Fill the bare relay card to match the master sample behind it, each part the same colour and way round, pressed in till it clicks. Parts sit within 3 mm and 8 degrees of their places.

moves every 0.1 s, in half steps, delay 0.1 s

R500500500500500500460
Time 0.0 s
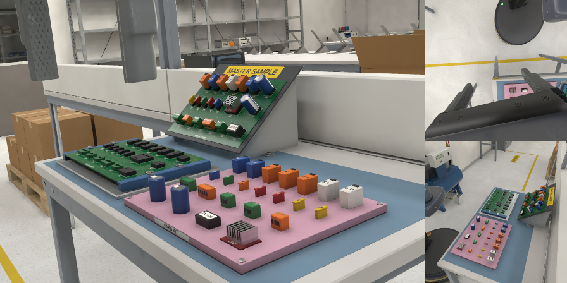C513 R474509339499600500425500566110e397421359

R502502507500500500460
R507504517500502500460
R514512536500502500460
R524520558500504500460
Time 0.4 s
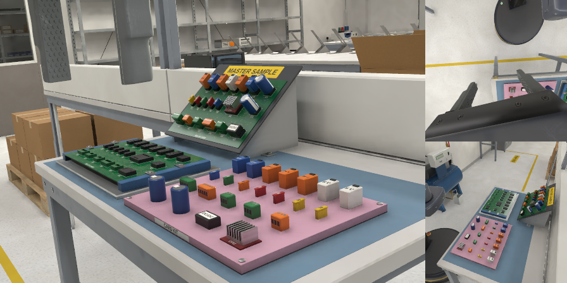C513 R475509341499600500426500567087e397421359

R531528577500506500460
R536534590501506498460
R537538595501506498463
R540540598500506500500
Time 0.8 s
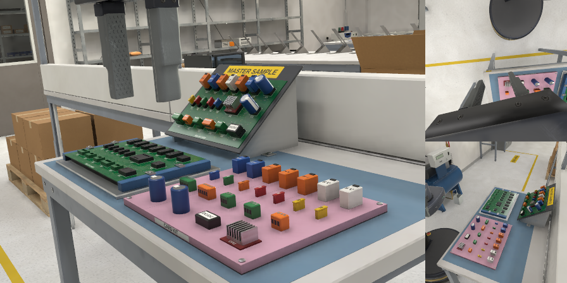C513 R482516359500600500428500570051e404423362

R540542598500506500500
R540542598501506498500
R540540598501506498500
R540540598503506500500
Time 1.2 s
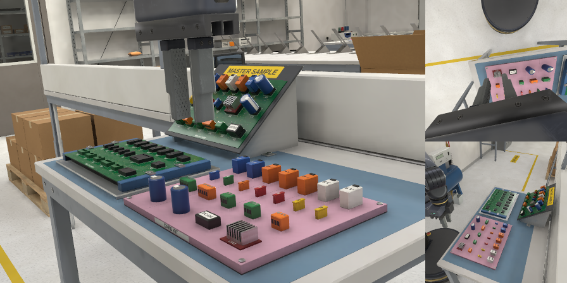C513 R491525380499600499432500573027e415428369

R540542598503506500500
R539542595501508498500
R540540598501508498500
R539540595501506498500
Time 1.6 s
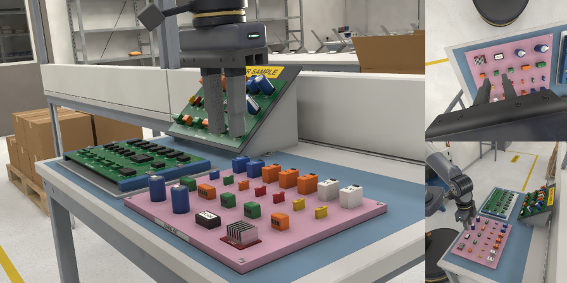C513 R500535401499600499436500576027e426436379

R540542598501506498500
R538540596501506498500
R538540594501506498500
R536540590501506498500
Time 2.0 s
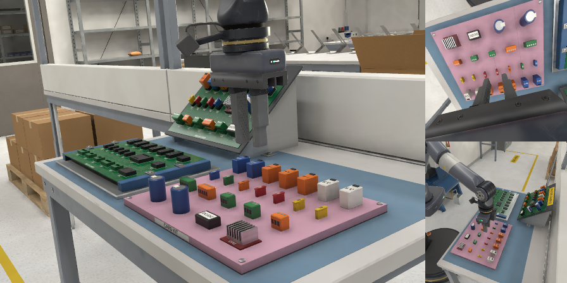C513 R508543422500600499439500579027e437447390

R532534576501504498500
R524528558501504498500
R514520536
R507512514
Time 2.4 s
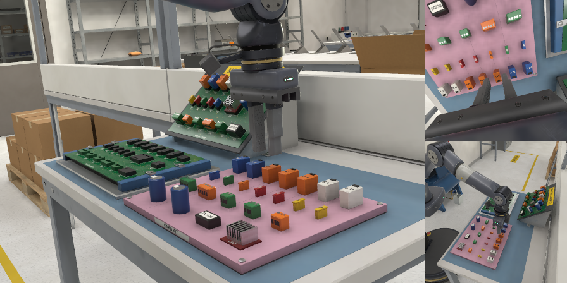C513 R515551437500600499442501581027e444461400

R502504501
hold
R498498499
hold
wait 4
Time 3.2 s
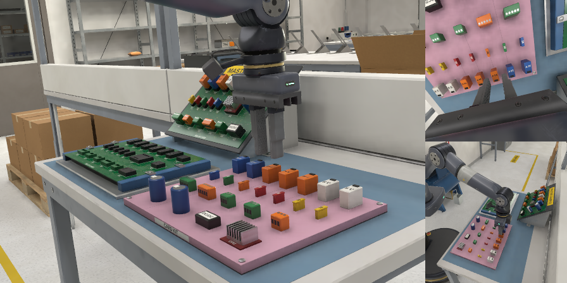C513 R515552438501600500442500581027e445463401

R497496497
hold
R498498499
hold
R498502499
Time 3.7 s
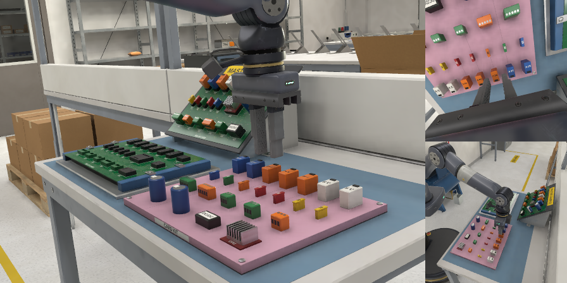C513 R515552438501600500442500581027e445463401

R501512496500500503500
R502524494
R503530497
R500532497
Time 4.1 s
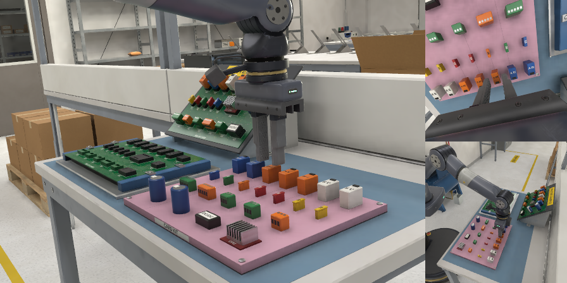C513 R516556438499600500442500581027e446465401

R498524499
R498514499
R498506499
hold
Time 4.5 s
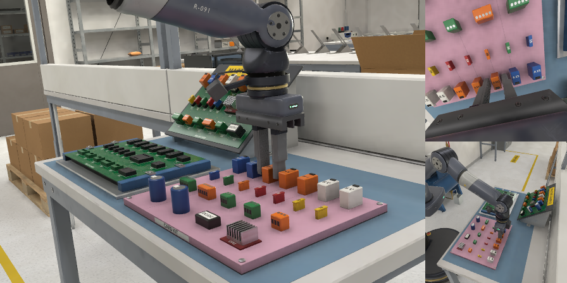C513 R516561438499600500442500581027e447468402

R498498499500500500481
hold
hold
hold
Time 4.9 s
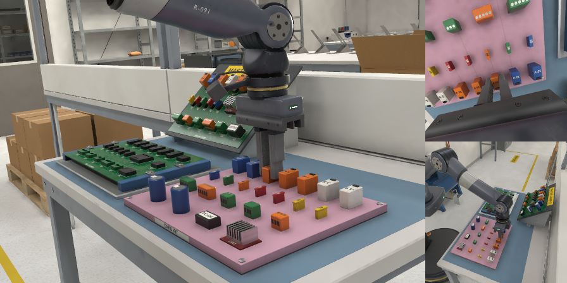C513 R516561438499600500442500581015e447468402

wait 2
R498486499
R497472500
R491452508
R481442518
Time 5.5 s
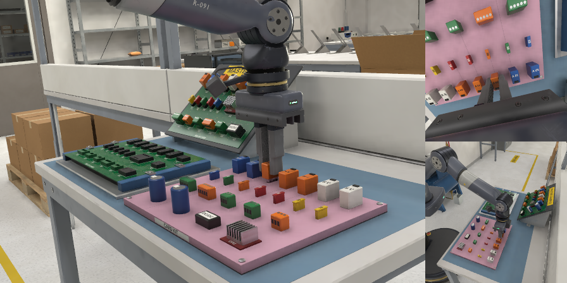C513 R515558438499600500442500581015e446466401

R463454537
R447474555
R433488571
R426494579
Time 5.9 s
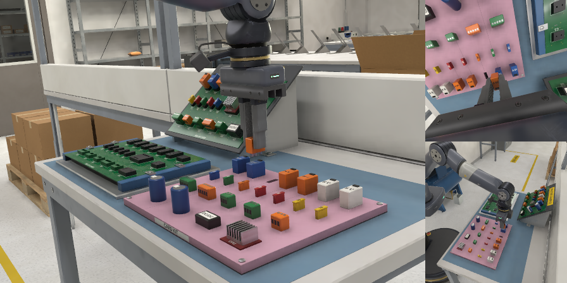C513 R508549446499600500442500581015e441461404

R424498582
R422498584
R422500581
R422498581
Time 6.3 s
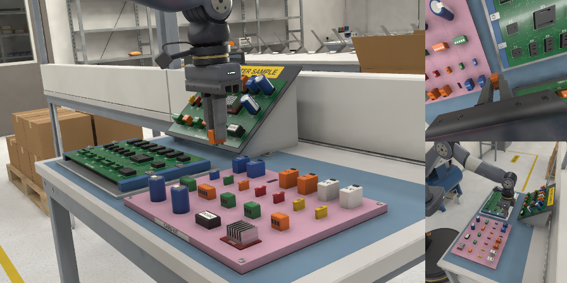C513 R492549464500600499442500581015e433458413

R424498582
R425498581
R424498582
R424498582
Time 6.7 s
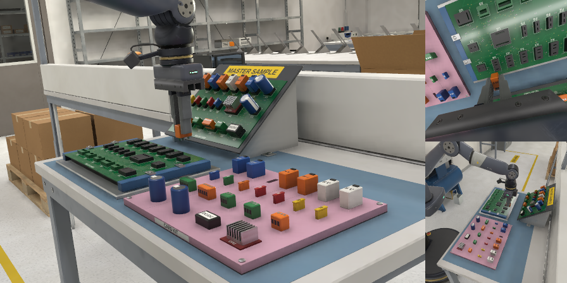C513 R476549482500600499442500581015e425459422

R422498584
R422500581
R426498576502500501500
R432500573
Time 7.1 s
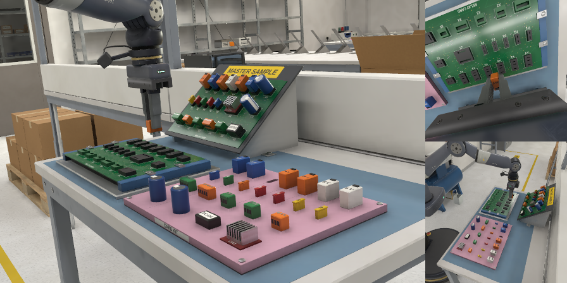C513 R459549500500600499442500581015e417464431

R445504558
R460508540
R479506521
R493504508
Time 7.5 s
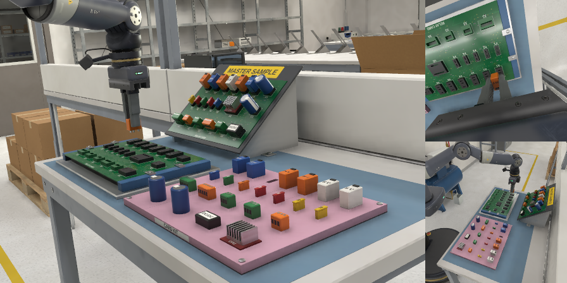C513 R447550513499600500442500582015e411472439

hold
R500500497
hold
hold
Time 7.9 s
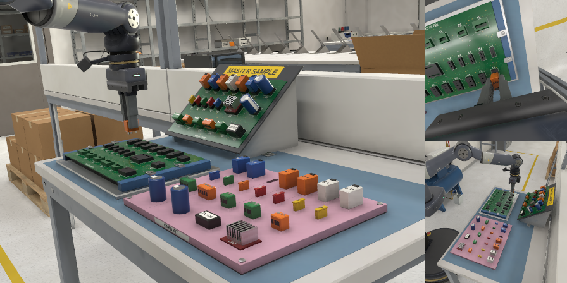C513 R446551515499600500442500582015e411473440

hold
hold
hold
R501498496
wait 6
R501506498
R503514500
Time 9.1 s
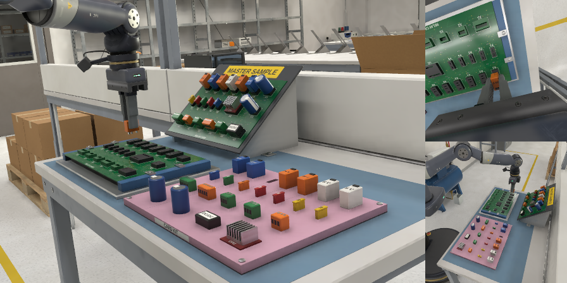C513 R446551514499600500442500582015e411473440

R503514500
R501510498
R500510497
R500510497
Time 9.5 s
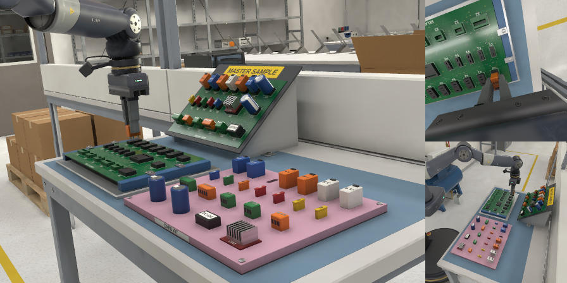C513 R447554515499600500442500582015e412475440

R500512497
R500518497
R500524497
R500530497
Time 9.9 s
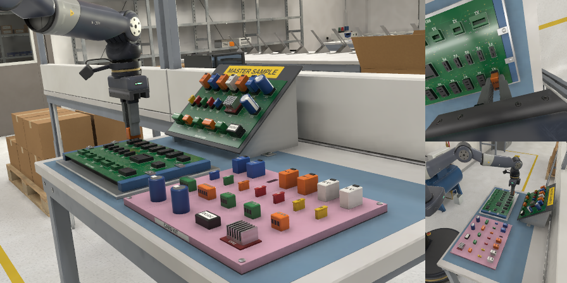C513 R447555515499600500442499582015e412476440

hold
R500524497497500500500
R500510497
R500502497
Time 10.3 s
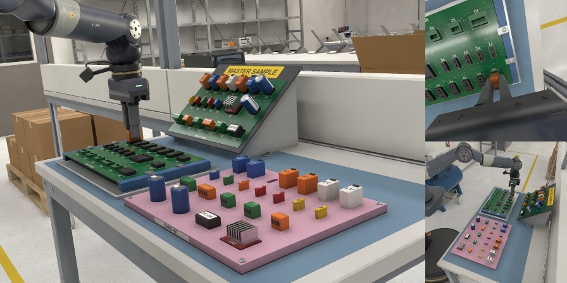C513 R447556515500600500442500582015e412476441

R500500497
hold
hold
R500500497500500500510
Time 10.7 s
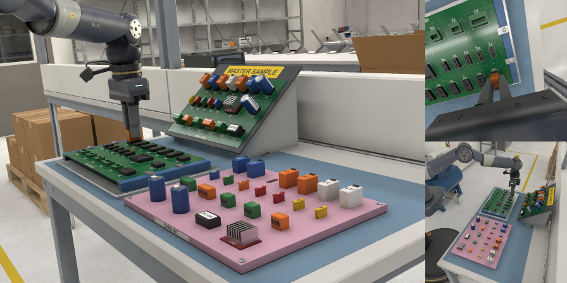C513 R447556515500600499442500582015e412476441

R500500497500500500508
hold
hold
R500490497
R500478497
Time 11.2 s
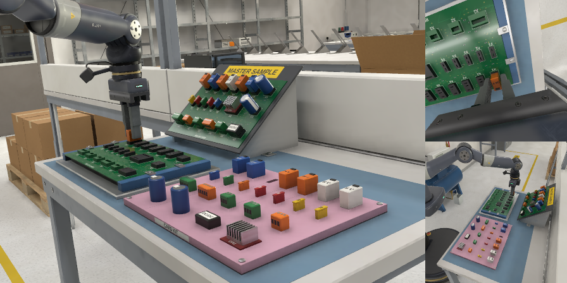C513 R447556515500600499442501582023e412476441

R501466496
R502460494
R513466485
R526480470
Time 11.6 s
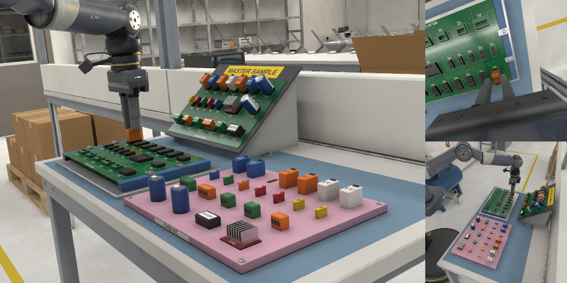C513 R447550514500600499442501582023e411474440

R545494451
R561496436
R571498424500500500504
R573498418
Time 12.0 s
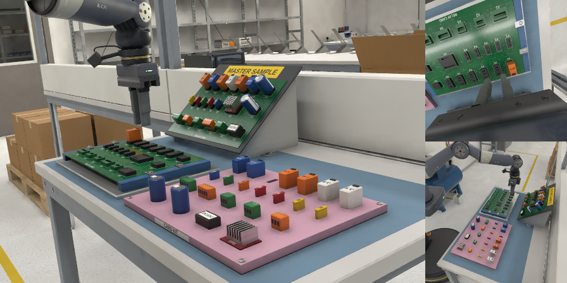C513 R456548505500600499442500582023e416467434

R573498418
R576498418
R578500416
R578498416
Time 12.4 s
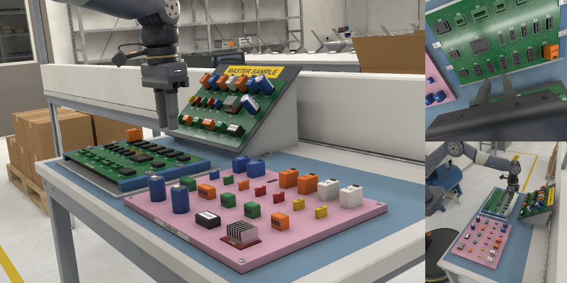C513 R472548488499600499442500581027e423461425

R575498419
R575498419
R572500420
R571504421
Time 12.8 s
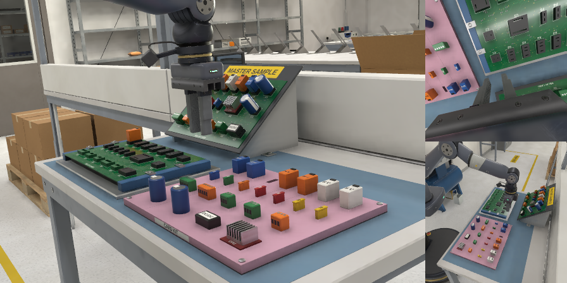C513 R489548470499600500442500581027e431460416

R560514433
R546526450
R530530468
R514524483
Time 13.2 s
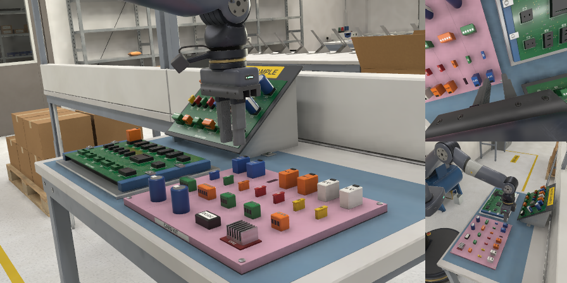C513 R502551456499600500442500581027e438462410

R502512494
hold
R498500499
hold
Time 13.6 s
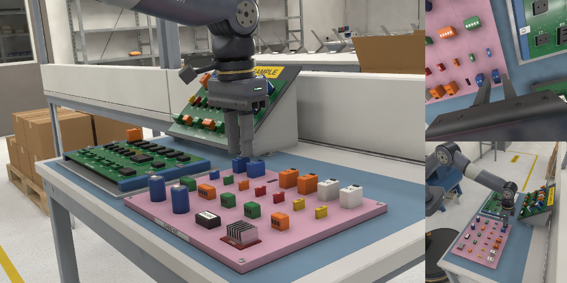C513 R504555454499600499442500581027e440464409

hold
hold
hold
R497498500
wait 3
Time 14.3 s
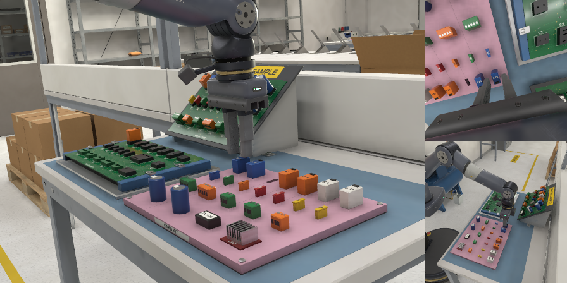C513 R504555454499600499442500582027e440464410

R498512499
R498526499
R498528499
R498520499
R498510499
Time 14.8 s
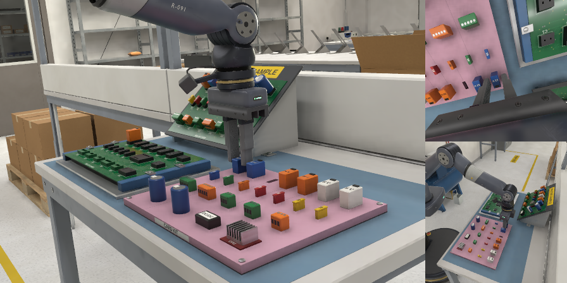C513 R504559454499600499442500582027e441466410

hold
hold
R500498497500500500481
hold
hold
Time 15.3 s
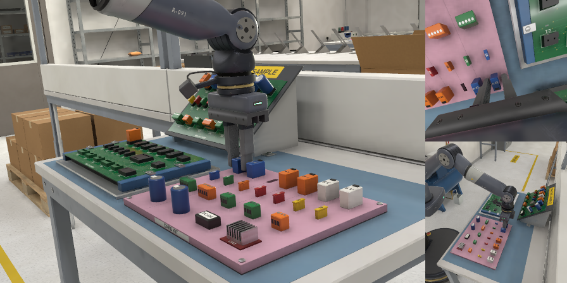C513 R504561454499600499442500581026e441467410

hold
hold
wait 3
R498486499
R497472500
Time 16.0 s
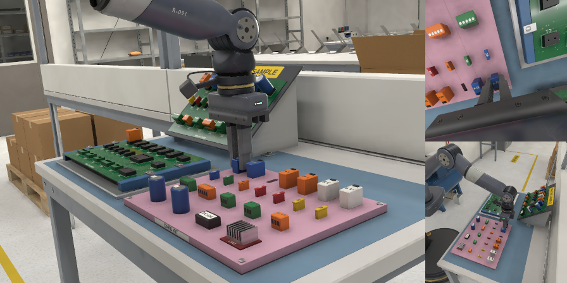C513 R504561454499600499442500582015e441467410

R491458508
R480452517
R466464534
R450482549
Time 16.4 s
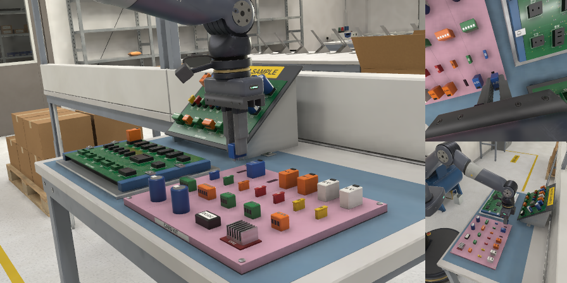C513 R502553456499600499442500582015e439463410

R435494563
R429498570
R424500572
R422498575
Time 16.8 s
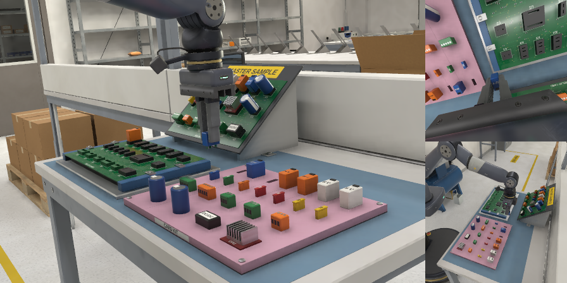C513 R489551469500600499442501582015e432461416

R423498576
R425498575502500501500
R426500573
R427498572
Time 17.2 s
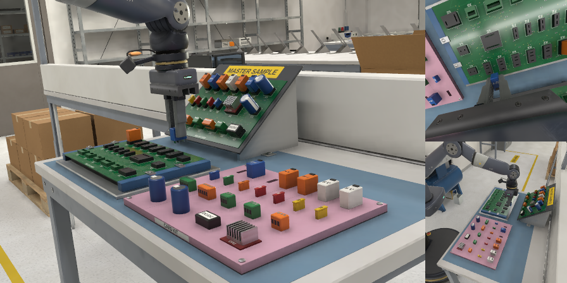C513 R473551486499600499442501582015e424462425

R426498571
R432500566
R446504554
R460508537
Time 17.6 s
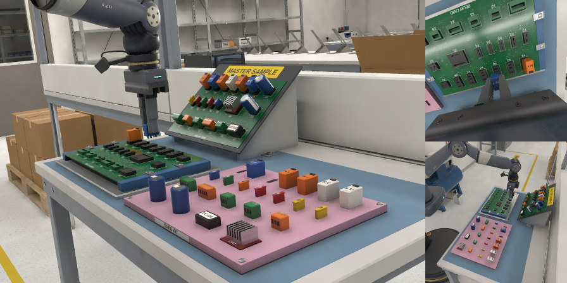C513 R458551502499600499442500582015e416466433

R479506519
R492504506
hold
hold
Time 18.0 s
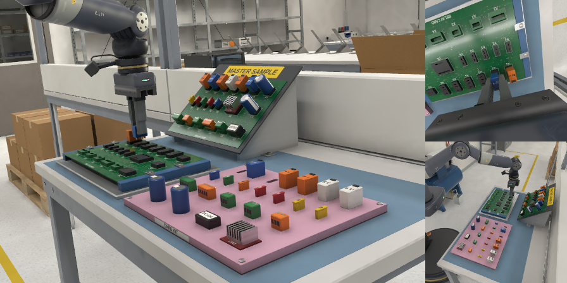C513 R452553507499600499442500582015e414469436

hold
hold
hold
R501498496
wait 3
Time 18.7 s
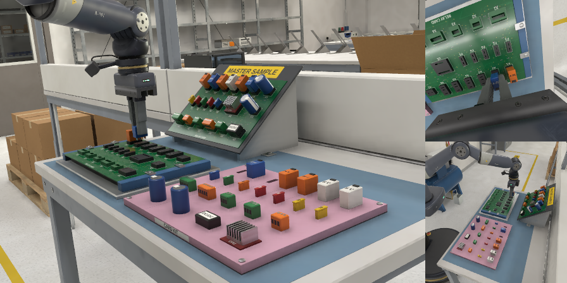C513 R452553507499600499442500582015e414469436

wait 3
R500502497
R500508497
R500510497
R501510498
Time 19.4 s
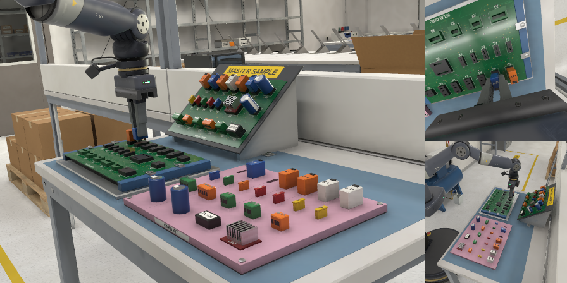C513 R452554507499600499442500582015e414470436

R500514497
R500518497
R500524497
R500530497
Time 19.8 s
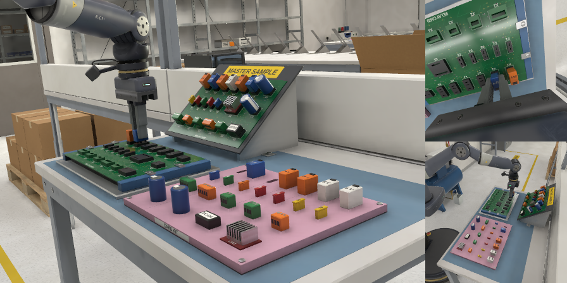C513 R452555507499600500442500582015e414470436

hold
R500520497
R500510497
R500502497
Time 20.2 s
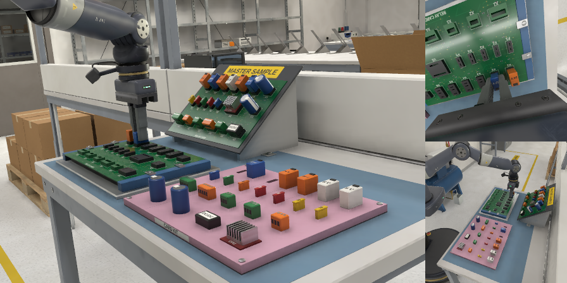C513 R452556507500600500442500582015e414471437

R501500496
hold
hold
R500500497500500500510
R500500497500500500507
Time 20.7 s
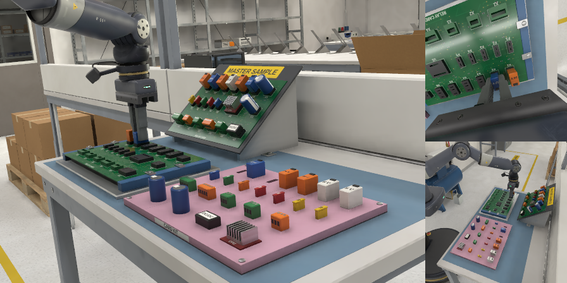C513 R452556507499600500442500582015e414471437

hold
hold
R500490497
R500478497
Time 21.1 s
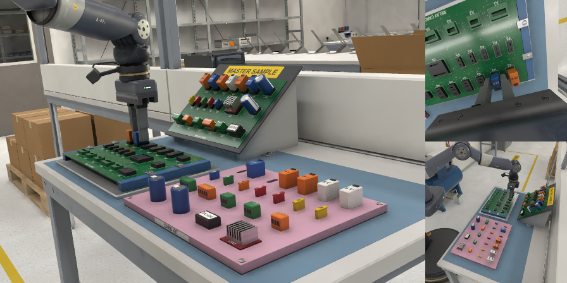C513 R452557507499600499442500582022e414471437

R500470497
R501464498
R505470494
R512484484
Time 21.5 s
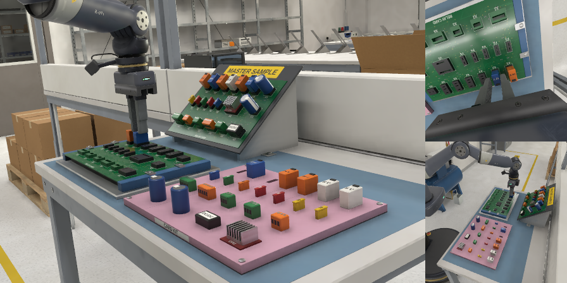C513 R452551507499600500442500582022e414468436

R525496468
R543498450
R559498432500500500505
R569500420
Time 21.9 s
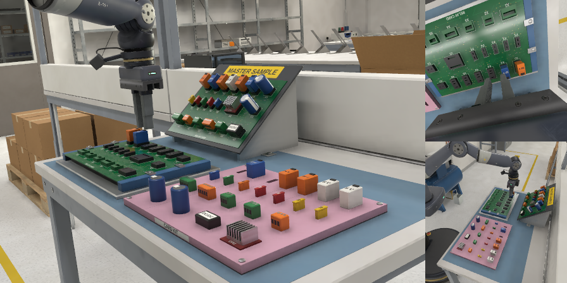C513 R458549501499600499442500582022e416465432

R575498414
R575498414
R575498414
R577498414
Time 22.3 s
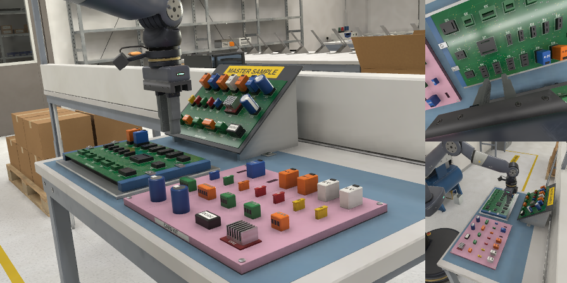C513 R473549483499600500442500582027e424459423

R577498414
R575500414
R575500414
R576498412
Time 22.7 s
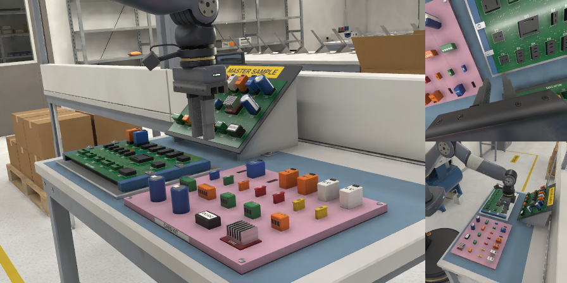C513 R490549465499600500442499582027e432458414

R576498412
R575498414
R576500415
R571502421
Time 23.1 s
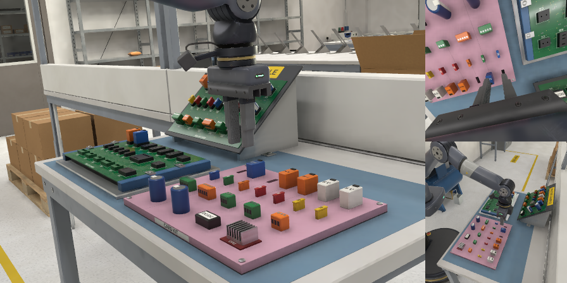C513 R507549446499600500442499582027e440460404

R560510430
R544518449
R527524465
R513520482
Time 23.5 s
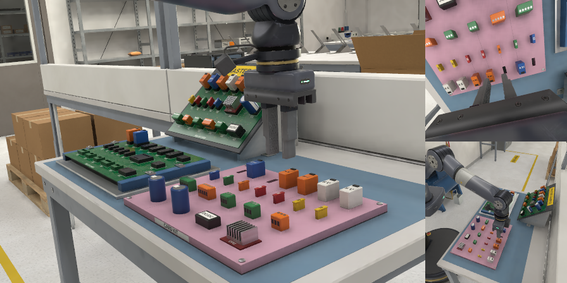C513 R520552432499600500442499582027e448466398

R502512494
hold
hold
hold
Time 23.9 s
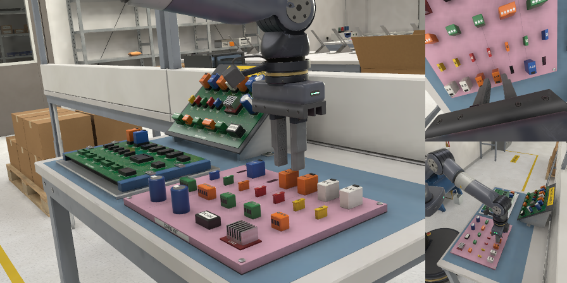C513 R522555429499600500442500582027e449468397

hold
hold
hold
R497498500
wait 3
R497512500
R497526500
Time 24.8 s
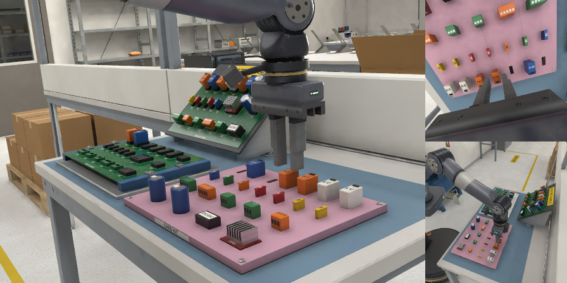C513 R522555430499600500442500582027e449468397

R497530500
R498520499
R498508499
R498502499
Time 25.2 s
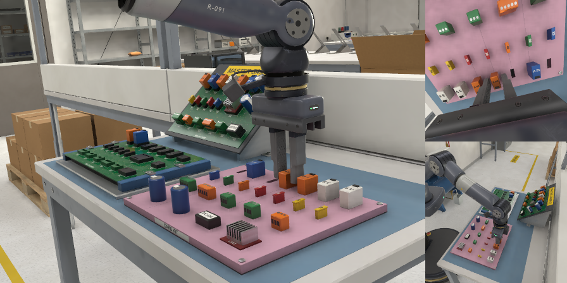C513 R521561430499600500442500582027e450470398

hold
R498498499501500498481
hold
R498498499
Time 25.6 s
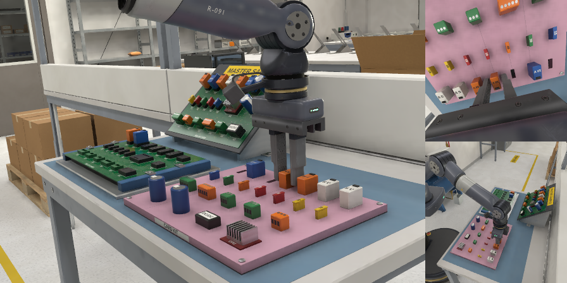C513 R521561430499600500442500582026e450470398

hold
hold
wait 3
R498486499
R497472500
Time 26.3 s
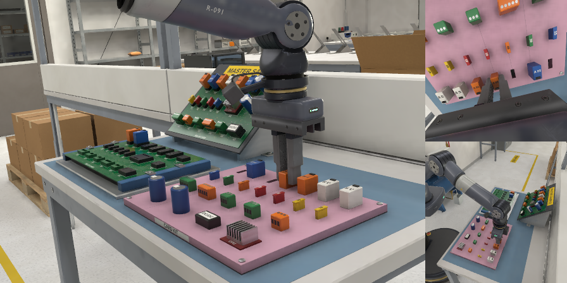C513 R521561430499600500442500582015e450470398

R491454508
R481444518
R466454534
R451474550
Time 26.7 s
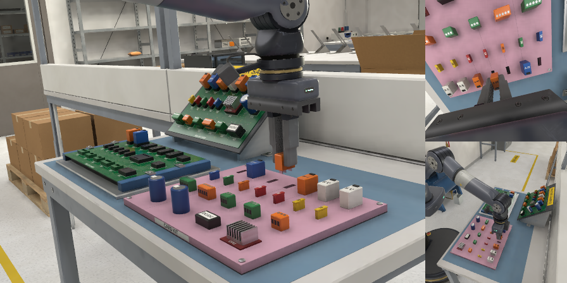C513 R520552432500600500442500582015e447465398

R439488564
R432494573
R427498575
R427498575500500500500
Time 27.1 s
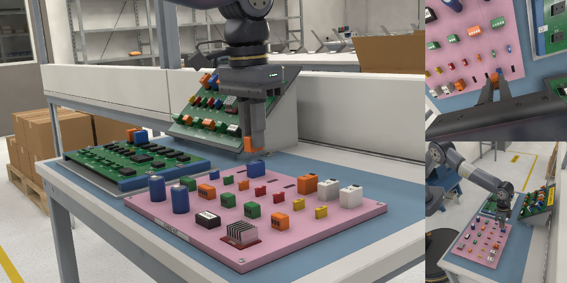C513 R508549445500600500442500582015e440459404

R427498575
R429498576
R429498576
R430498575
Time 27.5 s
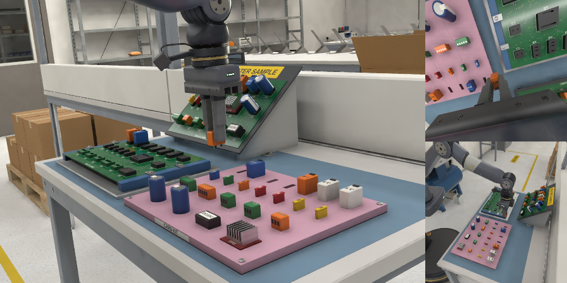C513 R492549462500600499442501582015e432457412

R429498576
R429498576
R430498575
R430500572
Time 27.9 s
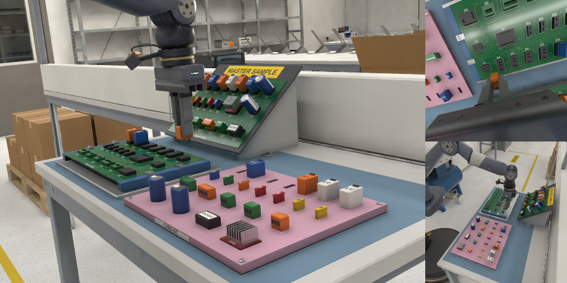C513 R477549479500600499442501582015e425458420

R433500569
R438502565
R449508553
R463516537
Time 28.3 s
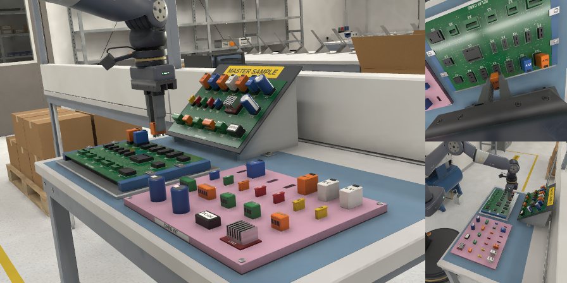C513 R463549495500600499442501582015e418461428

R480516520
R492512506
hold
R500500497
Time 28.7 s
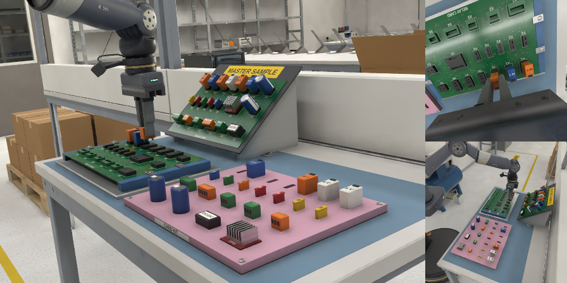C513 R457553500500600499442500582015e416465432

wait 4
R501498496
hold
hold
hold
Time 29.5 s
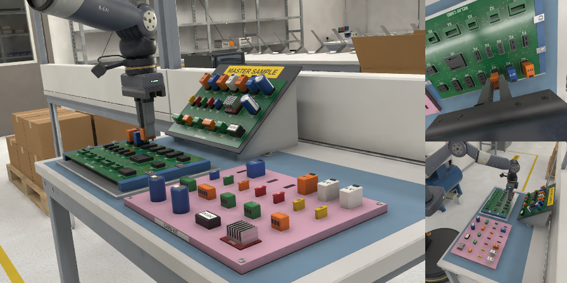C513 R458553500500600500442500582015e416465432

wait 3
R500502497
R500508497
R500510497
R498510499
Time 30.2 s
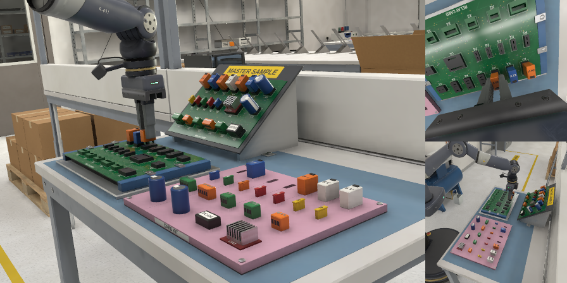C513 R458554500500600499442500582015e416465432

R498514499
R500518497
R500524497
R500530497
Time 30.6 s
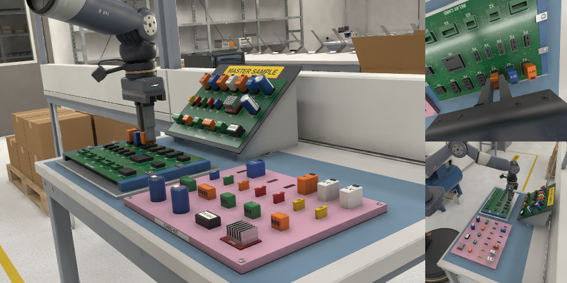C513 R457555500500600500442500582015e417466432

hold
R500520497
R500510497
R500502497
R500500497
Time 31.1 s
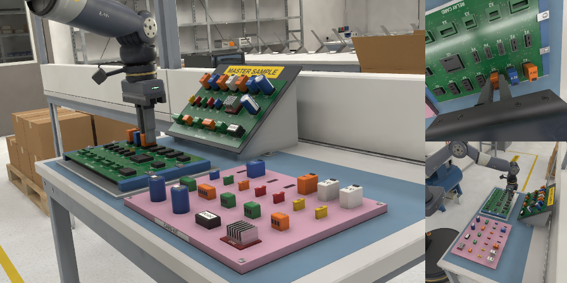C513 R457556500500600500442500582015e417466433

hold
hold
R500500497500500500510
R500500497500500500507
hold
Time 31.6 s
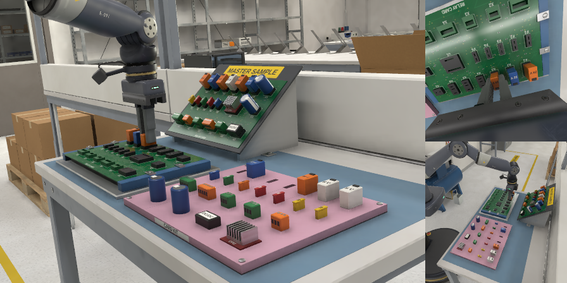C513 R457556500500600500442500582017e417466433

hold
R500490497
R500480497
R500470497
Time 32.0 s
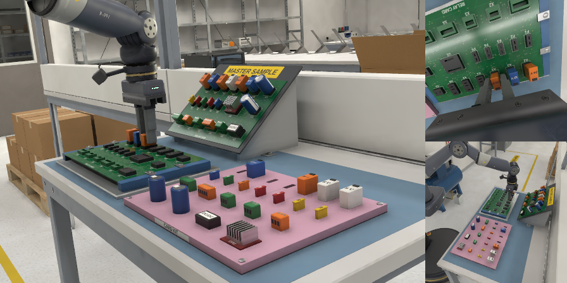C513 R457556500500600500442500582022e417466433

R500464497
R505470494
R510486485
R525498468
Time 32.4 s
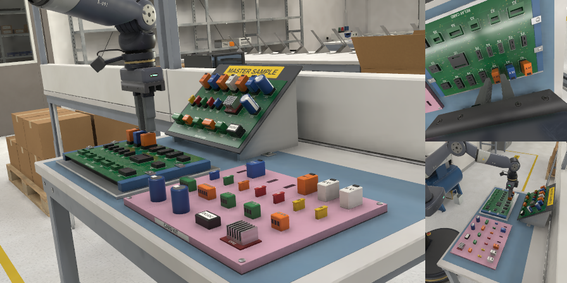C513 R458550500500600500442500581022e416463431

R543498450
R559496432500500500505
R567498420
R572500414
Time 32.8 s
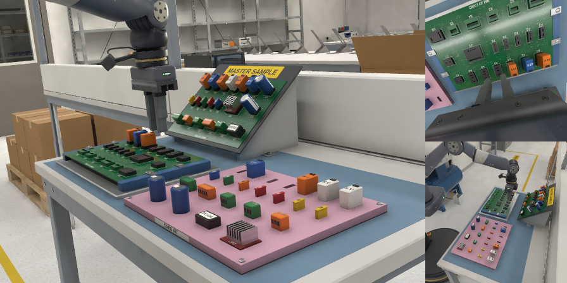C513 R466549490500600500442500581027e420460426

R573498415
R573498415
R573498412
R573498412
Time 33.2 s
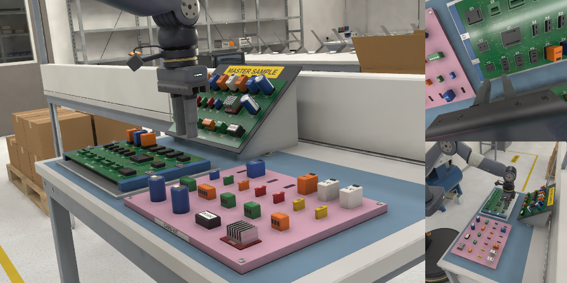C513 R482549472500600500442500581027e427456417

R575498414
R575500414
R573500412
R573498412
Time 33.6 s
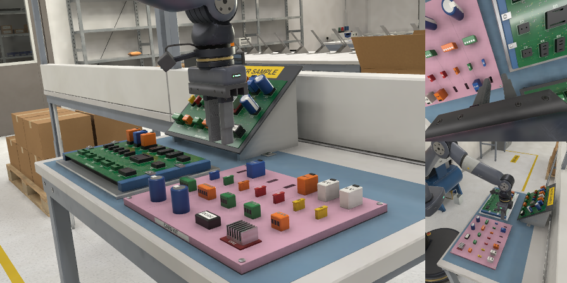C513 R498549453500600500442500581027e435457408

R575498414
R573500415
R573500412
R572498414
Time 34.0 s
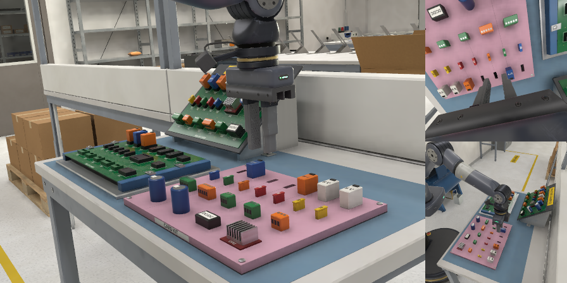C513 R514549435499600500442500581027e444461399

R568500419
R559508429
R543520447
R529524467
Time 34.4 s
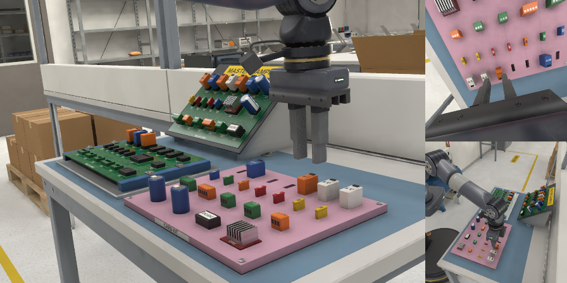C513 R529550418499600500442500581027e452469391

R513520485
R501512496
hold
hold
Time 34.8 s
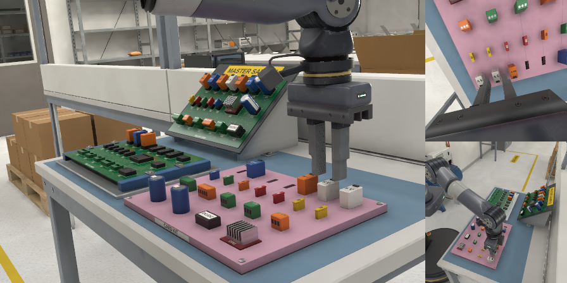C513 R533555413499600500442500581027e455474389

R498498499
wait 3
R497498500
R496498502
hold
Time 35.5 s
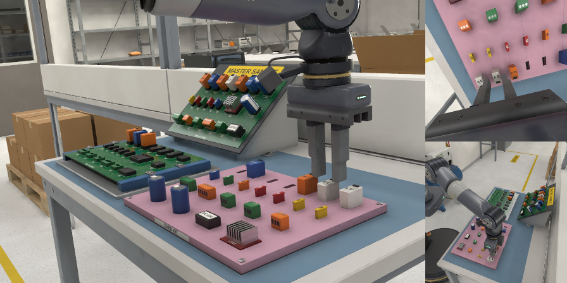C513 R533555413500600500442500581027e455473389

hold
hold
R498512499
R498526499
R497528500
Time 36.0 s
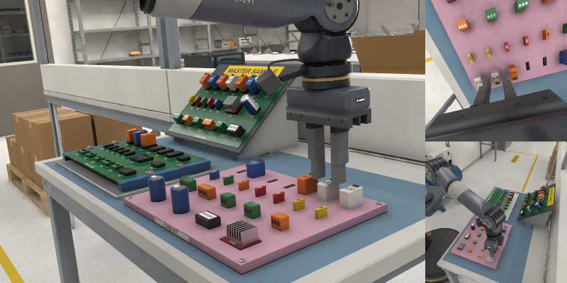C513 R533557413500600500442500581027e455474389

R497518500
R498508499
R498502499
hold
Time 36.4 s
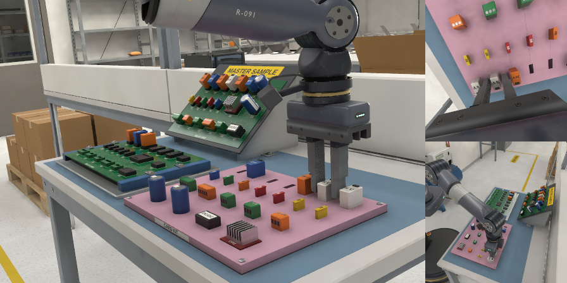C513 R533561413500600500442500581027e456476390

R498498499500500500481
hold
hold
hold
R497498500
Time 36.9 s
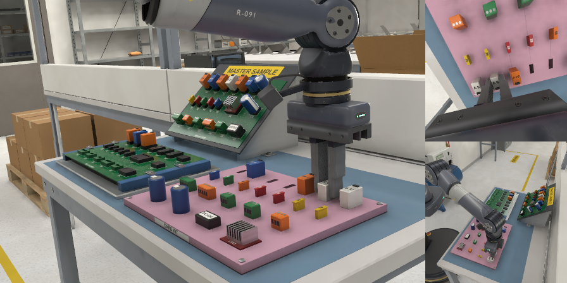C513 R533561413500600500442500581015e456476390

hold
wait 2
R498486499
R497470500
R492452506
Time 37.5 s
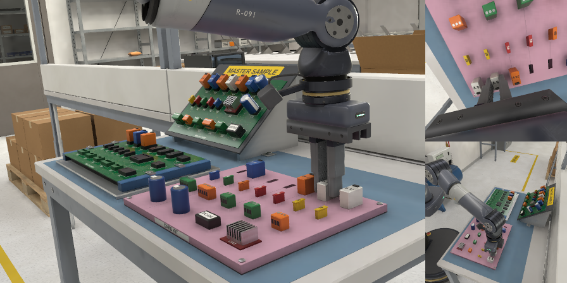C513 R533560414499600500442500581015e456475390

R481444518
R464454535
R451472550
R441488565
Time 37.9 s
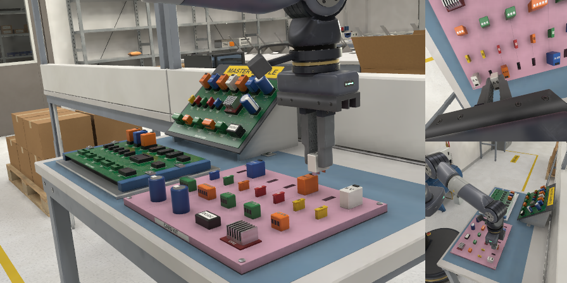C513 R529550418500600500442500581015e452468391

R432496573
R430498575
R430498575
R429498576
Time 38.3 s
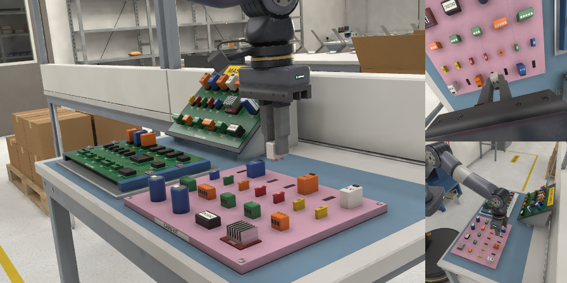C513 R516549433500600499442500581015e444461398

R429498576
R429498576
R432498576
R430498575
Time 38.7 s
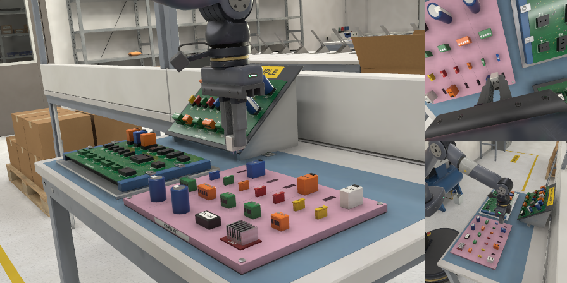C513 R501549450500600499442501581015e436457406

R428498578
R430498575
R430498575
R430498577
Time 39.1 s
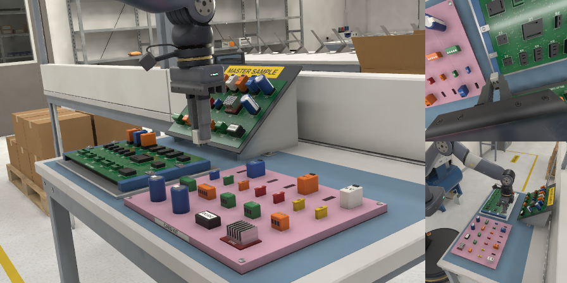C513 R486549467500600499442501582015e429455414

R430500577
R432500573
R437502567
R451508553
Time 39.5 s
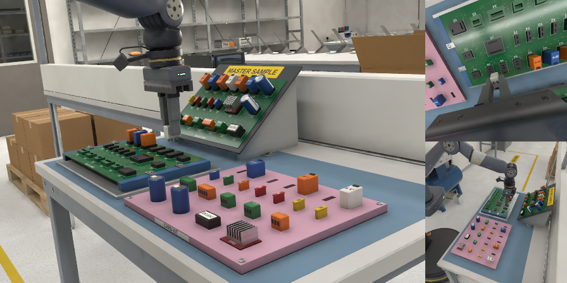C513 R471549484500600499442501581015e422458423

R466516537
R481516518
R492512506
hold
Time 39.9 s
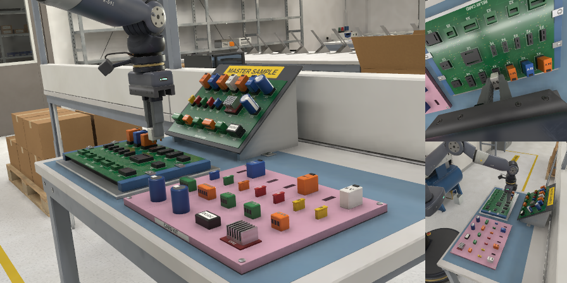C513 R463552493500600499442501581015e419461428

hold
hold
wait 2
R503498497
hold
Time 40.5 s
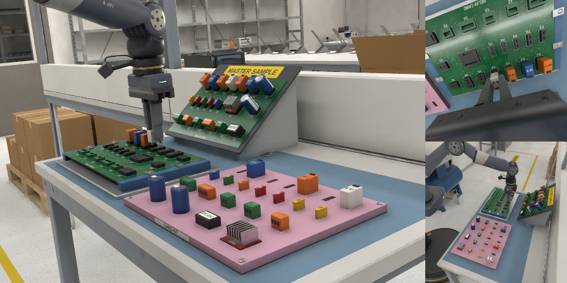C513 R463553493500600499442500581015e419461428

hold
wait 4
R500502497
R498508496
R498510496
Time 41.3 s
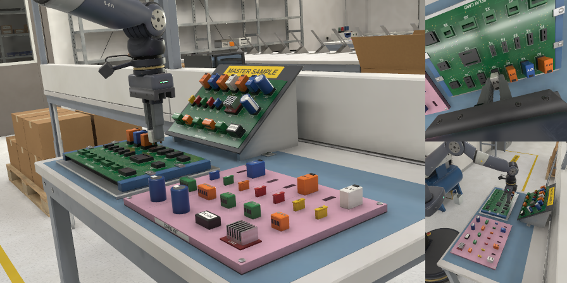C513 R463553493500600499442500581015e419462428

R498510499
R498512499
R500518497
R500524497
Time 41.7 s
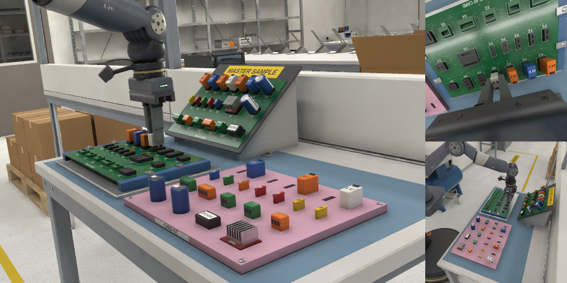C513 R463555493500600500442500581015e419462429

R500530497
hold
R500520497
R500510497
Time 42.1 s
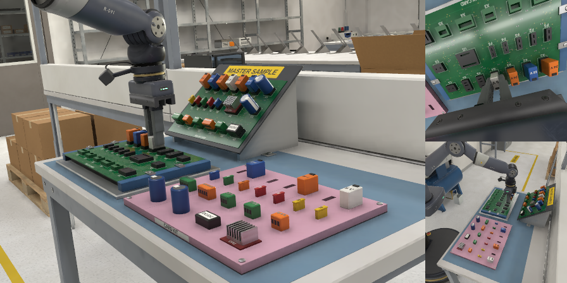C513 R463556493500600500442500581015e419463429

R500502497
R500500497
hold
hold
R500500497500500500510
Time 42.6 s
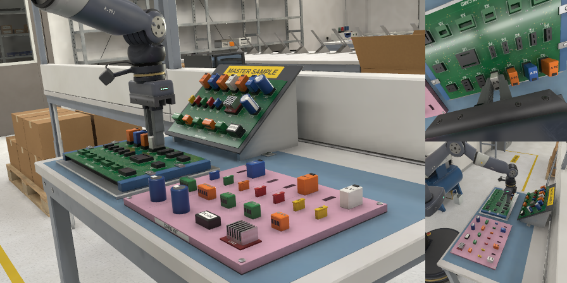C513 R463556493500600500442500581015e419463429

R500500497500500500507
hold
hold
R500490497
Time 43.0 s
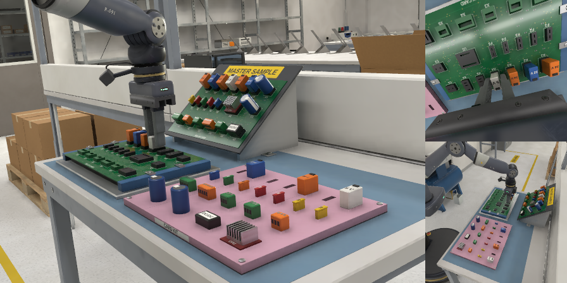C513 R463557493500600499442500581022e419463429

R500480497
R500468497
R501458496
R510462485
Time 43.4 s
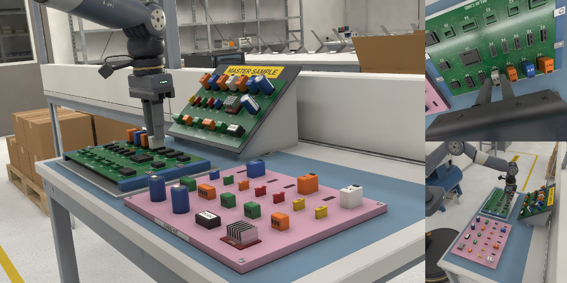C513 R463552492500600500442500581022e419461428

R525480468
R543494450
R560498433
R570498423500500500505
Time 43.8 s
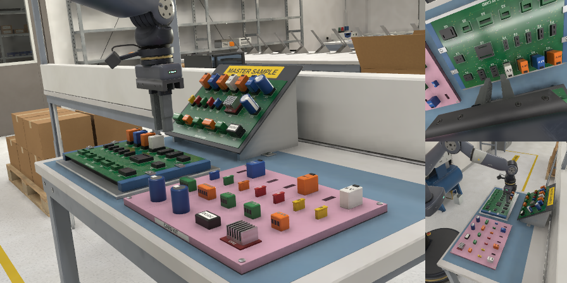C513 R470548485500600500442500581022e420458424

R572498417
R576498415
R576498415
R572498417
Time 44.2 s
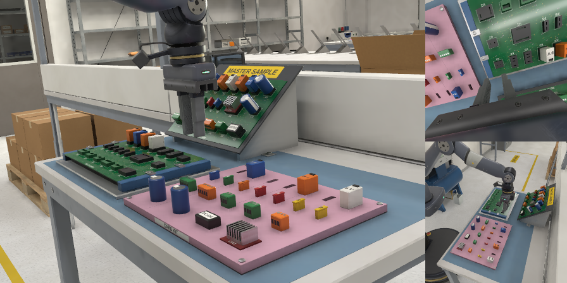C513 R486548467500600500442500581027e428455415

R572498417
R575500417
R575500417
R575500414
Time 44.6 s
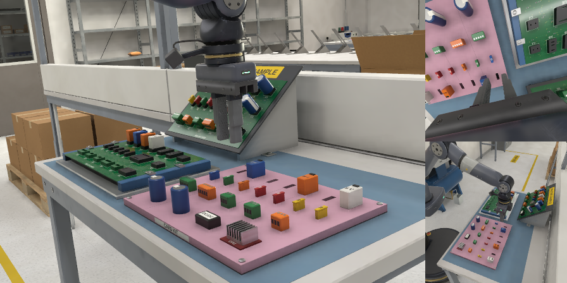C513 R502548449499600500442500581027e436456407

R572498417
R573500418
R570502423
R559512432
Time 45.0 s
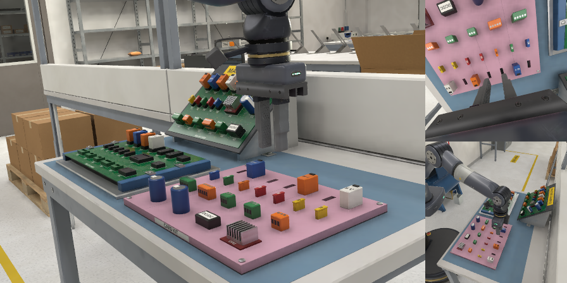C513 R518548431499600500442500581027e445461398

R544526449
R529530467
R512522484
R502512494
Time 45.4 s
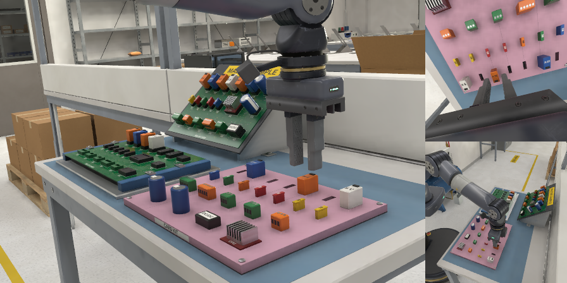C513 R527554422499600500442500581027e451469393

R498504499
hold
hold
hold
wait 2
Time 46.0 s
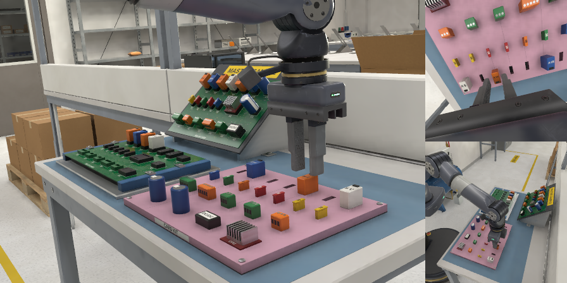C513 R527555422500600500442500581027e452469393

R497498500
hold
R497498500
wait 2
R498512499
R498526499
R498530499
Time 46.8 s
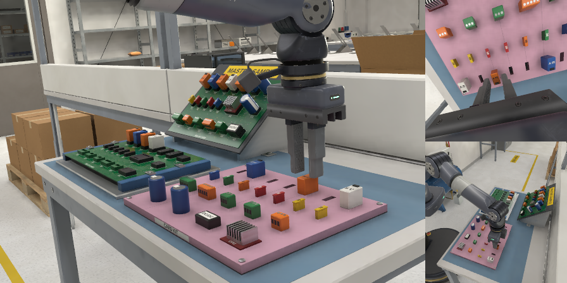C513 R527557422500600500442500581027e452470393

R498520499
R497510497
R498502499
hold
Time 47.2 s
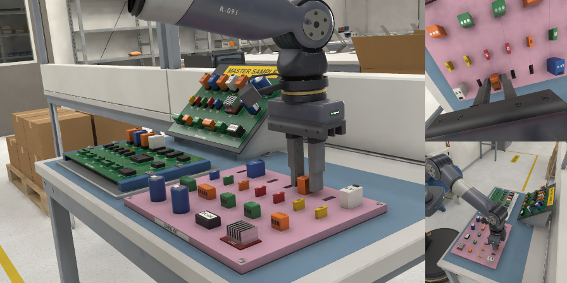C513 R527561422500600500442500581027e453472394

R498498499500500500481
hold
hold
hold
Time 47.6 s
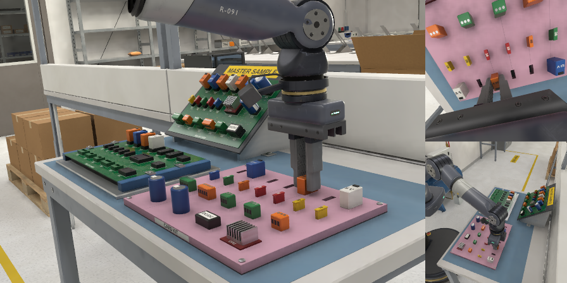C513 R527561422499600500442500581015e453472394

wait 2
R499486502
R497470500
R491452508
R480444517
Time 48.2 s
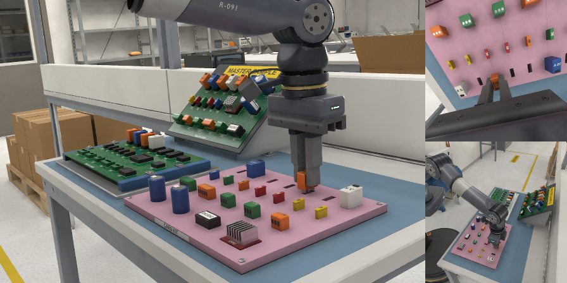C513 R527558422500600500442500581015e452471393

R463454537
R447476552
R434490567
R429496573
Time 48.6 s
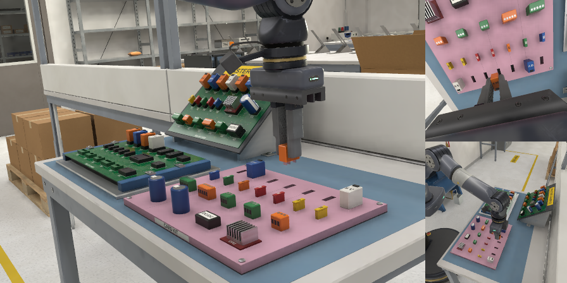C513 R520550429500600500442500581015e447463397

R426498576
R425498578
R425496578
R426498576
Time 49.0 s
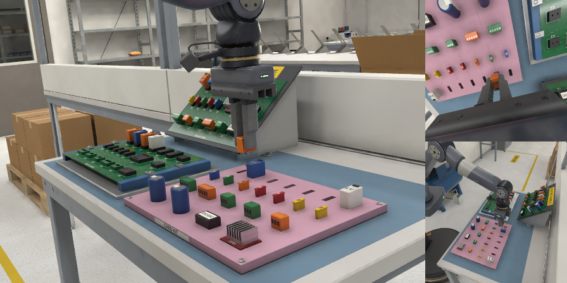C513 R504549446500600499442501581015e438457404

R423498576
R423498576
R426498576
R426498576
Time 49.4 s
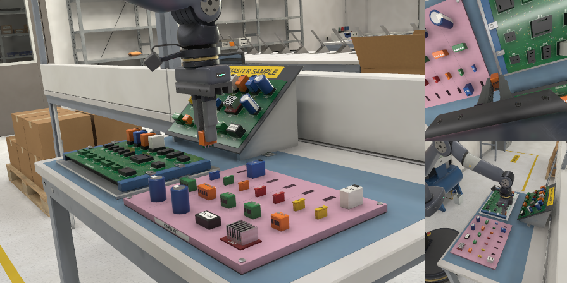C513 R488549463500600499442501581015e430455412

R429500573
R434502567
R449510553
R462516538
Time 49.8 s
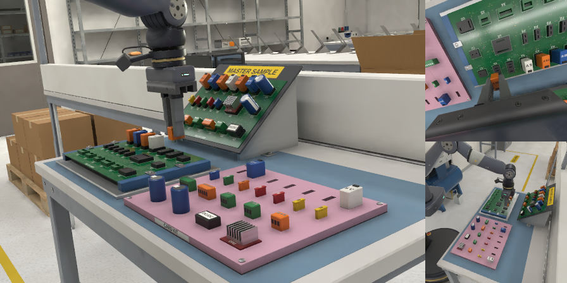C513 R473549479500600499442501581015e423456421

R480516520
R492510506
R497506500
hold
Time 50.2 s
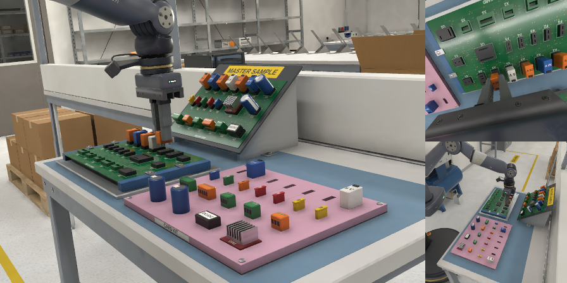C513 R468553485500600499442501581015e421458424

hold
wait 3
R503498497
hold
hold
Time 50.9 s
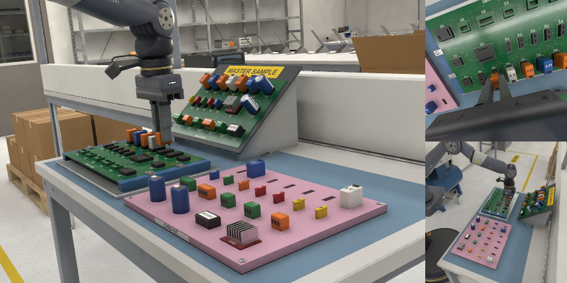C513 R468553485500600499442500581015e421459424

R500498497
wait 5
R498502499
R497508497
R497510497
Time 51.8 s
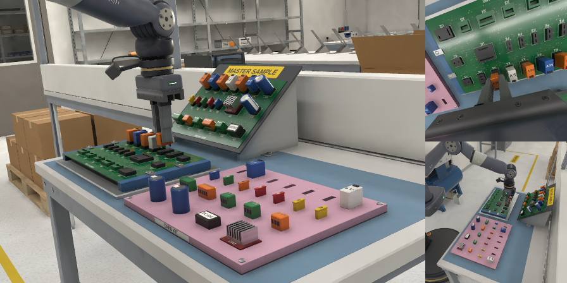C513 R468554485500600499442500581015e421459424

R500510497
R500514497
R500518497
R500524497
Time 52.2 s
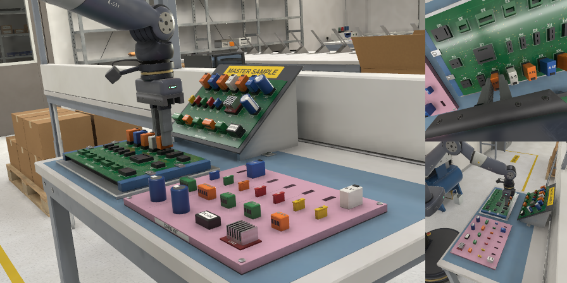C513 R468555485500600500442500581015e421459425

R500530497
hold
R500520497
R500510497
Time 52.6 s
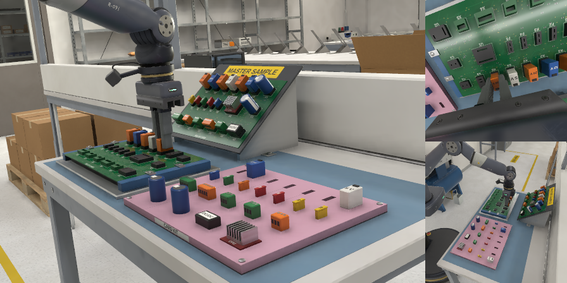C513 R468556485500600500442500581015e422460425

R500502497
R500500497
hold
hold
R500500497500500500510
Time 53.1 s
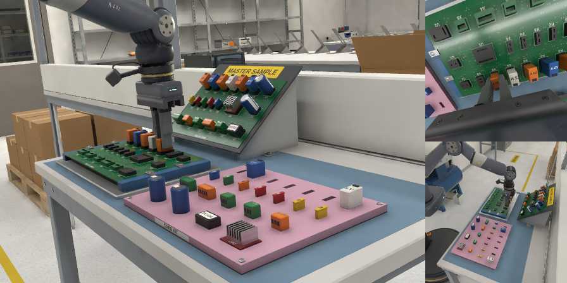C513 R468556485500600499442500581015e421460425

R500500497500500500507
hold
hold
R498492499
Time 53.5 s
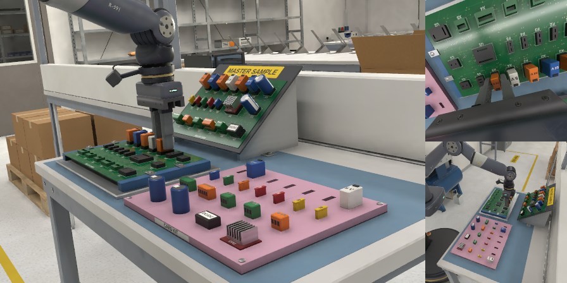C513 R468557485500600499442501581022e422460425

R498480499
R500466497
R502458494
R513464485
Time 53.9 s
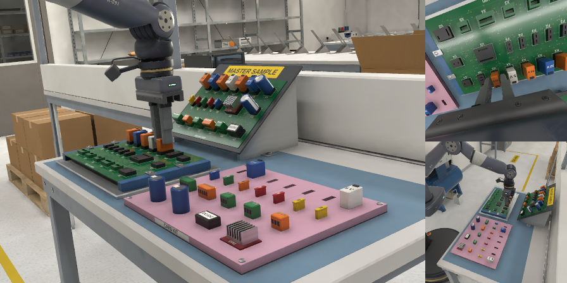C513 R468553485500600499442500581022e421458424

R526480473
R544492456
R561498442
R573500431500500500505
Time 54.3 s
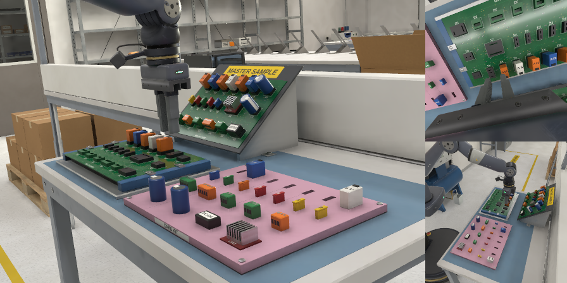C513 R473548480500600499442500581022e423456420

R577500426
R578498425
R580498423
R576500428
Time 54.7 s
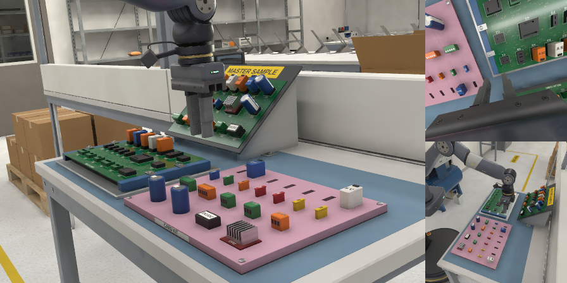C513 R490548464500600500442500581027e431456413

R574504429
R562514440
R549526453
R531528471
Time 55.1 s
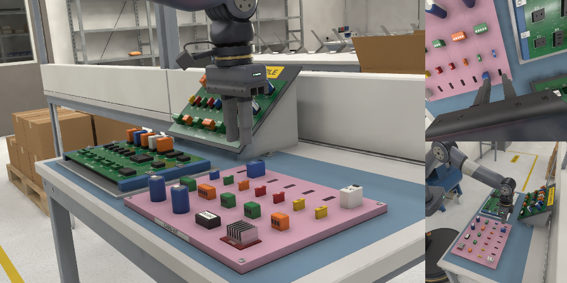C513 R506550450499600500442500581027e440461406

R516524485
R501514496
hold
R498498499
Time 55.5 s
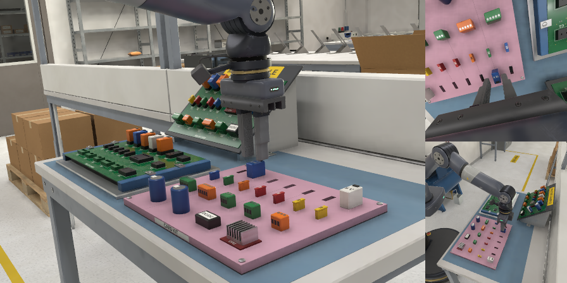C513 R510555446500600500442500581027e443464405

hold
hold
R500512500
R500526500
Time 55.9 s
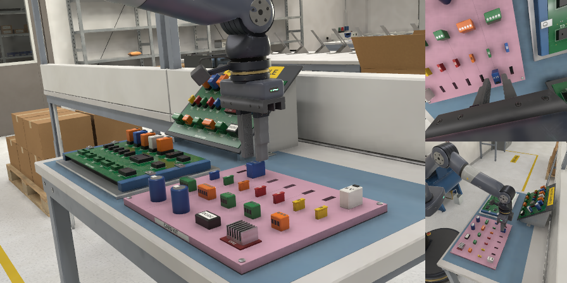C513 R510555446500600500442500581027e443464405

R500528500
R498520499
R497510497
hold
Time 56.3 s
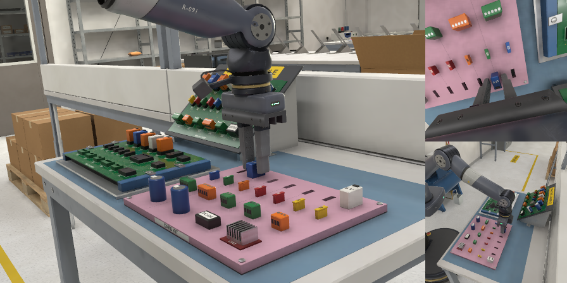C513 R510561446500600499442500581027e444467406

hold
R500498500501502498481
hold
R498498499500500500500
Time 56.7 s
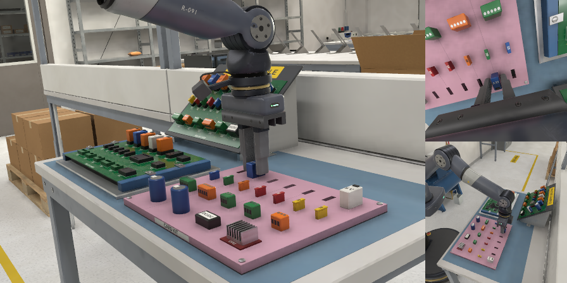C513 R510561446500600500443500582019e444467406

hold
hold
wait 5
R497486500
R497472500
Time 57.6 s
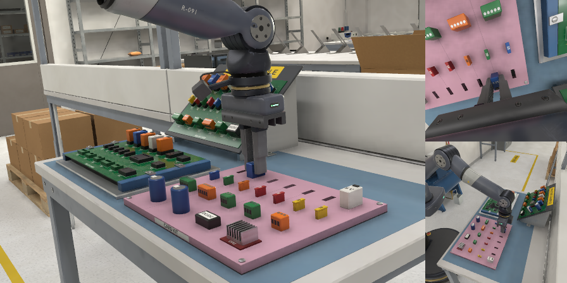C513 R510561446500600500442500582015e444467406

R490458505
R480454514
R463462531
R446480544
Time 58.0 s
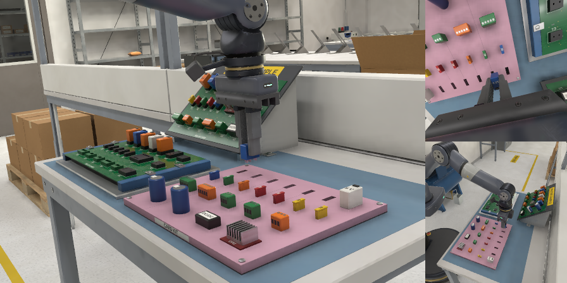C513 R507552449500600500442500582015e441462406

R433494556
R424498564
R420498565
R421498564
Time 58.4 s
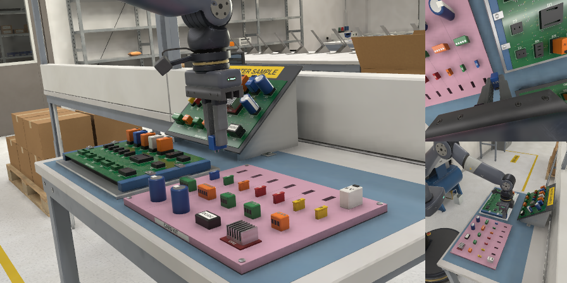C513 R493551461500600499442501582015e434458411

R424498564
R429500558
R444506544
R460508531
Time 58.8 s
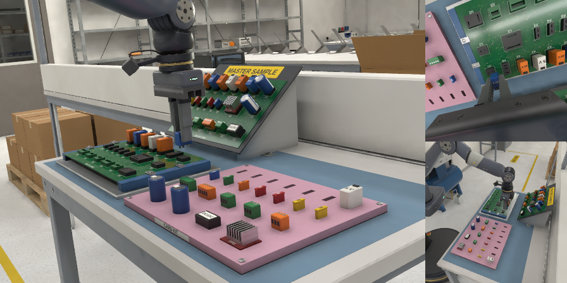C513 R477551475500600499442501582015e426456418

R480508517
R492506506
hold
hold
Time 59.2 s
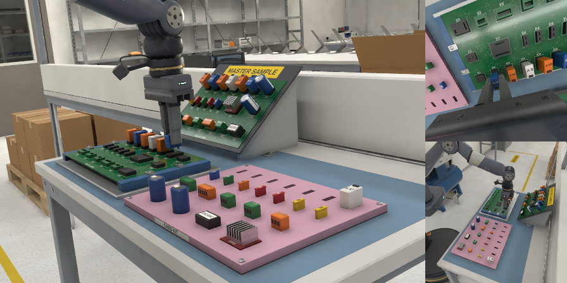C513 R473553478500600499442501582015e423456420

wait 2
R498502499
R498506499501498498500
R500510497
R500510497
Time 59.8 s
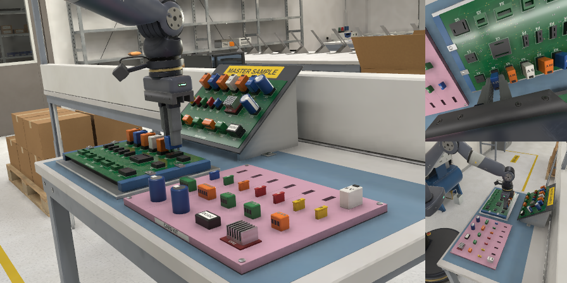C513 R473554478501600500442500581015e423457421

R500512497
R500518497
R500524497
R500530497
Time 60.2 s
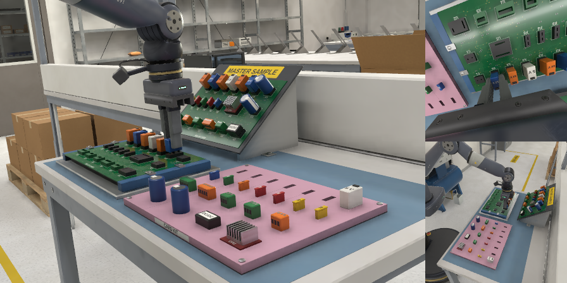C513 R473555478501600500442500581015e424457421

hold
R500520497
R500510497
R500502497
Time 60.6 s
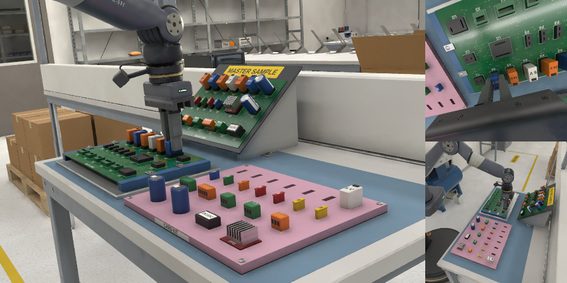C513 R473556478501600500442500581015e424458421

R500500497
hold
hold
R500500497500500500510
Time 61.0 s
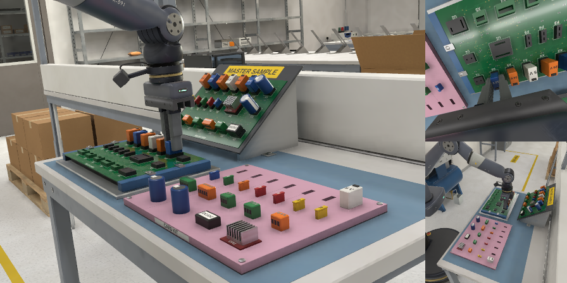C513 R473556478501600500442500581015e424457421

R500500497500500500507
hold
R498498499
R498492499
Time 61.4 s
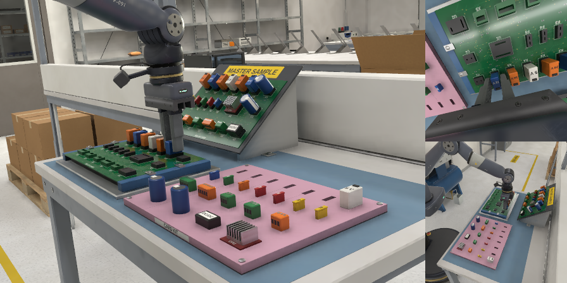C513 R473556478501600500442500581022e424457421

R498480499
R500466497
R502458494
R509466484
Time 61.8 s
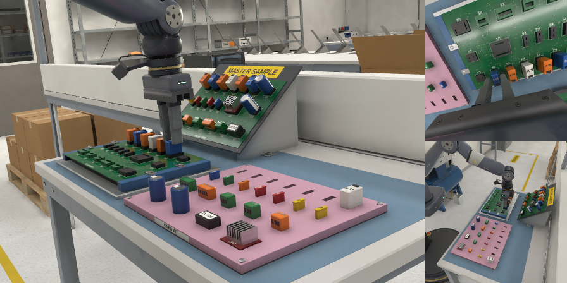C513 R473551478501600500442500581022e423456420

R519482469
R530494450
R542500433
R552500421500500500495
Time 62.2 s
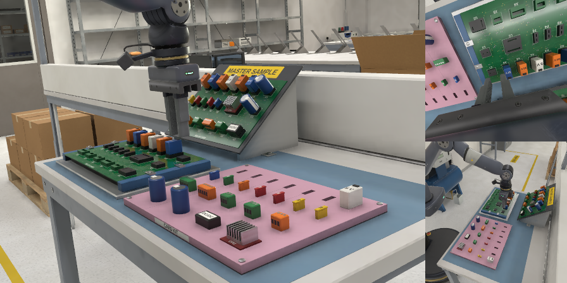C513 R478548470501600500442500581022e424452416

R555498415
R555498415
R556498414
R556498414
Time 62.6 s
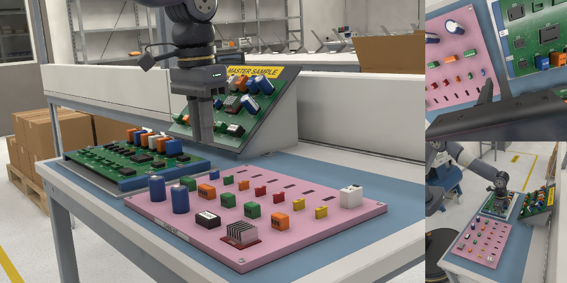C513 R490548452500600500442500581017e429450407

R555498412
R555498412
R555500415
R555500415499502502500
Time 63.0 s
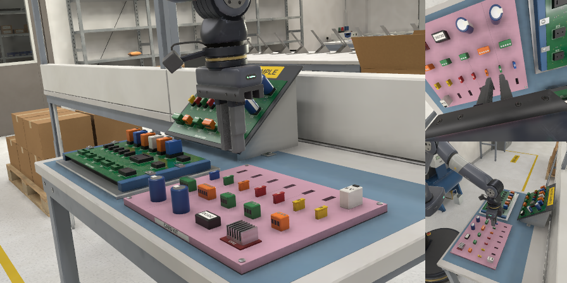C513 R502548433500600501442500581017e435450398

R555498415
R554504417
R551514420
R543526432
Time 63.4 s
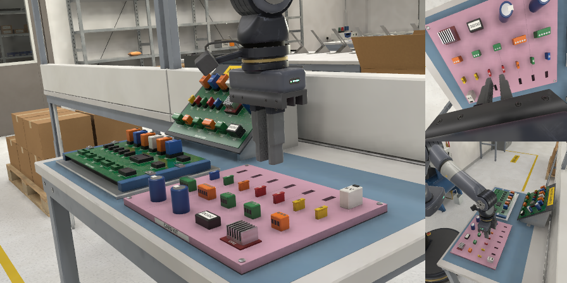C513 R515549415499600500442499582017e442453390

R533536447
R522536466
R510528482
R501516496
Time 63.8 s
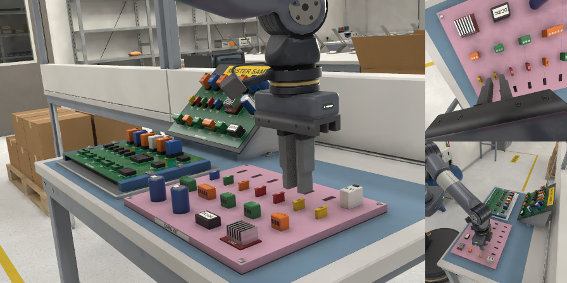C513 R521557405499600500442499582017e448459385

hold
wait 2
R498498499
R498500499
R498508499
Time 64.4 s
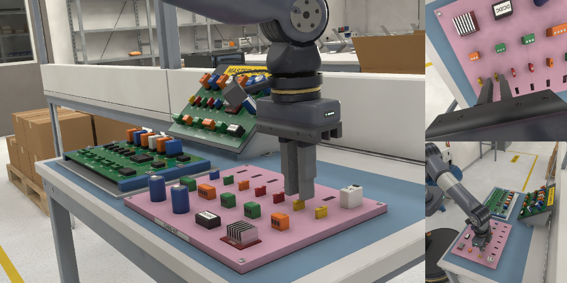C513 R521558405499600500442500582017e449460385

R497516500
R497518500
R497514500
R497508500
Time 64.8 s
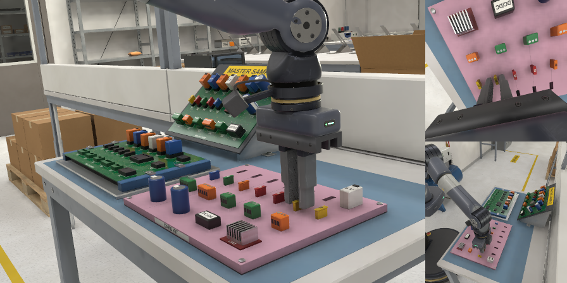C513 R521561405499600500442500582017e450461385

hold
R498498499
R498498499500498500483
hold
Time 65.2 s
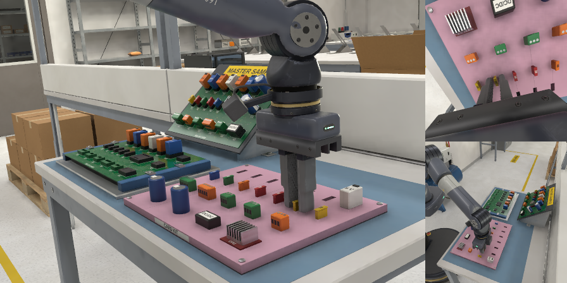C513 R521562405499600500442500582015e450462385

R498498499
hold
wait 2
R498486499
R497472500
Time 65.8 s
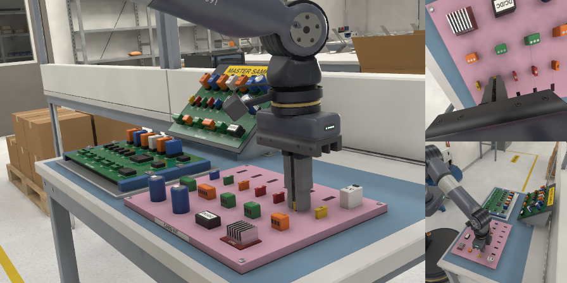C513 R521562405499600500442500581004e450462385

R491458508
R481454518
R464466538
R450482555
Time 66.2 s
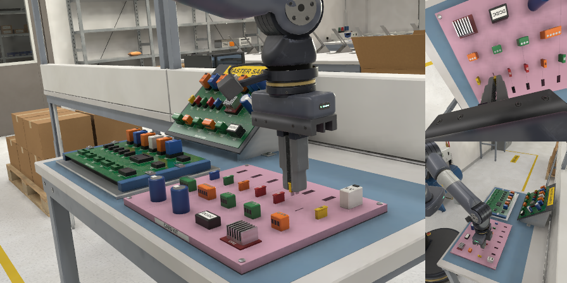C513 R519555407500600500442500581005e447457385

R437494570
R431496580
R429498582
R428498583
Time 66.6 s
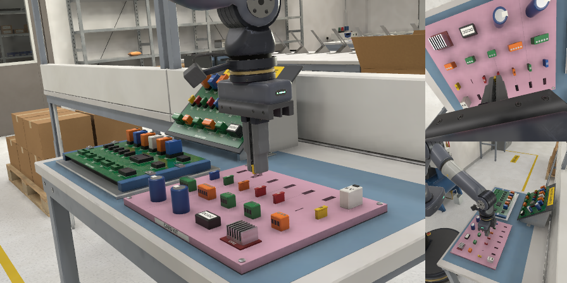C513 R507552422500600500442500581004e440452392

R428500580
R427498582
R427498582
R429498582
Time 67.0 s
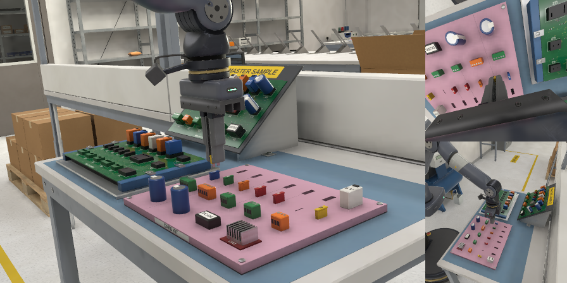C513 R492553440500600499442500581004e432448401

R431500580
R429498582
R427498582
R428498580
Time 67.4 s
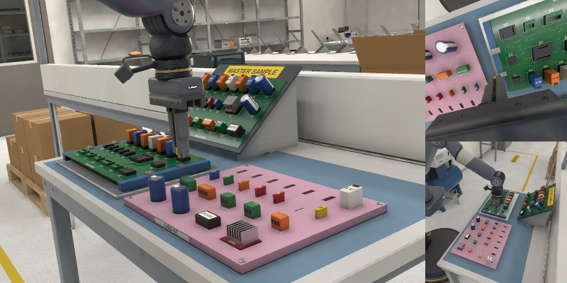C513 R476553458500600499442500581004e424448410

R431498580
R429498582
R428500580
R429500579
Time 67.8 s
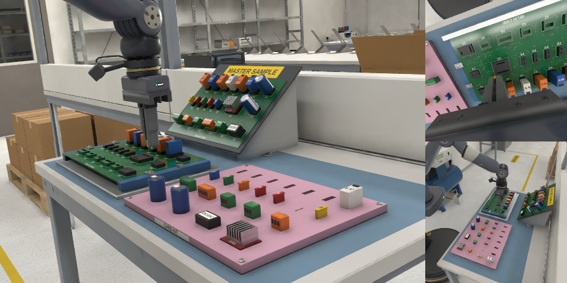C513 R461552476500600499442501581004e417450419

R429498582
R431498580
R430498577
R436500571
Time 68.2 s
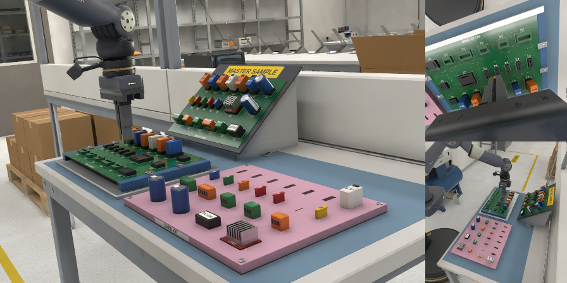C513 R446553494500600499442501581004e410455428

R450504555
R463506540
R482506521
R493506508
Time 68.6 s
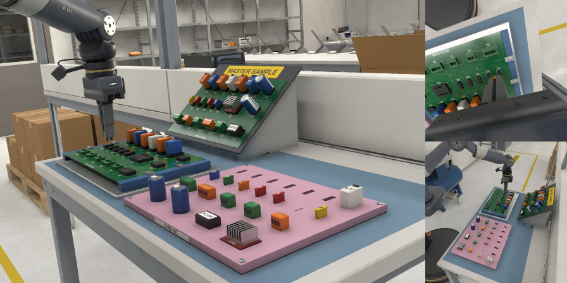C513 R434554507500600499442501581004e405461435

hold
hold
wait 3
R501496496
hold
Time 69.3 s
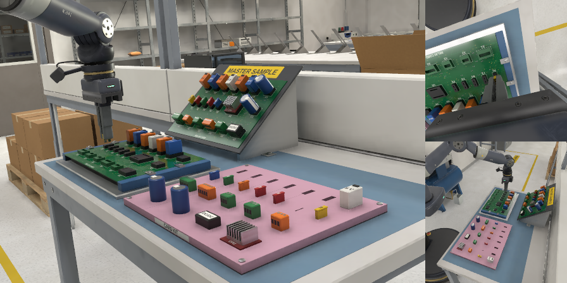C513 R434555509500600500442500581004e404462436

hold
hold
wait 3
R501502498500502500500
R501508498
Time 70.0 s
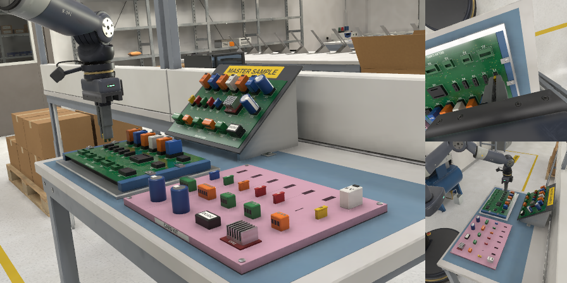C513 R434554508500600500442500581004e404462436

R501510498
R501510498
R500512497
R500518497
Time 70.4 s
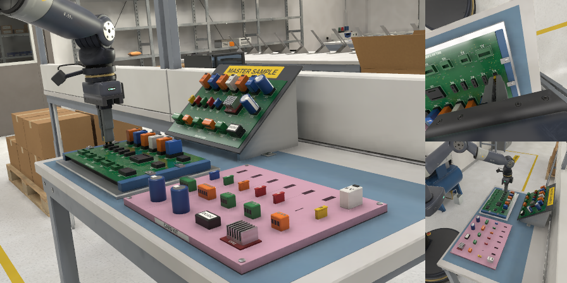C513 R434556509500600499442500582004e405463437

R500522497
R500524497
hold
R500514497
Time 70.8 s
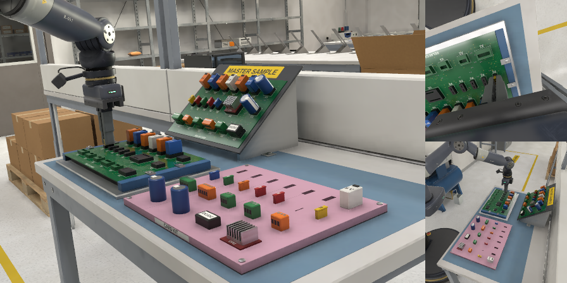C513 R434558509500600500442500582004e405464437

R500508497
R500504497
R500502497
hold
hold
R500498497
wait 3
R500498497500500500510
hold
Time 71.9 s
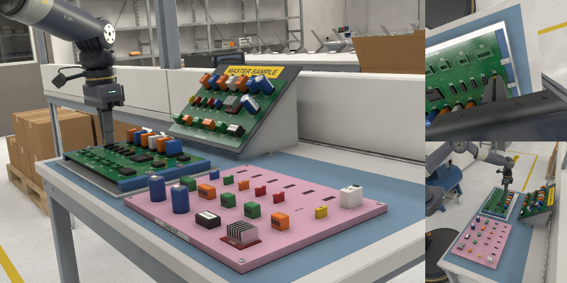C513 R434558509500600499442500582004e405464437

hold
hold
R501494498
R500488497
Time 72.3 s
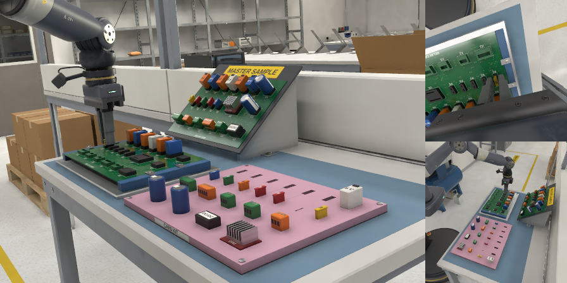C513 R434558508500600499442501582014e405464437

R500480497
R500476497
R502478494
R510488485
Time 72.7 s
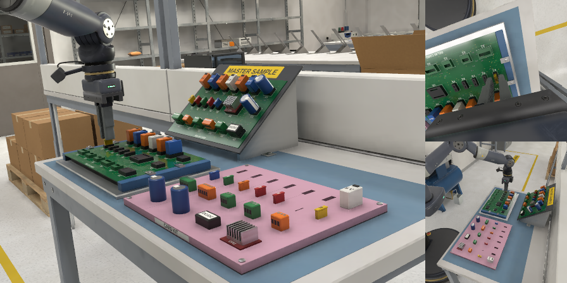C513 R434554509500600499442501582014e405462436

R522496471
R541498453
R555498436501500498503
R567498423
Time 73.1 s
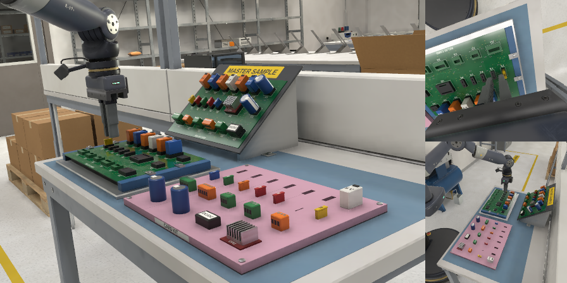C513 R439553503500600499442501582014e407459433

R570498415500500500500
R573498412
R573498412
R574498411
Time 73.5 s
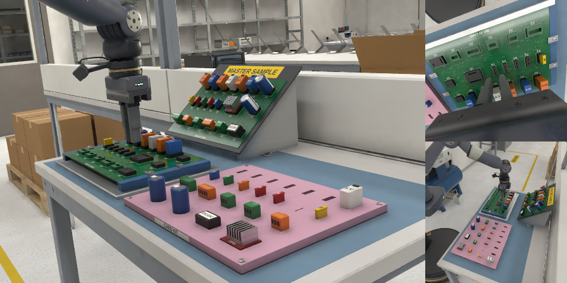C513 R454553486500600500442500582017e414452424

R574498411
R572498414
R572498414
R574498411
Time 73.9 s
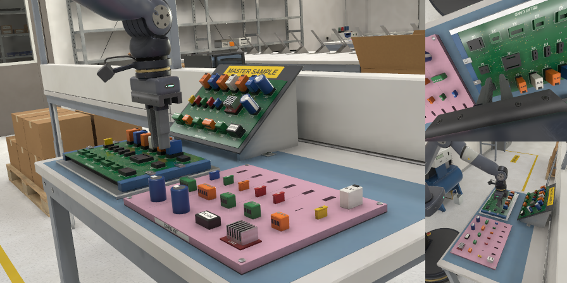C513 R470553467500600500442500582017e421449414

R575498414
R573498415
R574498411
R573498412
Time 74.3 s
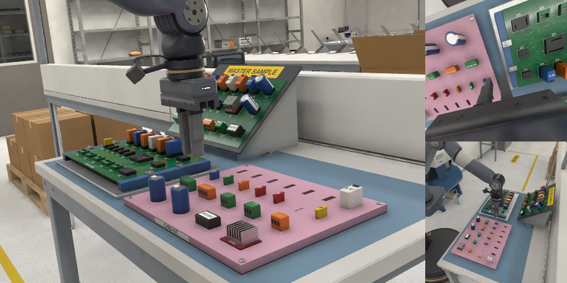C513 R486553449500600500442500582017e429448405

R572500414
R569502417
R563506427
R547516446
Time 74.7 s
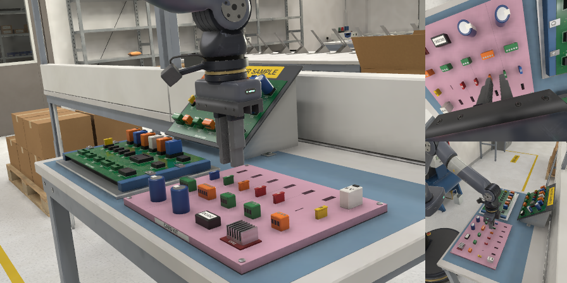C513 R502553430500600500442500582017e437451396

R531522461
R516518479
R504512493
hold
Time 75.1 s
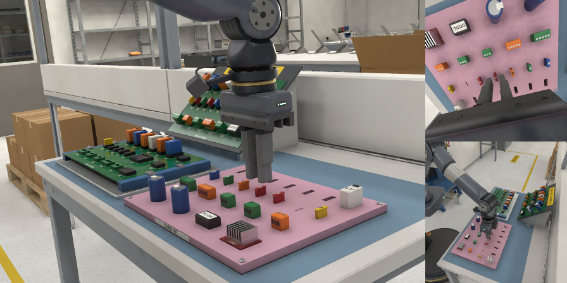C513 R510557421499600500442500582017e442455393

hold
R498498499
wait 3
R497500500
R496500502
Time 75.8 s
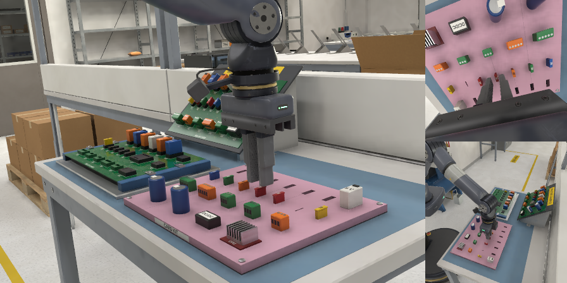C513 R510558421500600500442500582017e443455393

hold
hold
hold
R498508499
R498518499500498500500
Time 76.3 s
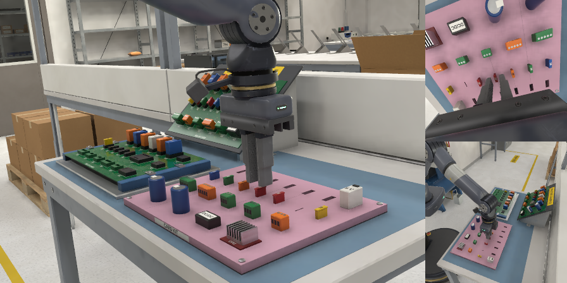C513 R509558422500600500442500582017e443455393

R498520499
R498514499
R498508499
hold
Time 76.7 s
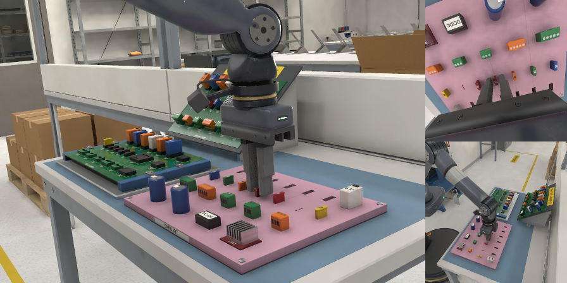C513 R509562422500600500442500581017e444457394

hold
R498498499500500500483
hold
hold
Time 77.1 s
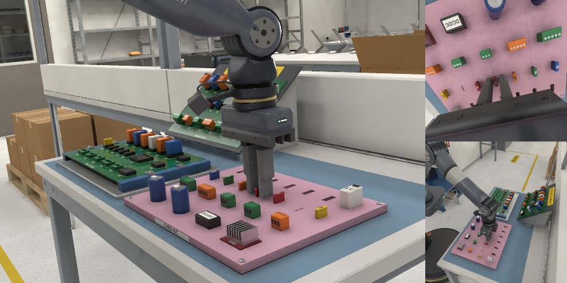C513 R509562422500600500442500581013e444457394

hold
hold
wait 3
R498486499
R497470500
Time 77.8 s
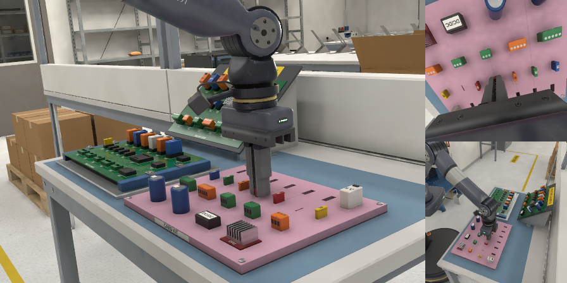C513 R509562421500600500442500581004e444457394

R491456508
R481452518
R467466535
R453484552
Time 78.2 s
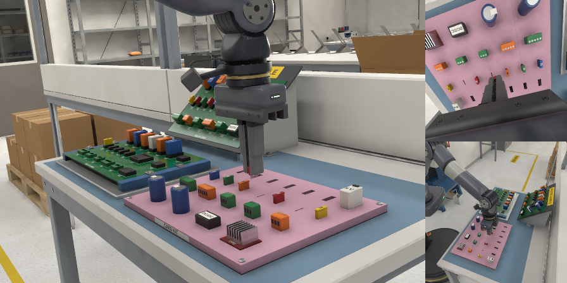C513 R507553424500600500442500581004e441453394

R438494568
R430498575
R428498578
R430498577
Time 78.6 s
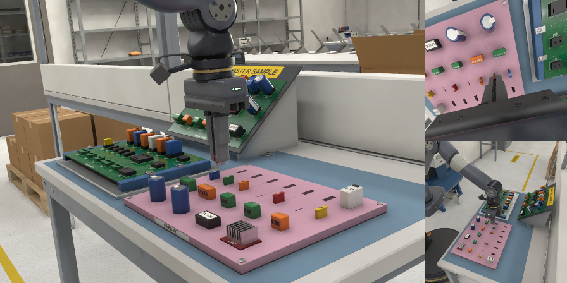C513 R493552440500600499442501581004e434449400

R429498576
R426498579
R428498578
R430500577
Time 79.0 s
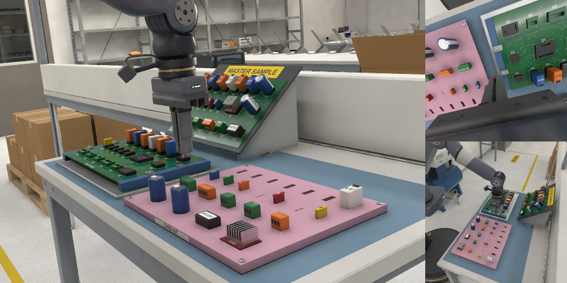C513 R478552457500600499442501581004e426448408

R429500579
R428498578
R429498576
R429498576
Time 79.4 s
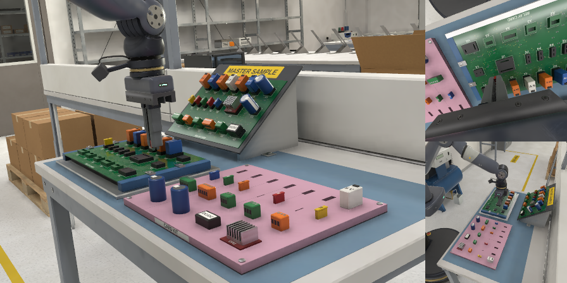C513 R463552474500600499442501581004e419449417

R432498576
R430498577
R433500574
R435500568
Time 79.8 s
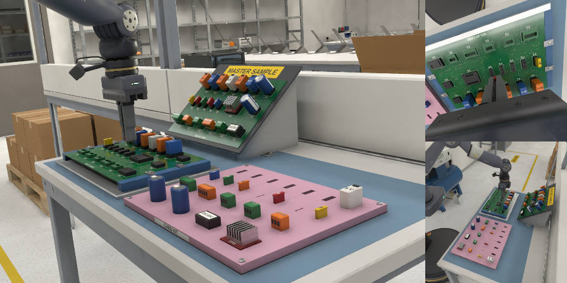C513 R448552492500600499442501581004e412453426

R449504553
R466506537
R480506520502502501500
R492504506
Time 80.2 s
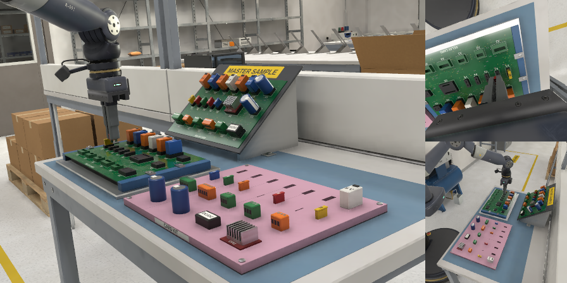C513 R438554503500600499442501581004e407458433

R498502499
hold
hold
R501498498
hold
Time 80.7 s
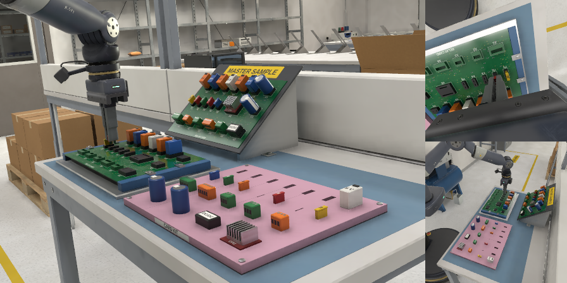C513 R437555503500600500442500582004e406459433

hold
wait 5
R501498496
hold
hold
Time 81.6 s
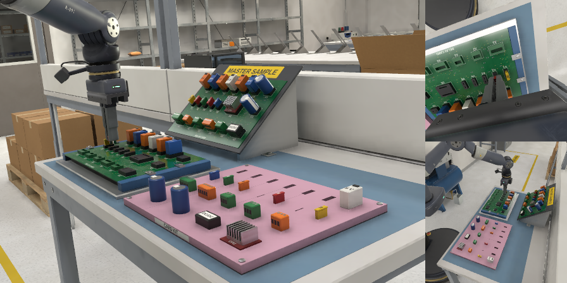C513 R438555503500600500442500582004e406459433

hold
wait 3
R500502497
R498506496
R498510496
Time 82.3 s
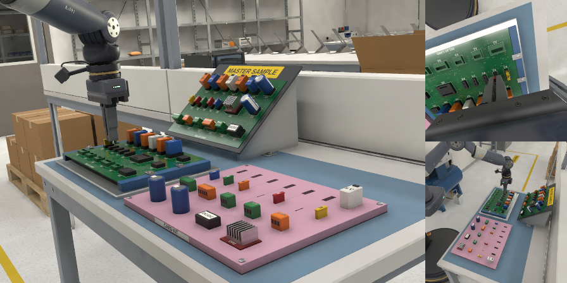C513 R438555503500600500442500582004e406459433

R500510497
R500514497
R500518497
R500522497
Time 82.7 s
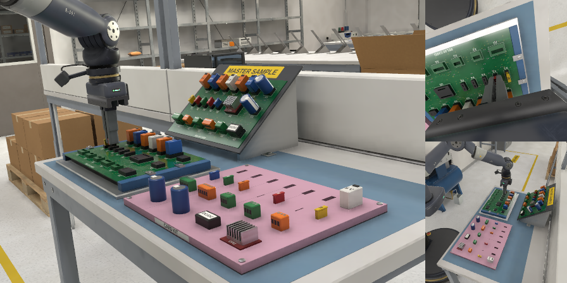C513 R438556503500600500442500582004e407460434

R500524497
hold
R500516497
R500510497
R500504497
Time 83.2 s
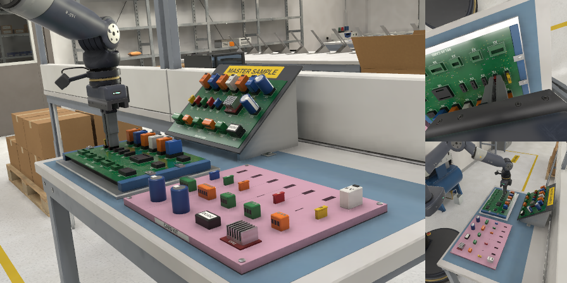C513 R438558503500600500442500582004e407460434

R500502497
hold
hold
R500498497
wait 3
R500498497500500500510
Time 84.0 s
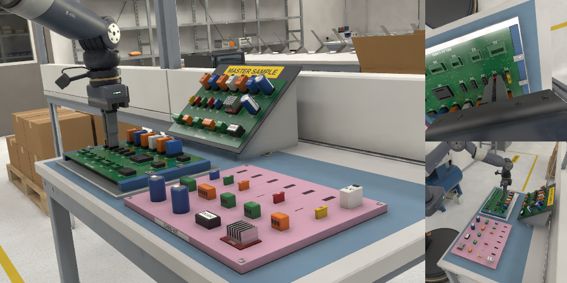C513 R438558503500600500442500582004e407460434

hold
hold
hold
R500496497
R500488497
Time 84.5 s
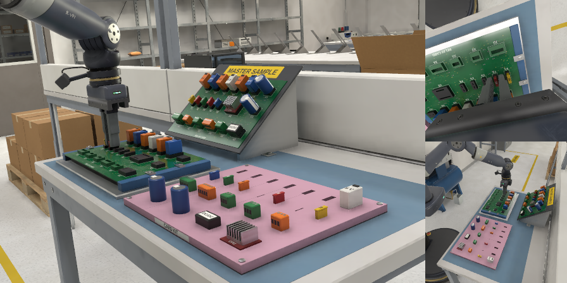C513 R438558503500600499442500582014e407460434

R500480497
R500476497
R504478495
R510486488
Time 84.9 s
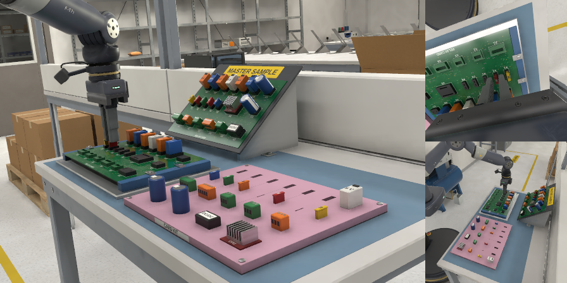C513 R438554503500600499442500582014e406459433

R522494474
R539498455
R555498436500500500503
R567498426
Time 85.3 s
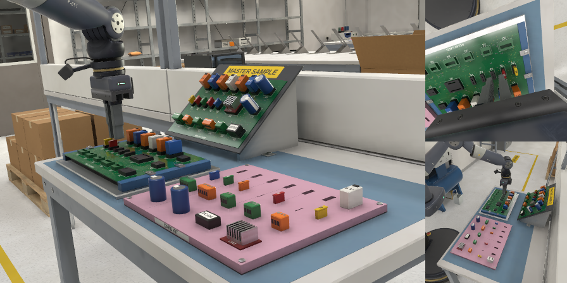C513 R442553498500600499442500582014e408456430

R572498420
R575498417
R575498417
R576498415
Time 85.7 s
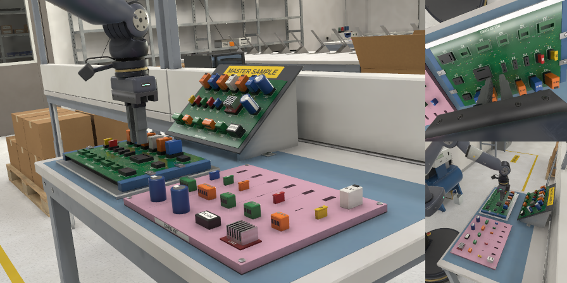C513 R458553481499600500442500582017e416451421

R575498417
R573498418
R573500418
R573498418
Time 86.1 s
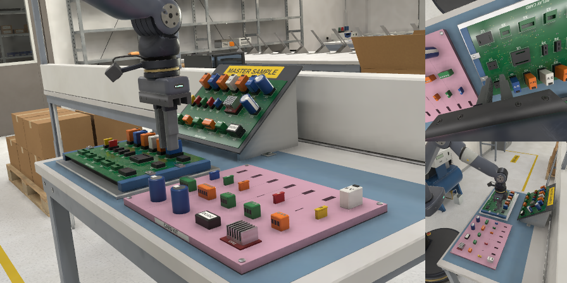C513 R474553463499600500442500582017e423449412

R573500418
R571500421
R563506430
R550514445
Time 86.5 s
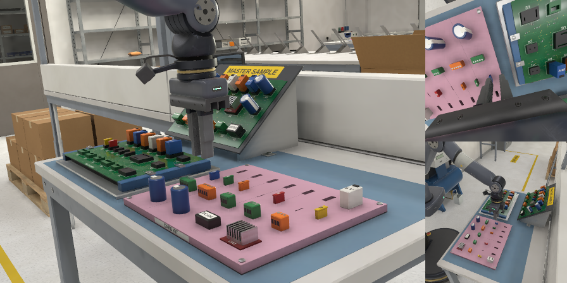C513 R490553446499600500442500582017e431450404

R533522462
R516520482
R507512492
R500504497
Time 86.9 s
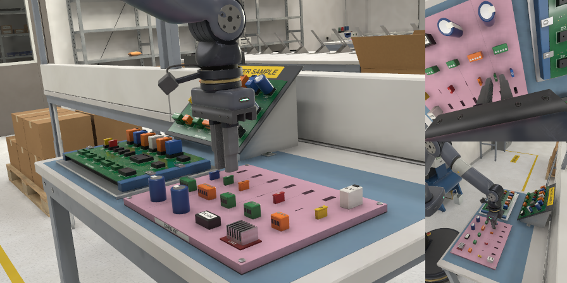C513 R498557438499600500442500582017e437453401

hold
hold
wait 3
R497498500
hold
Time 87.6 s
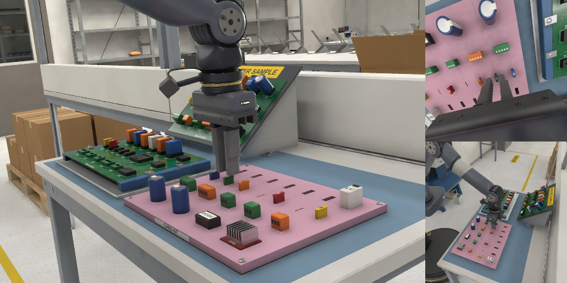C513 R498558438499600500442500582017e437453401

hold
hold
R498510499
R498520499
R498520499
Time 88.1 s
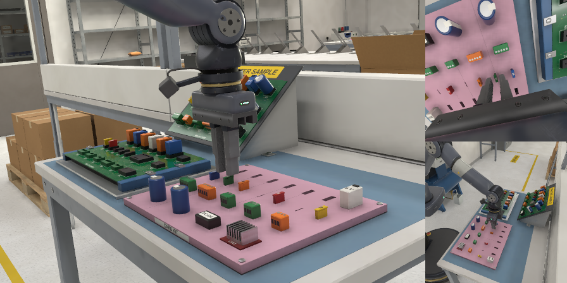C513 R498559438499600500442500582017e437454401

R500514500501500498500
hold
hold
R498498499500500500483
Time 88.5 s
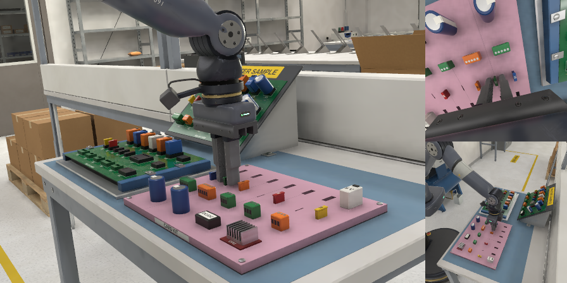C513 R498562438500600500442500582017e438455402

hold
hold
hold
hold
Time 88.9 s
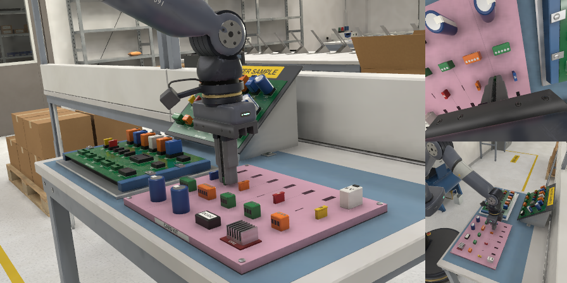C513 R498562438500600500442500582005e438455402

hold
R498486499
R497472500
R489458506
R481452516
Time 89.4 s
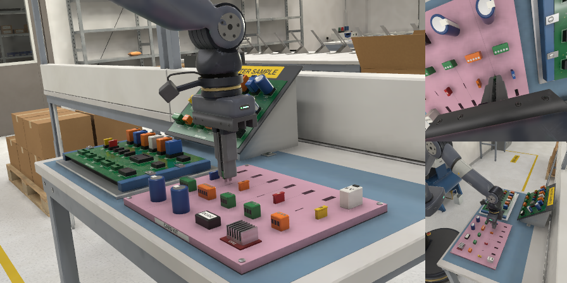C513 R498558438500600500442500582004e437454401

R467464532
R452482549
R439494561
R433498569
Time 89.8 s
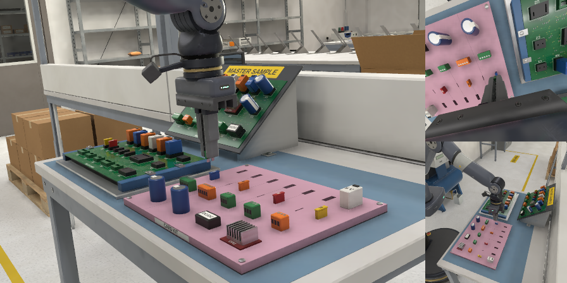C513 R490552447500600500442500582004e432450404

R430498572
R427500572
R427498572
R429498573
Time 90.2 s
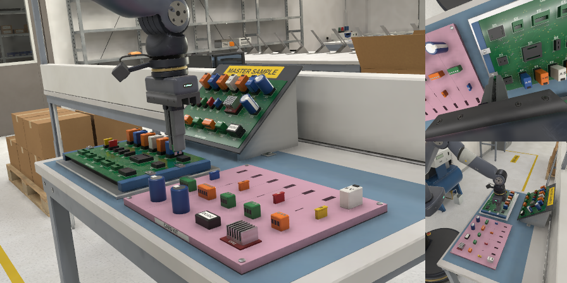C513 R474552463500600499442501582004e424449411

R429498573
R430500572
R430498572
R431498570
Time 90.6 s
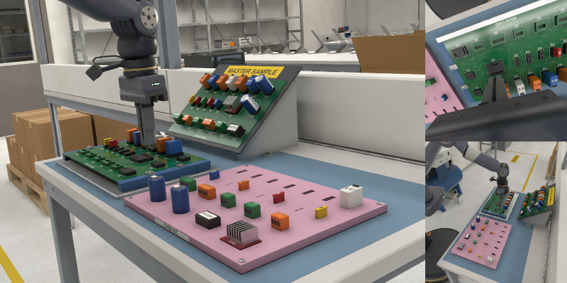C513 R459552479500600499442501582004e417450419

R433498569
R435502563
R448504551
R464506535
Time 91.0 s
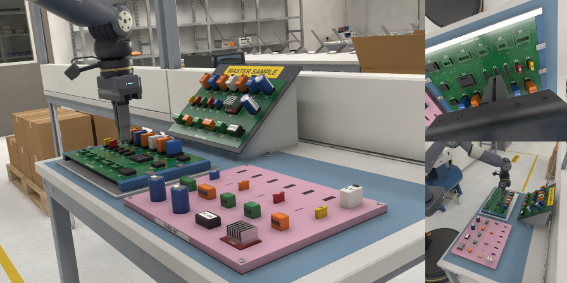C513 R445553494500600499442501582004e410454427

R481506518
R492504506
R498502499
hold
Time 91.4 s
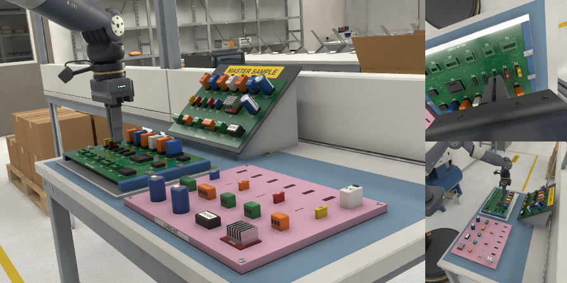C513 R441554498500600500442501582004e408456430

hold
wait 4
R501498496
hold
hold
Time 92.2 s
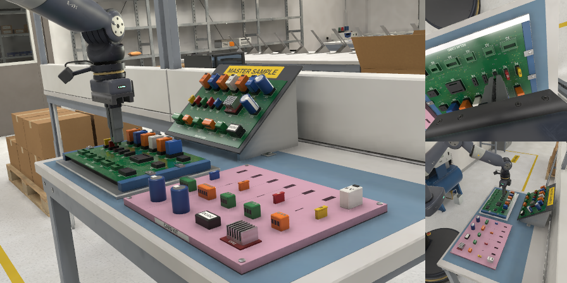C513 R442554498500600500442500582004e408456430

hold
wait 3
R500502497
R498506499
R498510499
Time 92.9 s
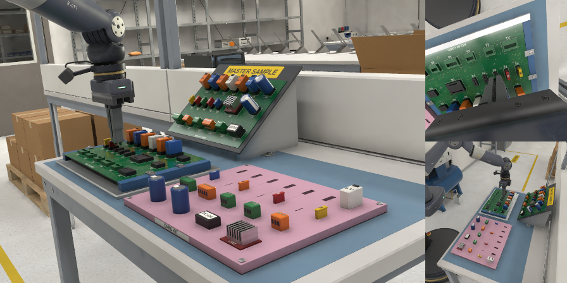C513 R442555497500600500442500582004e408456430

R500510497
R500512497
R500518497
R500522497
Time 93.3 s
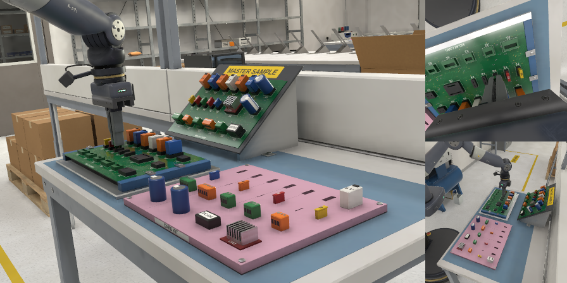C513 R442556497500600500442500582004e408457431

R500524497
hold
R500514497
R500510497
R500504497
R500502497
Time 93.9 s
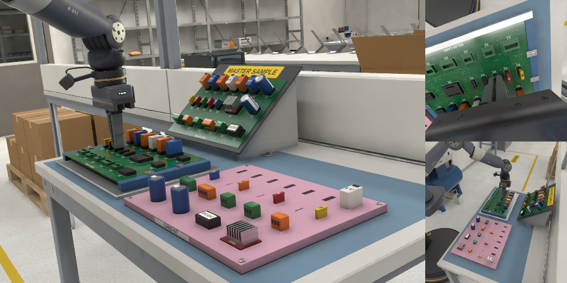C513 R442557497500600500442500582004e409458431

hold
hold
R500498497
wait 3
R500498497500500500510
hold
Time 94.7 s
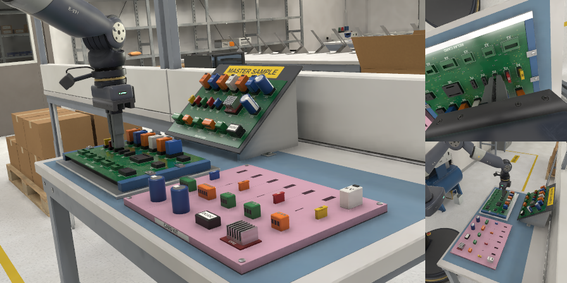C513 R442557497500600500442500582004e408457431

hold
hold
R500494497
R500484497
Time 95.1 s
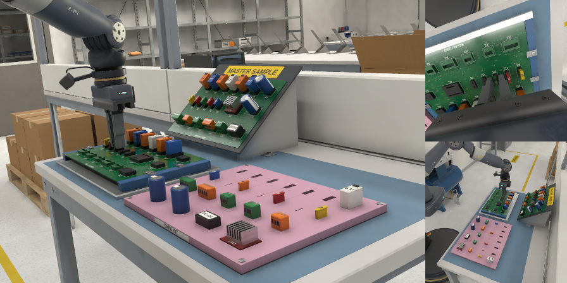C513 R442557497500600499442501582014e408457431

R502472494
R509456487
R521454473
R538470453
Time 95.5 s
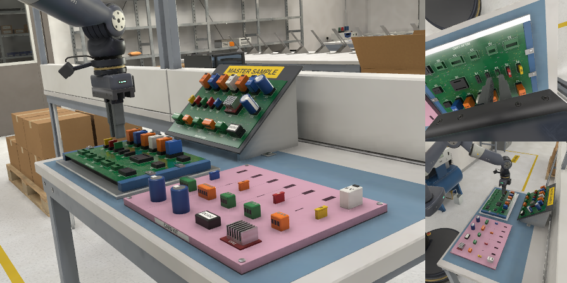C513 R443550496500600500442500582014e408455429

R554488438500500500503
R565494424
R569496417
R572498417
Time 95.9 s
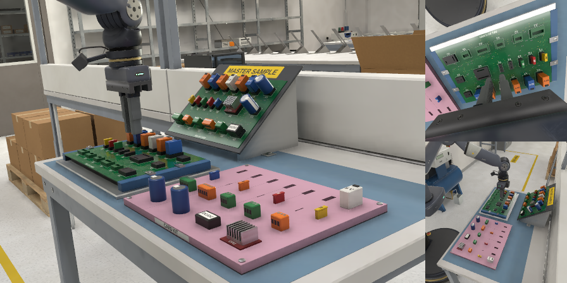C513 R455548482500600500442500582017e412449421

R572498417
R573498415
R570498416
R570498416
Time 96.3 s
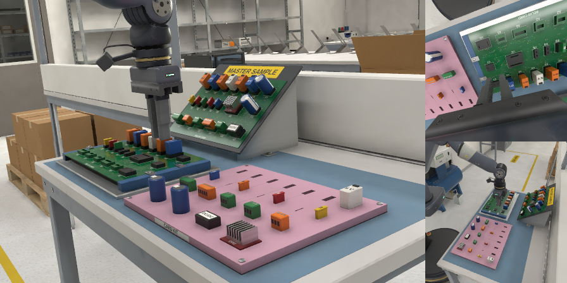C513 R471548464500600500442500582017e419446412

R570500416
R572500417
R573498415
R571498418
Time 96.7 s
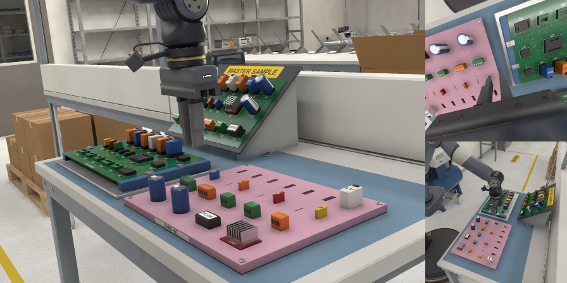C513 R487548446500600500442500582017e427446404

R572498417
R572498417
R569504417
R567514420
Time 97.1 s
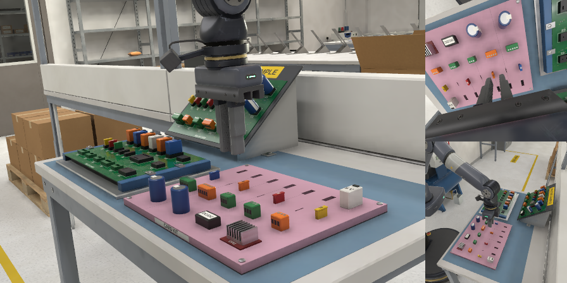C513 R502548428500600500442500582017e435448396

R560524430
R547536446
R531540461
R514530481
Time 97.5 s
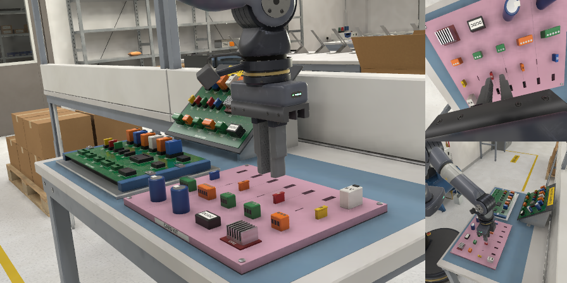C513 R514554415499600500442500582017e443454389

R504516493
R498506499
hold
hold
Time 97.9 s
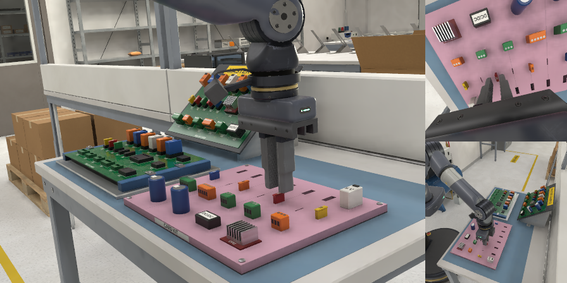C513 R516558413500600500442500582017e446457389

hold
hold
R497498500
R496498502
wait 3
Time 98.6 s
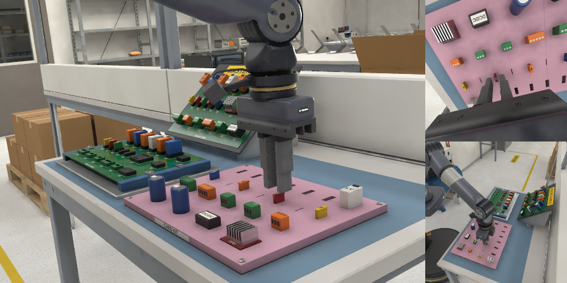C513 R515558413500600500442500582017e446457389

R500508500
R500518500
R500520500
R498516499
hold
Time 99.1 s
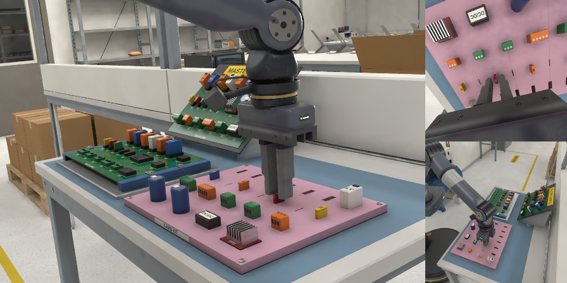C513 R515561414500600500442500582017e447459389

hold
R498498499500500500483
hold
hold
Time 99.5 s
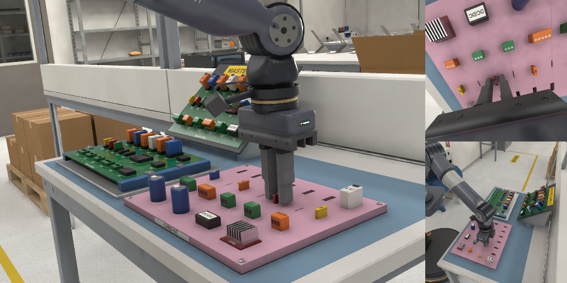C513 R515562413500600500442500582015e447459389

hold
hold
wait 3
R498486499
R497472500
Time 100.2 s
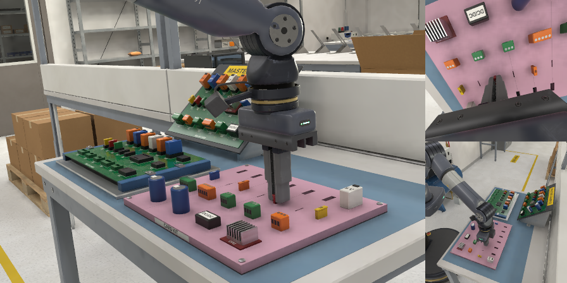C513 R515562413500600500442500582004e447459389

R491456508
R481452518
R466464534
R451482550
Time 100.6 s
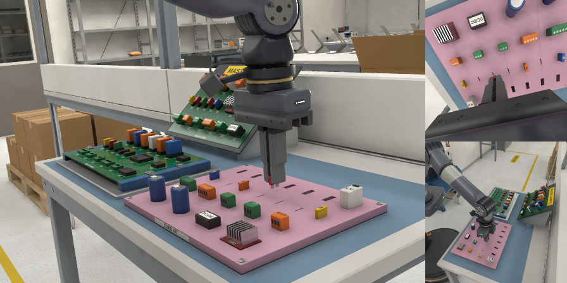C513 R514554416500600500442500582004e444455390

R441494565
R433496571
R430498575
R430498575
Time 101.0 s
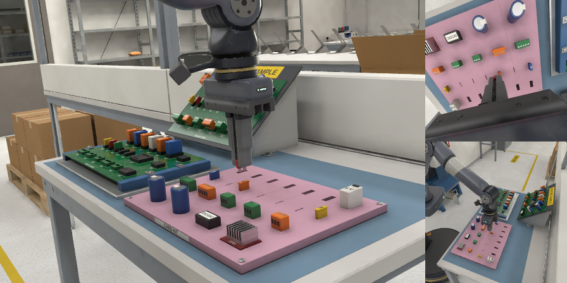C513 R502552429500600499442500582004e437450396

R430500575
R430500577
R432498576
R430498575
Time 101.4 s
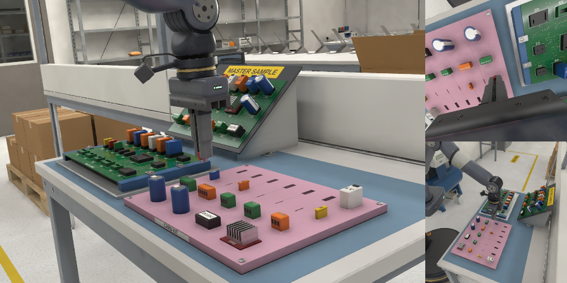C513 R487552446500600499442501582004e429448404

R430498575
R430498575
R430500575
R432500573
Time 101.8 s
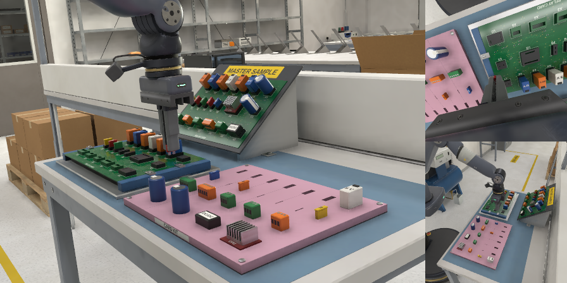C513 R472552462500600499442501582004e422447412

R430498575
R433498574
R433498574
R438500565
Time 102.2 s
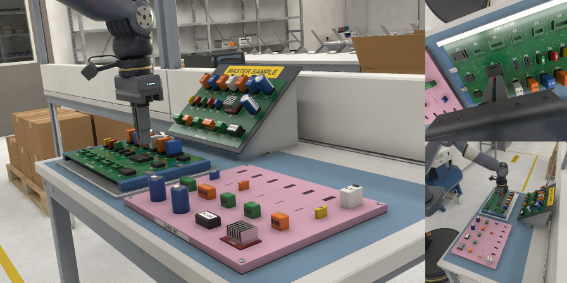C513 R457552479500600499442501582004e415450420

R450504552
R464508538
R481508518
R493504505
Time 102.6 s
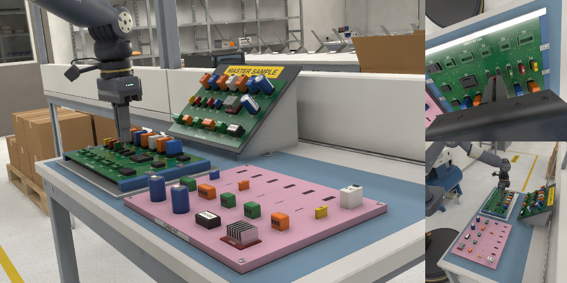C513 R446553491500600499442501582004e410453427

R498502499
hold
R500498497
hold
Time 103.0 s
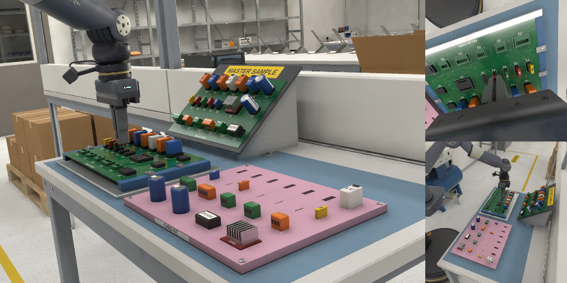C513 R445554492500600499442500582004e410454427

hold
hold
R501498496
hold
R501498496
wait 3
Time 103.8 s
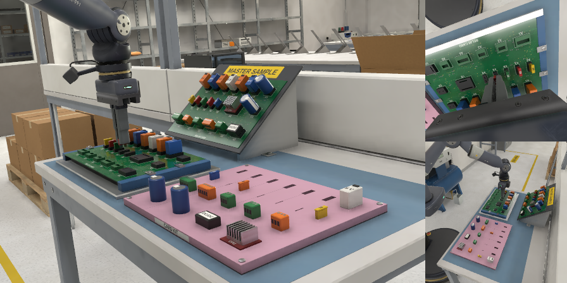C513 R446554492500600499442500582004e410454427

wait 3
R500502497
R500506497
R500510497
R500510497
R500512497
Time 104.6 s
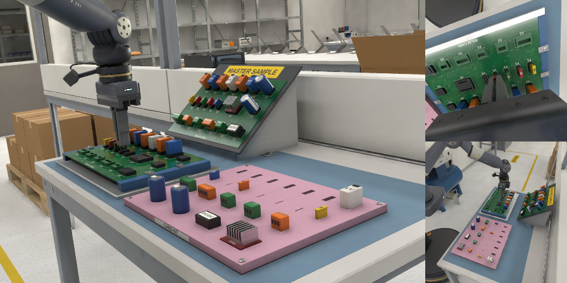C513 R446556492500600499442500582004e410454428

R500518497
R500522497
R498522496
hold
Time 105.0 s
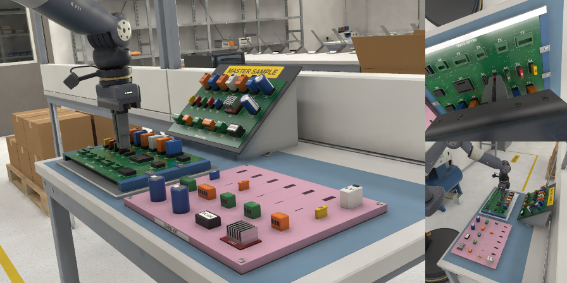C513 R446557492500600500442500582004e410455428

hold
R498508496
R498504496
R498502496
hold
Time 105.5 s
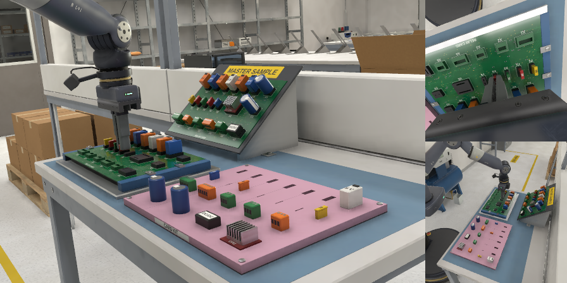C513 R446557492500600500442500582004e410455428

hold
R500498497500500500500
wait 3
R500498497500500500510
hold
hold
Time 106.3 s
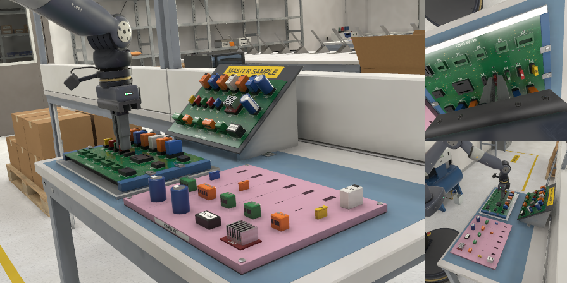C513 R446557492500600500442500582013e410455428

hold
R498494499
R500484497
R502470494
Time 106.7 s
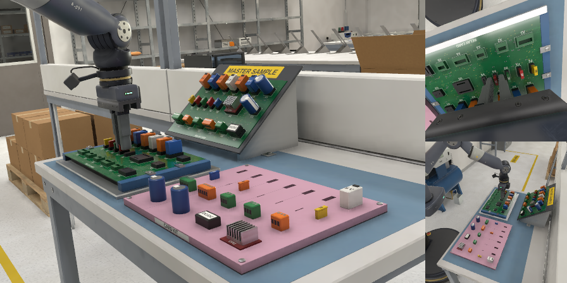C513 R446557492500600499442501582014e410455428

R510456485
R522454474
R541468456
R558488442500498500503
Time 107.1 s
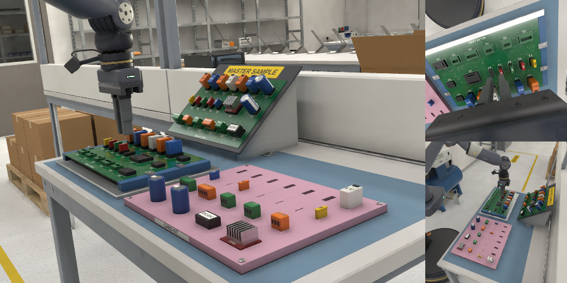C513 R449548488500600500442500582014e410451424

R573494428
R577498421500500500500
R579498418
R579498418
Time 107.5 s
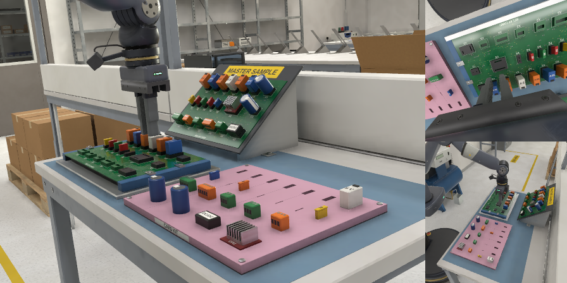C513 R465548473500600500442500581017e417448417

R579498421
R578504422
R575514425
R567526431
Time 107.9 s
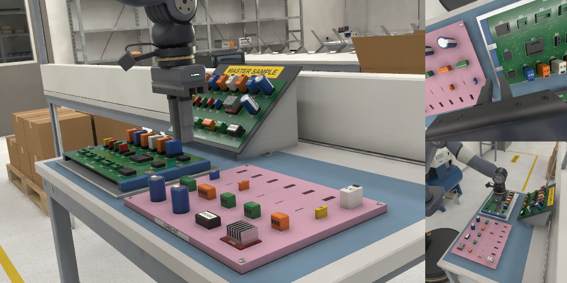C513 R482548456500600500442500581017e425447409

R551538447
R534540463
R517530480
R507518492
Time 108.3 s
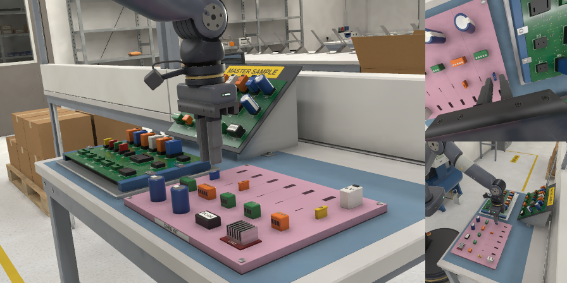C513 R492556446500600500442500581017e433452405

hold
hold
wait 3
R497498500
hold
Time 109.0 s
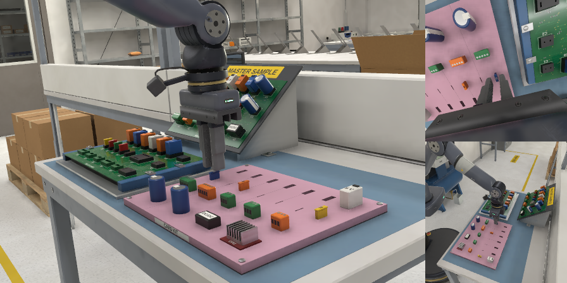C513 R492558446500600500442500581017e434453405

hold
hold
R498510499
R498520499
R498520499
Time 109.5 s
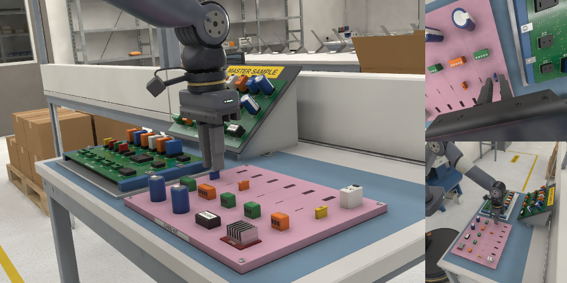C513 R492559446500600500442500581017e434453405

R498514499
R498506499
hold
R498498499500500500483
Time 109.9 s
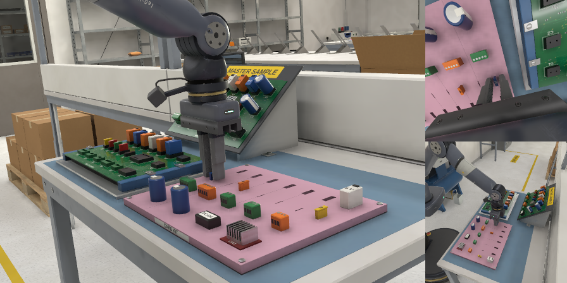C513 R492562446500600500442500581017e435455406

hold
hold
hold
hold
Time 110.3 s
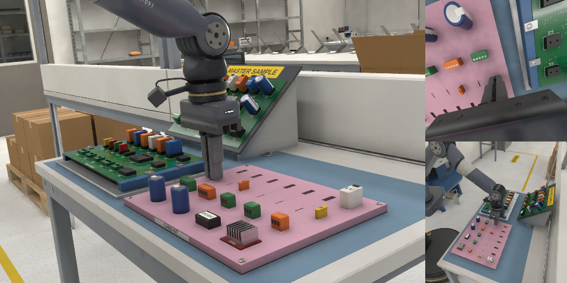C513 R492562446500600500442500581005e435455406

hold
R498486499
R497472500
R490458505
R481452513
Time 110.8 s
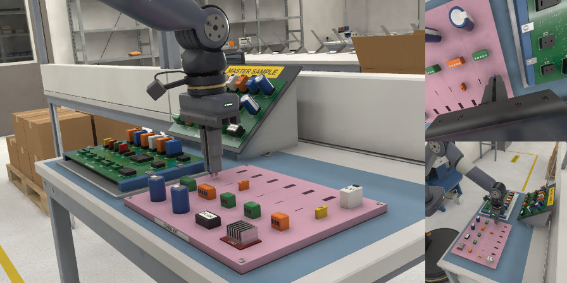C513 R492558446500600500442500581004e434454406

R464464530
R449484543
R436494558
R431496565
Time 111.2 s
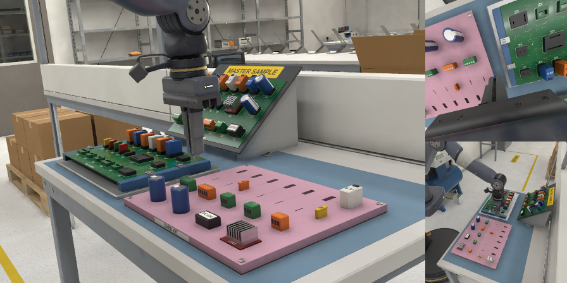C513 R483552454500600499442501581004e429449407

R425500568
R425500565
R425498565
R428498565
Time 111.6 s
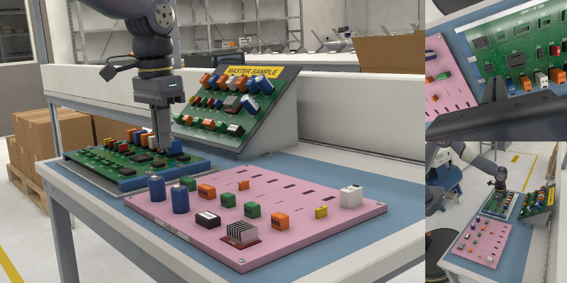C513 R467552469500600499442501581004e421449414

R429498563
R433500559
R447504546
R463508534
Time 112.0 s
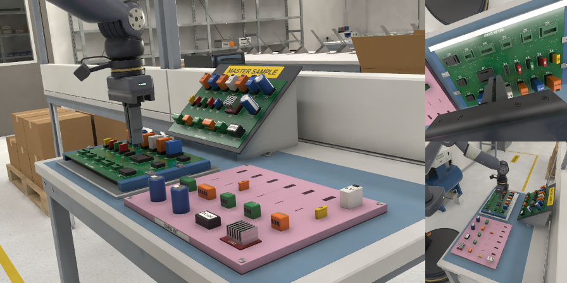C513 R453553483500600499442501581004e414450421

R479506519
R492504506
R498502499
hold
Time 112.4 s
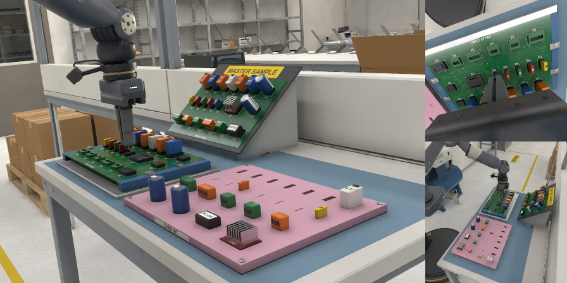C513 R449554487500600499442501581004e411451424

R500498497
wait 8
R501498496
hold
R500498497
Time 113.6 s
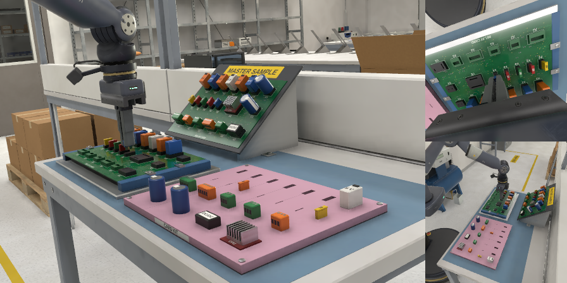C513 R449554486500600500442500581004e412451424

hold
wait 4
R500504497
R500508497
R500510497
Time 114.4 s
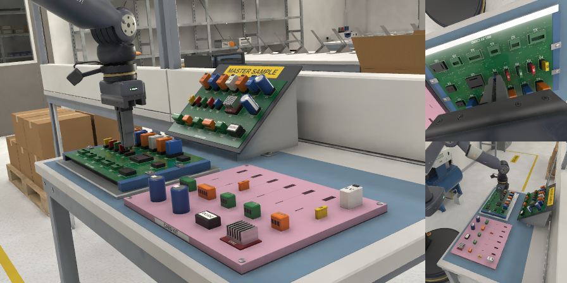C513 R449555486500600499442501581004e412452424

R498508499
R500514497
R500518497
R500522497
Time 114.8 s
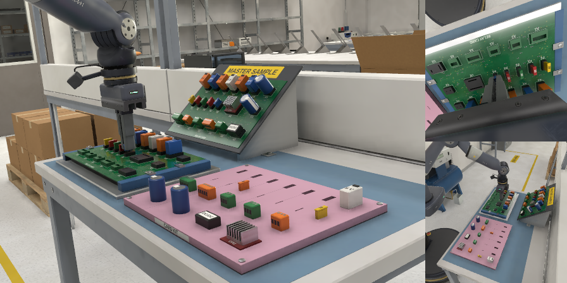C513 R449556486500600500442500581004e412452425

R500524497
hold
R500516497
R498510496
R498504496
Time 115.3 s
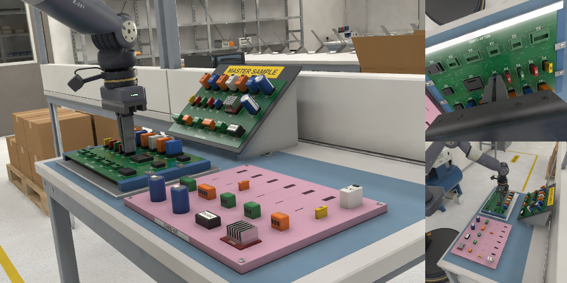C513 R449557486500600500442500581004e412453425

R498502496
hold
hold
R500498497500500500500
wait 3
R500498497500500500510
hold
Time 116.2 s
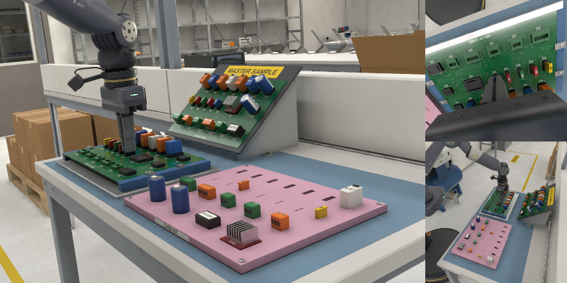C513 R449557486500600500442500581004e412453425

hold
hold
R498494499
R498486499
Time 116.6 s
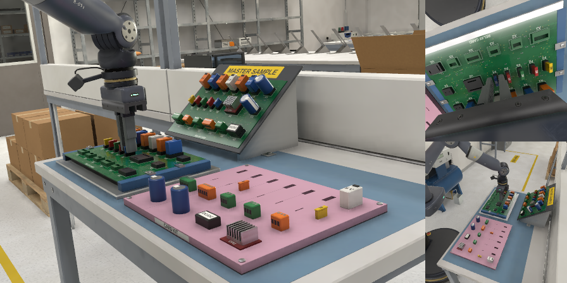C513 R449557486500600500442500581014e412453425

R501474493
R507464485
R516464472
R529478451
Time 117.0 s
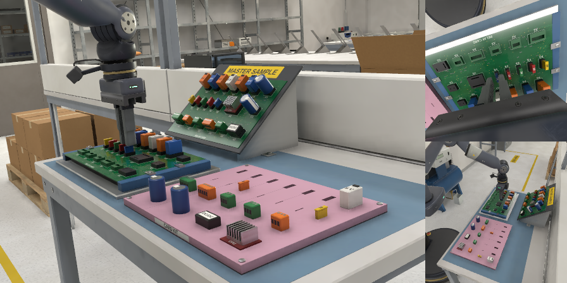C513 R450552485500600500442500581014e411450423

R540492432500500500526
R549498418
R555498412
R555498412
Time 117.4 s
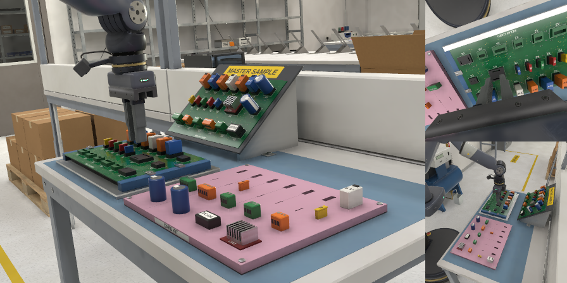C513 R458550472500600500442500581023e415445415

R556498411
R554498410
R553500411
R553504414
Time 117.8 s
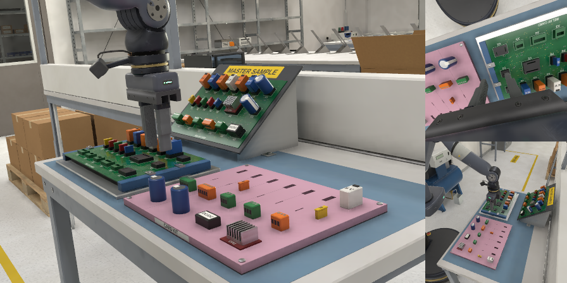C513 R470550453500600500442500581040e420442406

R547512424
R536522444
R523528461
R511526478
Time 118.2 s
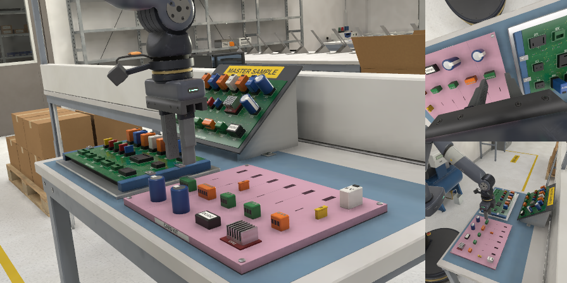C513 R480552437500600500442500581040e425442399

R504516493
R500508497
R498500499
hold
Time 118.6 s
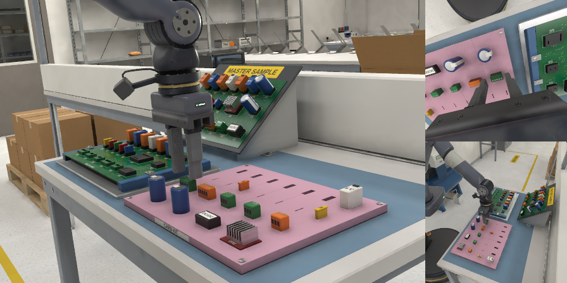C513 R482557435500600500442500581040e428443399

hold
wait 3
R499500502
hold
hold
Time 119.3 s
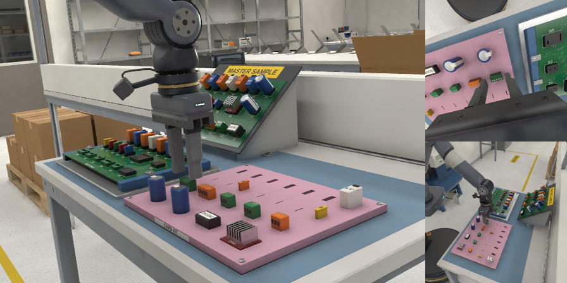C513 R482557435500600500442500581040e427443399

R500498497
hold
R498508499
R498520499
R498524499
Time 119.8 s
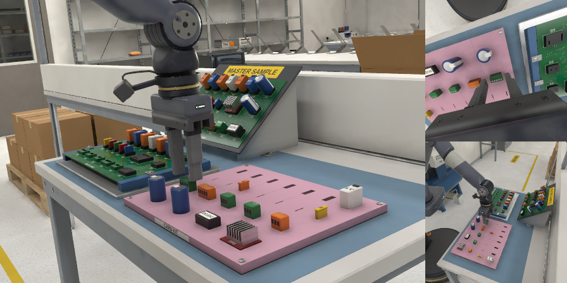C513 R482558435500600500442500581040e428444399

R498518499
R498510499
hold
hold
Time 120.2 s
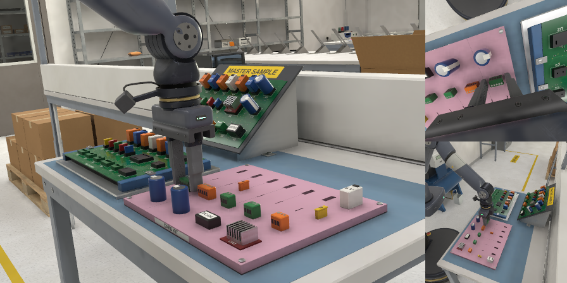C513 R482562435500600500442500581040e429446400

R500498500500500500479
hold
hold
hold
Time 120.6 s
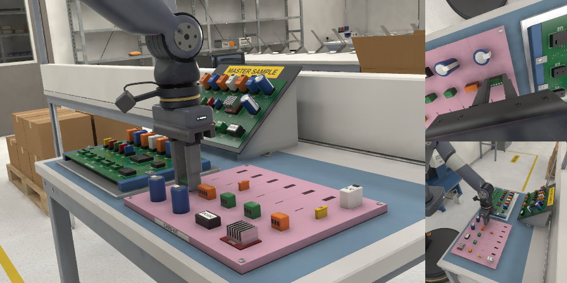C513 R482562435500600500442500581028e430446400

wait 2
R500486497
R498472499
R489458506
R480454517
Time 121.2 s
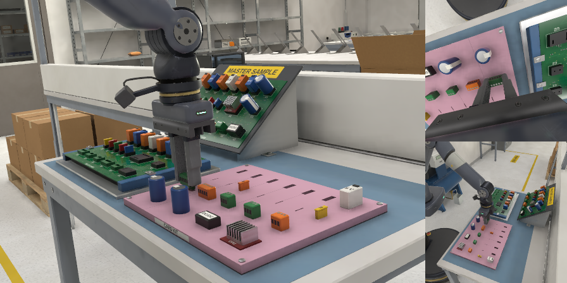C513 R482559435500600500442500581028e428444399

R464466535
R450484552
R437496564
R429498573
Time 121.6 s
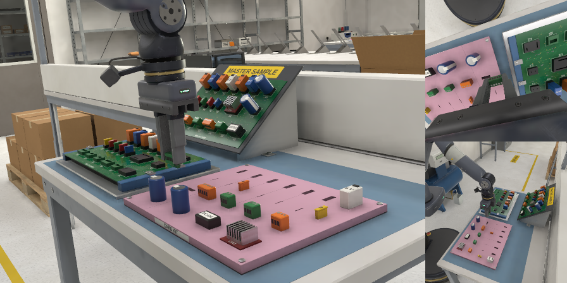C513 R475552442500600500442500581028e422441401

R426498576
R425498578
R426500576
R425500578
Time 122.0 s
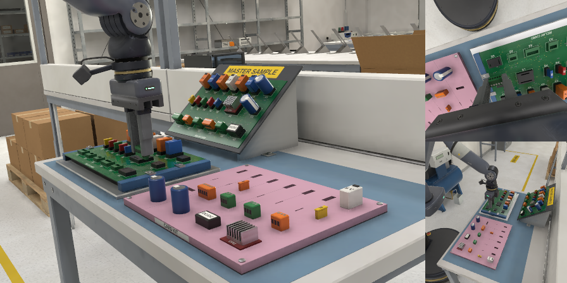C513 R459552459500600499442501581028e415441409

R426498576
R426498576
R426498576
R425500578
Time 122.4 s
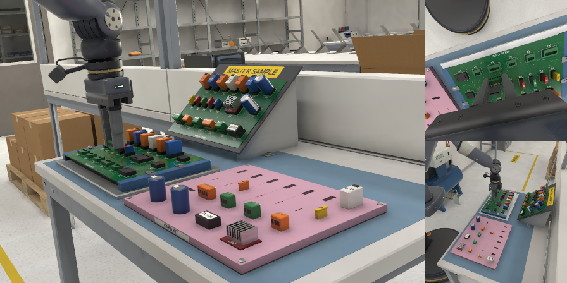C513 R443552476501600499442501581028e407443418

R427498575
R435500566
R449504553
R462508538
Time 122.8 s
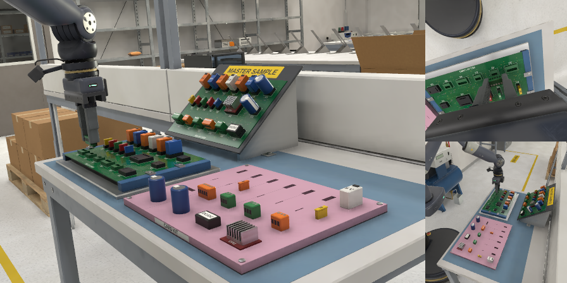C513 R428552493501600499442501581028e401448426

R480506520
R492504506
hold
R500500497
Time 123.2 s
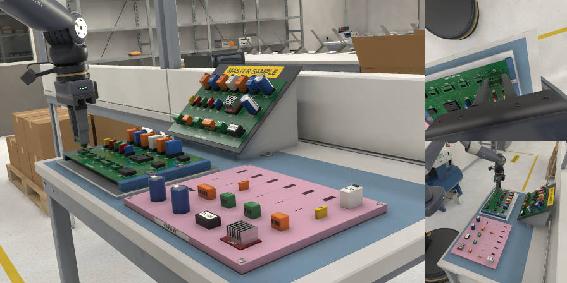C513 R422554499500600499442501581028e398451430

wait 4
R501498496
hold
hold
hold
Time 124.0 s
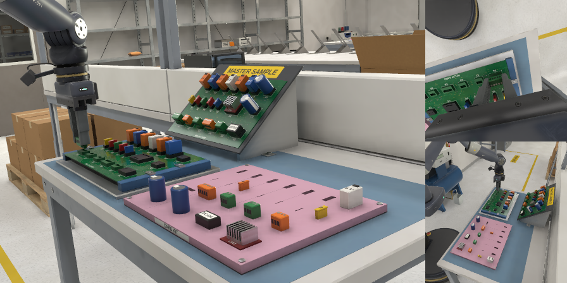C513 R422554498500600500442501581028e398451430

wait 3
R503502497
R503506497
R501508498
R500508497
R500510497
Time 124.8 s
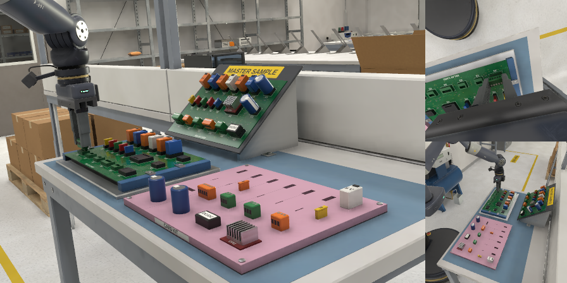C513 R423555498500600500442501581028e399452430

R500514497
R500516497
R500522497
R500522497
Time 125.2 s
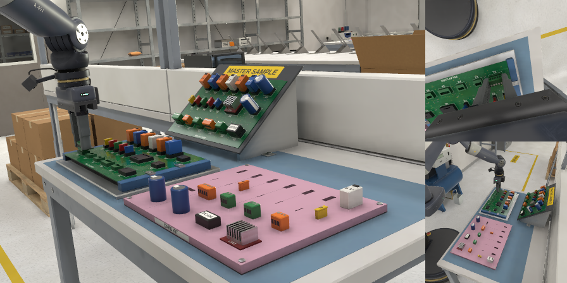C513 R423557498500600500442500581028e399452431

R501520496
R501512496
R501504496
R501502496
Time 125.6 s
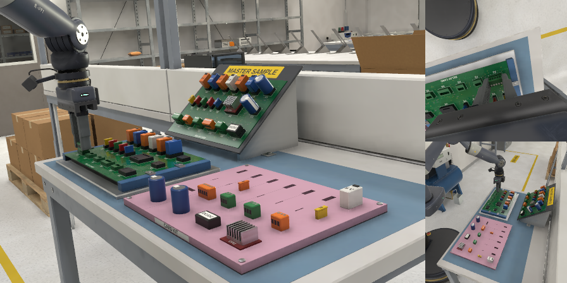C513 R423557498500600500442500581028e399453431

hold
hold
R500498497
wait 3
R500498497500500500510
R500498497500500500508
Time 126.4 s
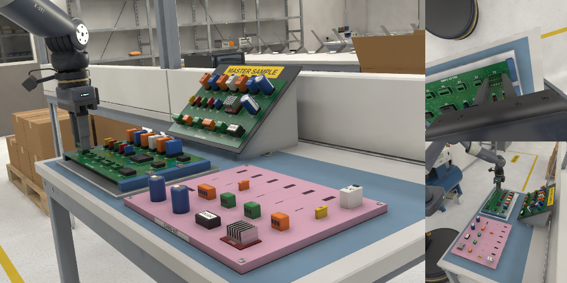C513 R423557498500600500442501581029e399452431

hold
R501498498
R501494498
R501484496
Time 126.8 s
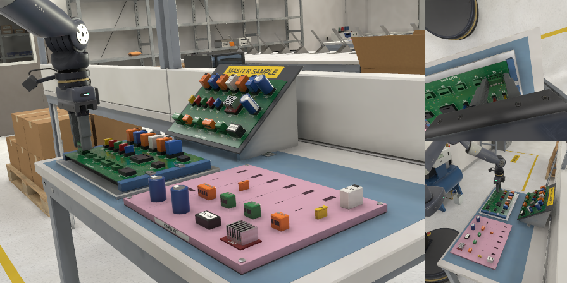C513 R423557499500600499442501581036e399452431

R501474496
R502470494
R509474487
R522484471
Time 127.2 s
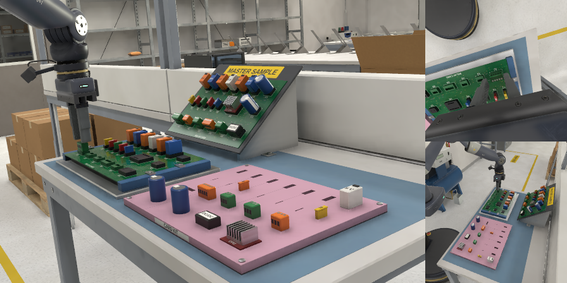C513 R423552498500600500442501581036e398450429

R536494455
R551498438
R563498425500500500494
R569500414
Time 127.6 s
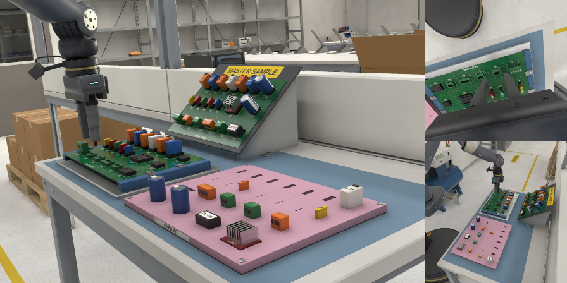C513 R432551487500600500442500581034e401446424

R569500414
R569498417
R570498416
R570498416
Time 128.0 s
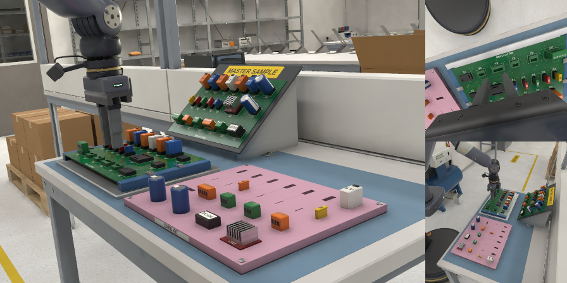C513 R447551469500600500442500581030e408441414

R570498416
R569498414
R569500414
R569500417
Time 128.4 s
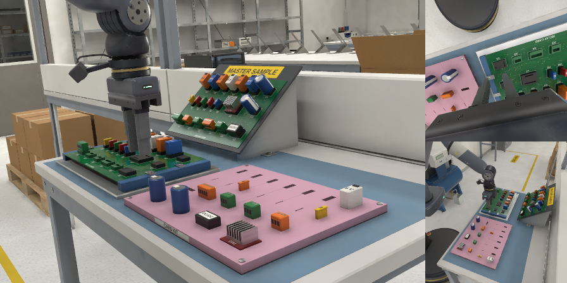C513 R462551451500600500442500581030e415439405

R570498416
R572498414
R569498417
R570498416
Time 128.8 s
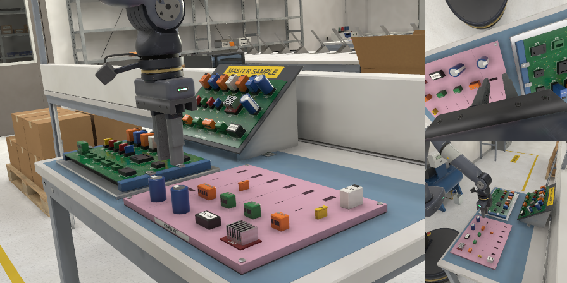C513 R478551433500600500442500581030e422439397

R569500414
R569500414
R569498417
R569498417
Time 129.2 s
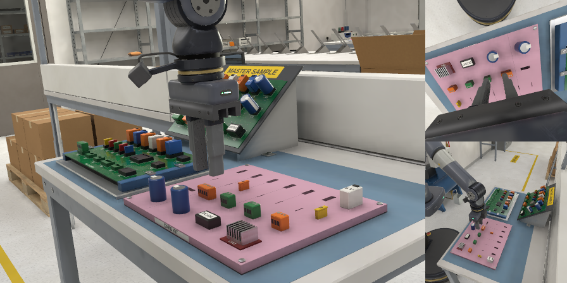C513 R493551415499600500442500581030e430441389

R568500419
R565502422
R557508428
R543518444
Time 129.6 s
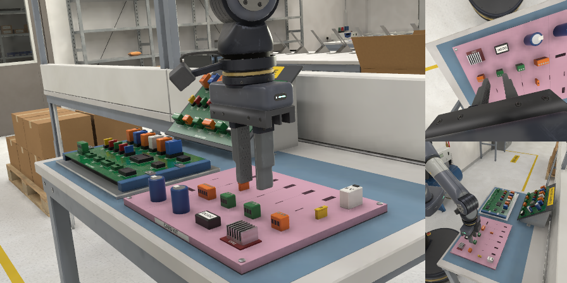C513 R508551397499600500442500581030e438446381

R529524464
R514522483
R505516491
R500506497
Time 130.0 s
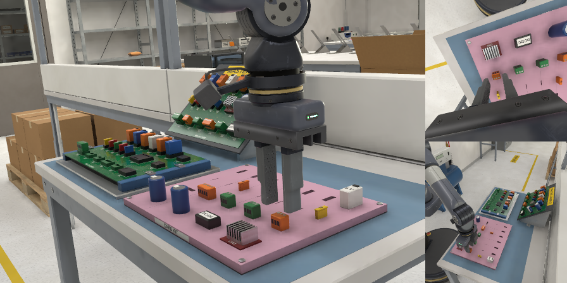C513 R513556391499600500442500581030e444451377

hold
hold
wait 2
R496498502
hold
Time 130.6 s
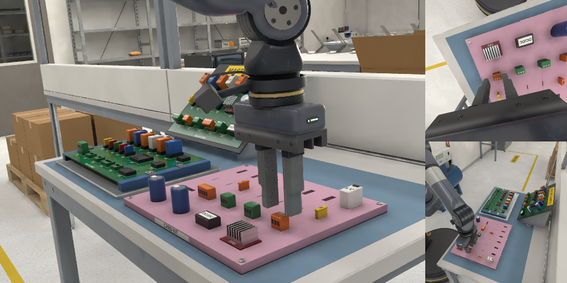C513 R514557390500600500442500581030e444451377

hold
hold
R497510500
R496522502
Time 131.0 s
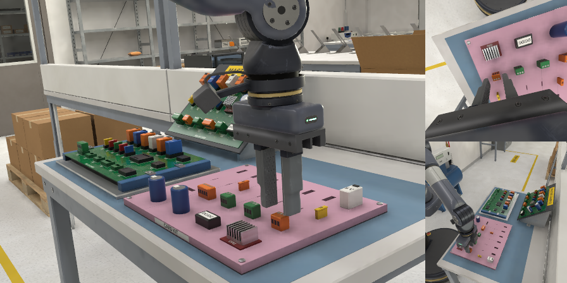C513 R513557391500600500442500581030e444451377

R496524502
R500518500
R500508500
hold
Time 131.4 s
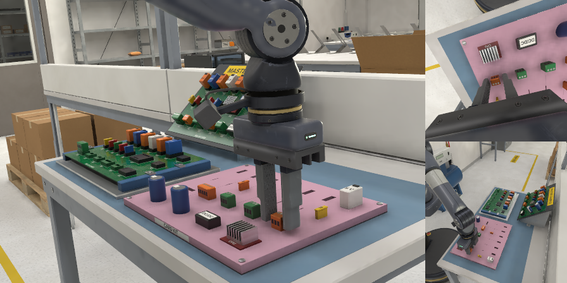C513 R513562391500600500442500581030e445453378

hold
R498498499500500500480
hold
hold
hold
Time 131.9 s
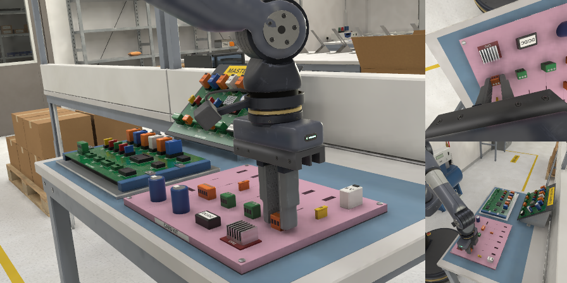C513 R513562391500600500442500581018e446453378

hold
hold
R498486499
R497472500
R491458508
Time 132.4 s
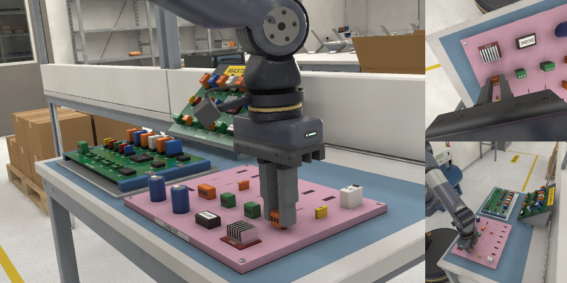C513 R513560391499600500442500581017e445453378

R481452518
R466464537
R453482552
R442494567
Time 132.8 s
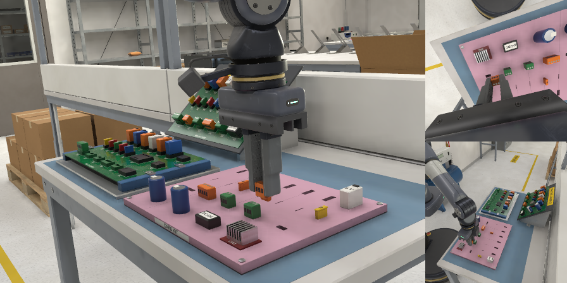C513 R508552397500600500442500581017e440447379

R435498576
R431500580
R432498579
R429498579
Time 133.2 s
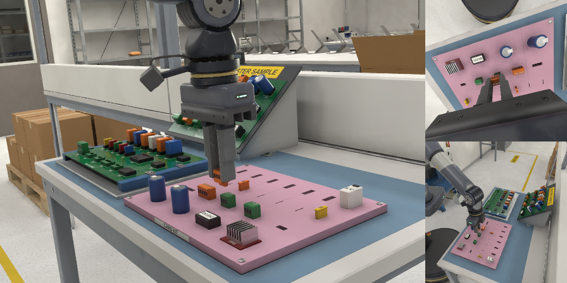C513 R494552413500600499442501581017e432442387

R430498577
R432498576
R432498579
R433500577
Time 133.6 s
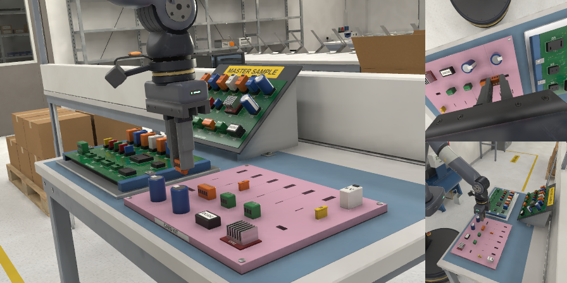C513 R479551431500600499442501581017e425439394

R432500579
R432498576
R430498577
R430498577
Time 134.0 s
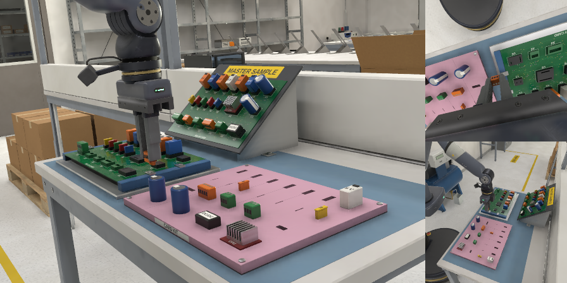C513 R465552448500600499442501581017e418439402

R432498579
R432498579
R432500579
R433500577
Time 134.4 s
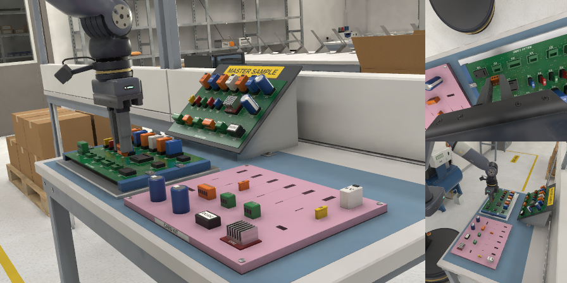C513 R450552465500600499442501581017e411440411

R432498576
R433498574
R438500568
R451506553
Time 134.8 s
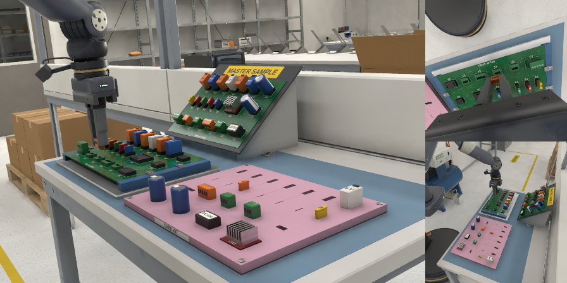C513 R435552482500600499442501581017e405443420

R464506538
R483506520
R493504508
hold
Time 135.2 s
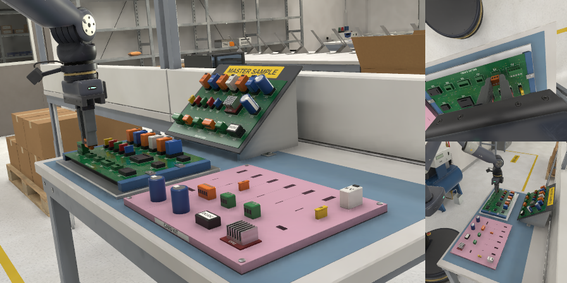C513 R429553490500600499442501581017e401447425

R500500497
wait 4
R501498496
R502498494
hold
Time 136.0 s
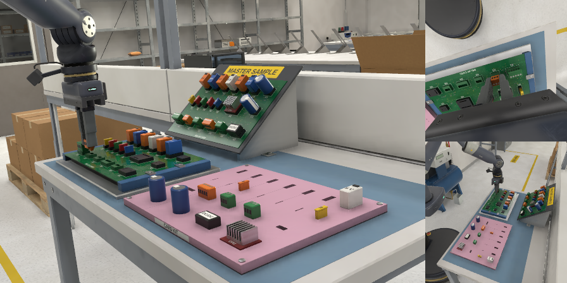C513 R429554490500600499442501581017e401447425

hold
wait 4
R498502499
R498506499
R498510499
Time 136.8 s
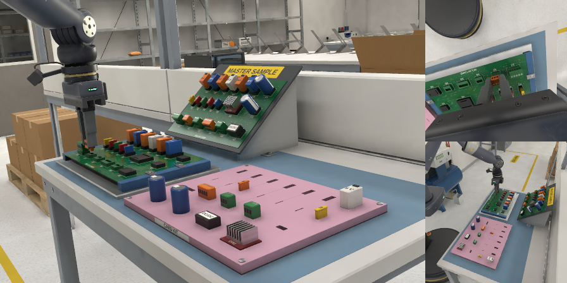C513 R429554489500600499442501581017e401447425

R500510497
R500512497
R500514497
R500516497
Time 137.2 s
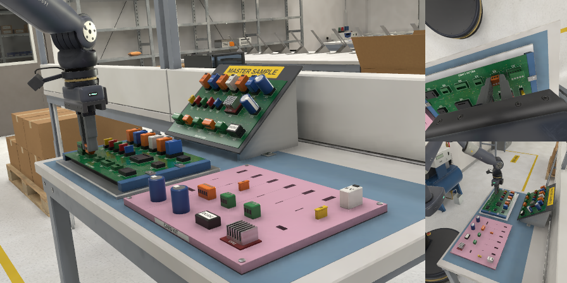C513 R429556490500600499442501581017e402448426

R500518497
R500518497500500500500
R500516497
R500510497
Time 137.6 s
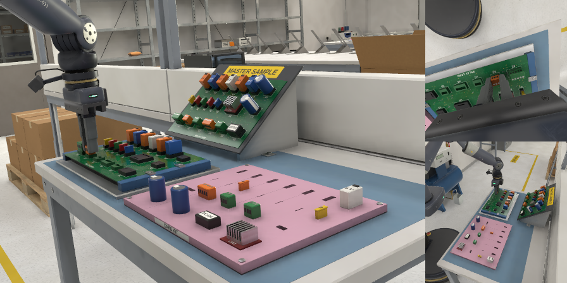C513 R429557490500600500442500582017e402449426

R500502497
R500500497
hold
hold
R500500497500500500510
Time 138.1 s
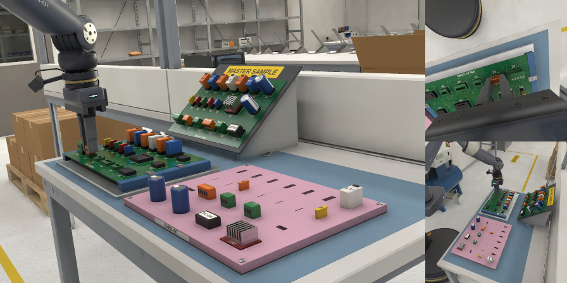C513 R429557490500600500442500582017e402448426

R500500497500500500507
hold
hold
R500492497
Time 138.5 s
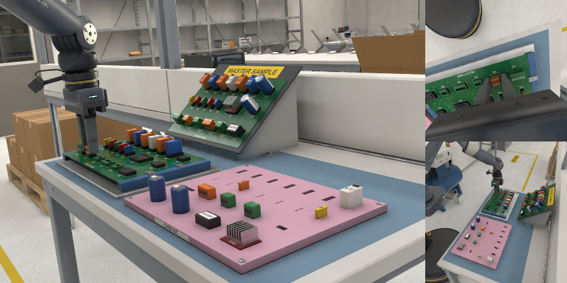C513 R429557490500600500442500582024e402449426

R500480497
R500472497
R502470494
R510476485
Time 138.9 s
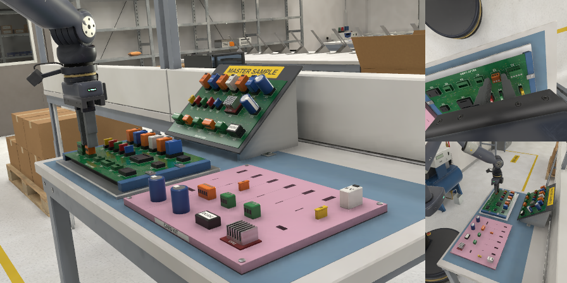C513 R429553489500600500442500582024e401447425

R525488471
R541496453
R555500436
R565498424500500500505
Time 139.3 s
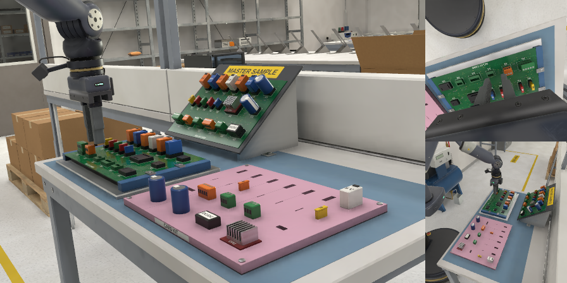C513 R436551482500600500442500582024e403444421

R569498420
R569498420
R571498418
R569498420
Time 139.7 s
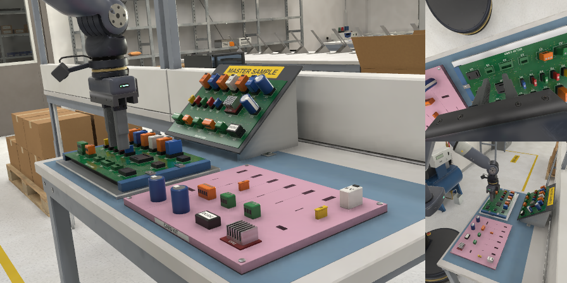C513 R451551465500600500442500582029e410440412

R569498420
R572500417
R571500418
R569498420
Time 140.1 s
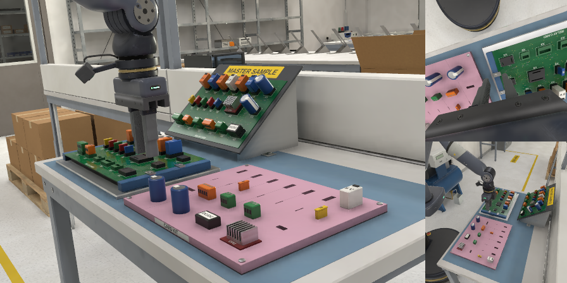C513 R466551448499600500442500582029e417439404

R571498418
R571500418
R569500420
R567500423
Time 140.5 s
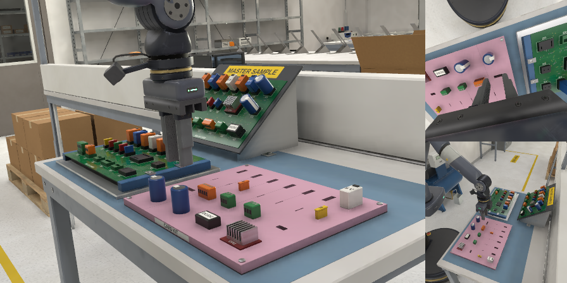C513 R481551430499600500442499582029e424439396

R565500424
R558508433
R542520449
R525524468
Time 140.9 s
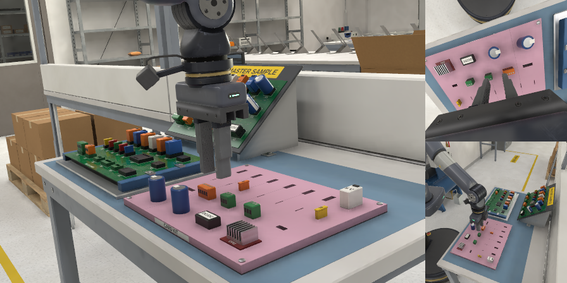C513 R495552416499600500442499582029e432442389

R513522485
R504512495
R498506499
hold
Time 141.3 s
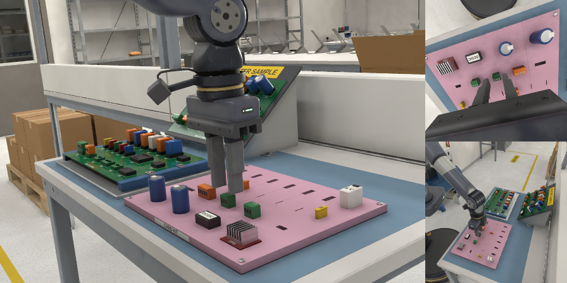C513 R497556412500600500442500582029e435445388

hold
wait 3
R499498502
hold
hold
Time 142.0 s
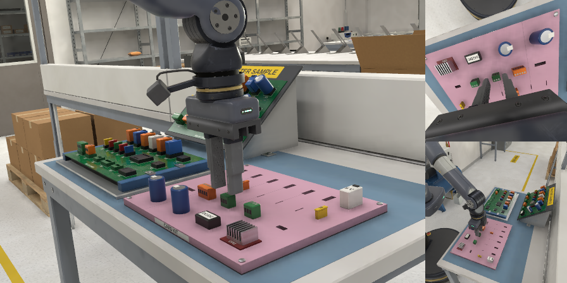C513 R497557413500600500442500582029e435445388

hold
R498510499
R498522499
R498524499
R500516500
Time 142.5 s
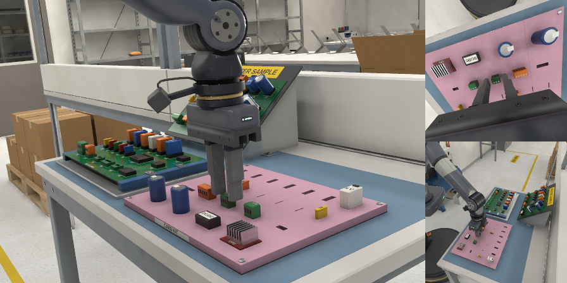C513 R497560413500600500442500582029e436446389

R498508499
R498502499
hold
R500498500500498500480
hold
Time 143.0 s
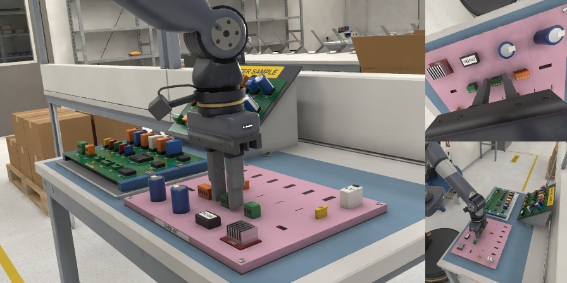C513 R497562413500600500442500582029e437448389

R497500500500500500500
hold
R498500499
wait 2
R498486499
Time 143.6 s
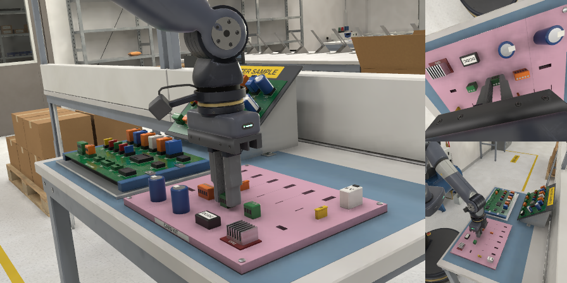C513 R497561413499600500442500581017e437448389

R497472500
R491458508
R480452520
R463462537
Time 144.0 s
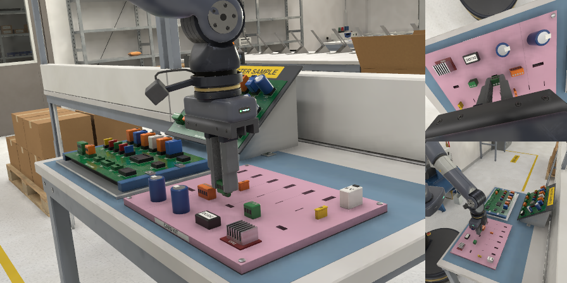C513 R496555414500600500442500581017e435445389

R447480555
R433494571
R426498579
R422500581
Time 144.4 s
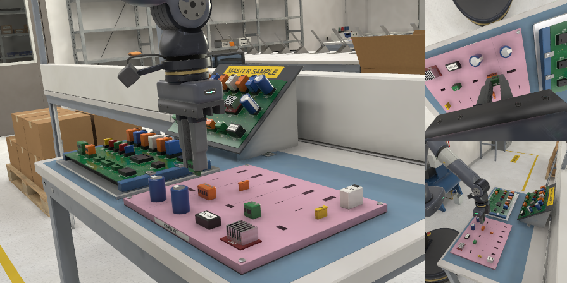C513 R484551427500600499442500581017e427441393

R420498584
R420498584
R421500582
R422500581
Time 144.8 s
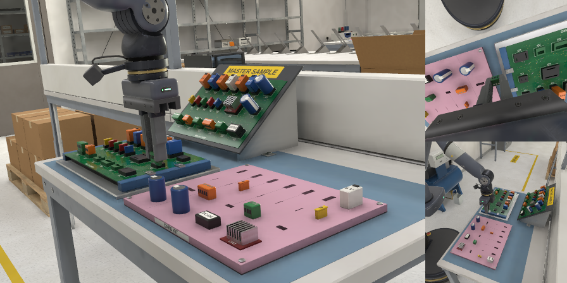C513 R467551446500600499442501581017e419439401

R422498584
R422498584
R422498581
R426500576
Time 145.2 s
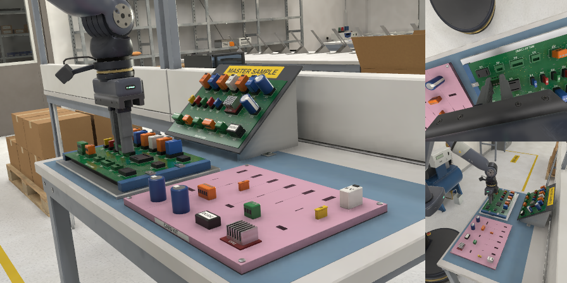C513 R450551464500600499442501581017e411440410

R430500572
R445504558
R461508543
R479506521
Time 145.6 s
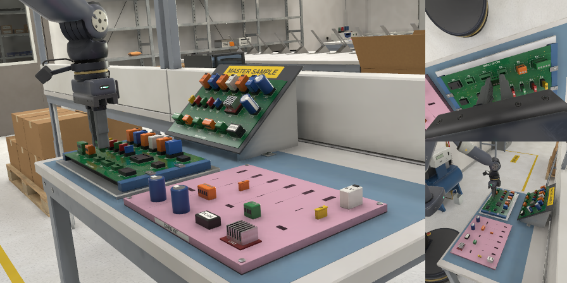C513 R437552478500600499442501581017e405442418

R491504508
R497502500
hold
hold
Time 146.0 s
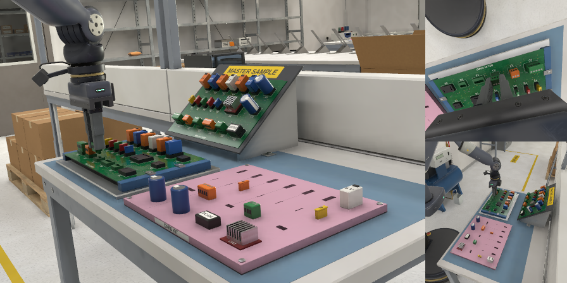C513 R435553481500600499442500581017e404444420

hold
hold
hold
R501498496
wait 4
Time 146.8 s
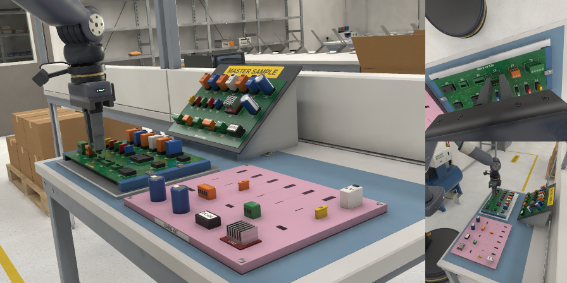C513 R435553480500600499442500581017e404444420

hold
R501498498
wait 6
R498502499
R498508499
R500510497
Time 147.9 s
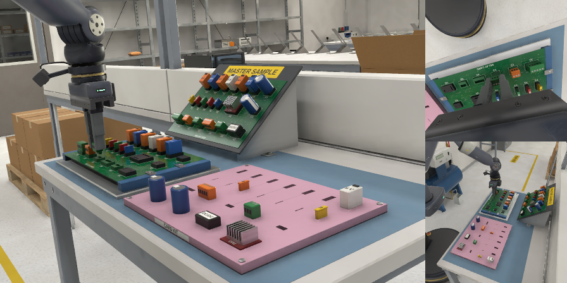C513 R435554480500600500442500581017e404444420

R500510497
R500512497
R500514497
R500514497
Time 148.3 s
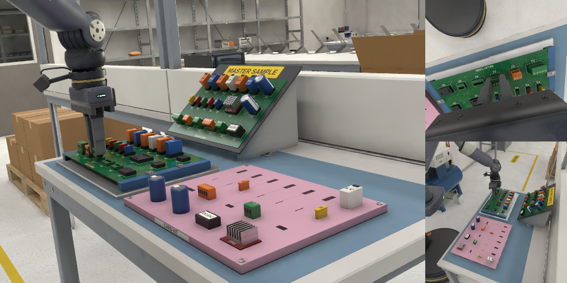C513 R435556480500600500442500581017e405445421

R500520497
hold
R500516497
R500508497
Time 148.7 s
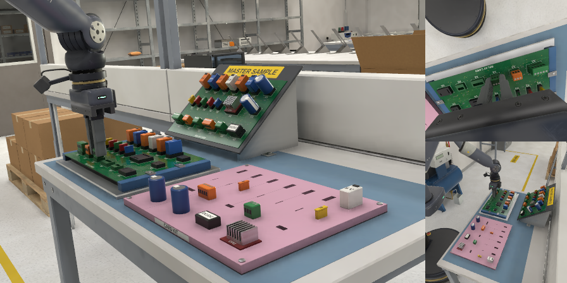C513 R435557480500600500442500581017e405445422

R500502497
R500500497
hold
hold
R500500497500502500510
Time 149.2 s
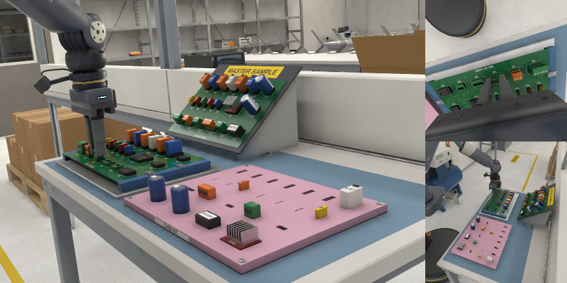C513 R435557480500600500442500581017e405445421

R500500497500502500507
hold
hold
R498492499
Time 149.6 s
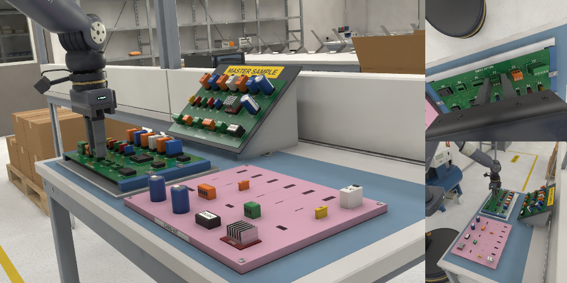C513 R435557480500600499442500582024e405445421

R498480499
R501472496
R502470494
R512476486
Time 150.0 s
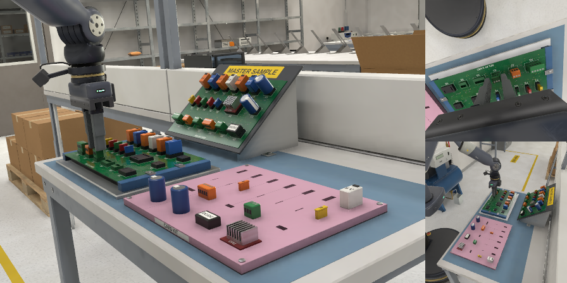C513 R435553480500600499442500582024e404444420

R524488473
R542496454
R558498439
R567498428500500500516
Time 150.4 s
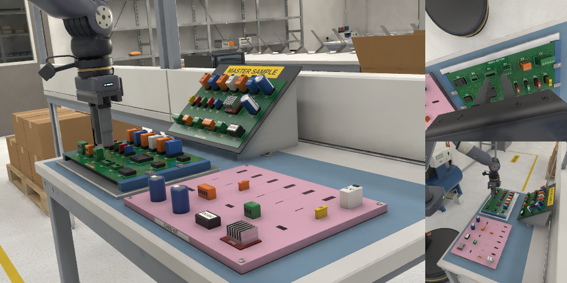C513 R442551473500600500442500582024e406441416

R570500423
R574500421
R572498422
R571498424
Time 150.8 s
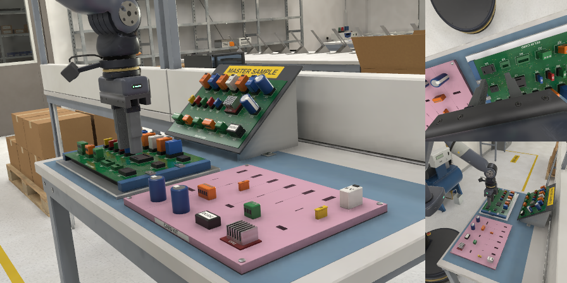C513 R458551457499600500442500582040e413439408

R571500424
R571500424
R572498422
R571500424
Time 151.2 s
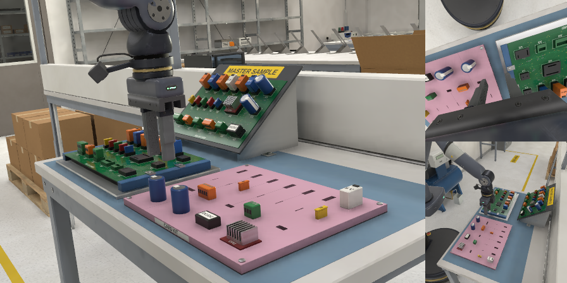C513 R473551441499600500442500582040e420439401

R568502427
R556510438
R543520453
R526526470
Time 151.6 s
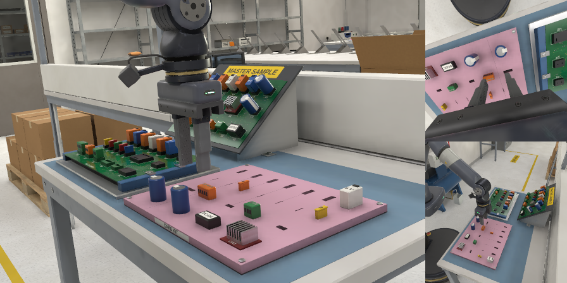C513 R487552426499600500442499582040e428441394

R513520485
R504512495
R500504497
R498500499
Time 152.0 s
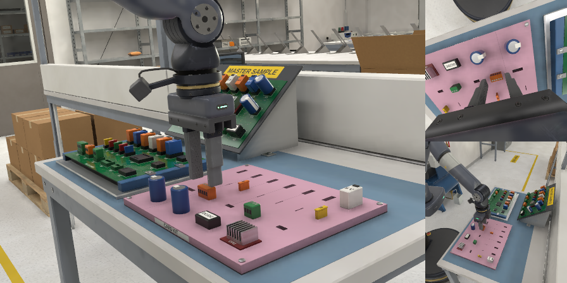C513 R490556424499600500442500582040e431444393

hold
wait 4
R497498500
hold
hold
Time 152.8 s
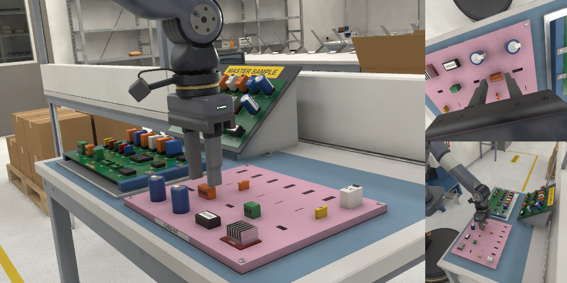C513 R489556424499600500442500582040e431444393

hold
R498512499
R500522500
R500524500
R498518499
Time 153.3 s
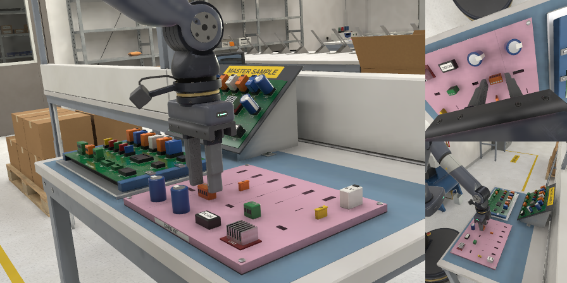C513 R489560424499600500442500582040e432445394

hold
R498502499
R498500499501498498479
hold
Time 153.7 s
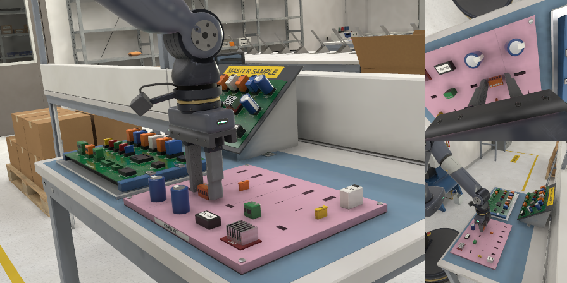C513 R489562424499600500442500582040e433446395

R500498497500500500500
hold
hold
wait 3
R498486499
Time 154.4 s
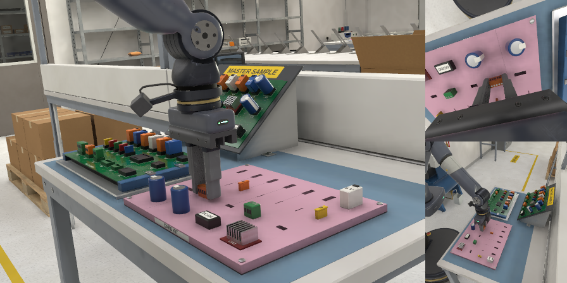C513 R489562424500600500442500581028e433446394

R497472500
R492456506
R481452516
R465464531
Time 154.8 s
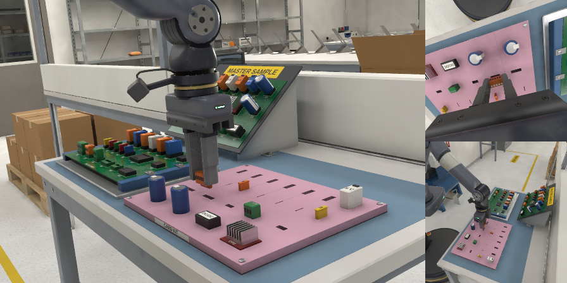C513 R488555425500600500442500581028e431444394

R452484546
R440494557
R435498563
R431498567
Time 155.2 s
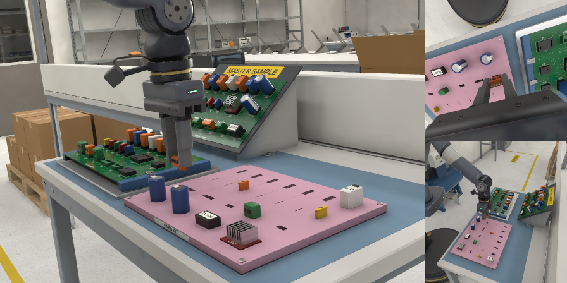C513 R477552435500600499442500581028e424440397

R430498566
R431500565
R430500566
R431498565
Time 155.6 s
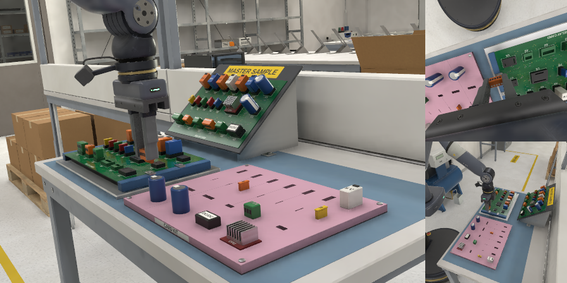C513 R463552451500600499442501581028e417439404

R431498565
R434500564
R439500558
R449504546
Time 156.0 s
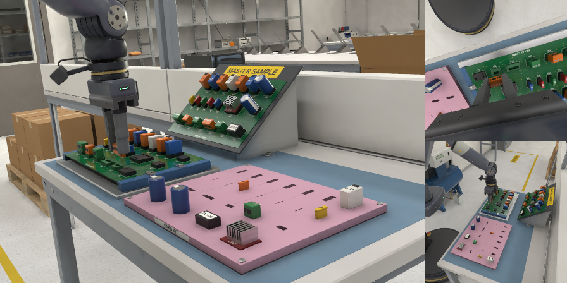C513 R448552465500600499442501581028e410439411

R463508534
R481508518
R492504506
R498502499
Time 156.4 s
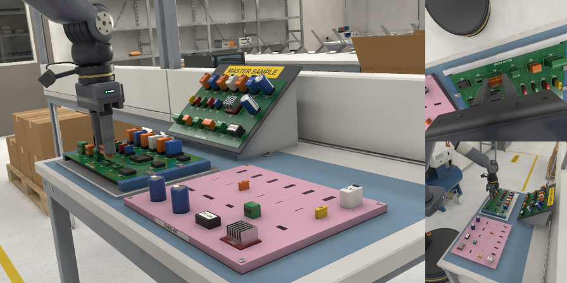C513 R441553471500600499442501581028e407441415

hold
hold
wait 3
R501498496
hold
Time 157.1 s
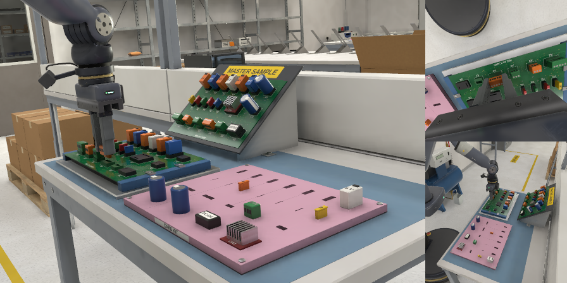C513 R441554471500600500442500581028e407441415

hold
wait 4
R498504499
R498508499500502500500
R500510497
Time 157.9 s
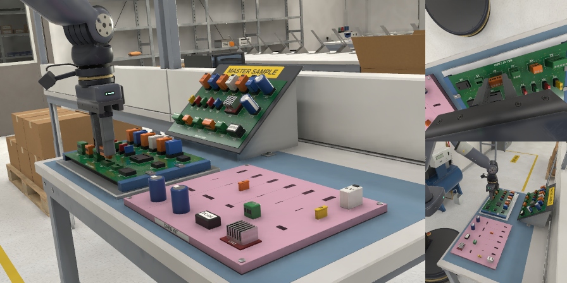C513 R441554471500600500442500581028e407441415

R500510497
R501512498
R501514498
R500516497
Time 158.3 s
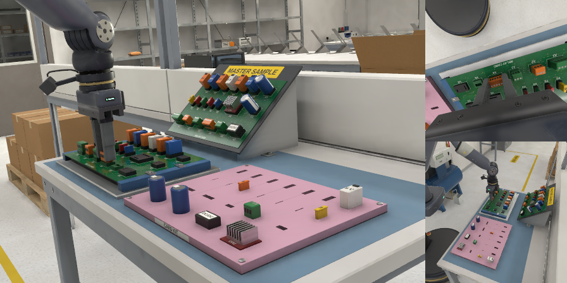C513 R441557471500600499443500582028e408442417

R500522497
R500520497500500500500
R500518497
R500510497
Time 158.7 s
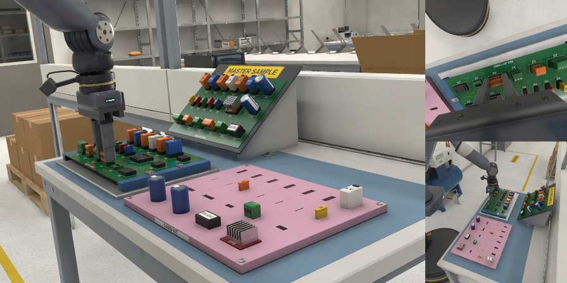C513 R441557471500600500443500582028e408443417

R500502497
R500500497
hold
hold
R500500497500500500510
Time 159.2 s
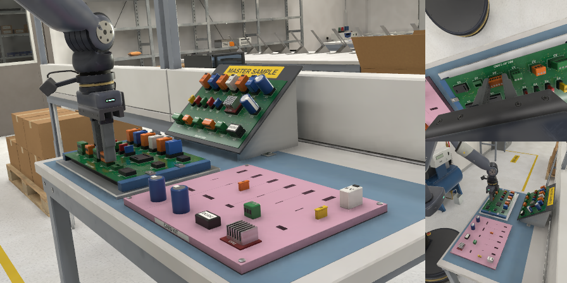C513 R441557471500600500443500582028e408443417

R500500497500500500508
hold
hold
R498492499
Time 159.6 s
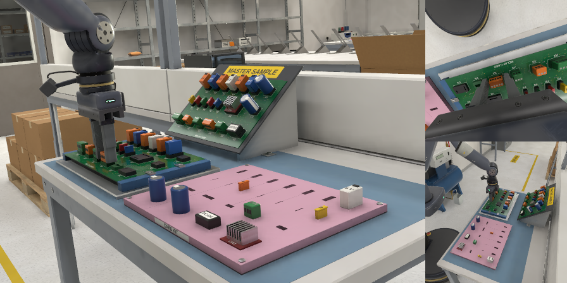C513 R441557471500600500443500582036e408443417

R498480499
R503470497
R504466495
R510474485
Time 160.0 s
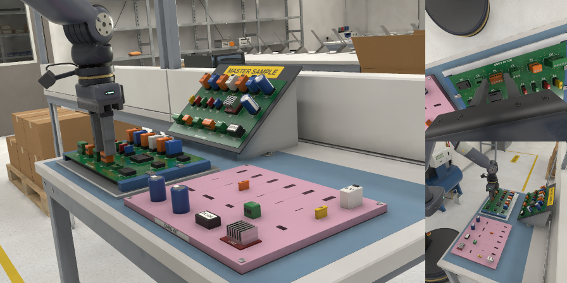C513 R442553471500600500443500582036e407441415

R525488471
R542496452
R559498435
R568500424500500500494
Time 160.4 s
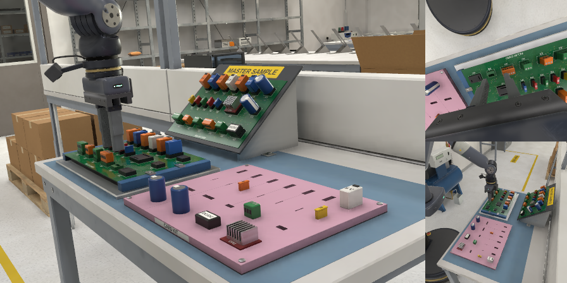C513 R448550464500600500443500582036e408439411

R573500418
R575498417
R575498417
R572500420
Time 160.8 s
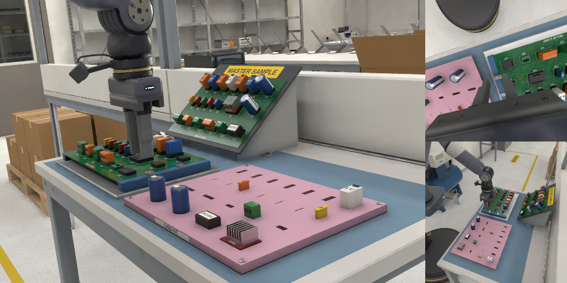C513 R464550446499600500443499582030e416438403

R575500417
R575498417
R575498417498498499500
R573498418
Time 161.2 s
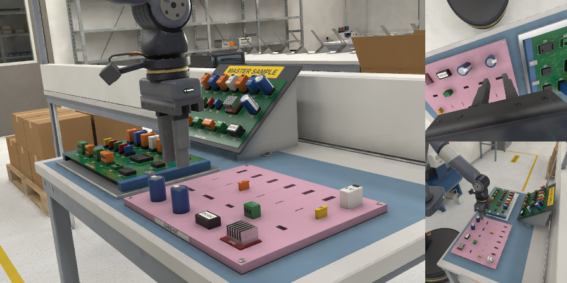C513 R481550429499600500442499582030e423438395

R572500420
R573500418
R571502421
R559510435
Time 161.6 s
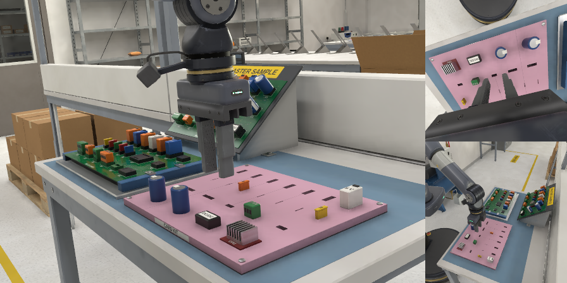C513 R496551411499600500442499581030e431442387

R546522450
R527526468
R512522484
R504512495
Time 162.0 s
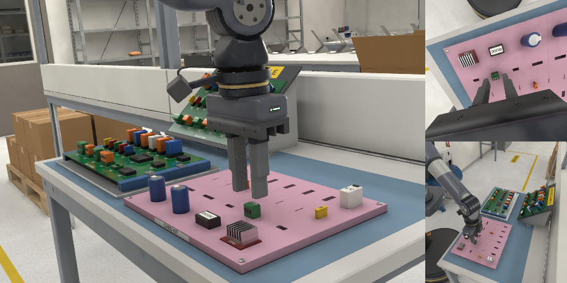C513 R505555402499600500442499581030e439447383

hold
R498500499
hold
hold
hold
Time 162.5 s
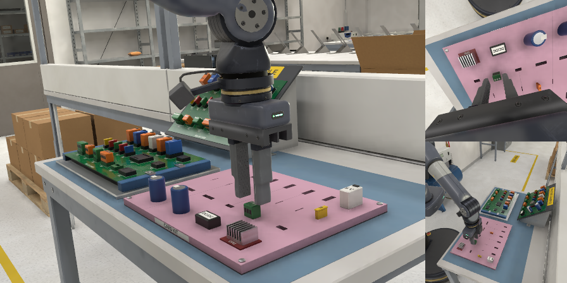C513 R505557401500600500442500581030e440448383

hold
R497498503
hold
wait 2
R498510499
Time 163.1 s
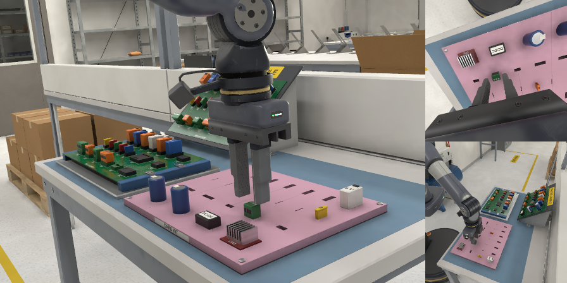C513 R505557402500600500442500581030e440448383

R496522499
R497524500
R500518500
hold
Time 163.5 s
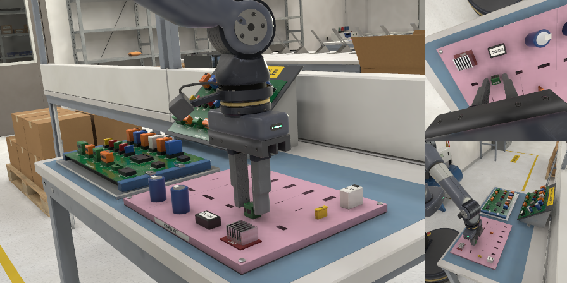C513 R505561402500600500442500581030e441449383

R498502499
R498498499500500500480
hold
hold
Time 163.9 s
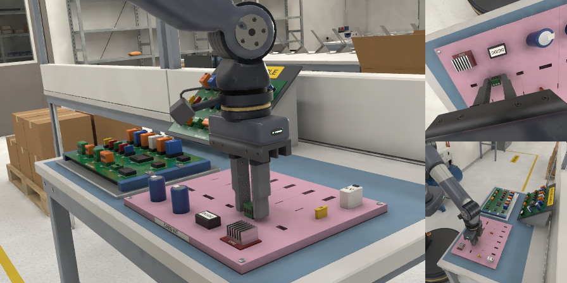C513 R505562402499600500442500581022e442450383

hold
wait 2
R497486500
R496472502
R491458508
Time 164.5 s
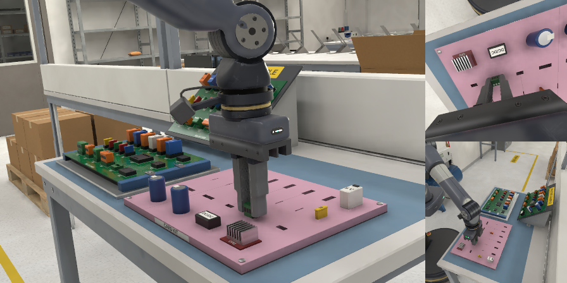C513 R505561402499600500442500581017e441449383

R481452516
R466462534
R451482550
R438494563
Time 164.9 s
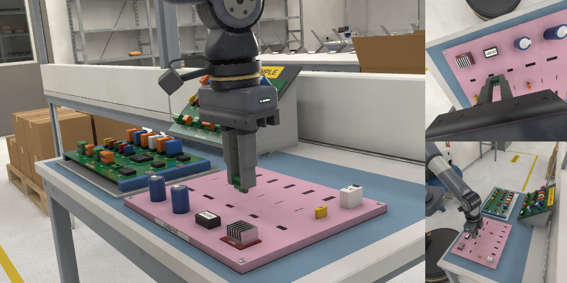C513 R501552406500600500442500581017e435444384

R430498572
R427500575
R427500575
R427498572
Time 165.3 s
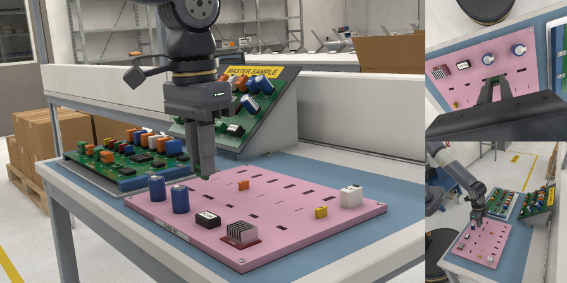C513 R487552421500600499442500581017e428440391

R427498572
R429498573
R427498575
R429500573
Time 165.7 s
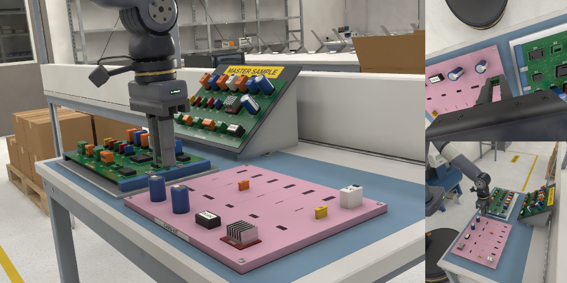C513 R471551437500600499442501581017e420438398

R429500573
R433500569
R434500567
R450504552
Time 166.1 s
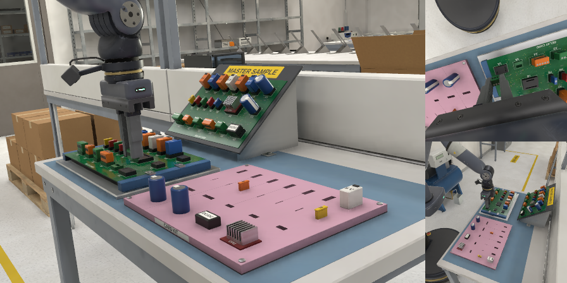C513 R456552454500600499442501581017e413438406

R464506535
R480506517
R491506508
hold
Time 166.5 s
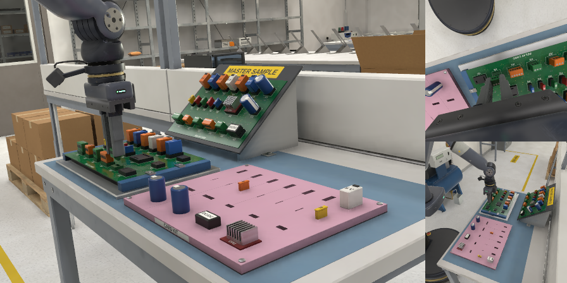C513 R448553462500600499442501581017e410439410

hold
hold
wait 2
R501498496
hold
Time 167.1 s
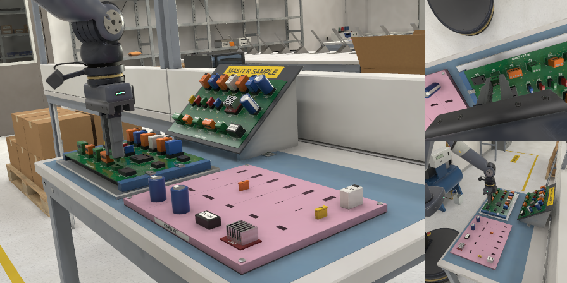C513 R448553463500600500442500581017e410439411

hold
R500500497
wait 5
R498504499
R498508499
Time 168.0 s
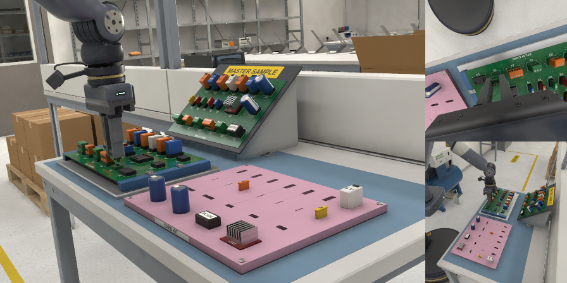C513 R448554462500600500442500581017e410439411

R498510499
R501510498
R501512498
R500514497
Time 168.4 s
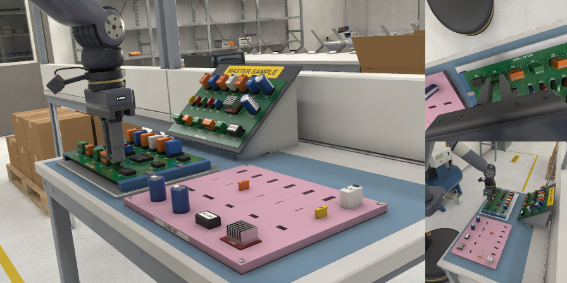C513 R448556462500600499442500581017e410440412

R498516499
R498520499
R500520497
R500518497
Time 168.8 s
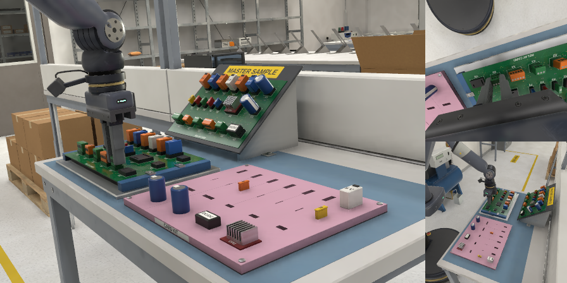C513 R448557463500600500442500581017e411441412

R500510497
R500502497
hold
hold
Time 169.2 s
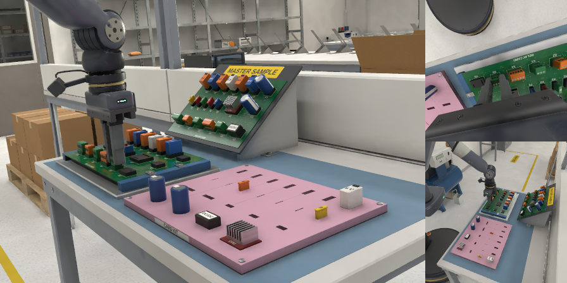C513 R448557463500600500442500581017e411441412

R500498497
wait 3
R500498497500500500510
R500498497500500500507
hold
R500490500
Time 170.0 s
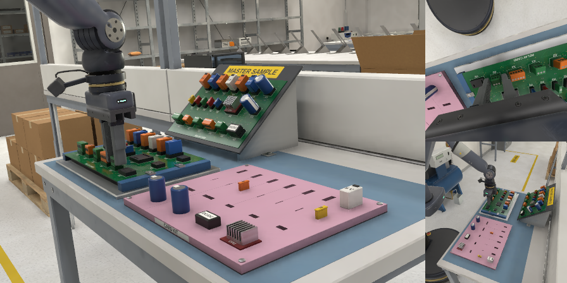C513 R448557462500600500442500581025e411441412

R498478499
R500472497
R502470491
R513480479
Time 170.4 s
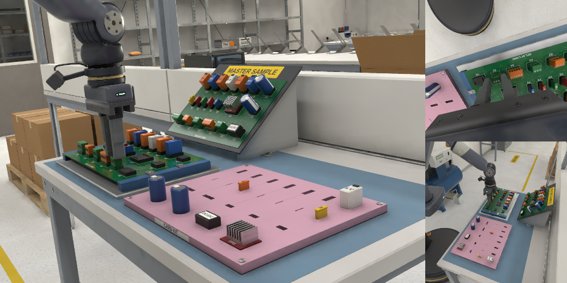C513 R448553462500600500442500581024e410439411

R524492460
R540498439
R551500423500500500517
R559500411
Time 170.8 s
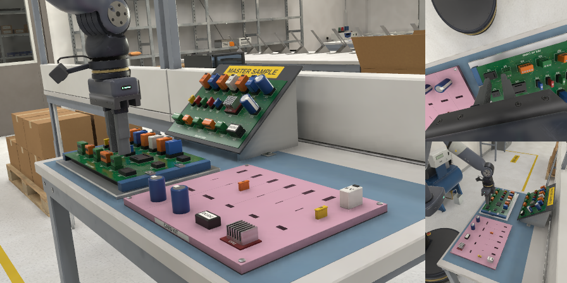C513 R453551455500600500442500581024e411437406

R560498409
R561498408
R561498408
R560500406
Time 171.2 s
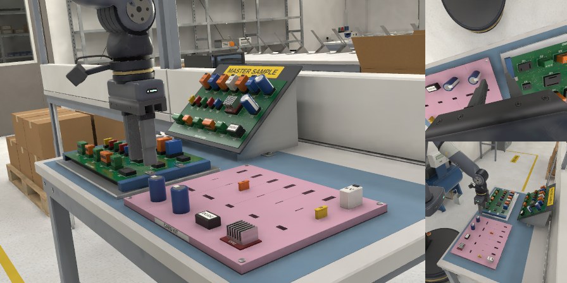C513 R466551435499600500442500581041e417435396

R560500406
R560498409
R561498408
R560500409
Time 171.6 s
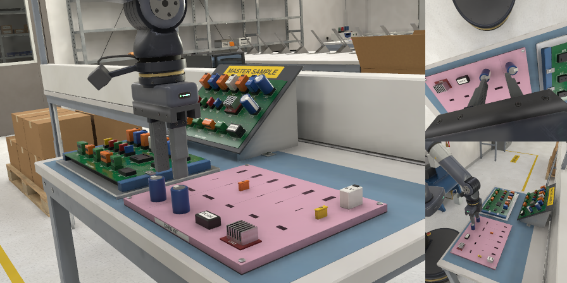C513 R479550415499600500442499581041e423435387

R561500408
R559500411
R556502414
R545514430
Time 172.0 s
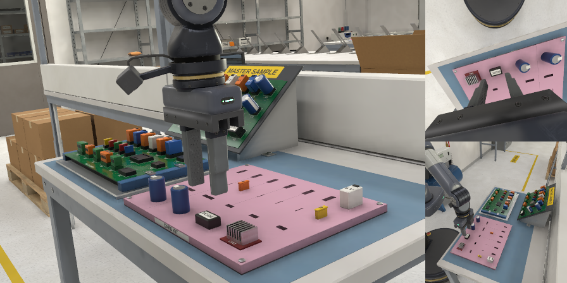C513 R493551396499600500442499581041e430438379

R533524449
R521526470
R508520488
R500510497
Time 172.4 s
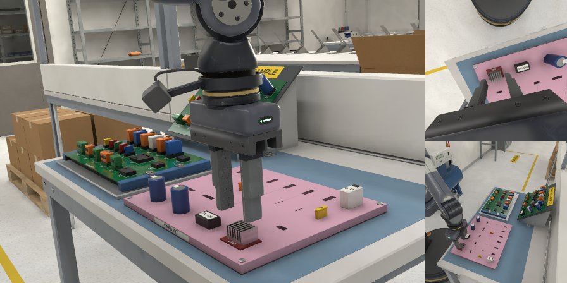C513 R500555384499600500442499581041e436442374

hold
hold
hold
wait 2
R499500502
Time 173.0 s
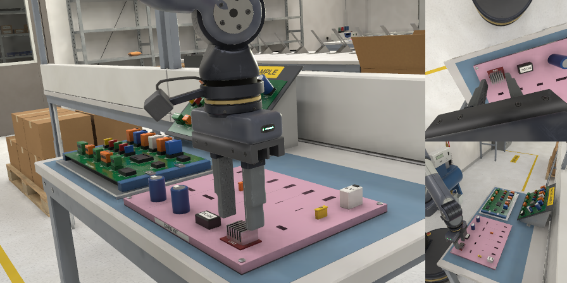C513 R501556383499600500442500581041e437443374

hold
hold
R497498500
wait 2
R498508499
R497520500
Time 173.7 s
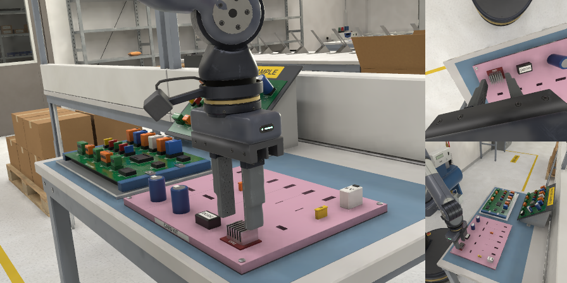C513 R500557384499600500442500581041e437443374

R499524502
R500518500
R498510499
hold
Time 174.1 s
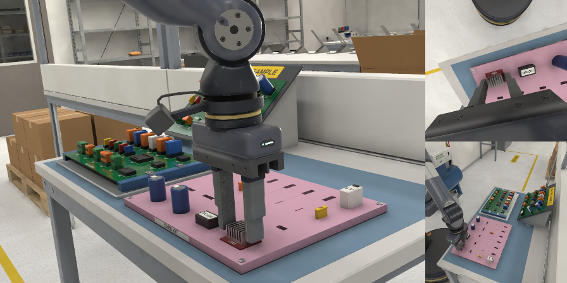C513 R500561384499600500442500581041e439445374

hold
R500498500500500500479
hold
hold
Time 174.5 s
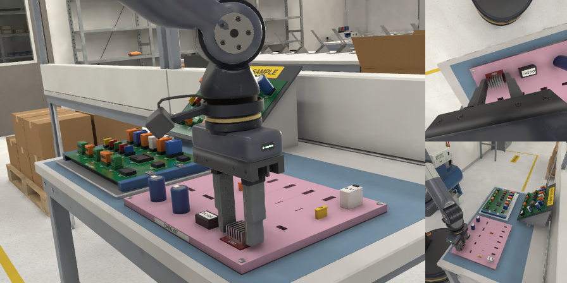C513 R500561384499600500442500581037e439445374

hold
hold
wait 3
R498488499
R497472500
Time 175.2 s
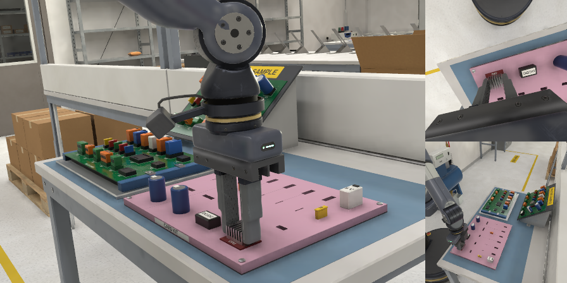C513 R500561384499600500442500581029e439445374

R492450509
R488436524
R476442546
R467462566
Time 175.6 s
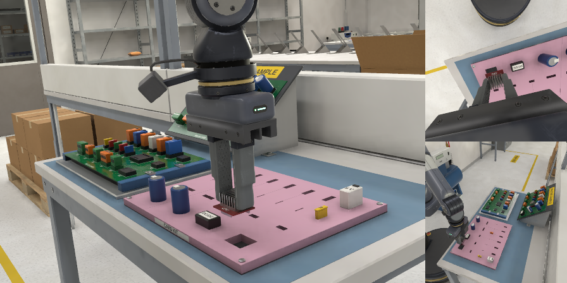C513 R499550387500600500442500581029e434440375

R458480585
R454492595
R452498598
R452500601
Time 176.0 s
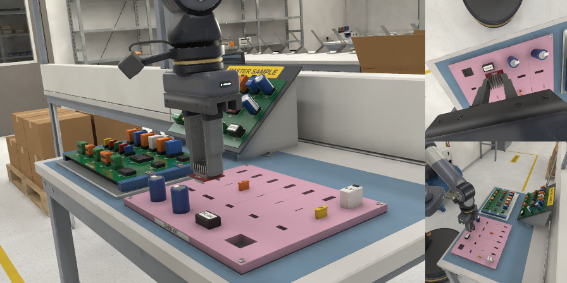C513 R490547406499600499442500581029e427437382

R452500601
R451498600
R452498598
R452498598
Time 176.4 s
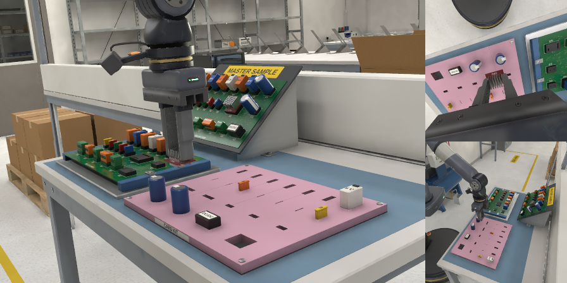C513 R479547429500600499442500581029e422437392

R453500597
R452500598
R452498598
R452498598
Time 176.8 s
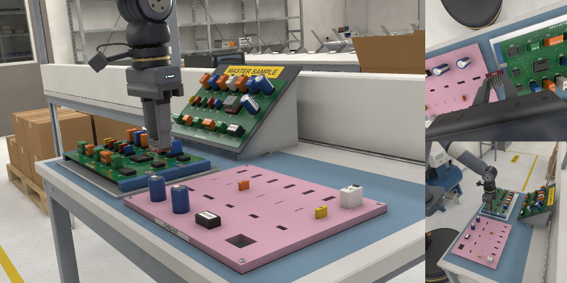C513 R469547450500600499442501581029e419439402

R453502594
R458506585
R465518571
R477528548
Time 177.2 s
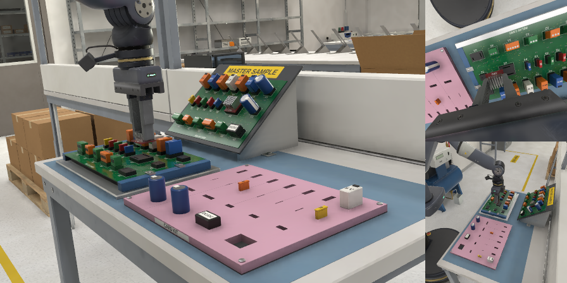C513 R460548470500600499442501581029e415444413

R485528527
R494518510
R498508499
R500500497
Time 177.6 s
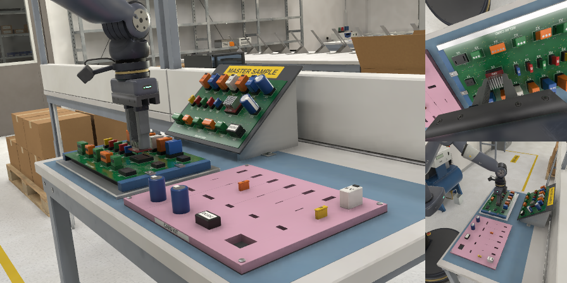C513 R457553476500600499442500581029e415448419

R500498497
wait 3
R501498496
hold
hold
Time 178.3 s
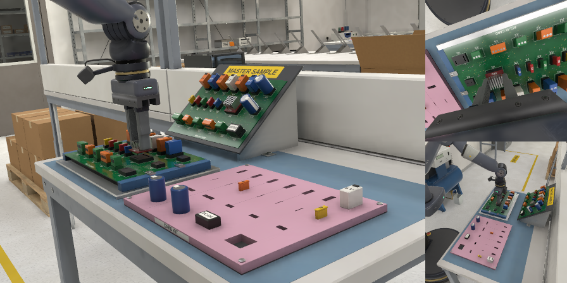C513 R457554476500600499442500581029e415448419

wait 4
R500502497
R500508497
R500510497
R498510499
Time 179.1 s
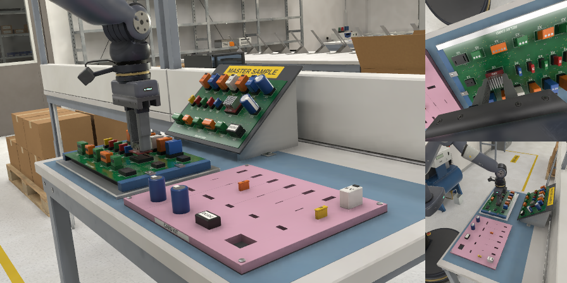C513 R457554476500600499442500581029e416449419

R498512499
R498516499
R500520497
R500522497
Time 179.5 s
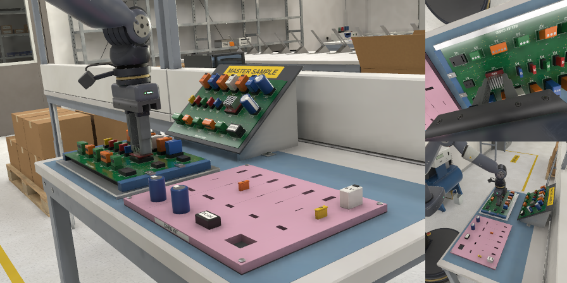C513 R457556476500600500442500581029e416449419

hold
hold
R500508497
R500502497
R498500496
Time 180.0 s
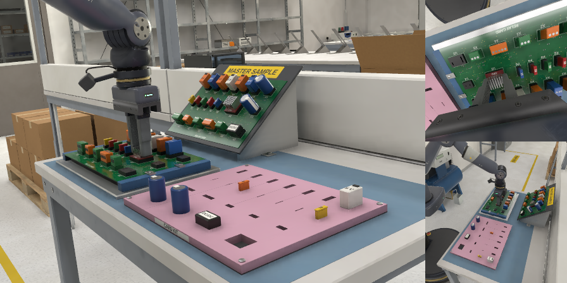C513 R457557476500600500442500581029e416450420

hold
hold
R500500497500500500510
R500500497500500500508
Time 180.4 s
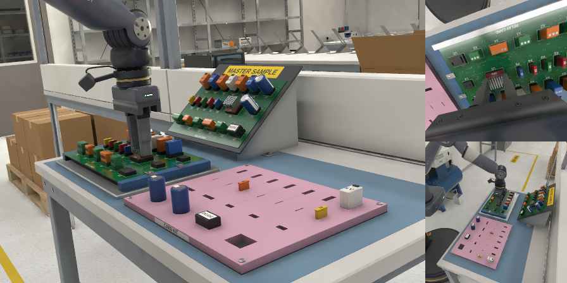C513 R457557476500600500442500581029e416450419

hold
hold
R498492499
R498480499
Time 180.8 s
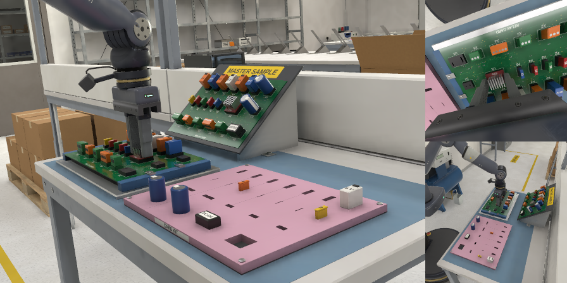C513 R457557475500600500442500581037e416450419

R500470497
R501468493
R506476481
R512488465
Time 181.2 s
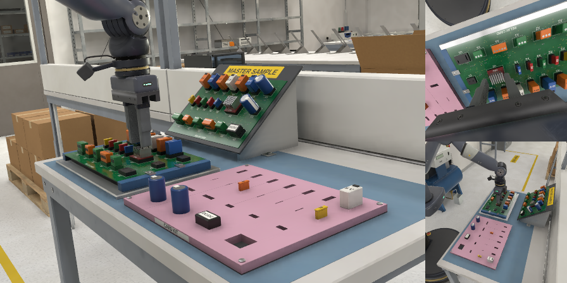C513 R458551475500600500442500581037e415447418

R522496445
R533498422
R539500409500500500506
R540498405
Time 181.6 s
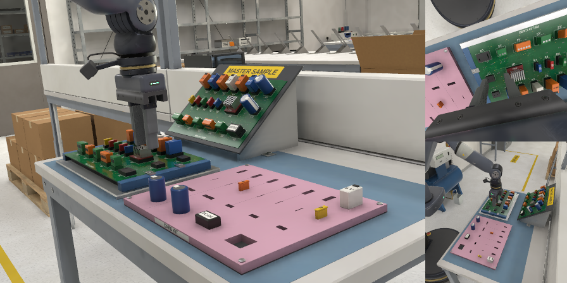C513 R463551461500600500442500581037e416443411

R538498404
R540498402
R540500402
R540500402
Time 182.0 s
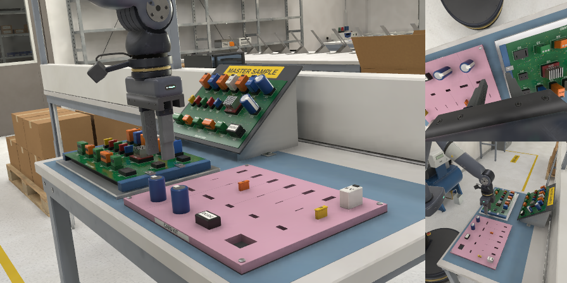C513 R472550441499600500442500581043e420439401

R541498403
R540498402
R541500401
R538500404
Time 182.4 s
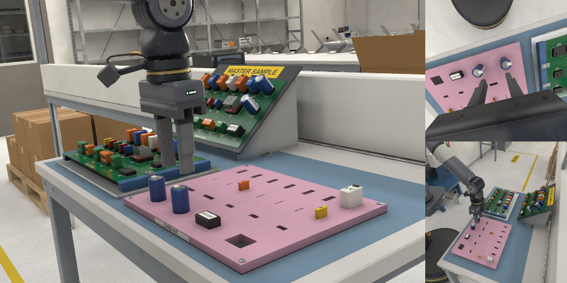C513 R481551420499600500442499581043e423437391

R538500411
R534504418
R527514436
R517528459
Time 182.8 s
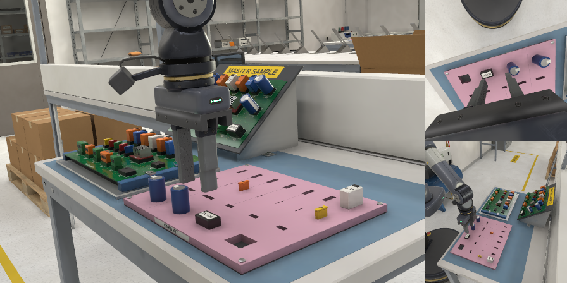C513 R488551401499600500442499581043e427437382

R507532480
R502524491
R500514497
hold
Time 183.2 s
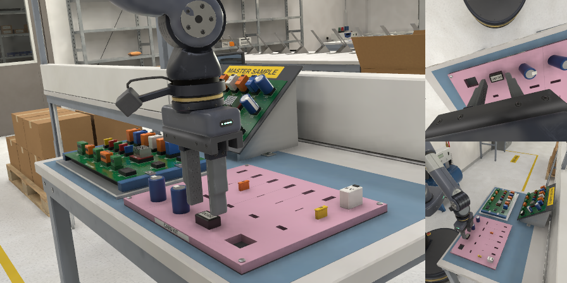C513 R490557397499600500442500581043e431440380

hold
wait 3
R499498502
hold
R499500502
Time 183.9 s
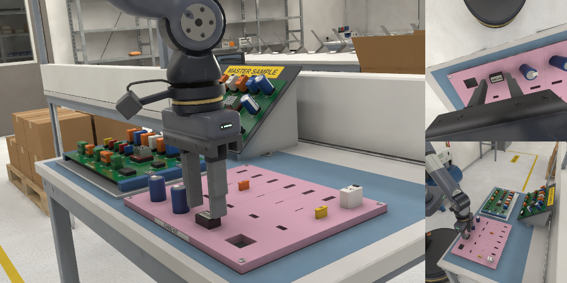C513 R490558397499600500442500581043e432440380

hold
hold
R498508499
R498518499
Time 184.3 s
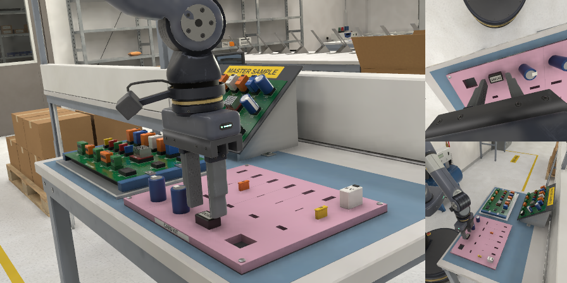C513 R490558398499600500442500581043e432440381

R500520500
R500514500
R498508499
hold
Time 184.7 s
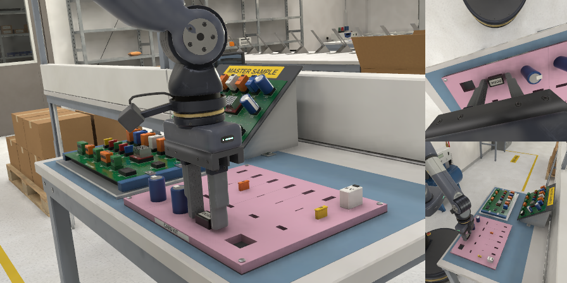C513 R490562398499600500442500581043e434442381

hold
R500498500500500500479
hold
hold
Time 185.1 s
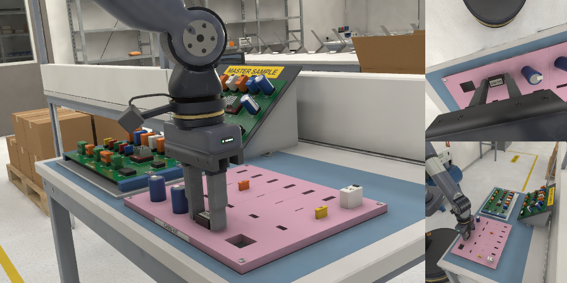C513 R490562398499600500442500581034e434442381

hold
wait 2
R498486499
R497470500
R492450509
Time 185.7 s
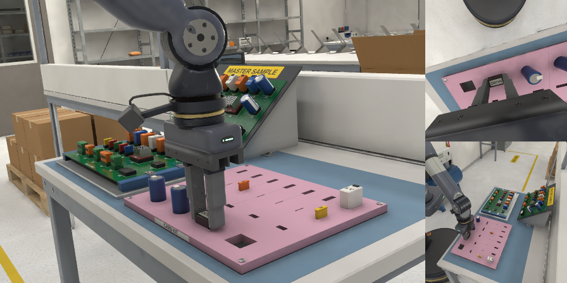C513 R490561398499600500442500581031e434442381

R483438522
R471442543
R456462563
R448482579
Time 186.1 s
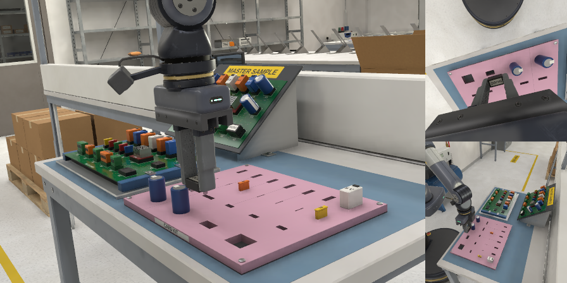C513 R487550403500600500442500581031e426436382

R438494590
R436498595
R437500594
R437500594
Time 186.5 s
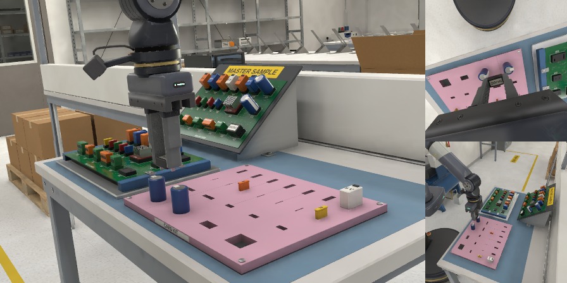C513 R475547422500600499442500581031e419434389

R437500594
R440502591
R444506583
R455518567
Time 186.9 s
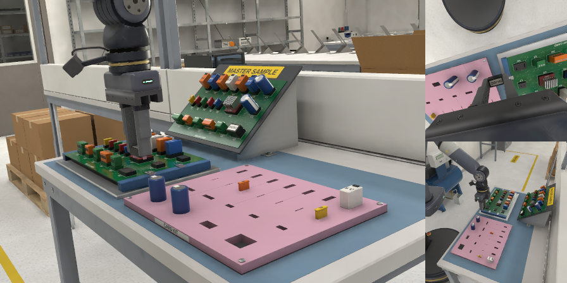C513 R462548442500600499442501581031e413434399

R467528548
R482528527
R494518510
hold
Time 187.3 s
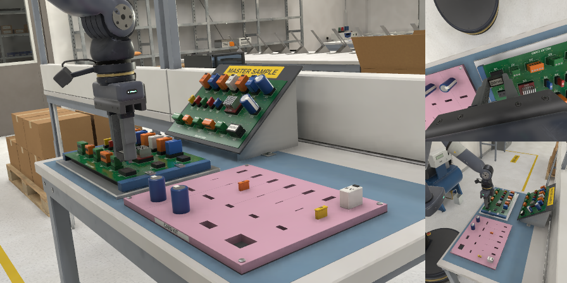C513 R454553453500600499442500581031e412438406

R500502497
hold
hold
hold
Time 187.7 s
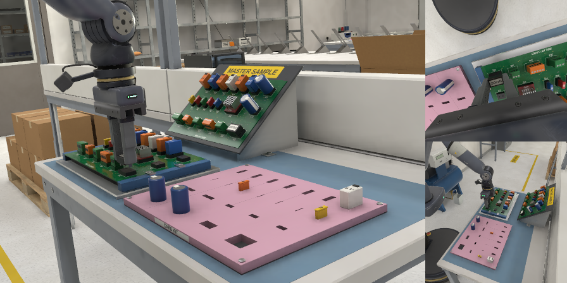C513 R454554454500600500442500581031e413438407

hold
hold
R500498497
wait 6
R501502498
R501508498
R498510499
R498510499
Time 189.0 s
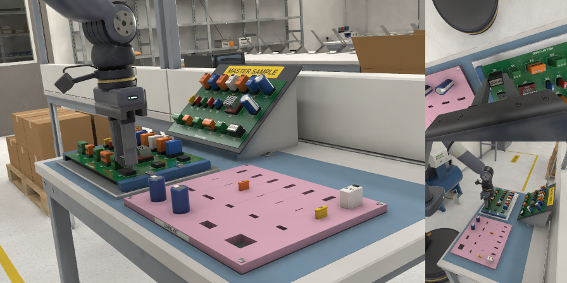C513 R454555453500600500442500581031e413439407

R498512499
R500516497
R500516497
R500520497
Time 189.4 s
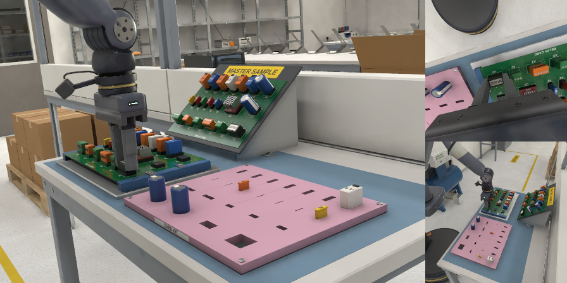C513 R454557454500600500442500581031e414439408

hold
hold
R500510497
R500502497
hold
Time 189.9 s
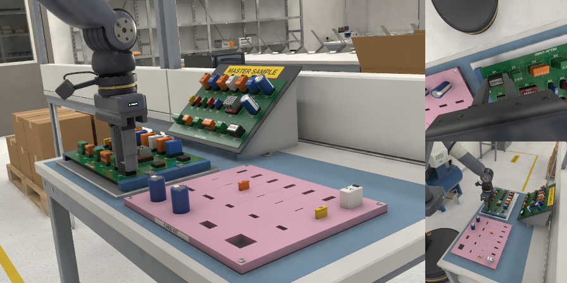C513 R454557453500600500442500581031e414440408

hold
R500498497
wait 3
R500498497500500500510
R500498497500500500507
hold
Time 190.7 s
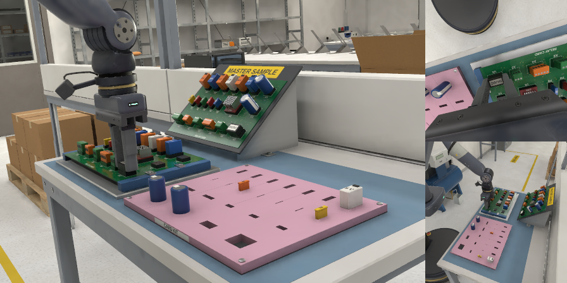C513 R454557453500600500442500581031e414440408

hold
hold
R500490500
R498478499
R504460490
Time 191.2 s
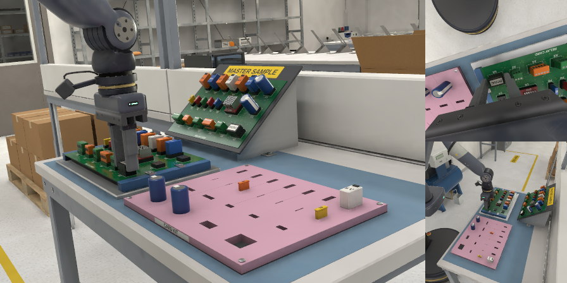C513 R454556453500600499442500581038e414439407

R512444476
R526450454
R539470431500502500497
R550490411
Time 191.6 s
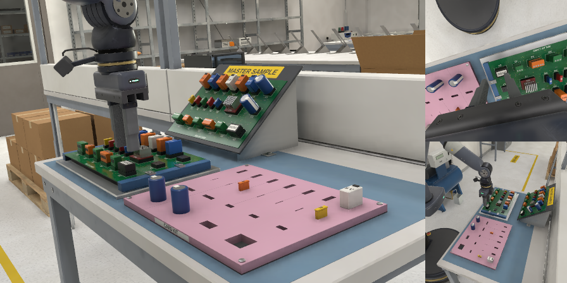C513 R457547449500600500442500581038e411435401

R553504405500500500500
R545516420
R534528439
R520530465
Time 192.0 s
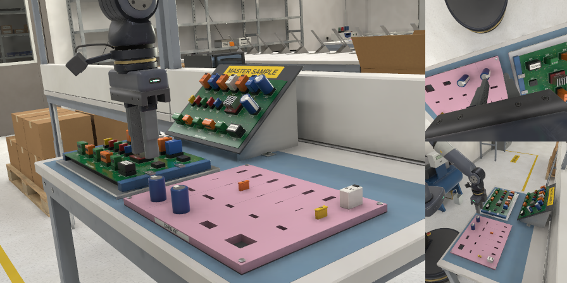C513 R468547430499600500442499582035e416433393

R509524484
R502512494
hold
hold
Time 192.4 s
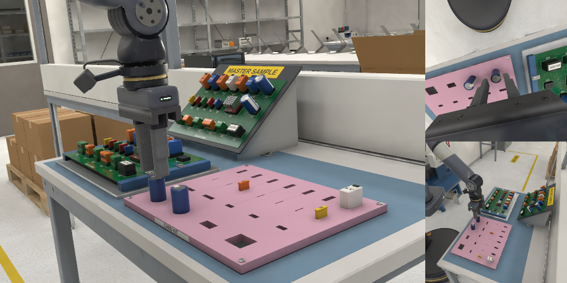C513 R471552425499600500442500582035e419435392

hold
R500514500
R500530500500498500500
R498532499
R498524499
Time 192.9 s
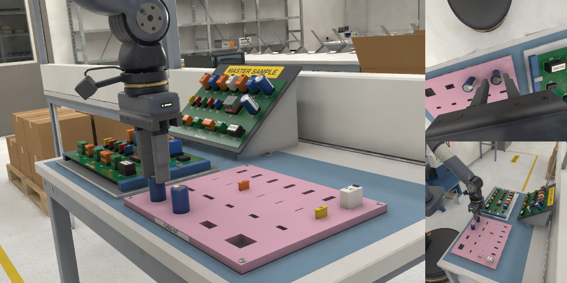C513 R471556425499600500442500581035e421436393

hold
R498504499
hold
R498498499500500500480
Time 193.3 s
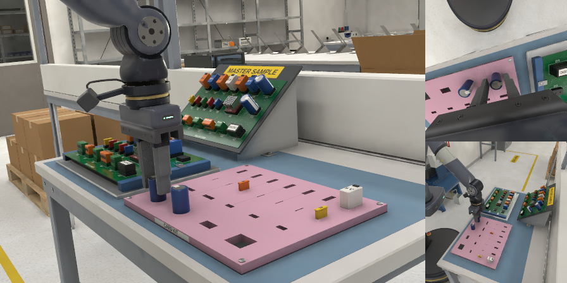C513 R471559425499600500441500581035e423438394

R501498498
hold
hold
R498500499
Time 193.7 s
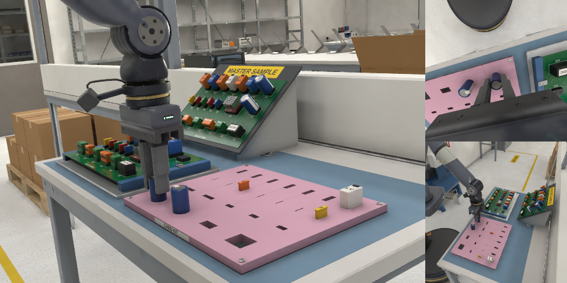C513 R471559425499600500441500581024e423438394

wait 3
R498488499
R499474502
R501456508
R503452521
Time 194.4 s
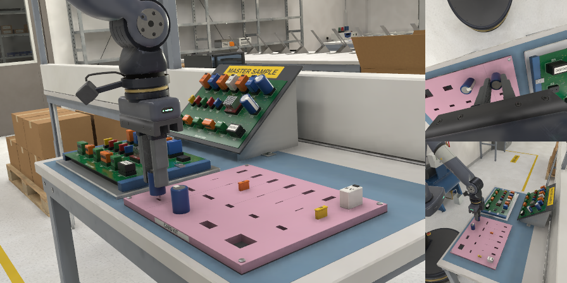C513 R471555426499600500441500581023e421437394

R506464539
R509484560
R511494579
R513498586
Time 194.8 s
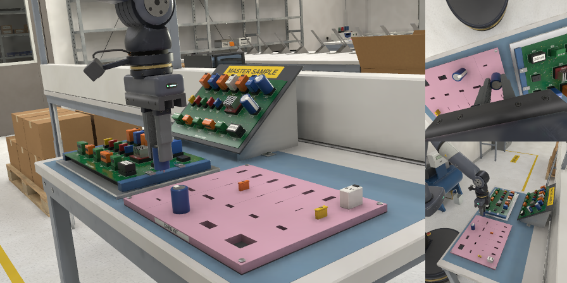C513 R472549436499600499441500581023e419436396

R514498591
R512500590
R513500586501502498500
R513500580
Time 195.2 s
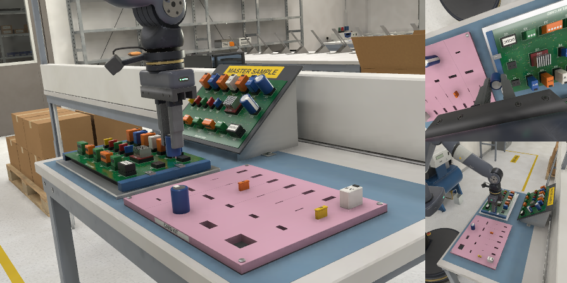C513 R475549456499600499442500581023e422444406

R508504565
R506508545
R503506524
R502504507
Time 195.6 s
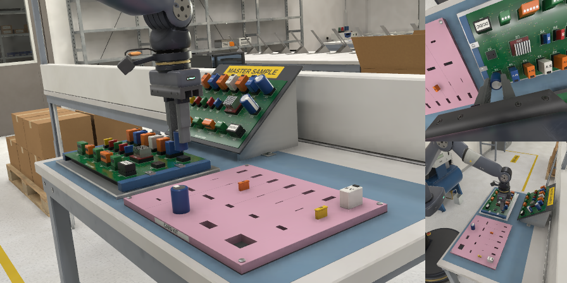C513 R478550469500600499442500582023e425452415

R500502500
hold
hold
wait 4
R500502497
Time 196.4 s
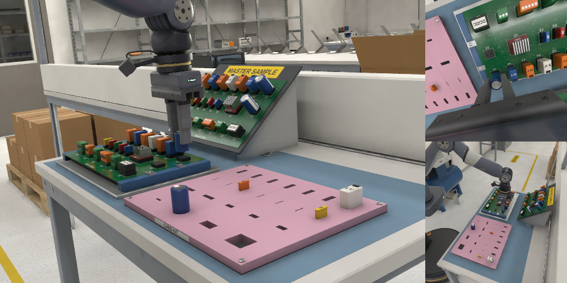C513 R478551469500600500442500582023e425453415

R500506497500498500500
R498510496
R500510497
R500512497
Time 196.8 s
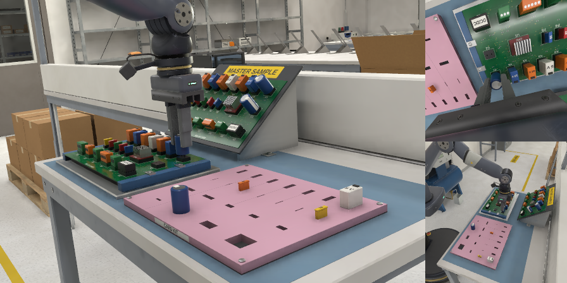C513 R478553469500600500441500581023e425454416

R500518497
R500522497
R500526497500500500500
hold
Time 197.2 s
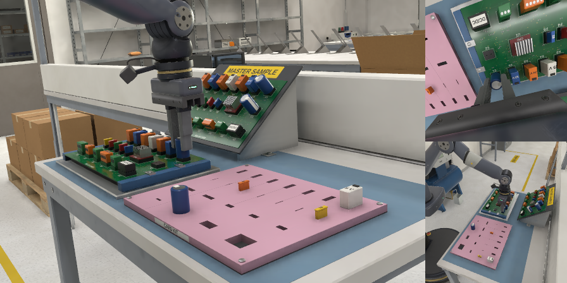C513 R478554469500600500441500581023e426454416

R498518499
R498510499
R497502497
R498500496
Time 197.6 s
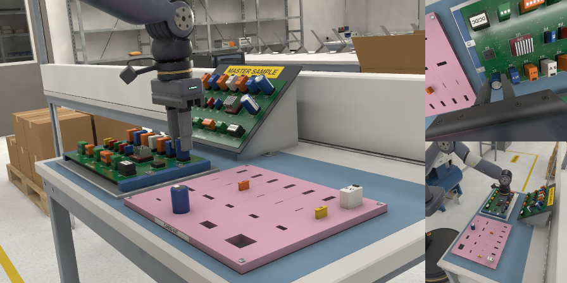C513 R478554469500600500441500581023e426454416

hold
hold
R498500499500500500510
R498500499500500500508
hold
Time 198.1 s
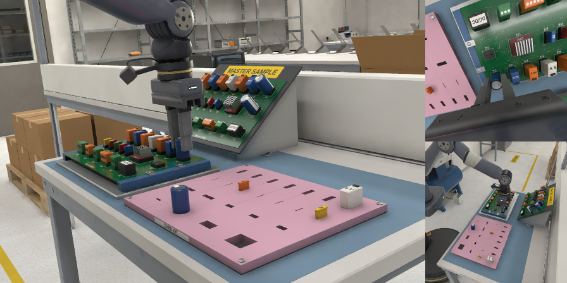C513 R478554469500600500441500581028e426454416

R500498497
R500490497
R500478497
R500466497500502500500
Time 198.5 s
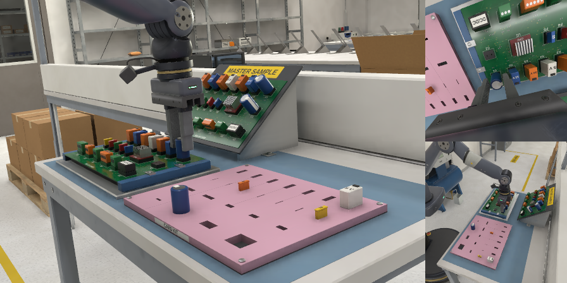C513 R478553469500600500441500581031e426454416

R498456493500504500500
R500460482500512500500
R501476462500528500500
R504490437500548500500
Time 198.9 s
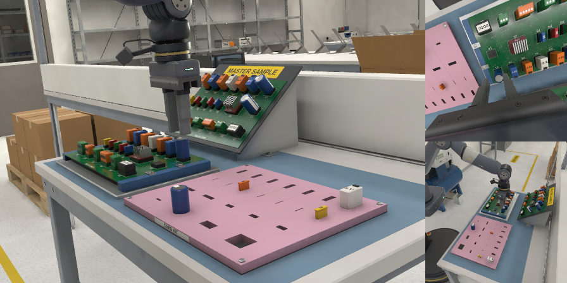C513 R478546466500600500448500585031e424450413

R502498415502566501500
R505498399502578501504
R505498393500582500500
R506500392499584502500
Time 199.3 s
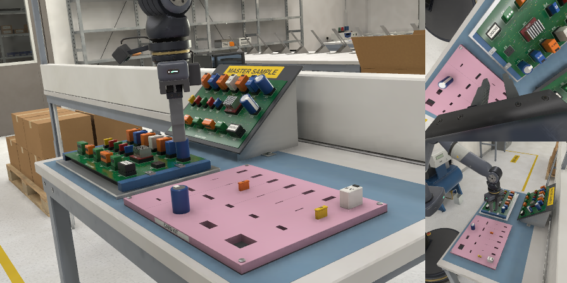C513 R479545448500600501496499600035e423442403

R506500389499586502500
R505502390499584502500
R504504398500578500500
R504514413500566500500
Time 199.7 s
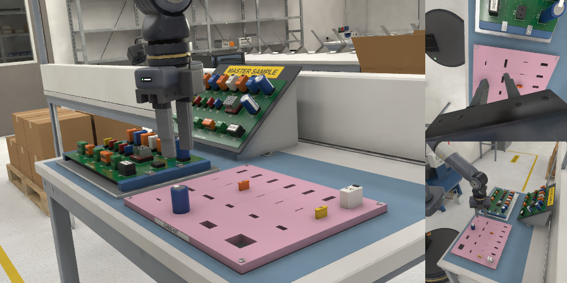C513 R480546424499600500557500583035e422436392

R502526433497552500500
R501530459497534500500
R500526479500516500500
R501514493500504500500
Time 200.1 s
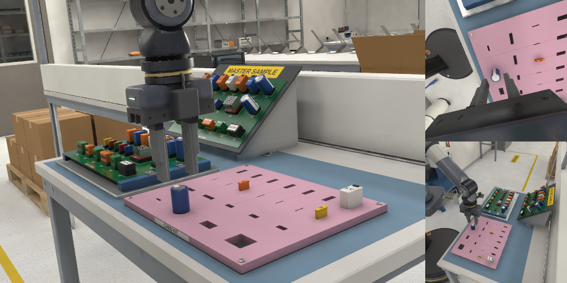C513 R481551412499600500581501559035e423435386

R500506497
hold
hold
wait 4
R497500500
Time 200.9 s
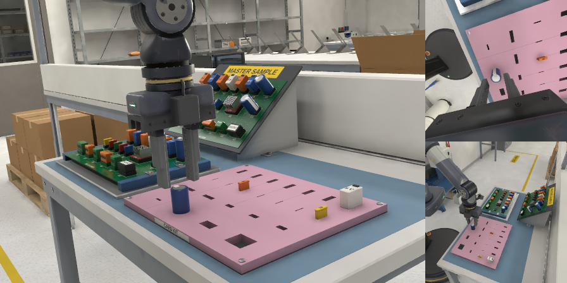C513 R481552411499600500581501558035e424436386

hold
hold
hold
R500514500
R500528500
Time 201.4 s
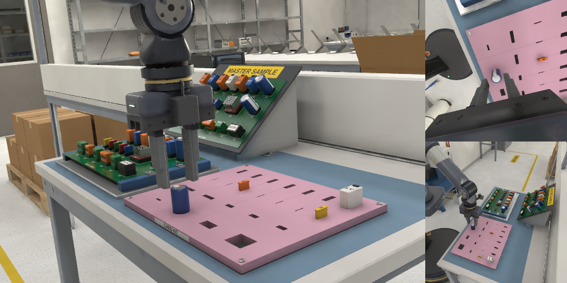C513 R481553411499600500581501558035e424436386

R498530499
R498524499
R498512499
R500502500501502498500
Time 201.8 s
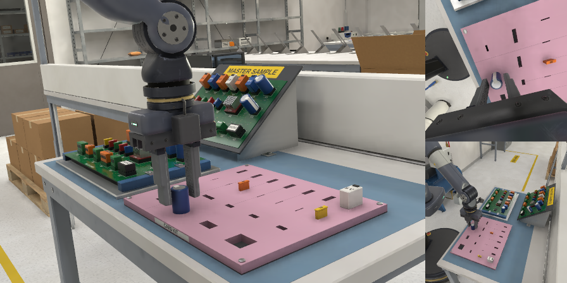C513 R480559411499600500581501558035e427438388

hold
R500498497500500500479
hold
hold
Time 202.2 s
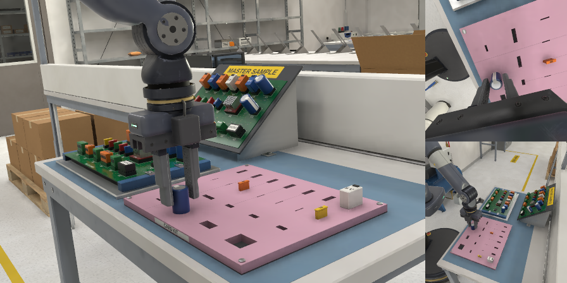C513 R481559411500600500582500558027e427439388

hold
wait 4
R498488499
R499472502500498500500
R498458506500490500500
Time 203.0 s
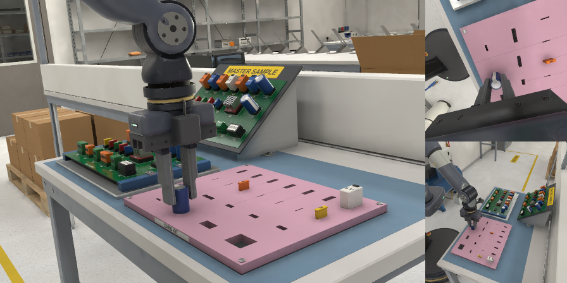C513 R481558411499600500582501558023e427438387

R495454512500478500500
R490466523500456500500
R487482536498434499500
R486494546498416499500
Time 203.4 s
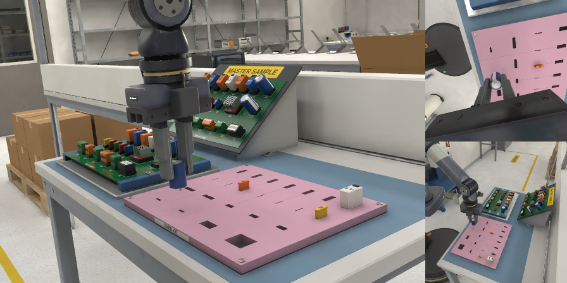C513 R480550414500600500570500572023e422435387

R487498552500404500500
R484500552500402500500
R483498554500402500500
R484498555500400500500
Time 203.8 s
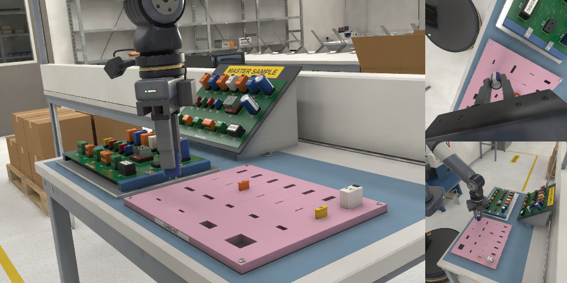C513 R477549425500600499510501600023e421436392

R484500552500402500500
R484500552500400500500
R484498552500400500500
R484498552500402500500
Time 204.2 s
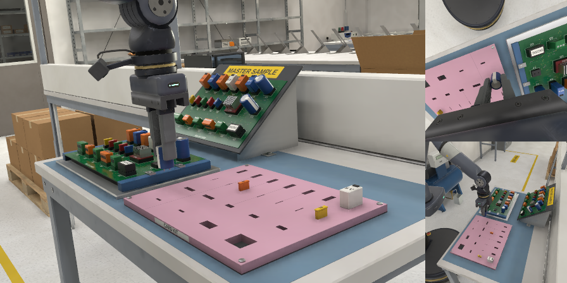C513 R473549437501600499439501579023e420438398

R484498552500402500500
R484498555500400500500
R484500552500402500500
R485500551500406500500
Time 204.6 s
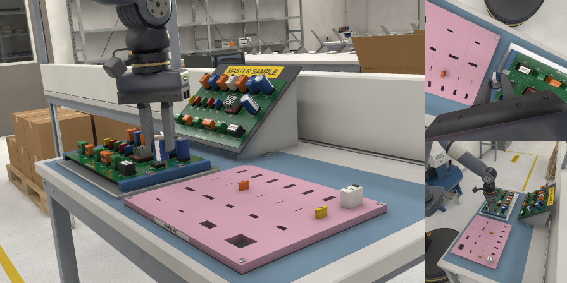C513 R470549449500600499401501516023e419440404

R486500546500412500500
R489504538500430500500
R491506526500448500500
R494508513500470500500
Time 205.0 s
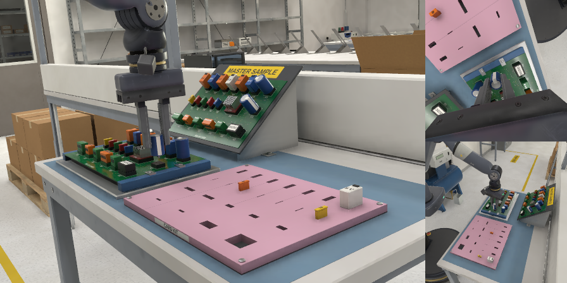C513 R467550460500600499411500454023e418443409

R497506503
R500500500501498498500
R500498497
R500498497500500500500
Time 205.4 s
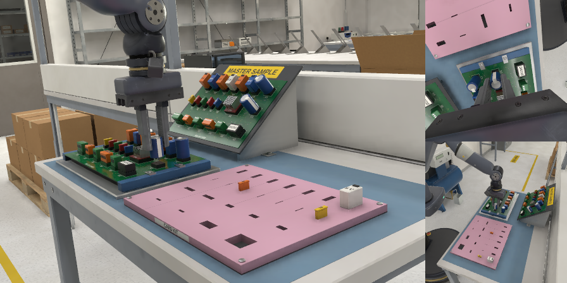C513 R467551462501600499418500442023e419444411

hold
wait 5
R500498497
hold
hold
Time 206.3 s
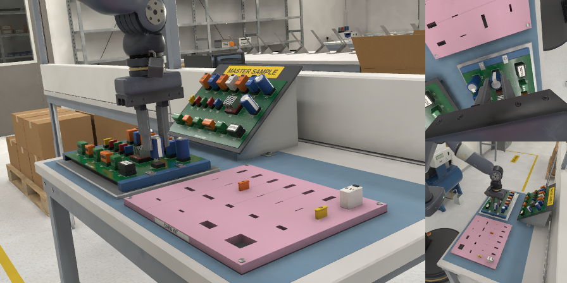C513 R467551461501600499418500442023e419444411

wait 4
R498502499502498501500
R498508499500496503500
R500510497
R500510497
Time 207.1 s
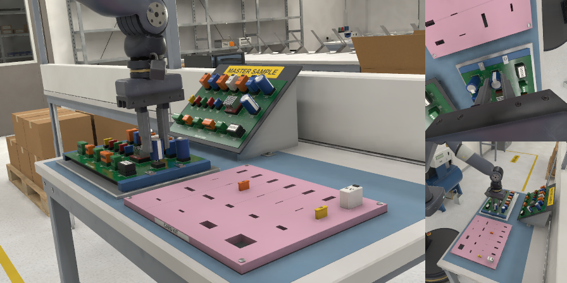C513 R467552461499600499419499441023e419445411

R500512497
R498518496
R498522496
R500526497
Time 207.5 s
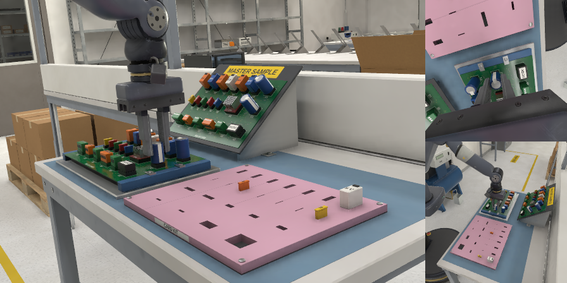C513 R467554462500600500419500441023e420445411

hold
R500518497
R498510496
R498502496
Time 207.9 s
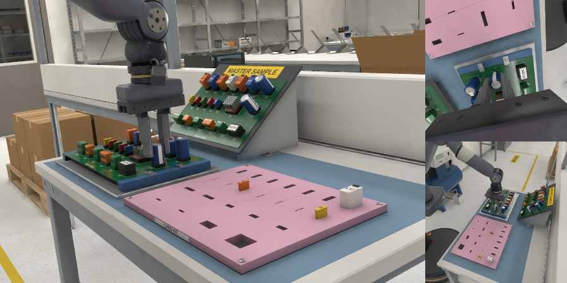C513 R467554462500600500419499441023e420446412

R498500496
hold
hold
R498500496500500500510
R498500496500500500508
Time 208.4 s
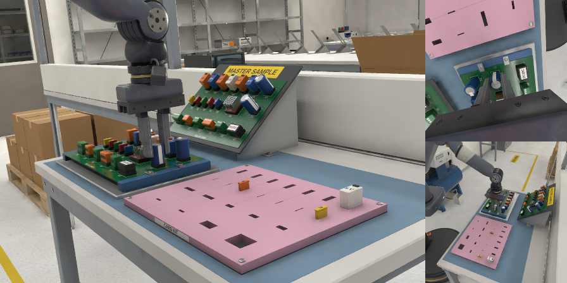C513 R467554462500600500419499441023e420446411

hold
hold
R500490500
R500476500
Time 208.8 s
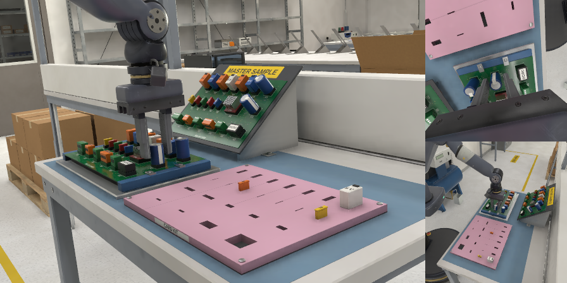C513 R467554461499600500419499441032e420446411

R498454499
R495432496
R488416490
R474414481
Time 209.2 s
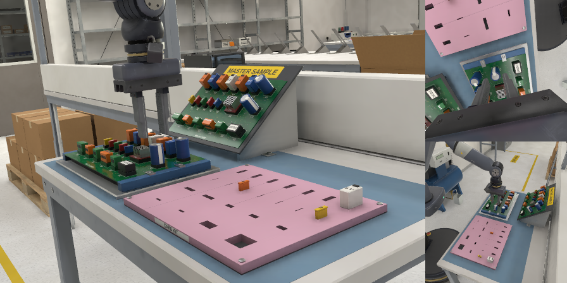C513 R466543461500600500419500441031e417442409

R466422476
R464440474
R473460479
R486482488
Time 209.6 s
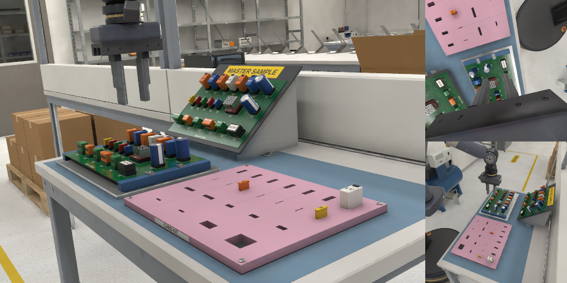C513 R459528456500600500419500441031e409433401

hold
hold
hold
hold
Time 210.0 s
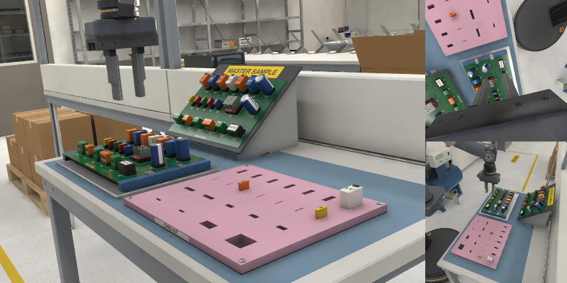C513 R459527456500600500419499441031e407432399

hold
hold
hold
hold
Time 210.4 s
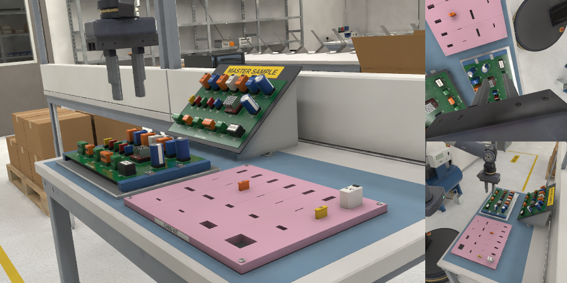C513 R459527456500600500419499441031e407432399

hold
hold
hold
hold
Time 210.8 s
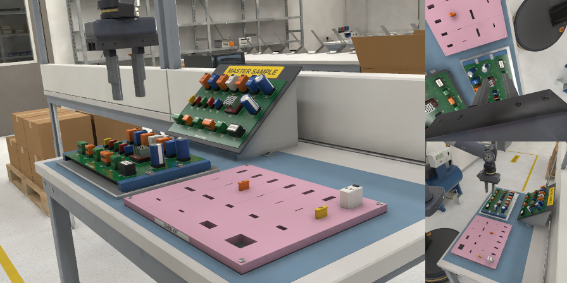C513 R459527456500600500419499441031e407432399

done
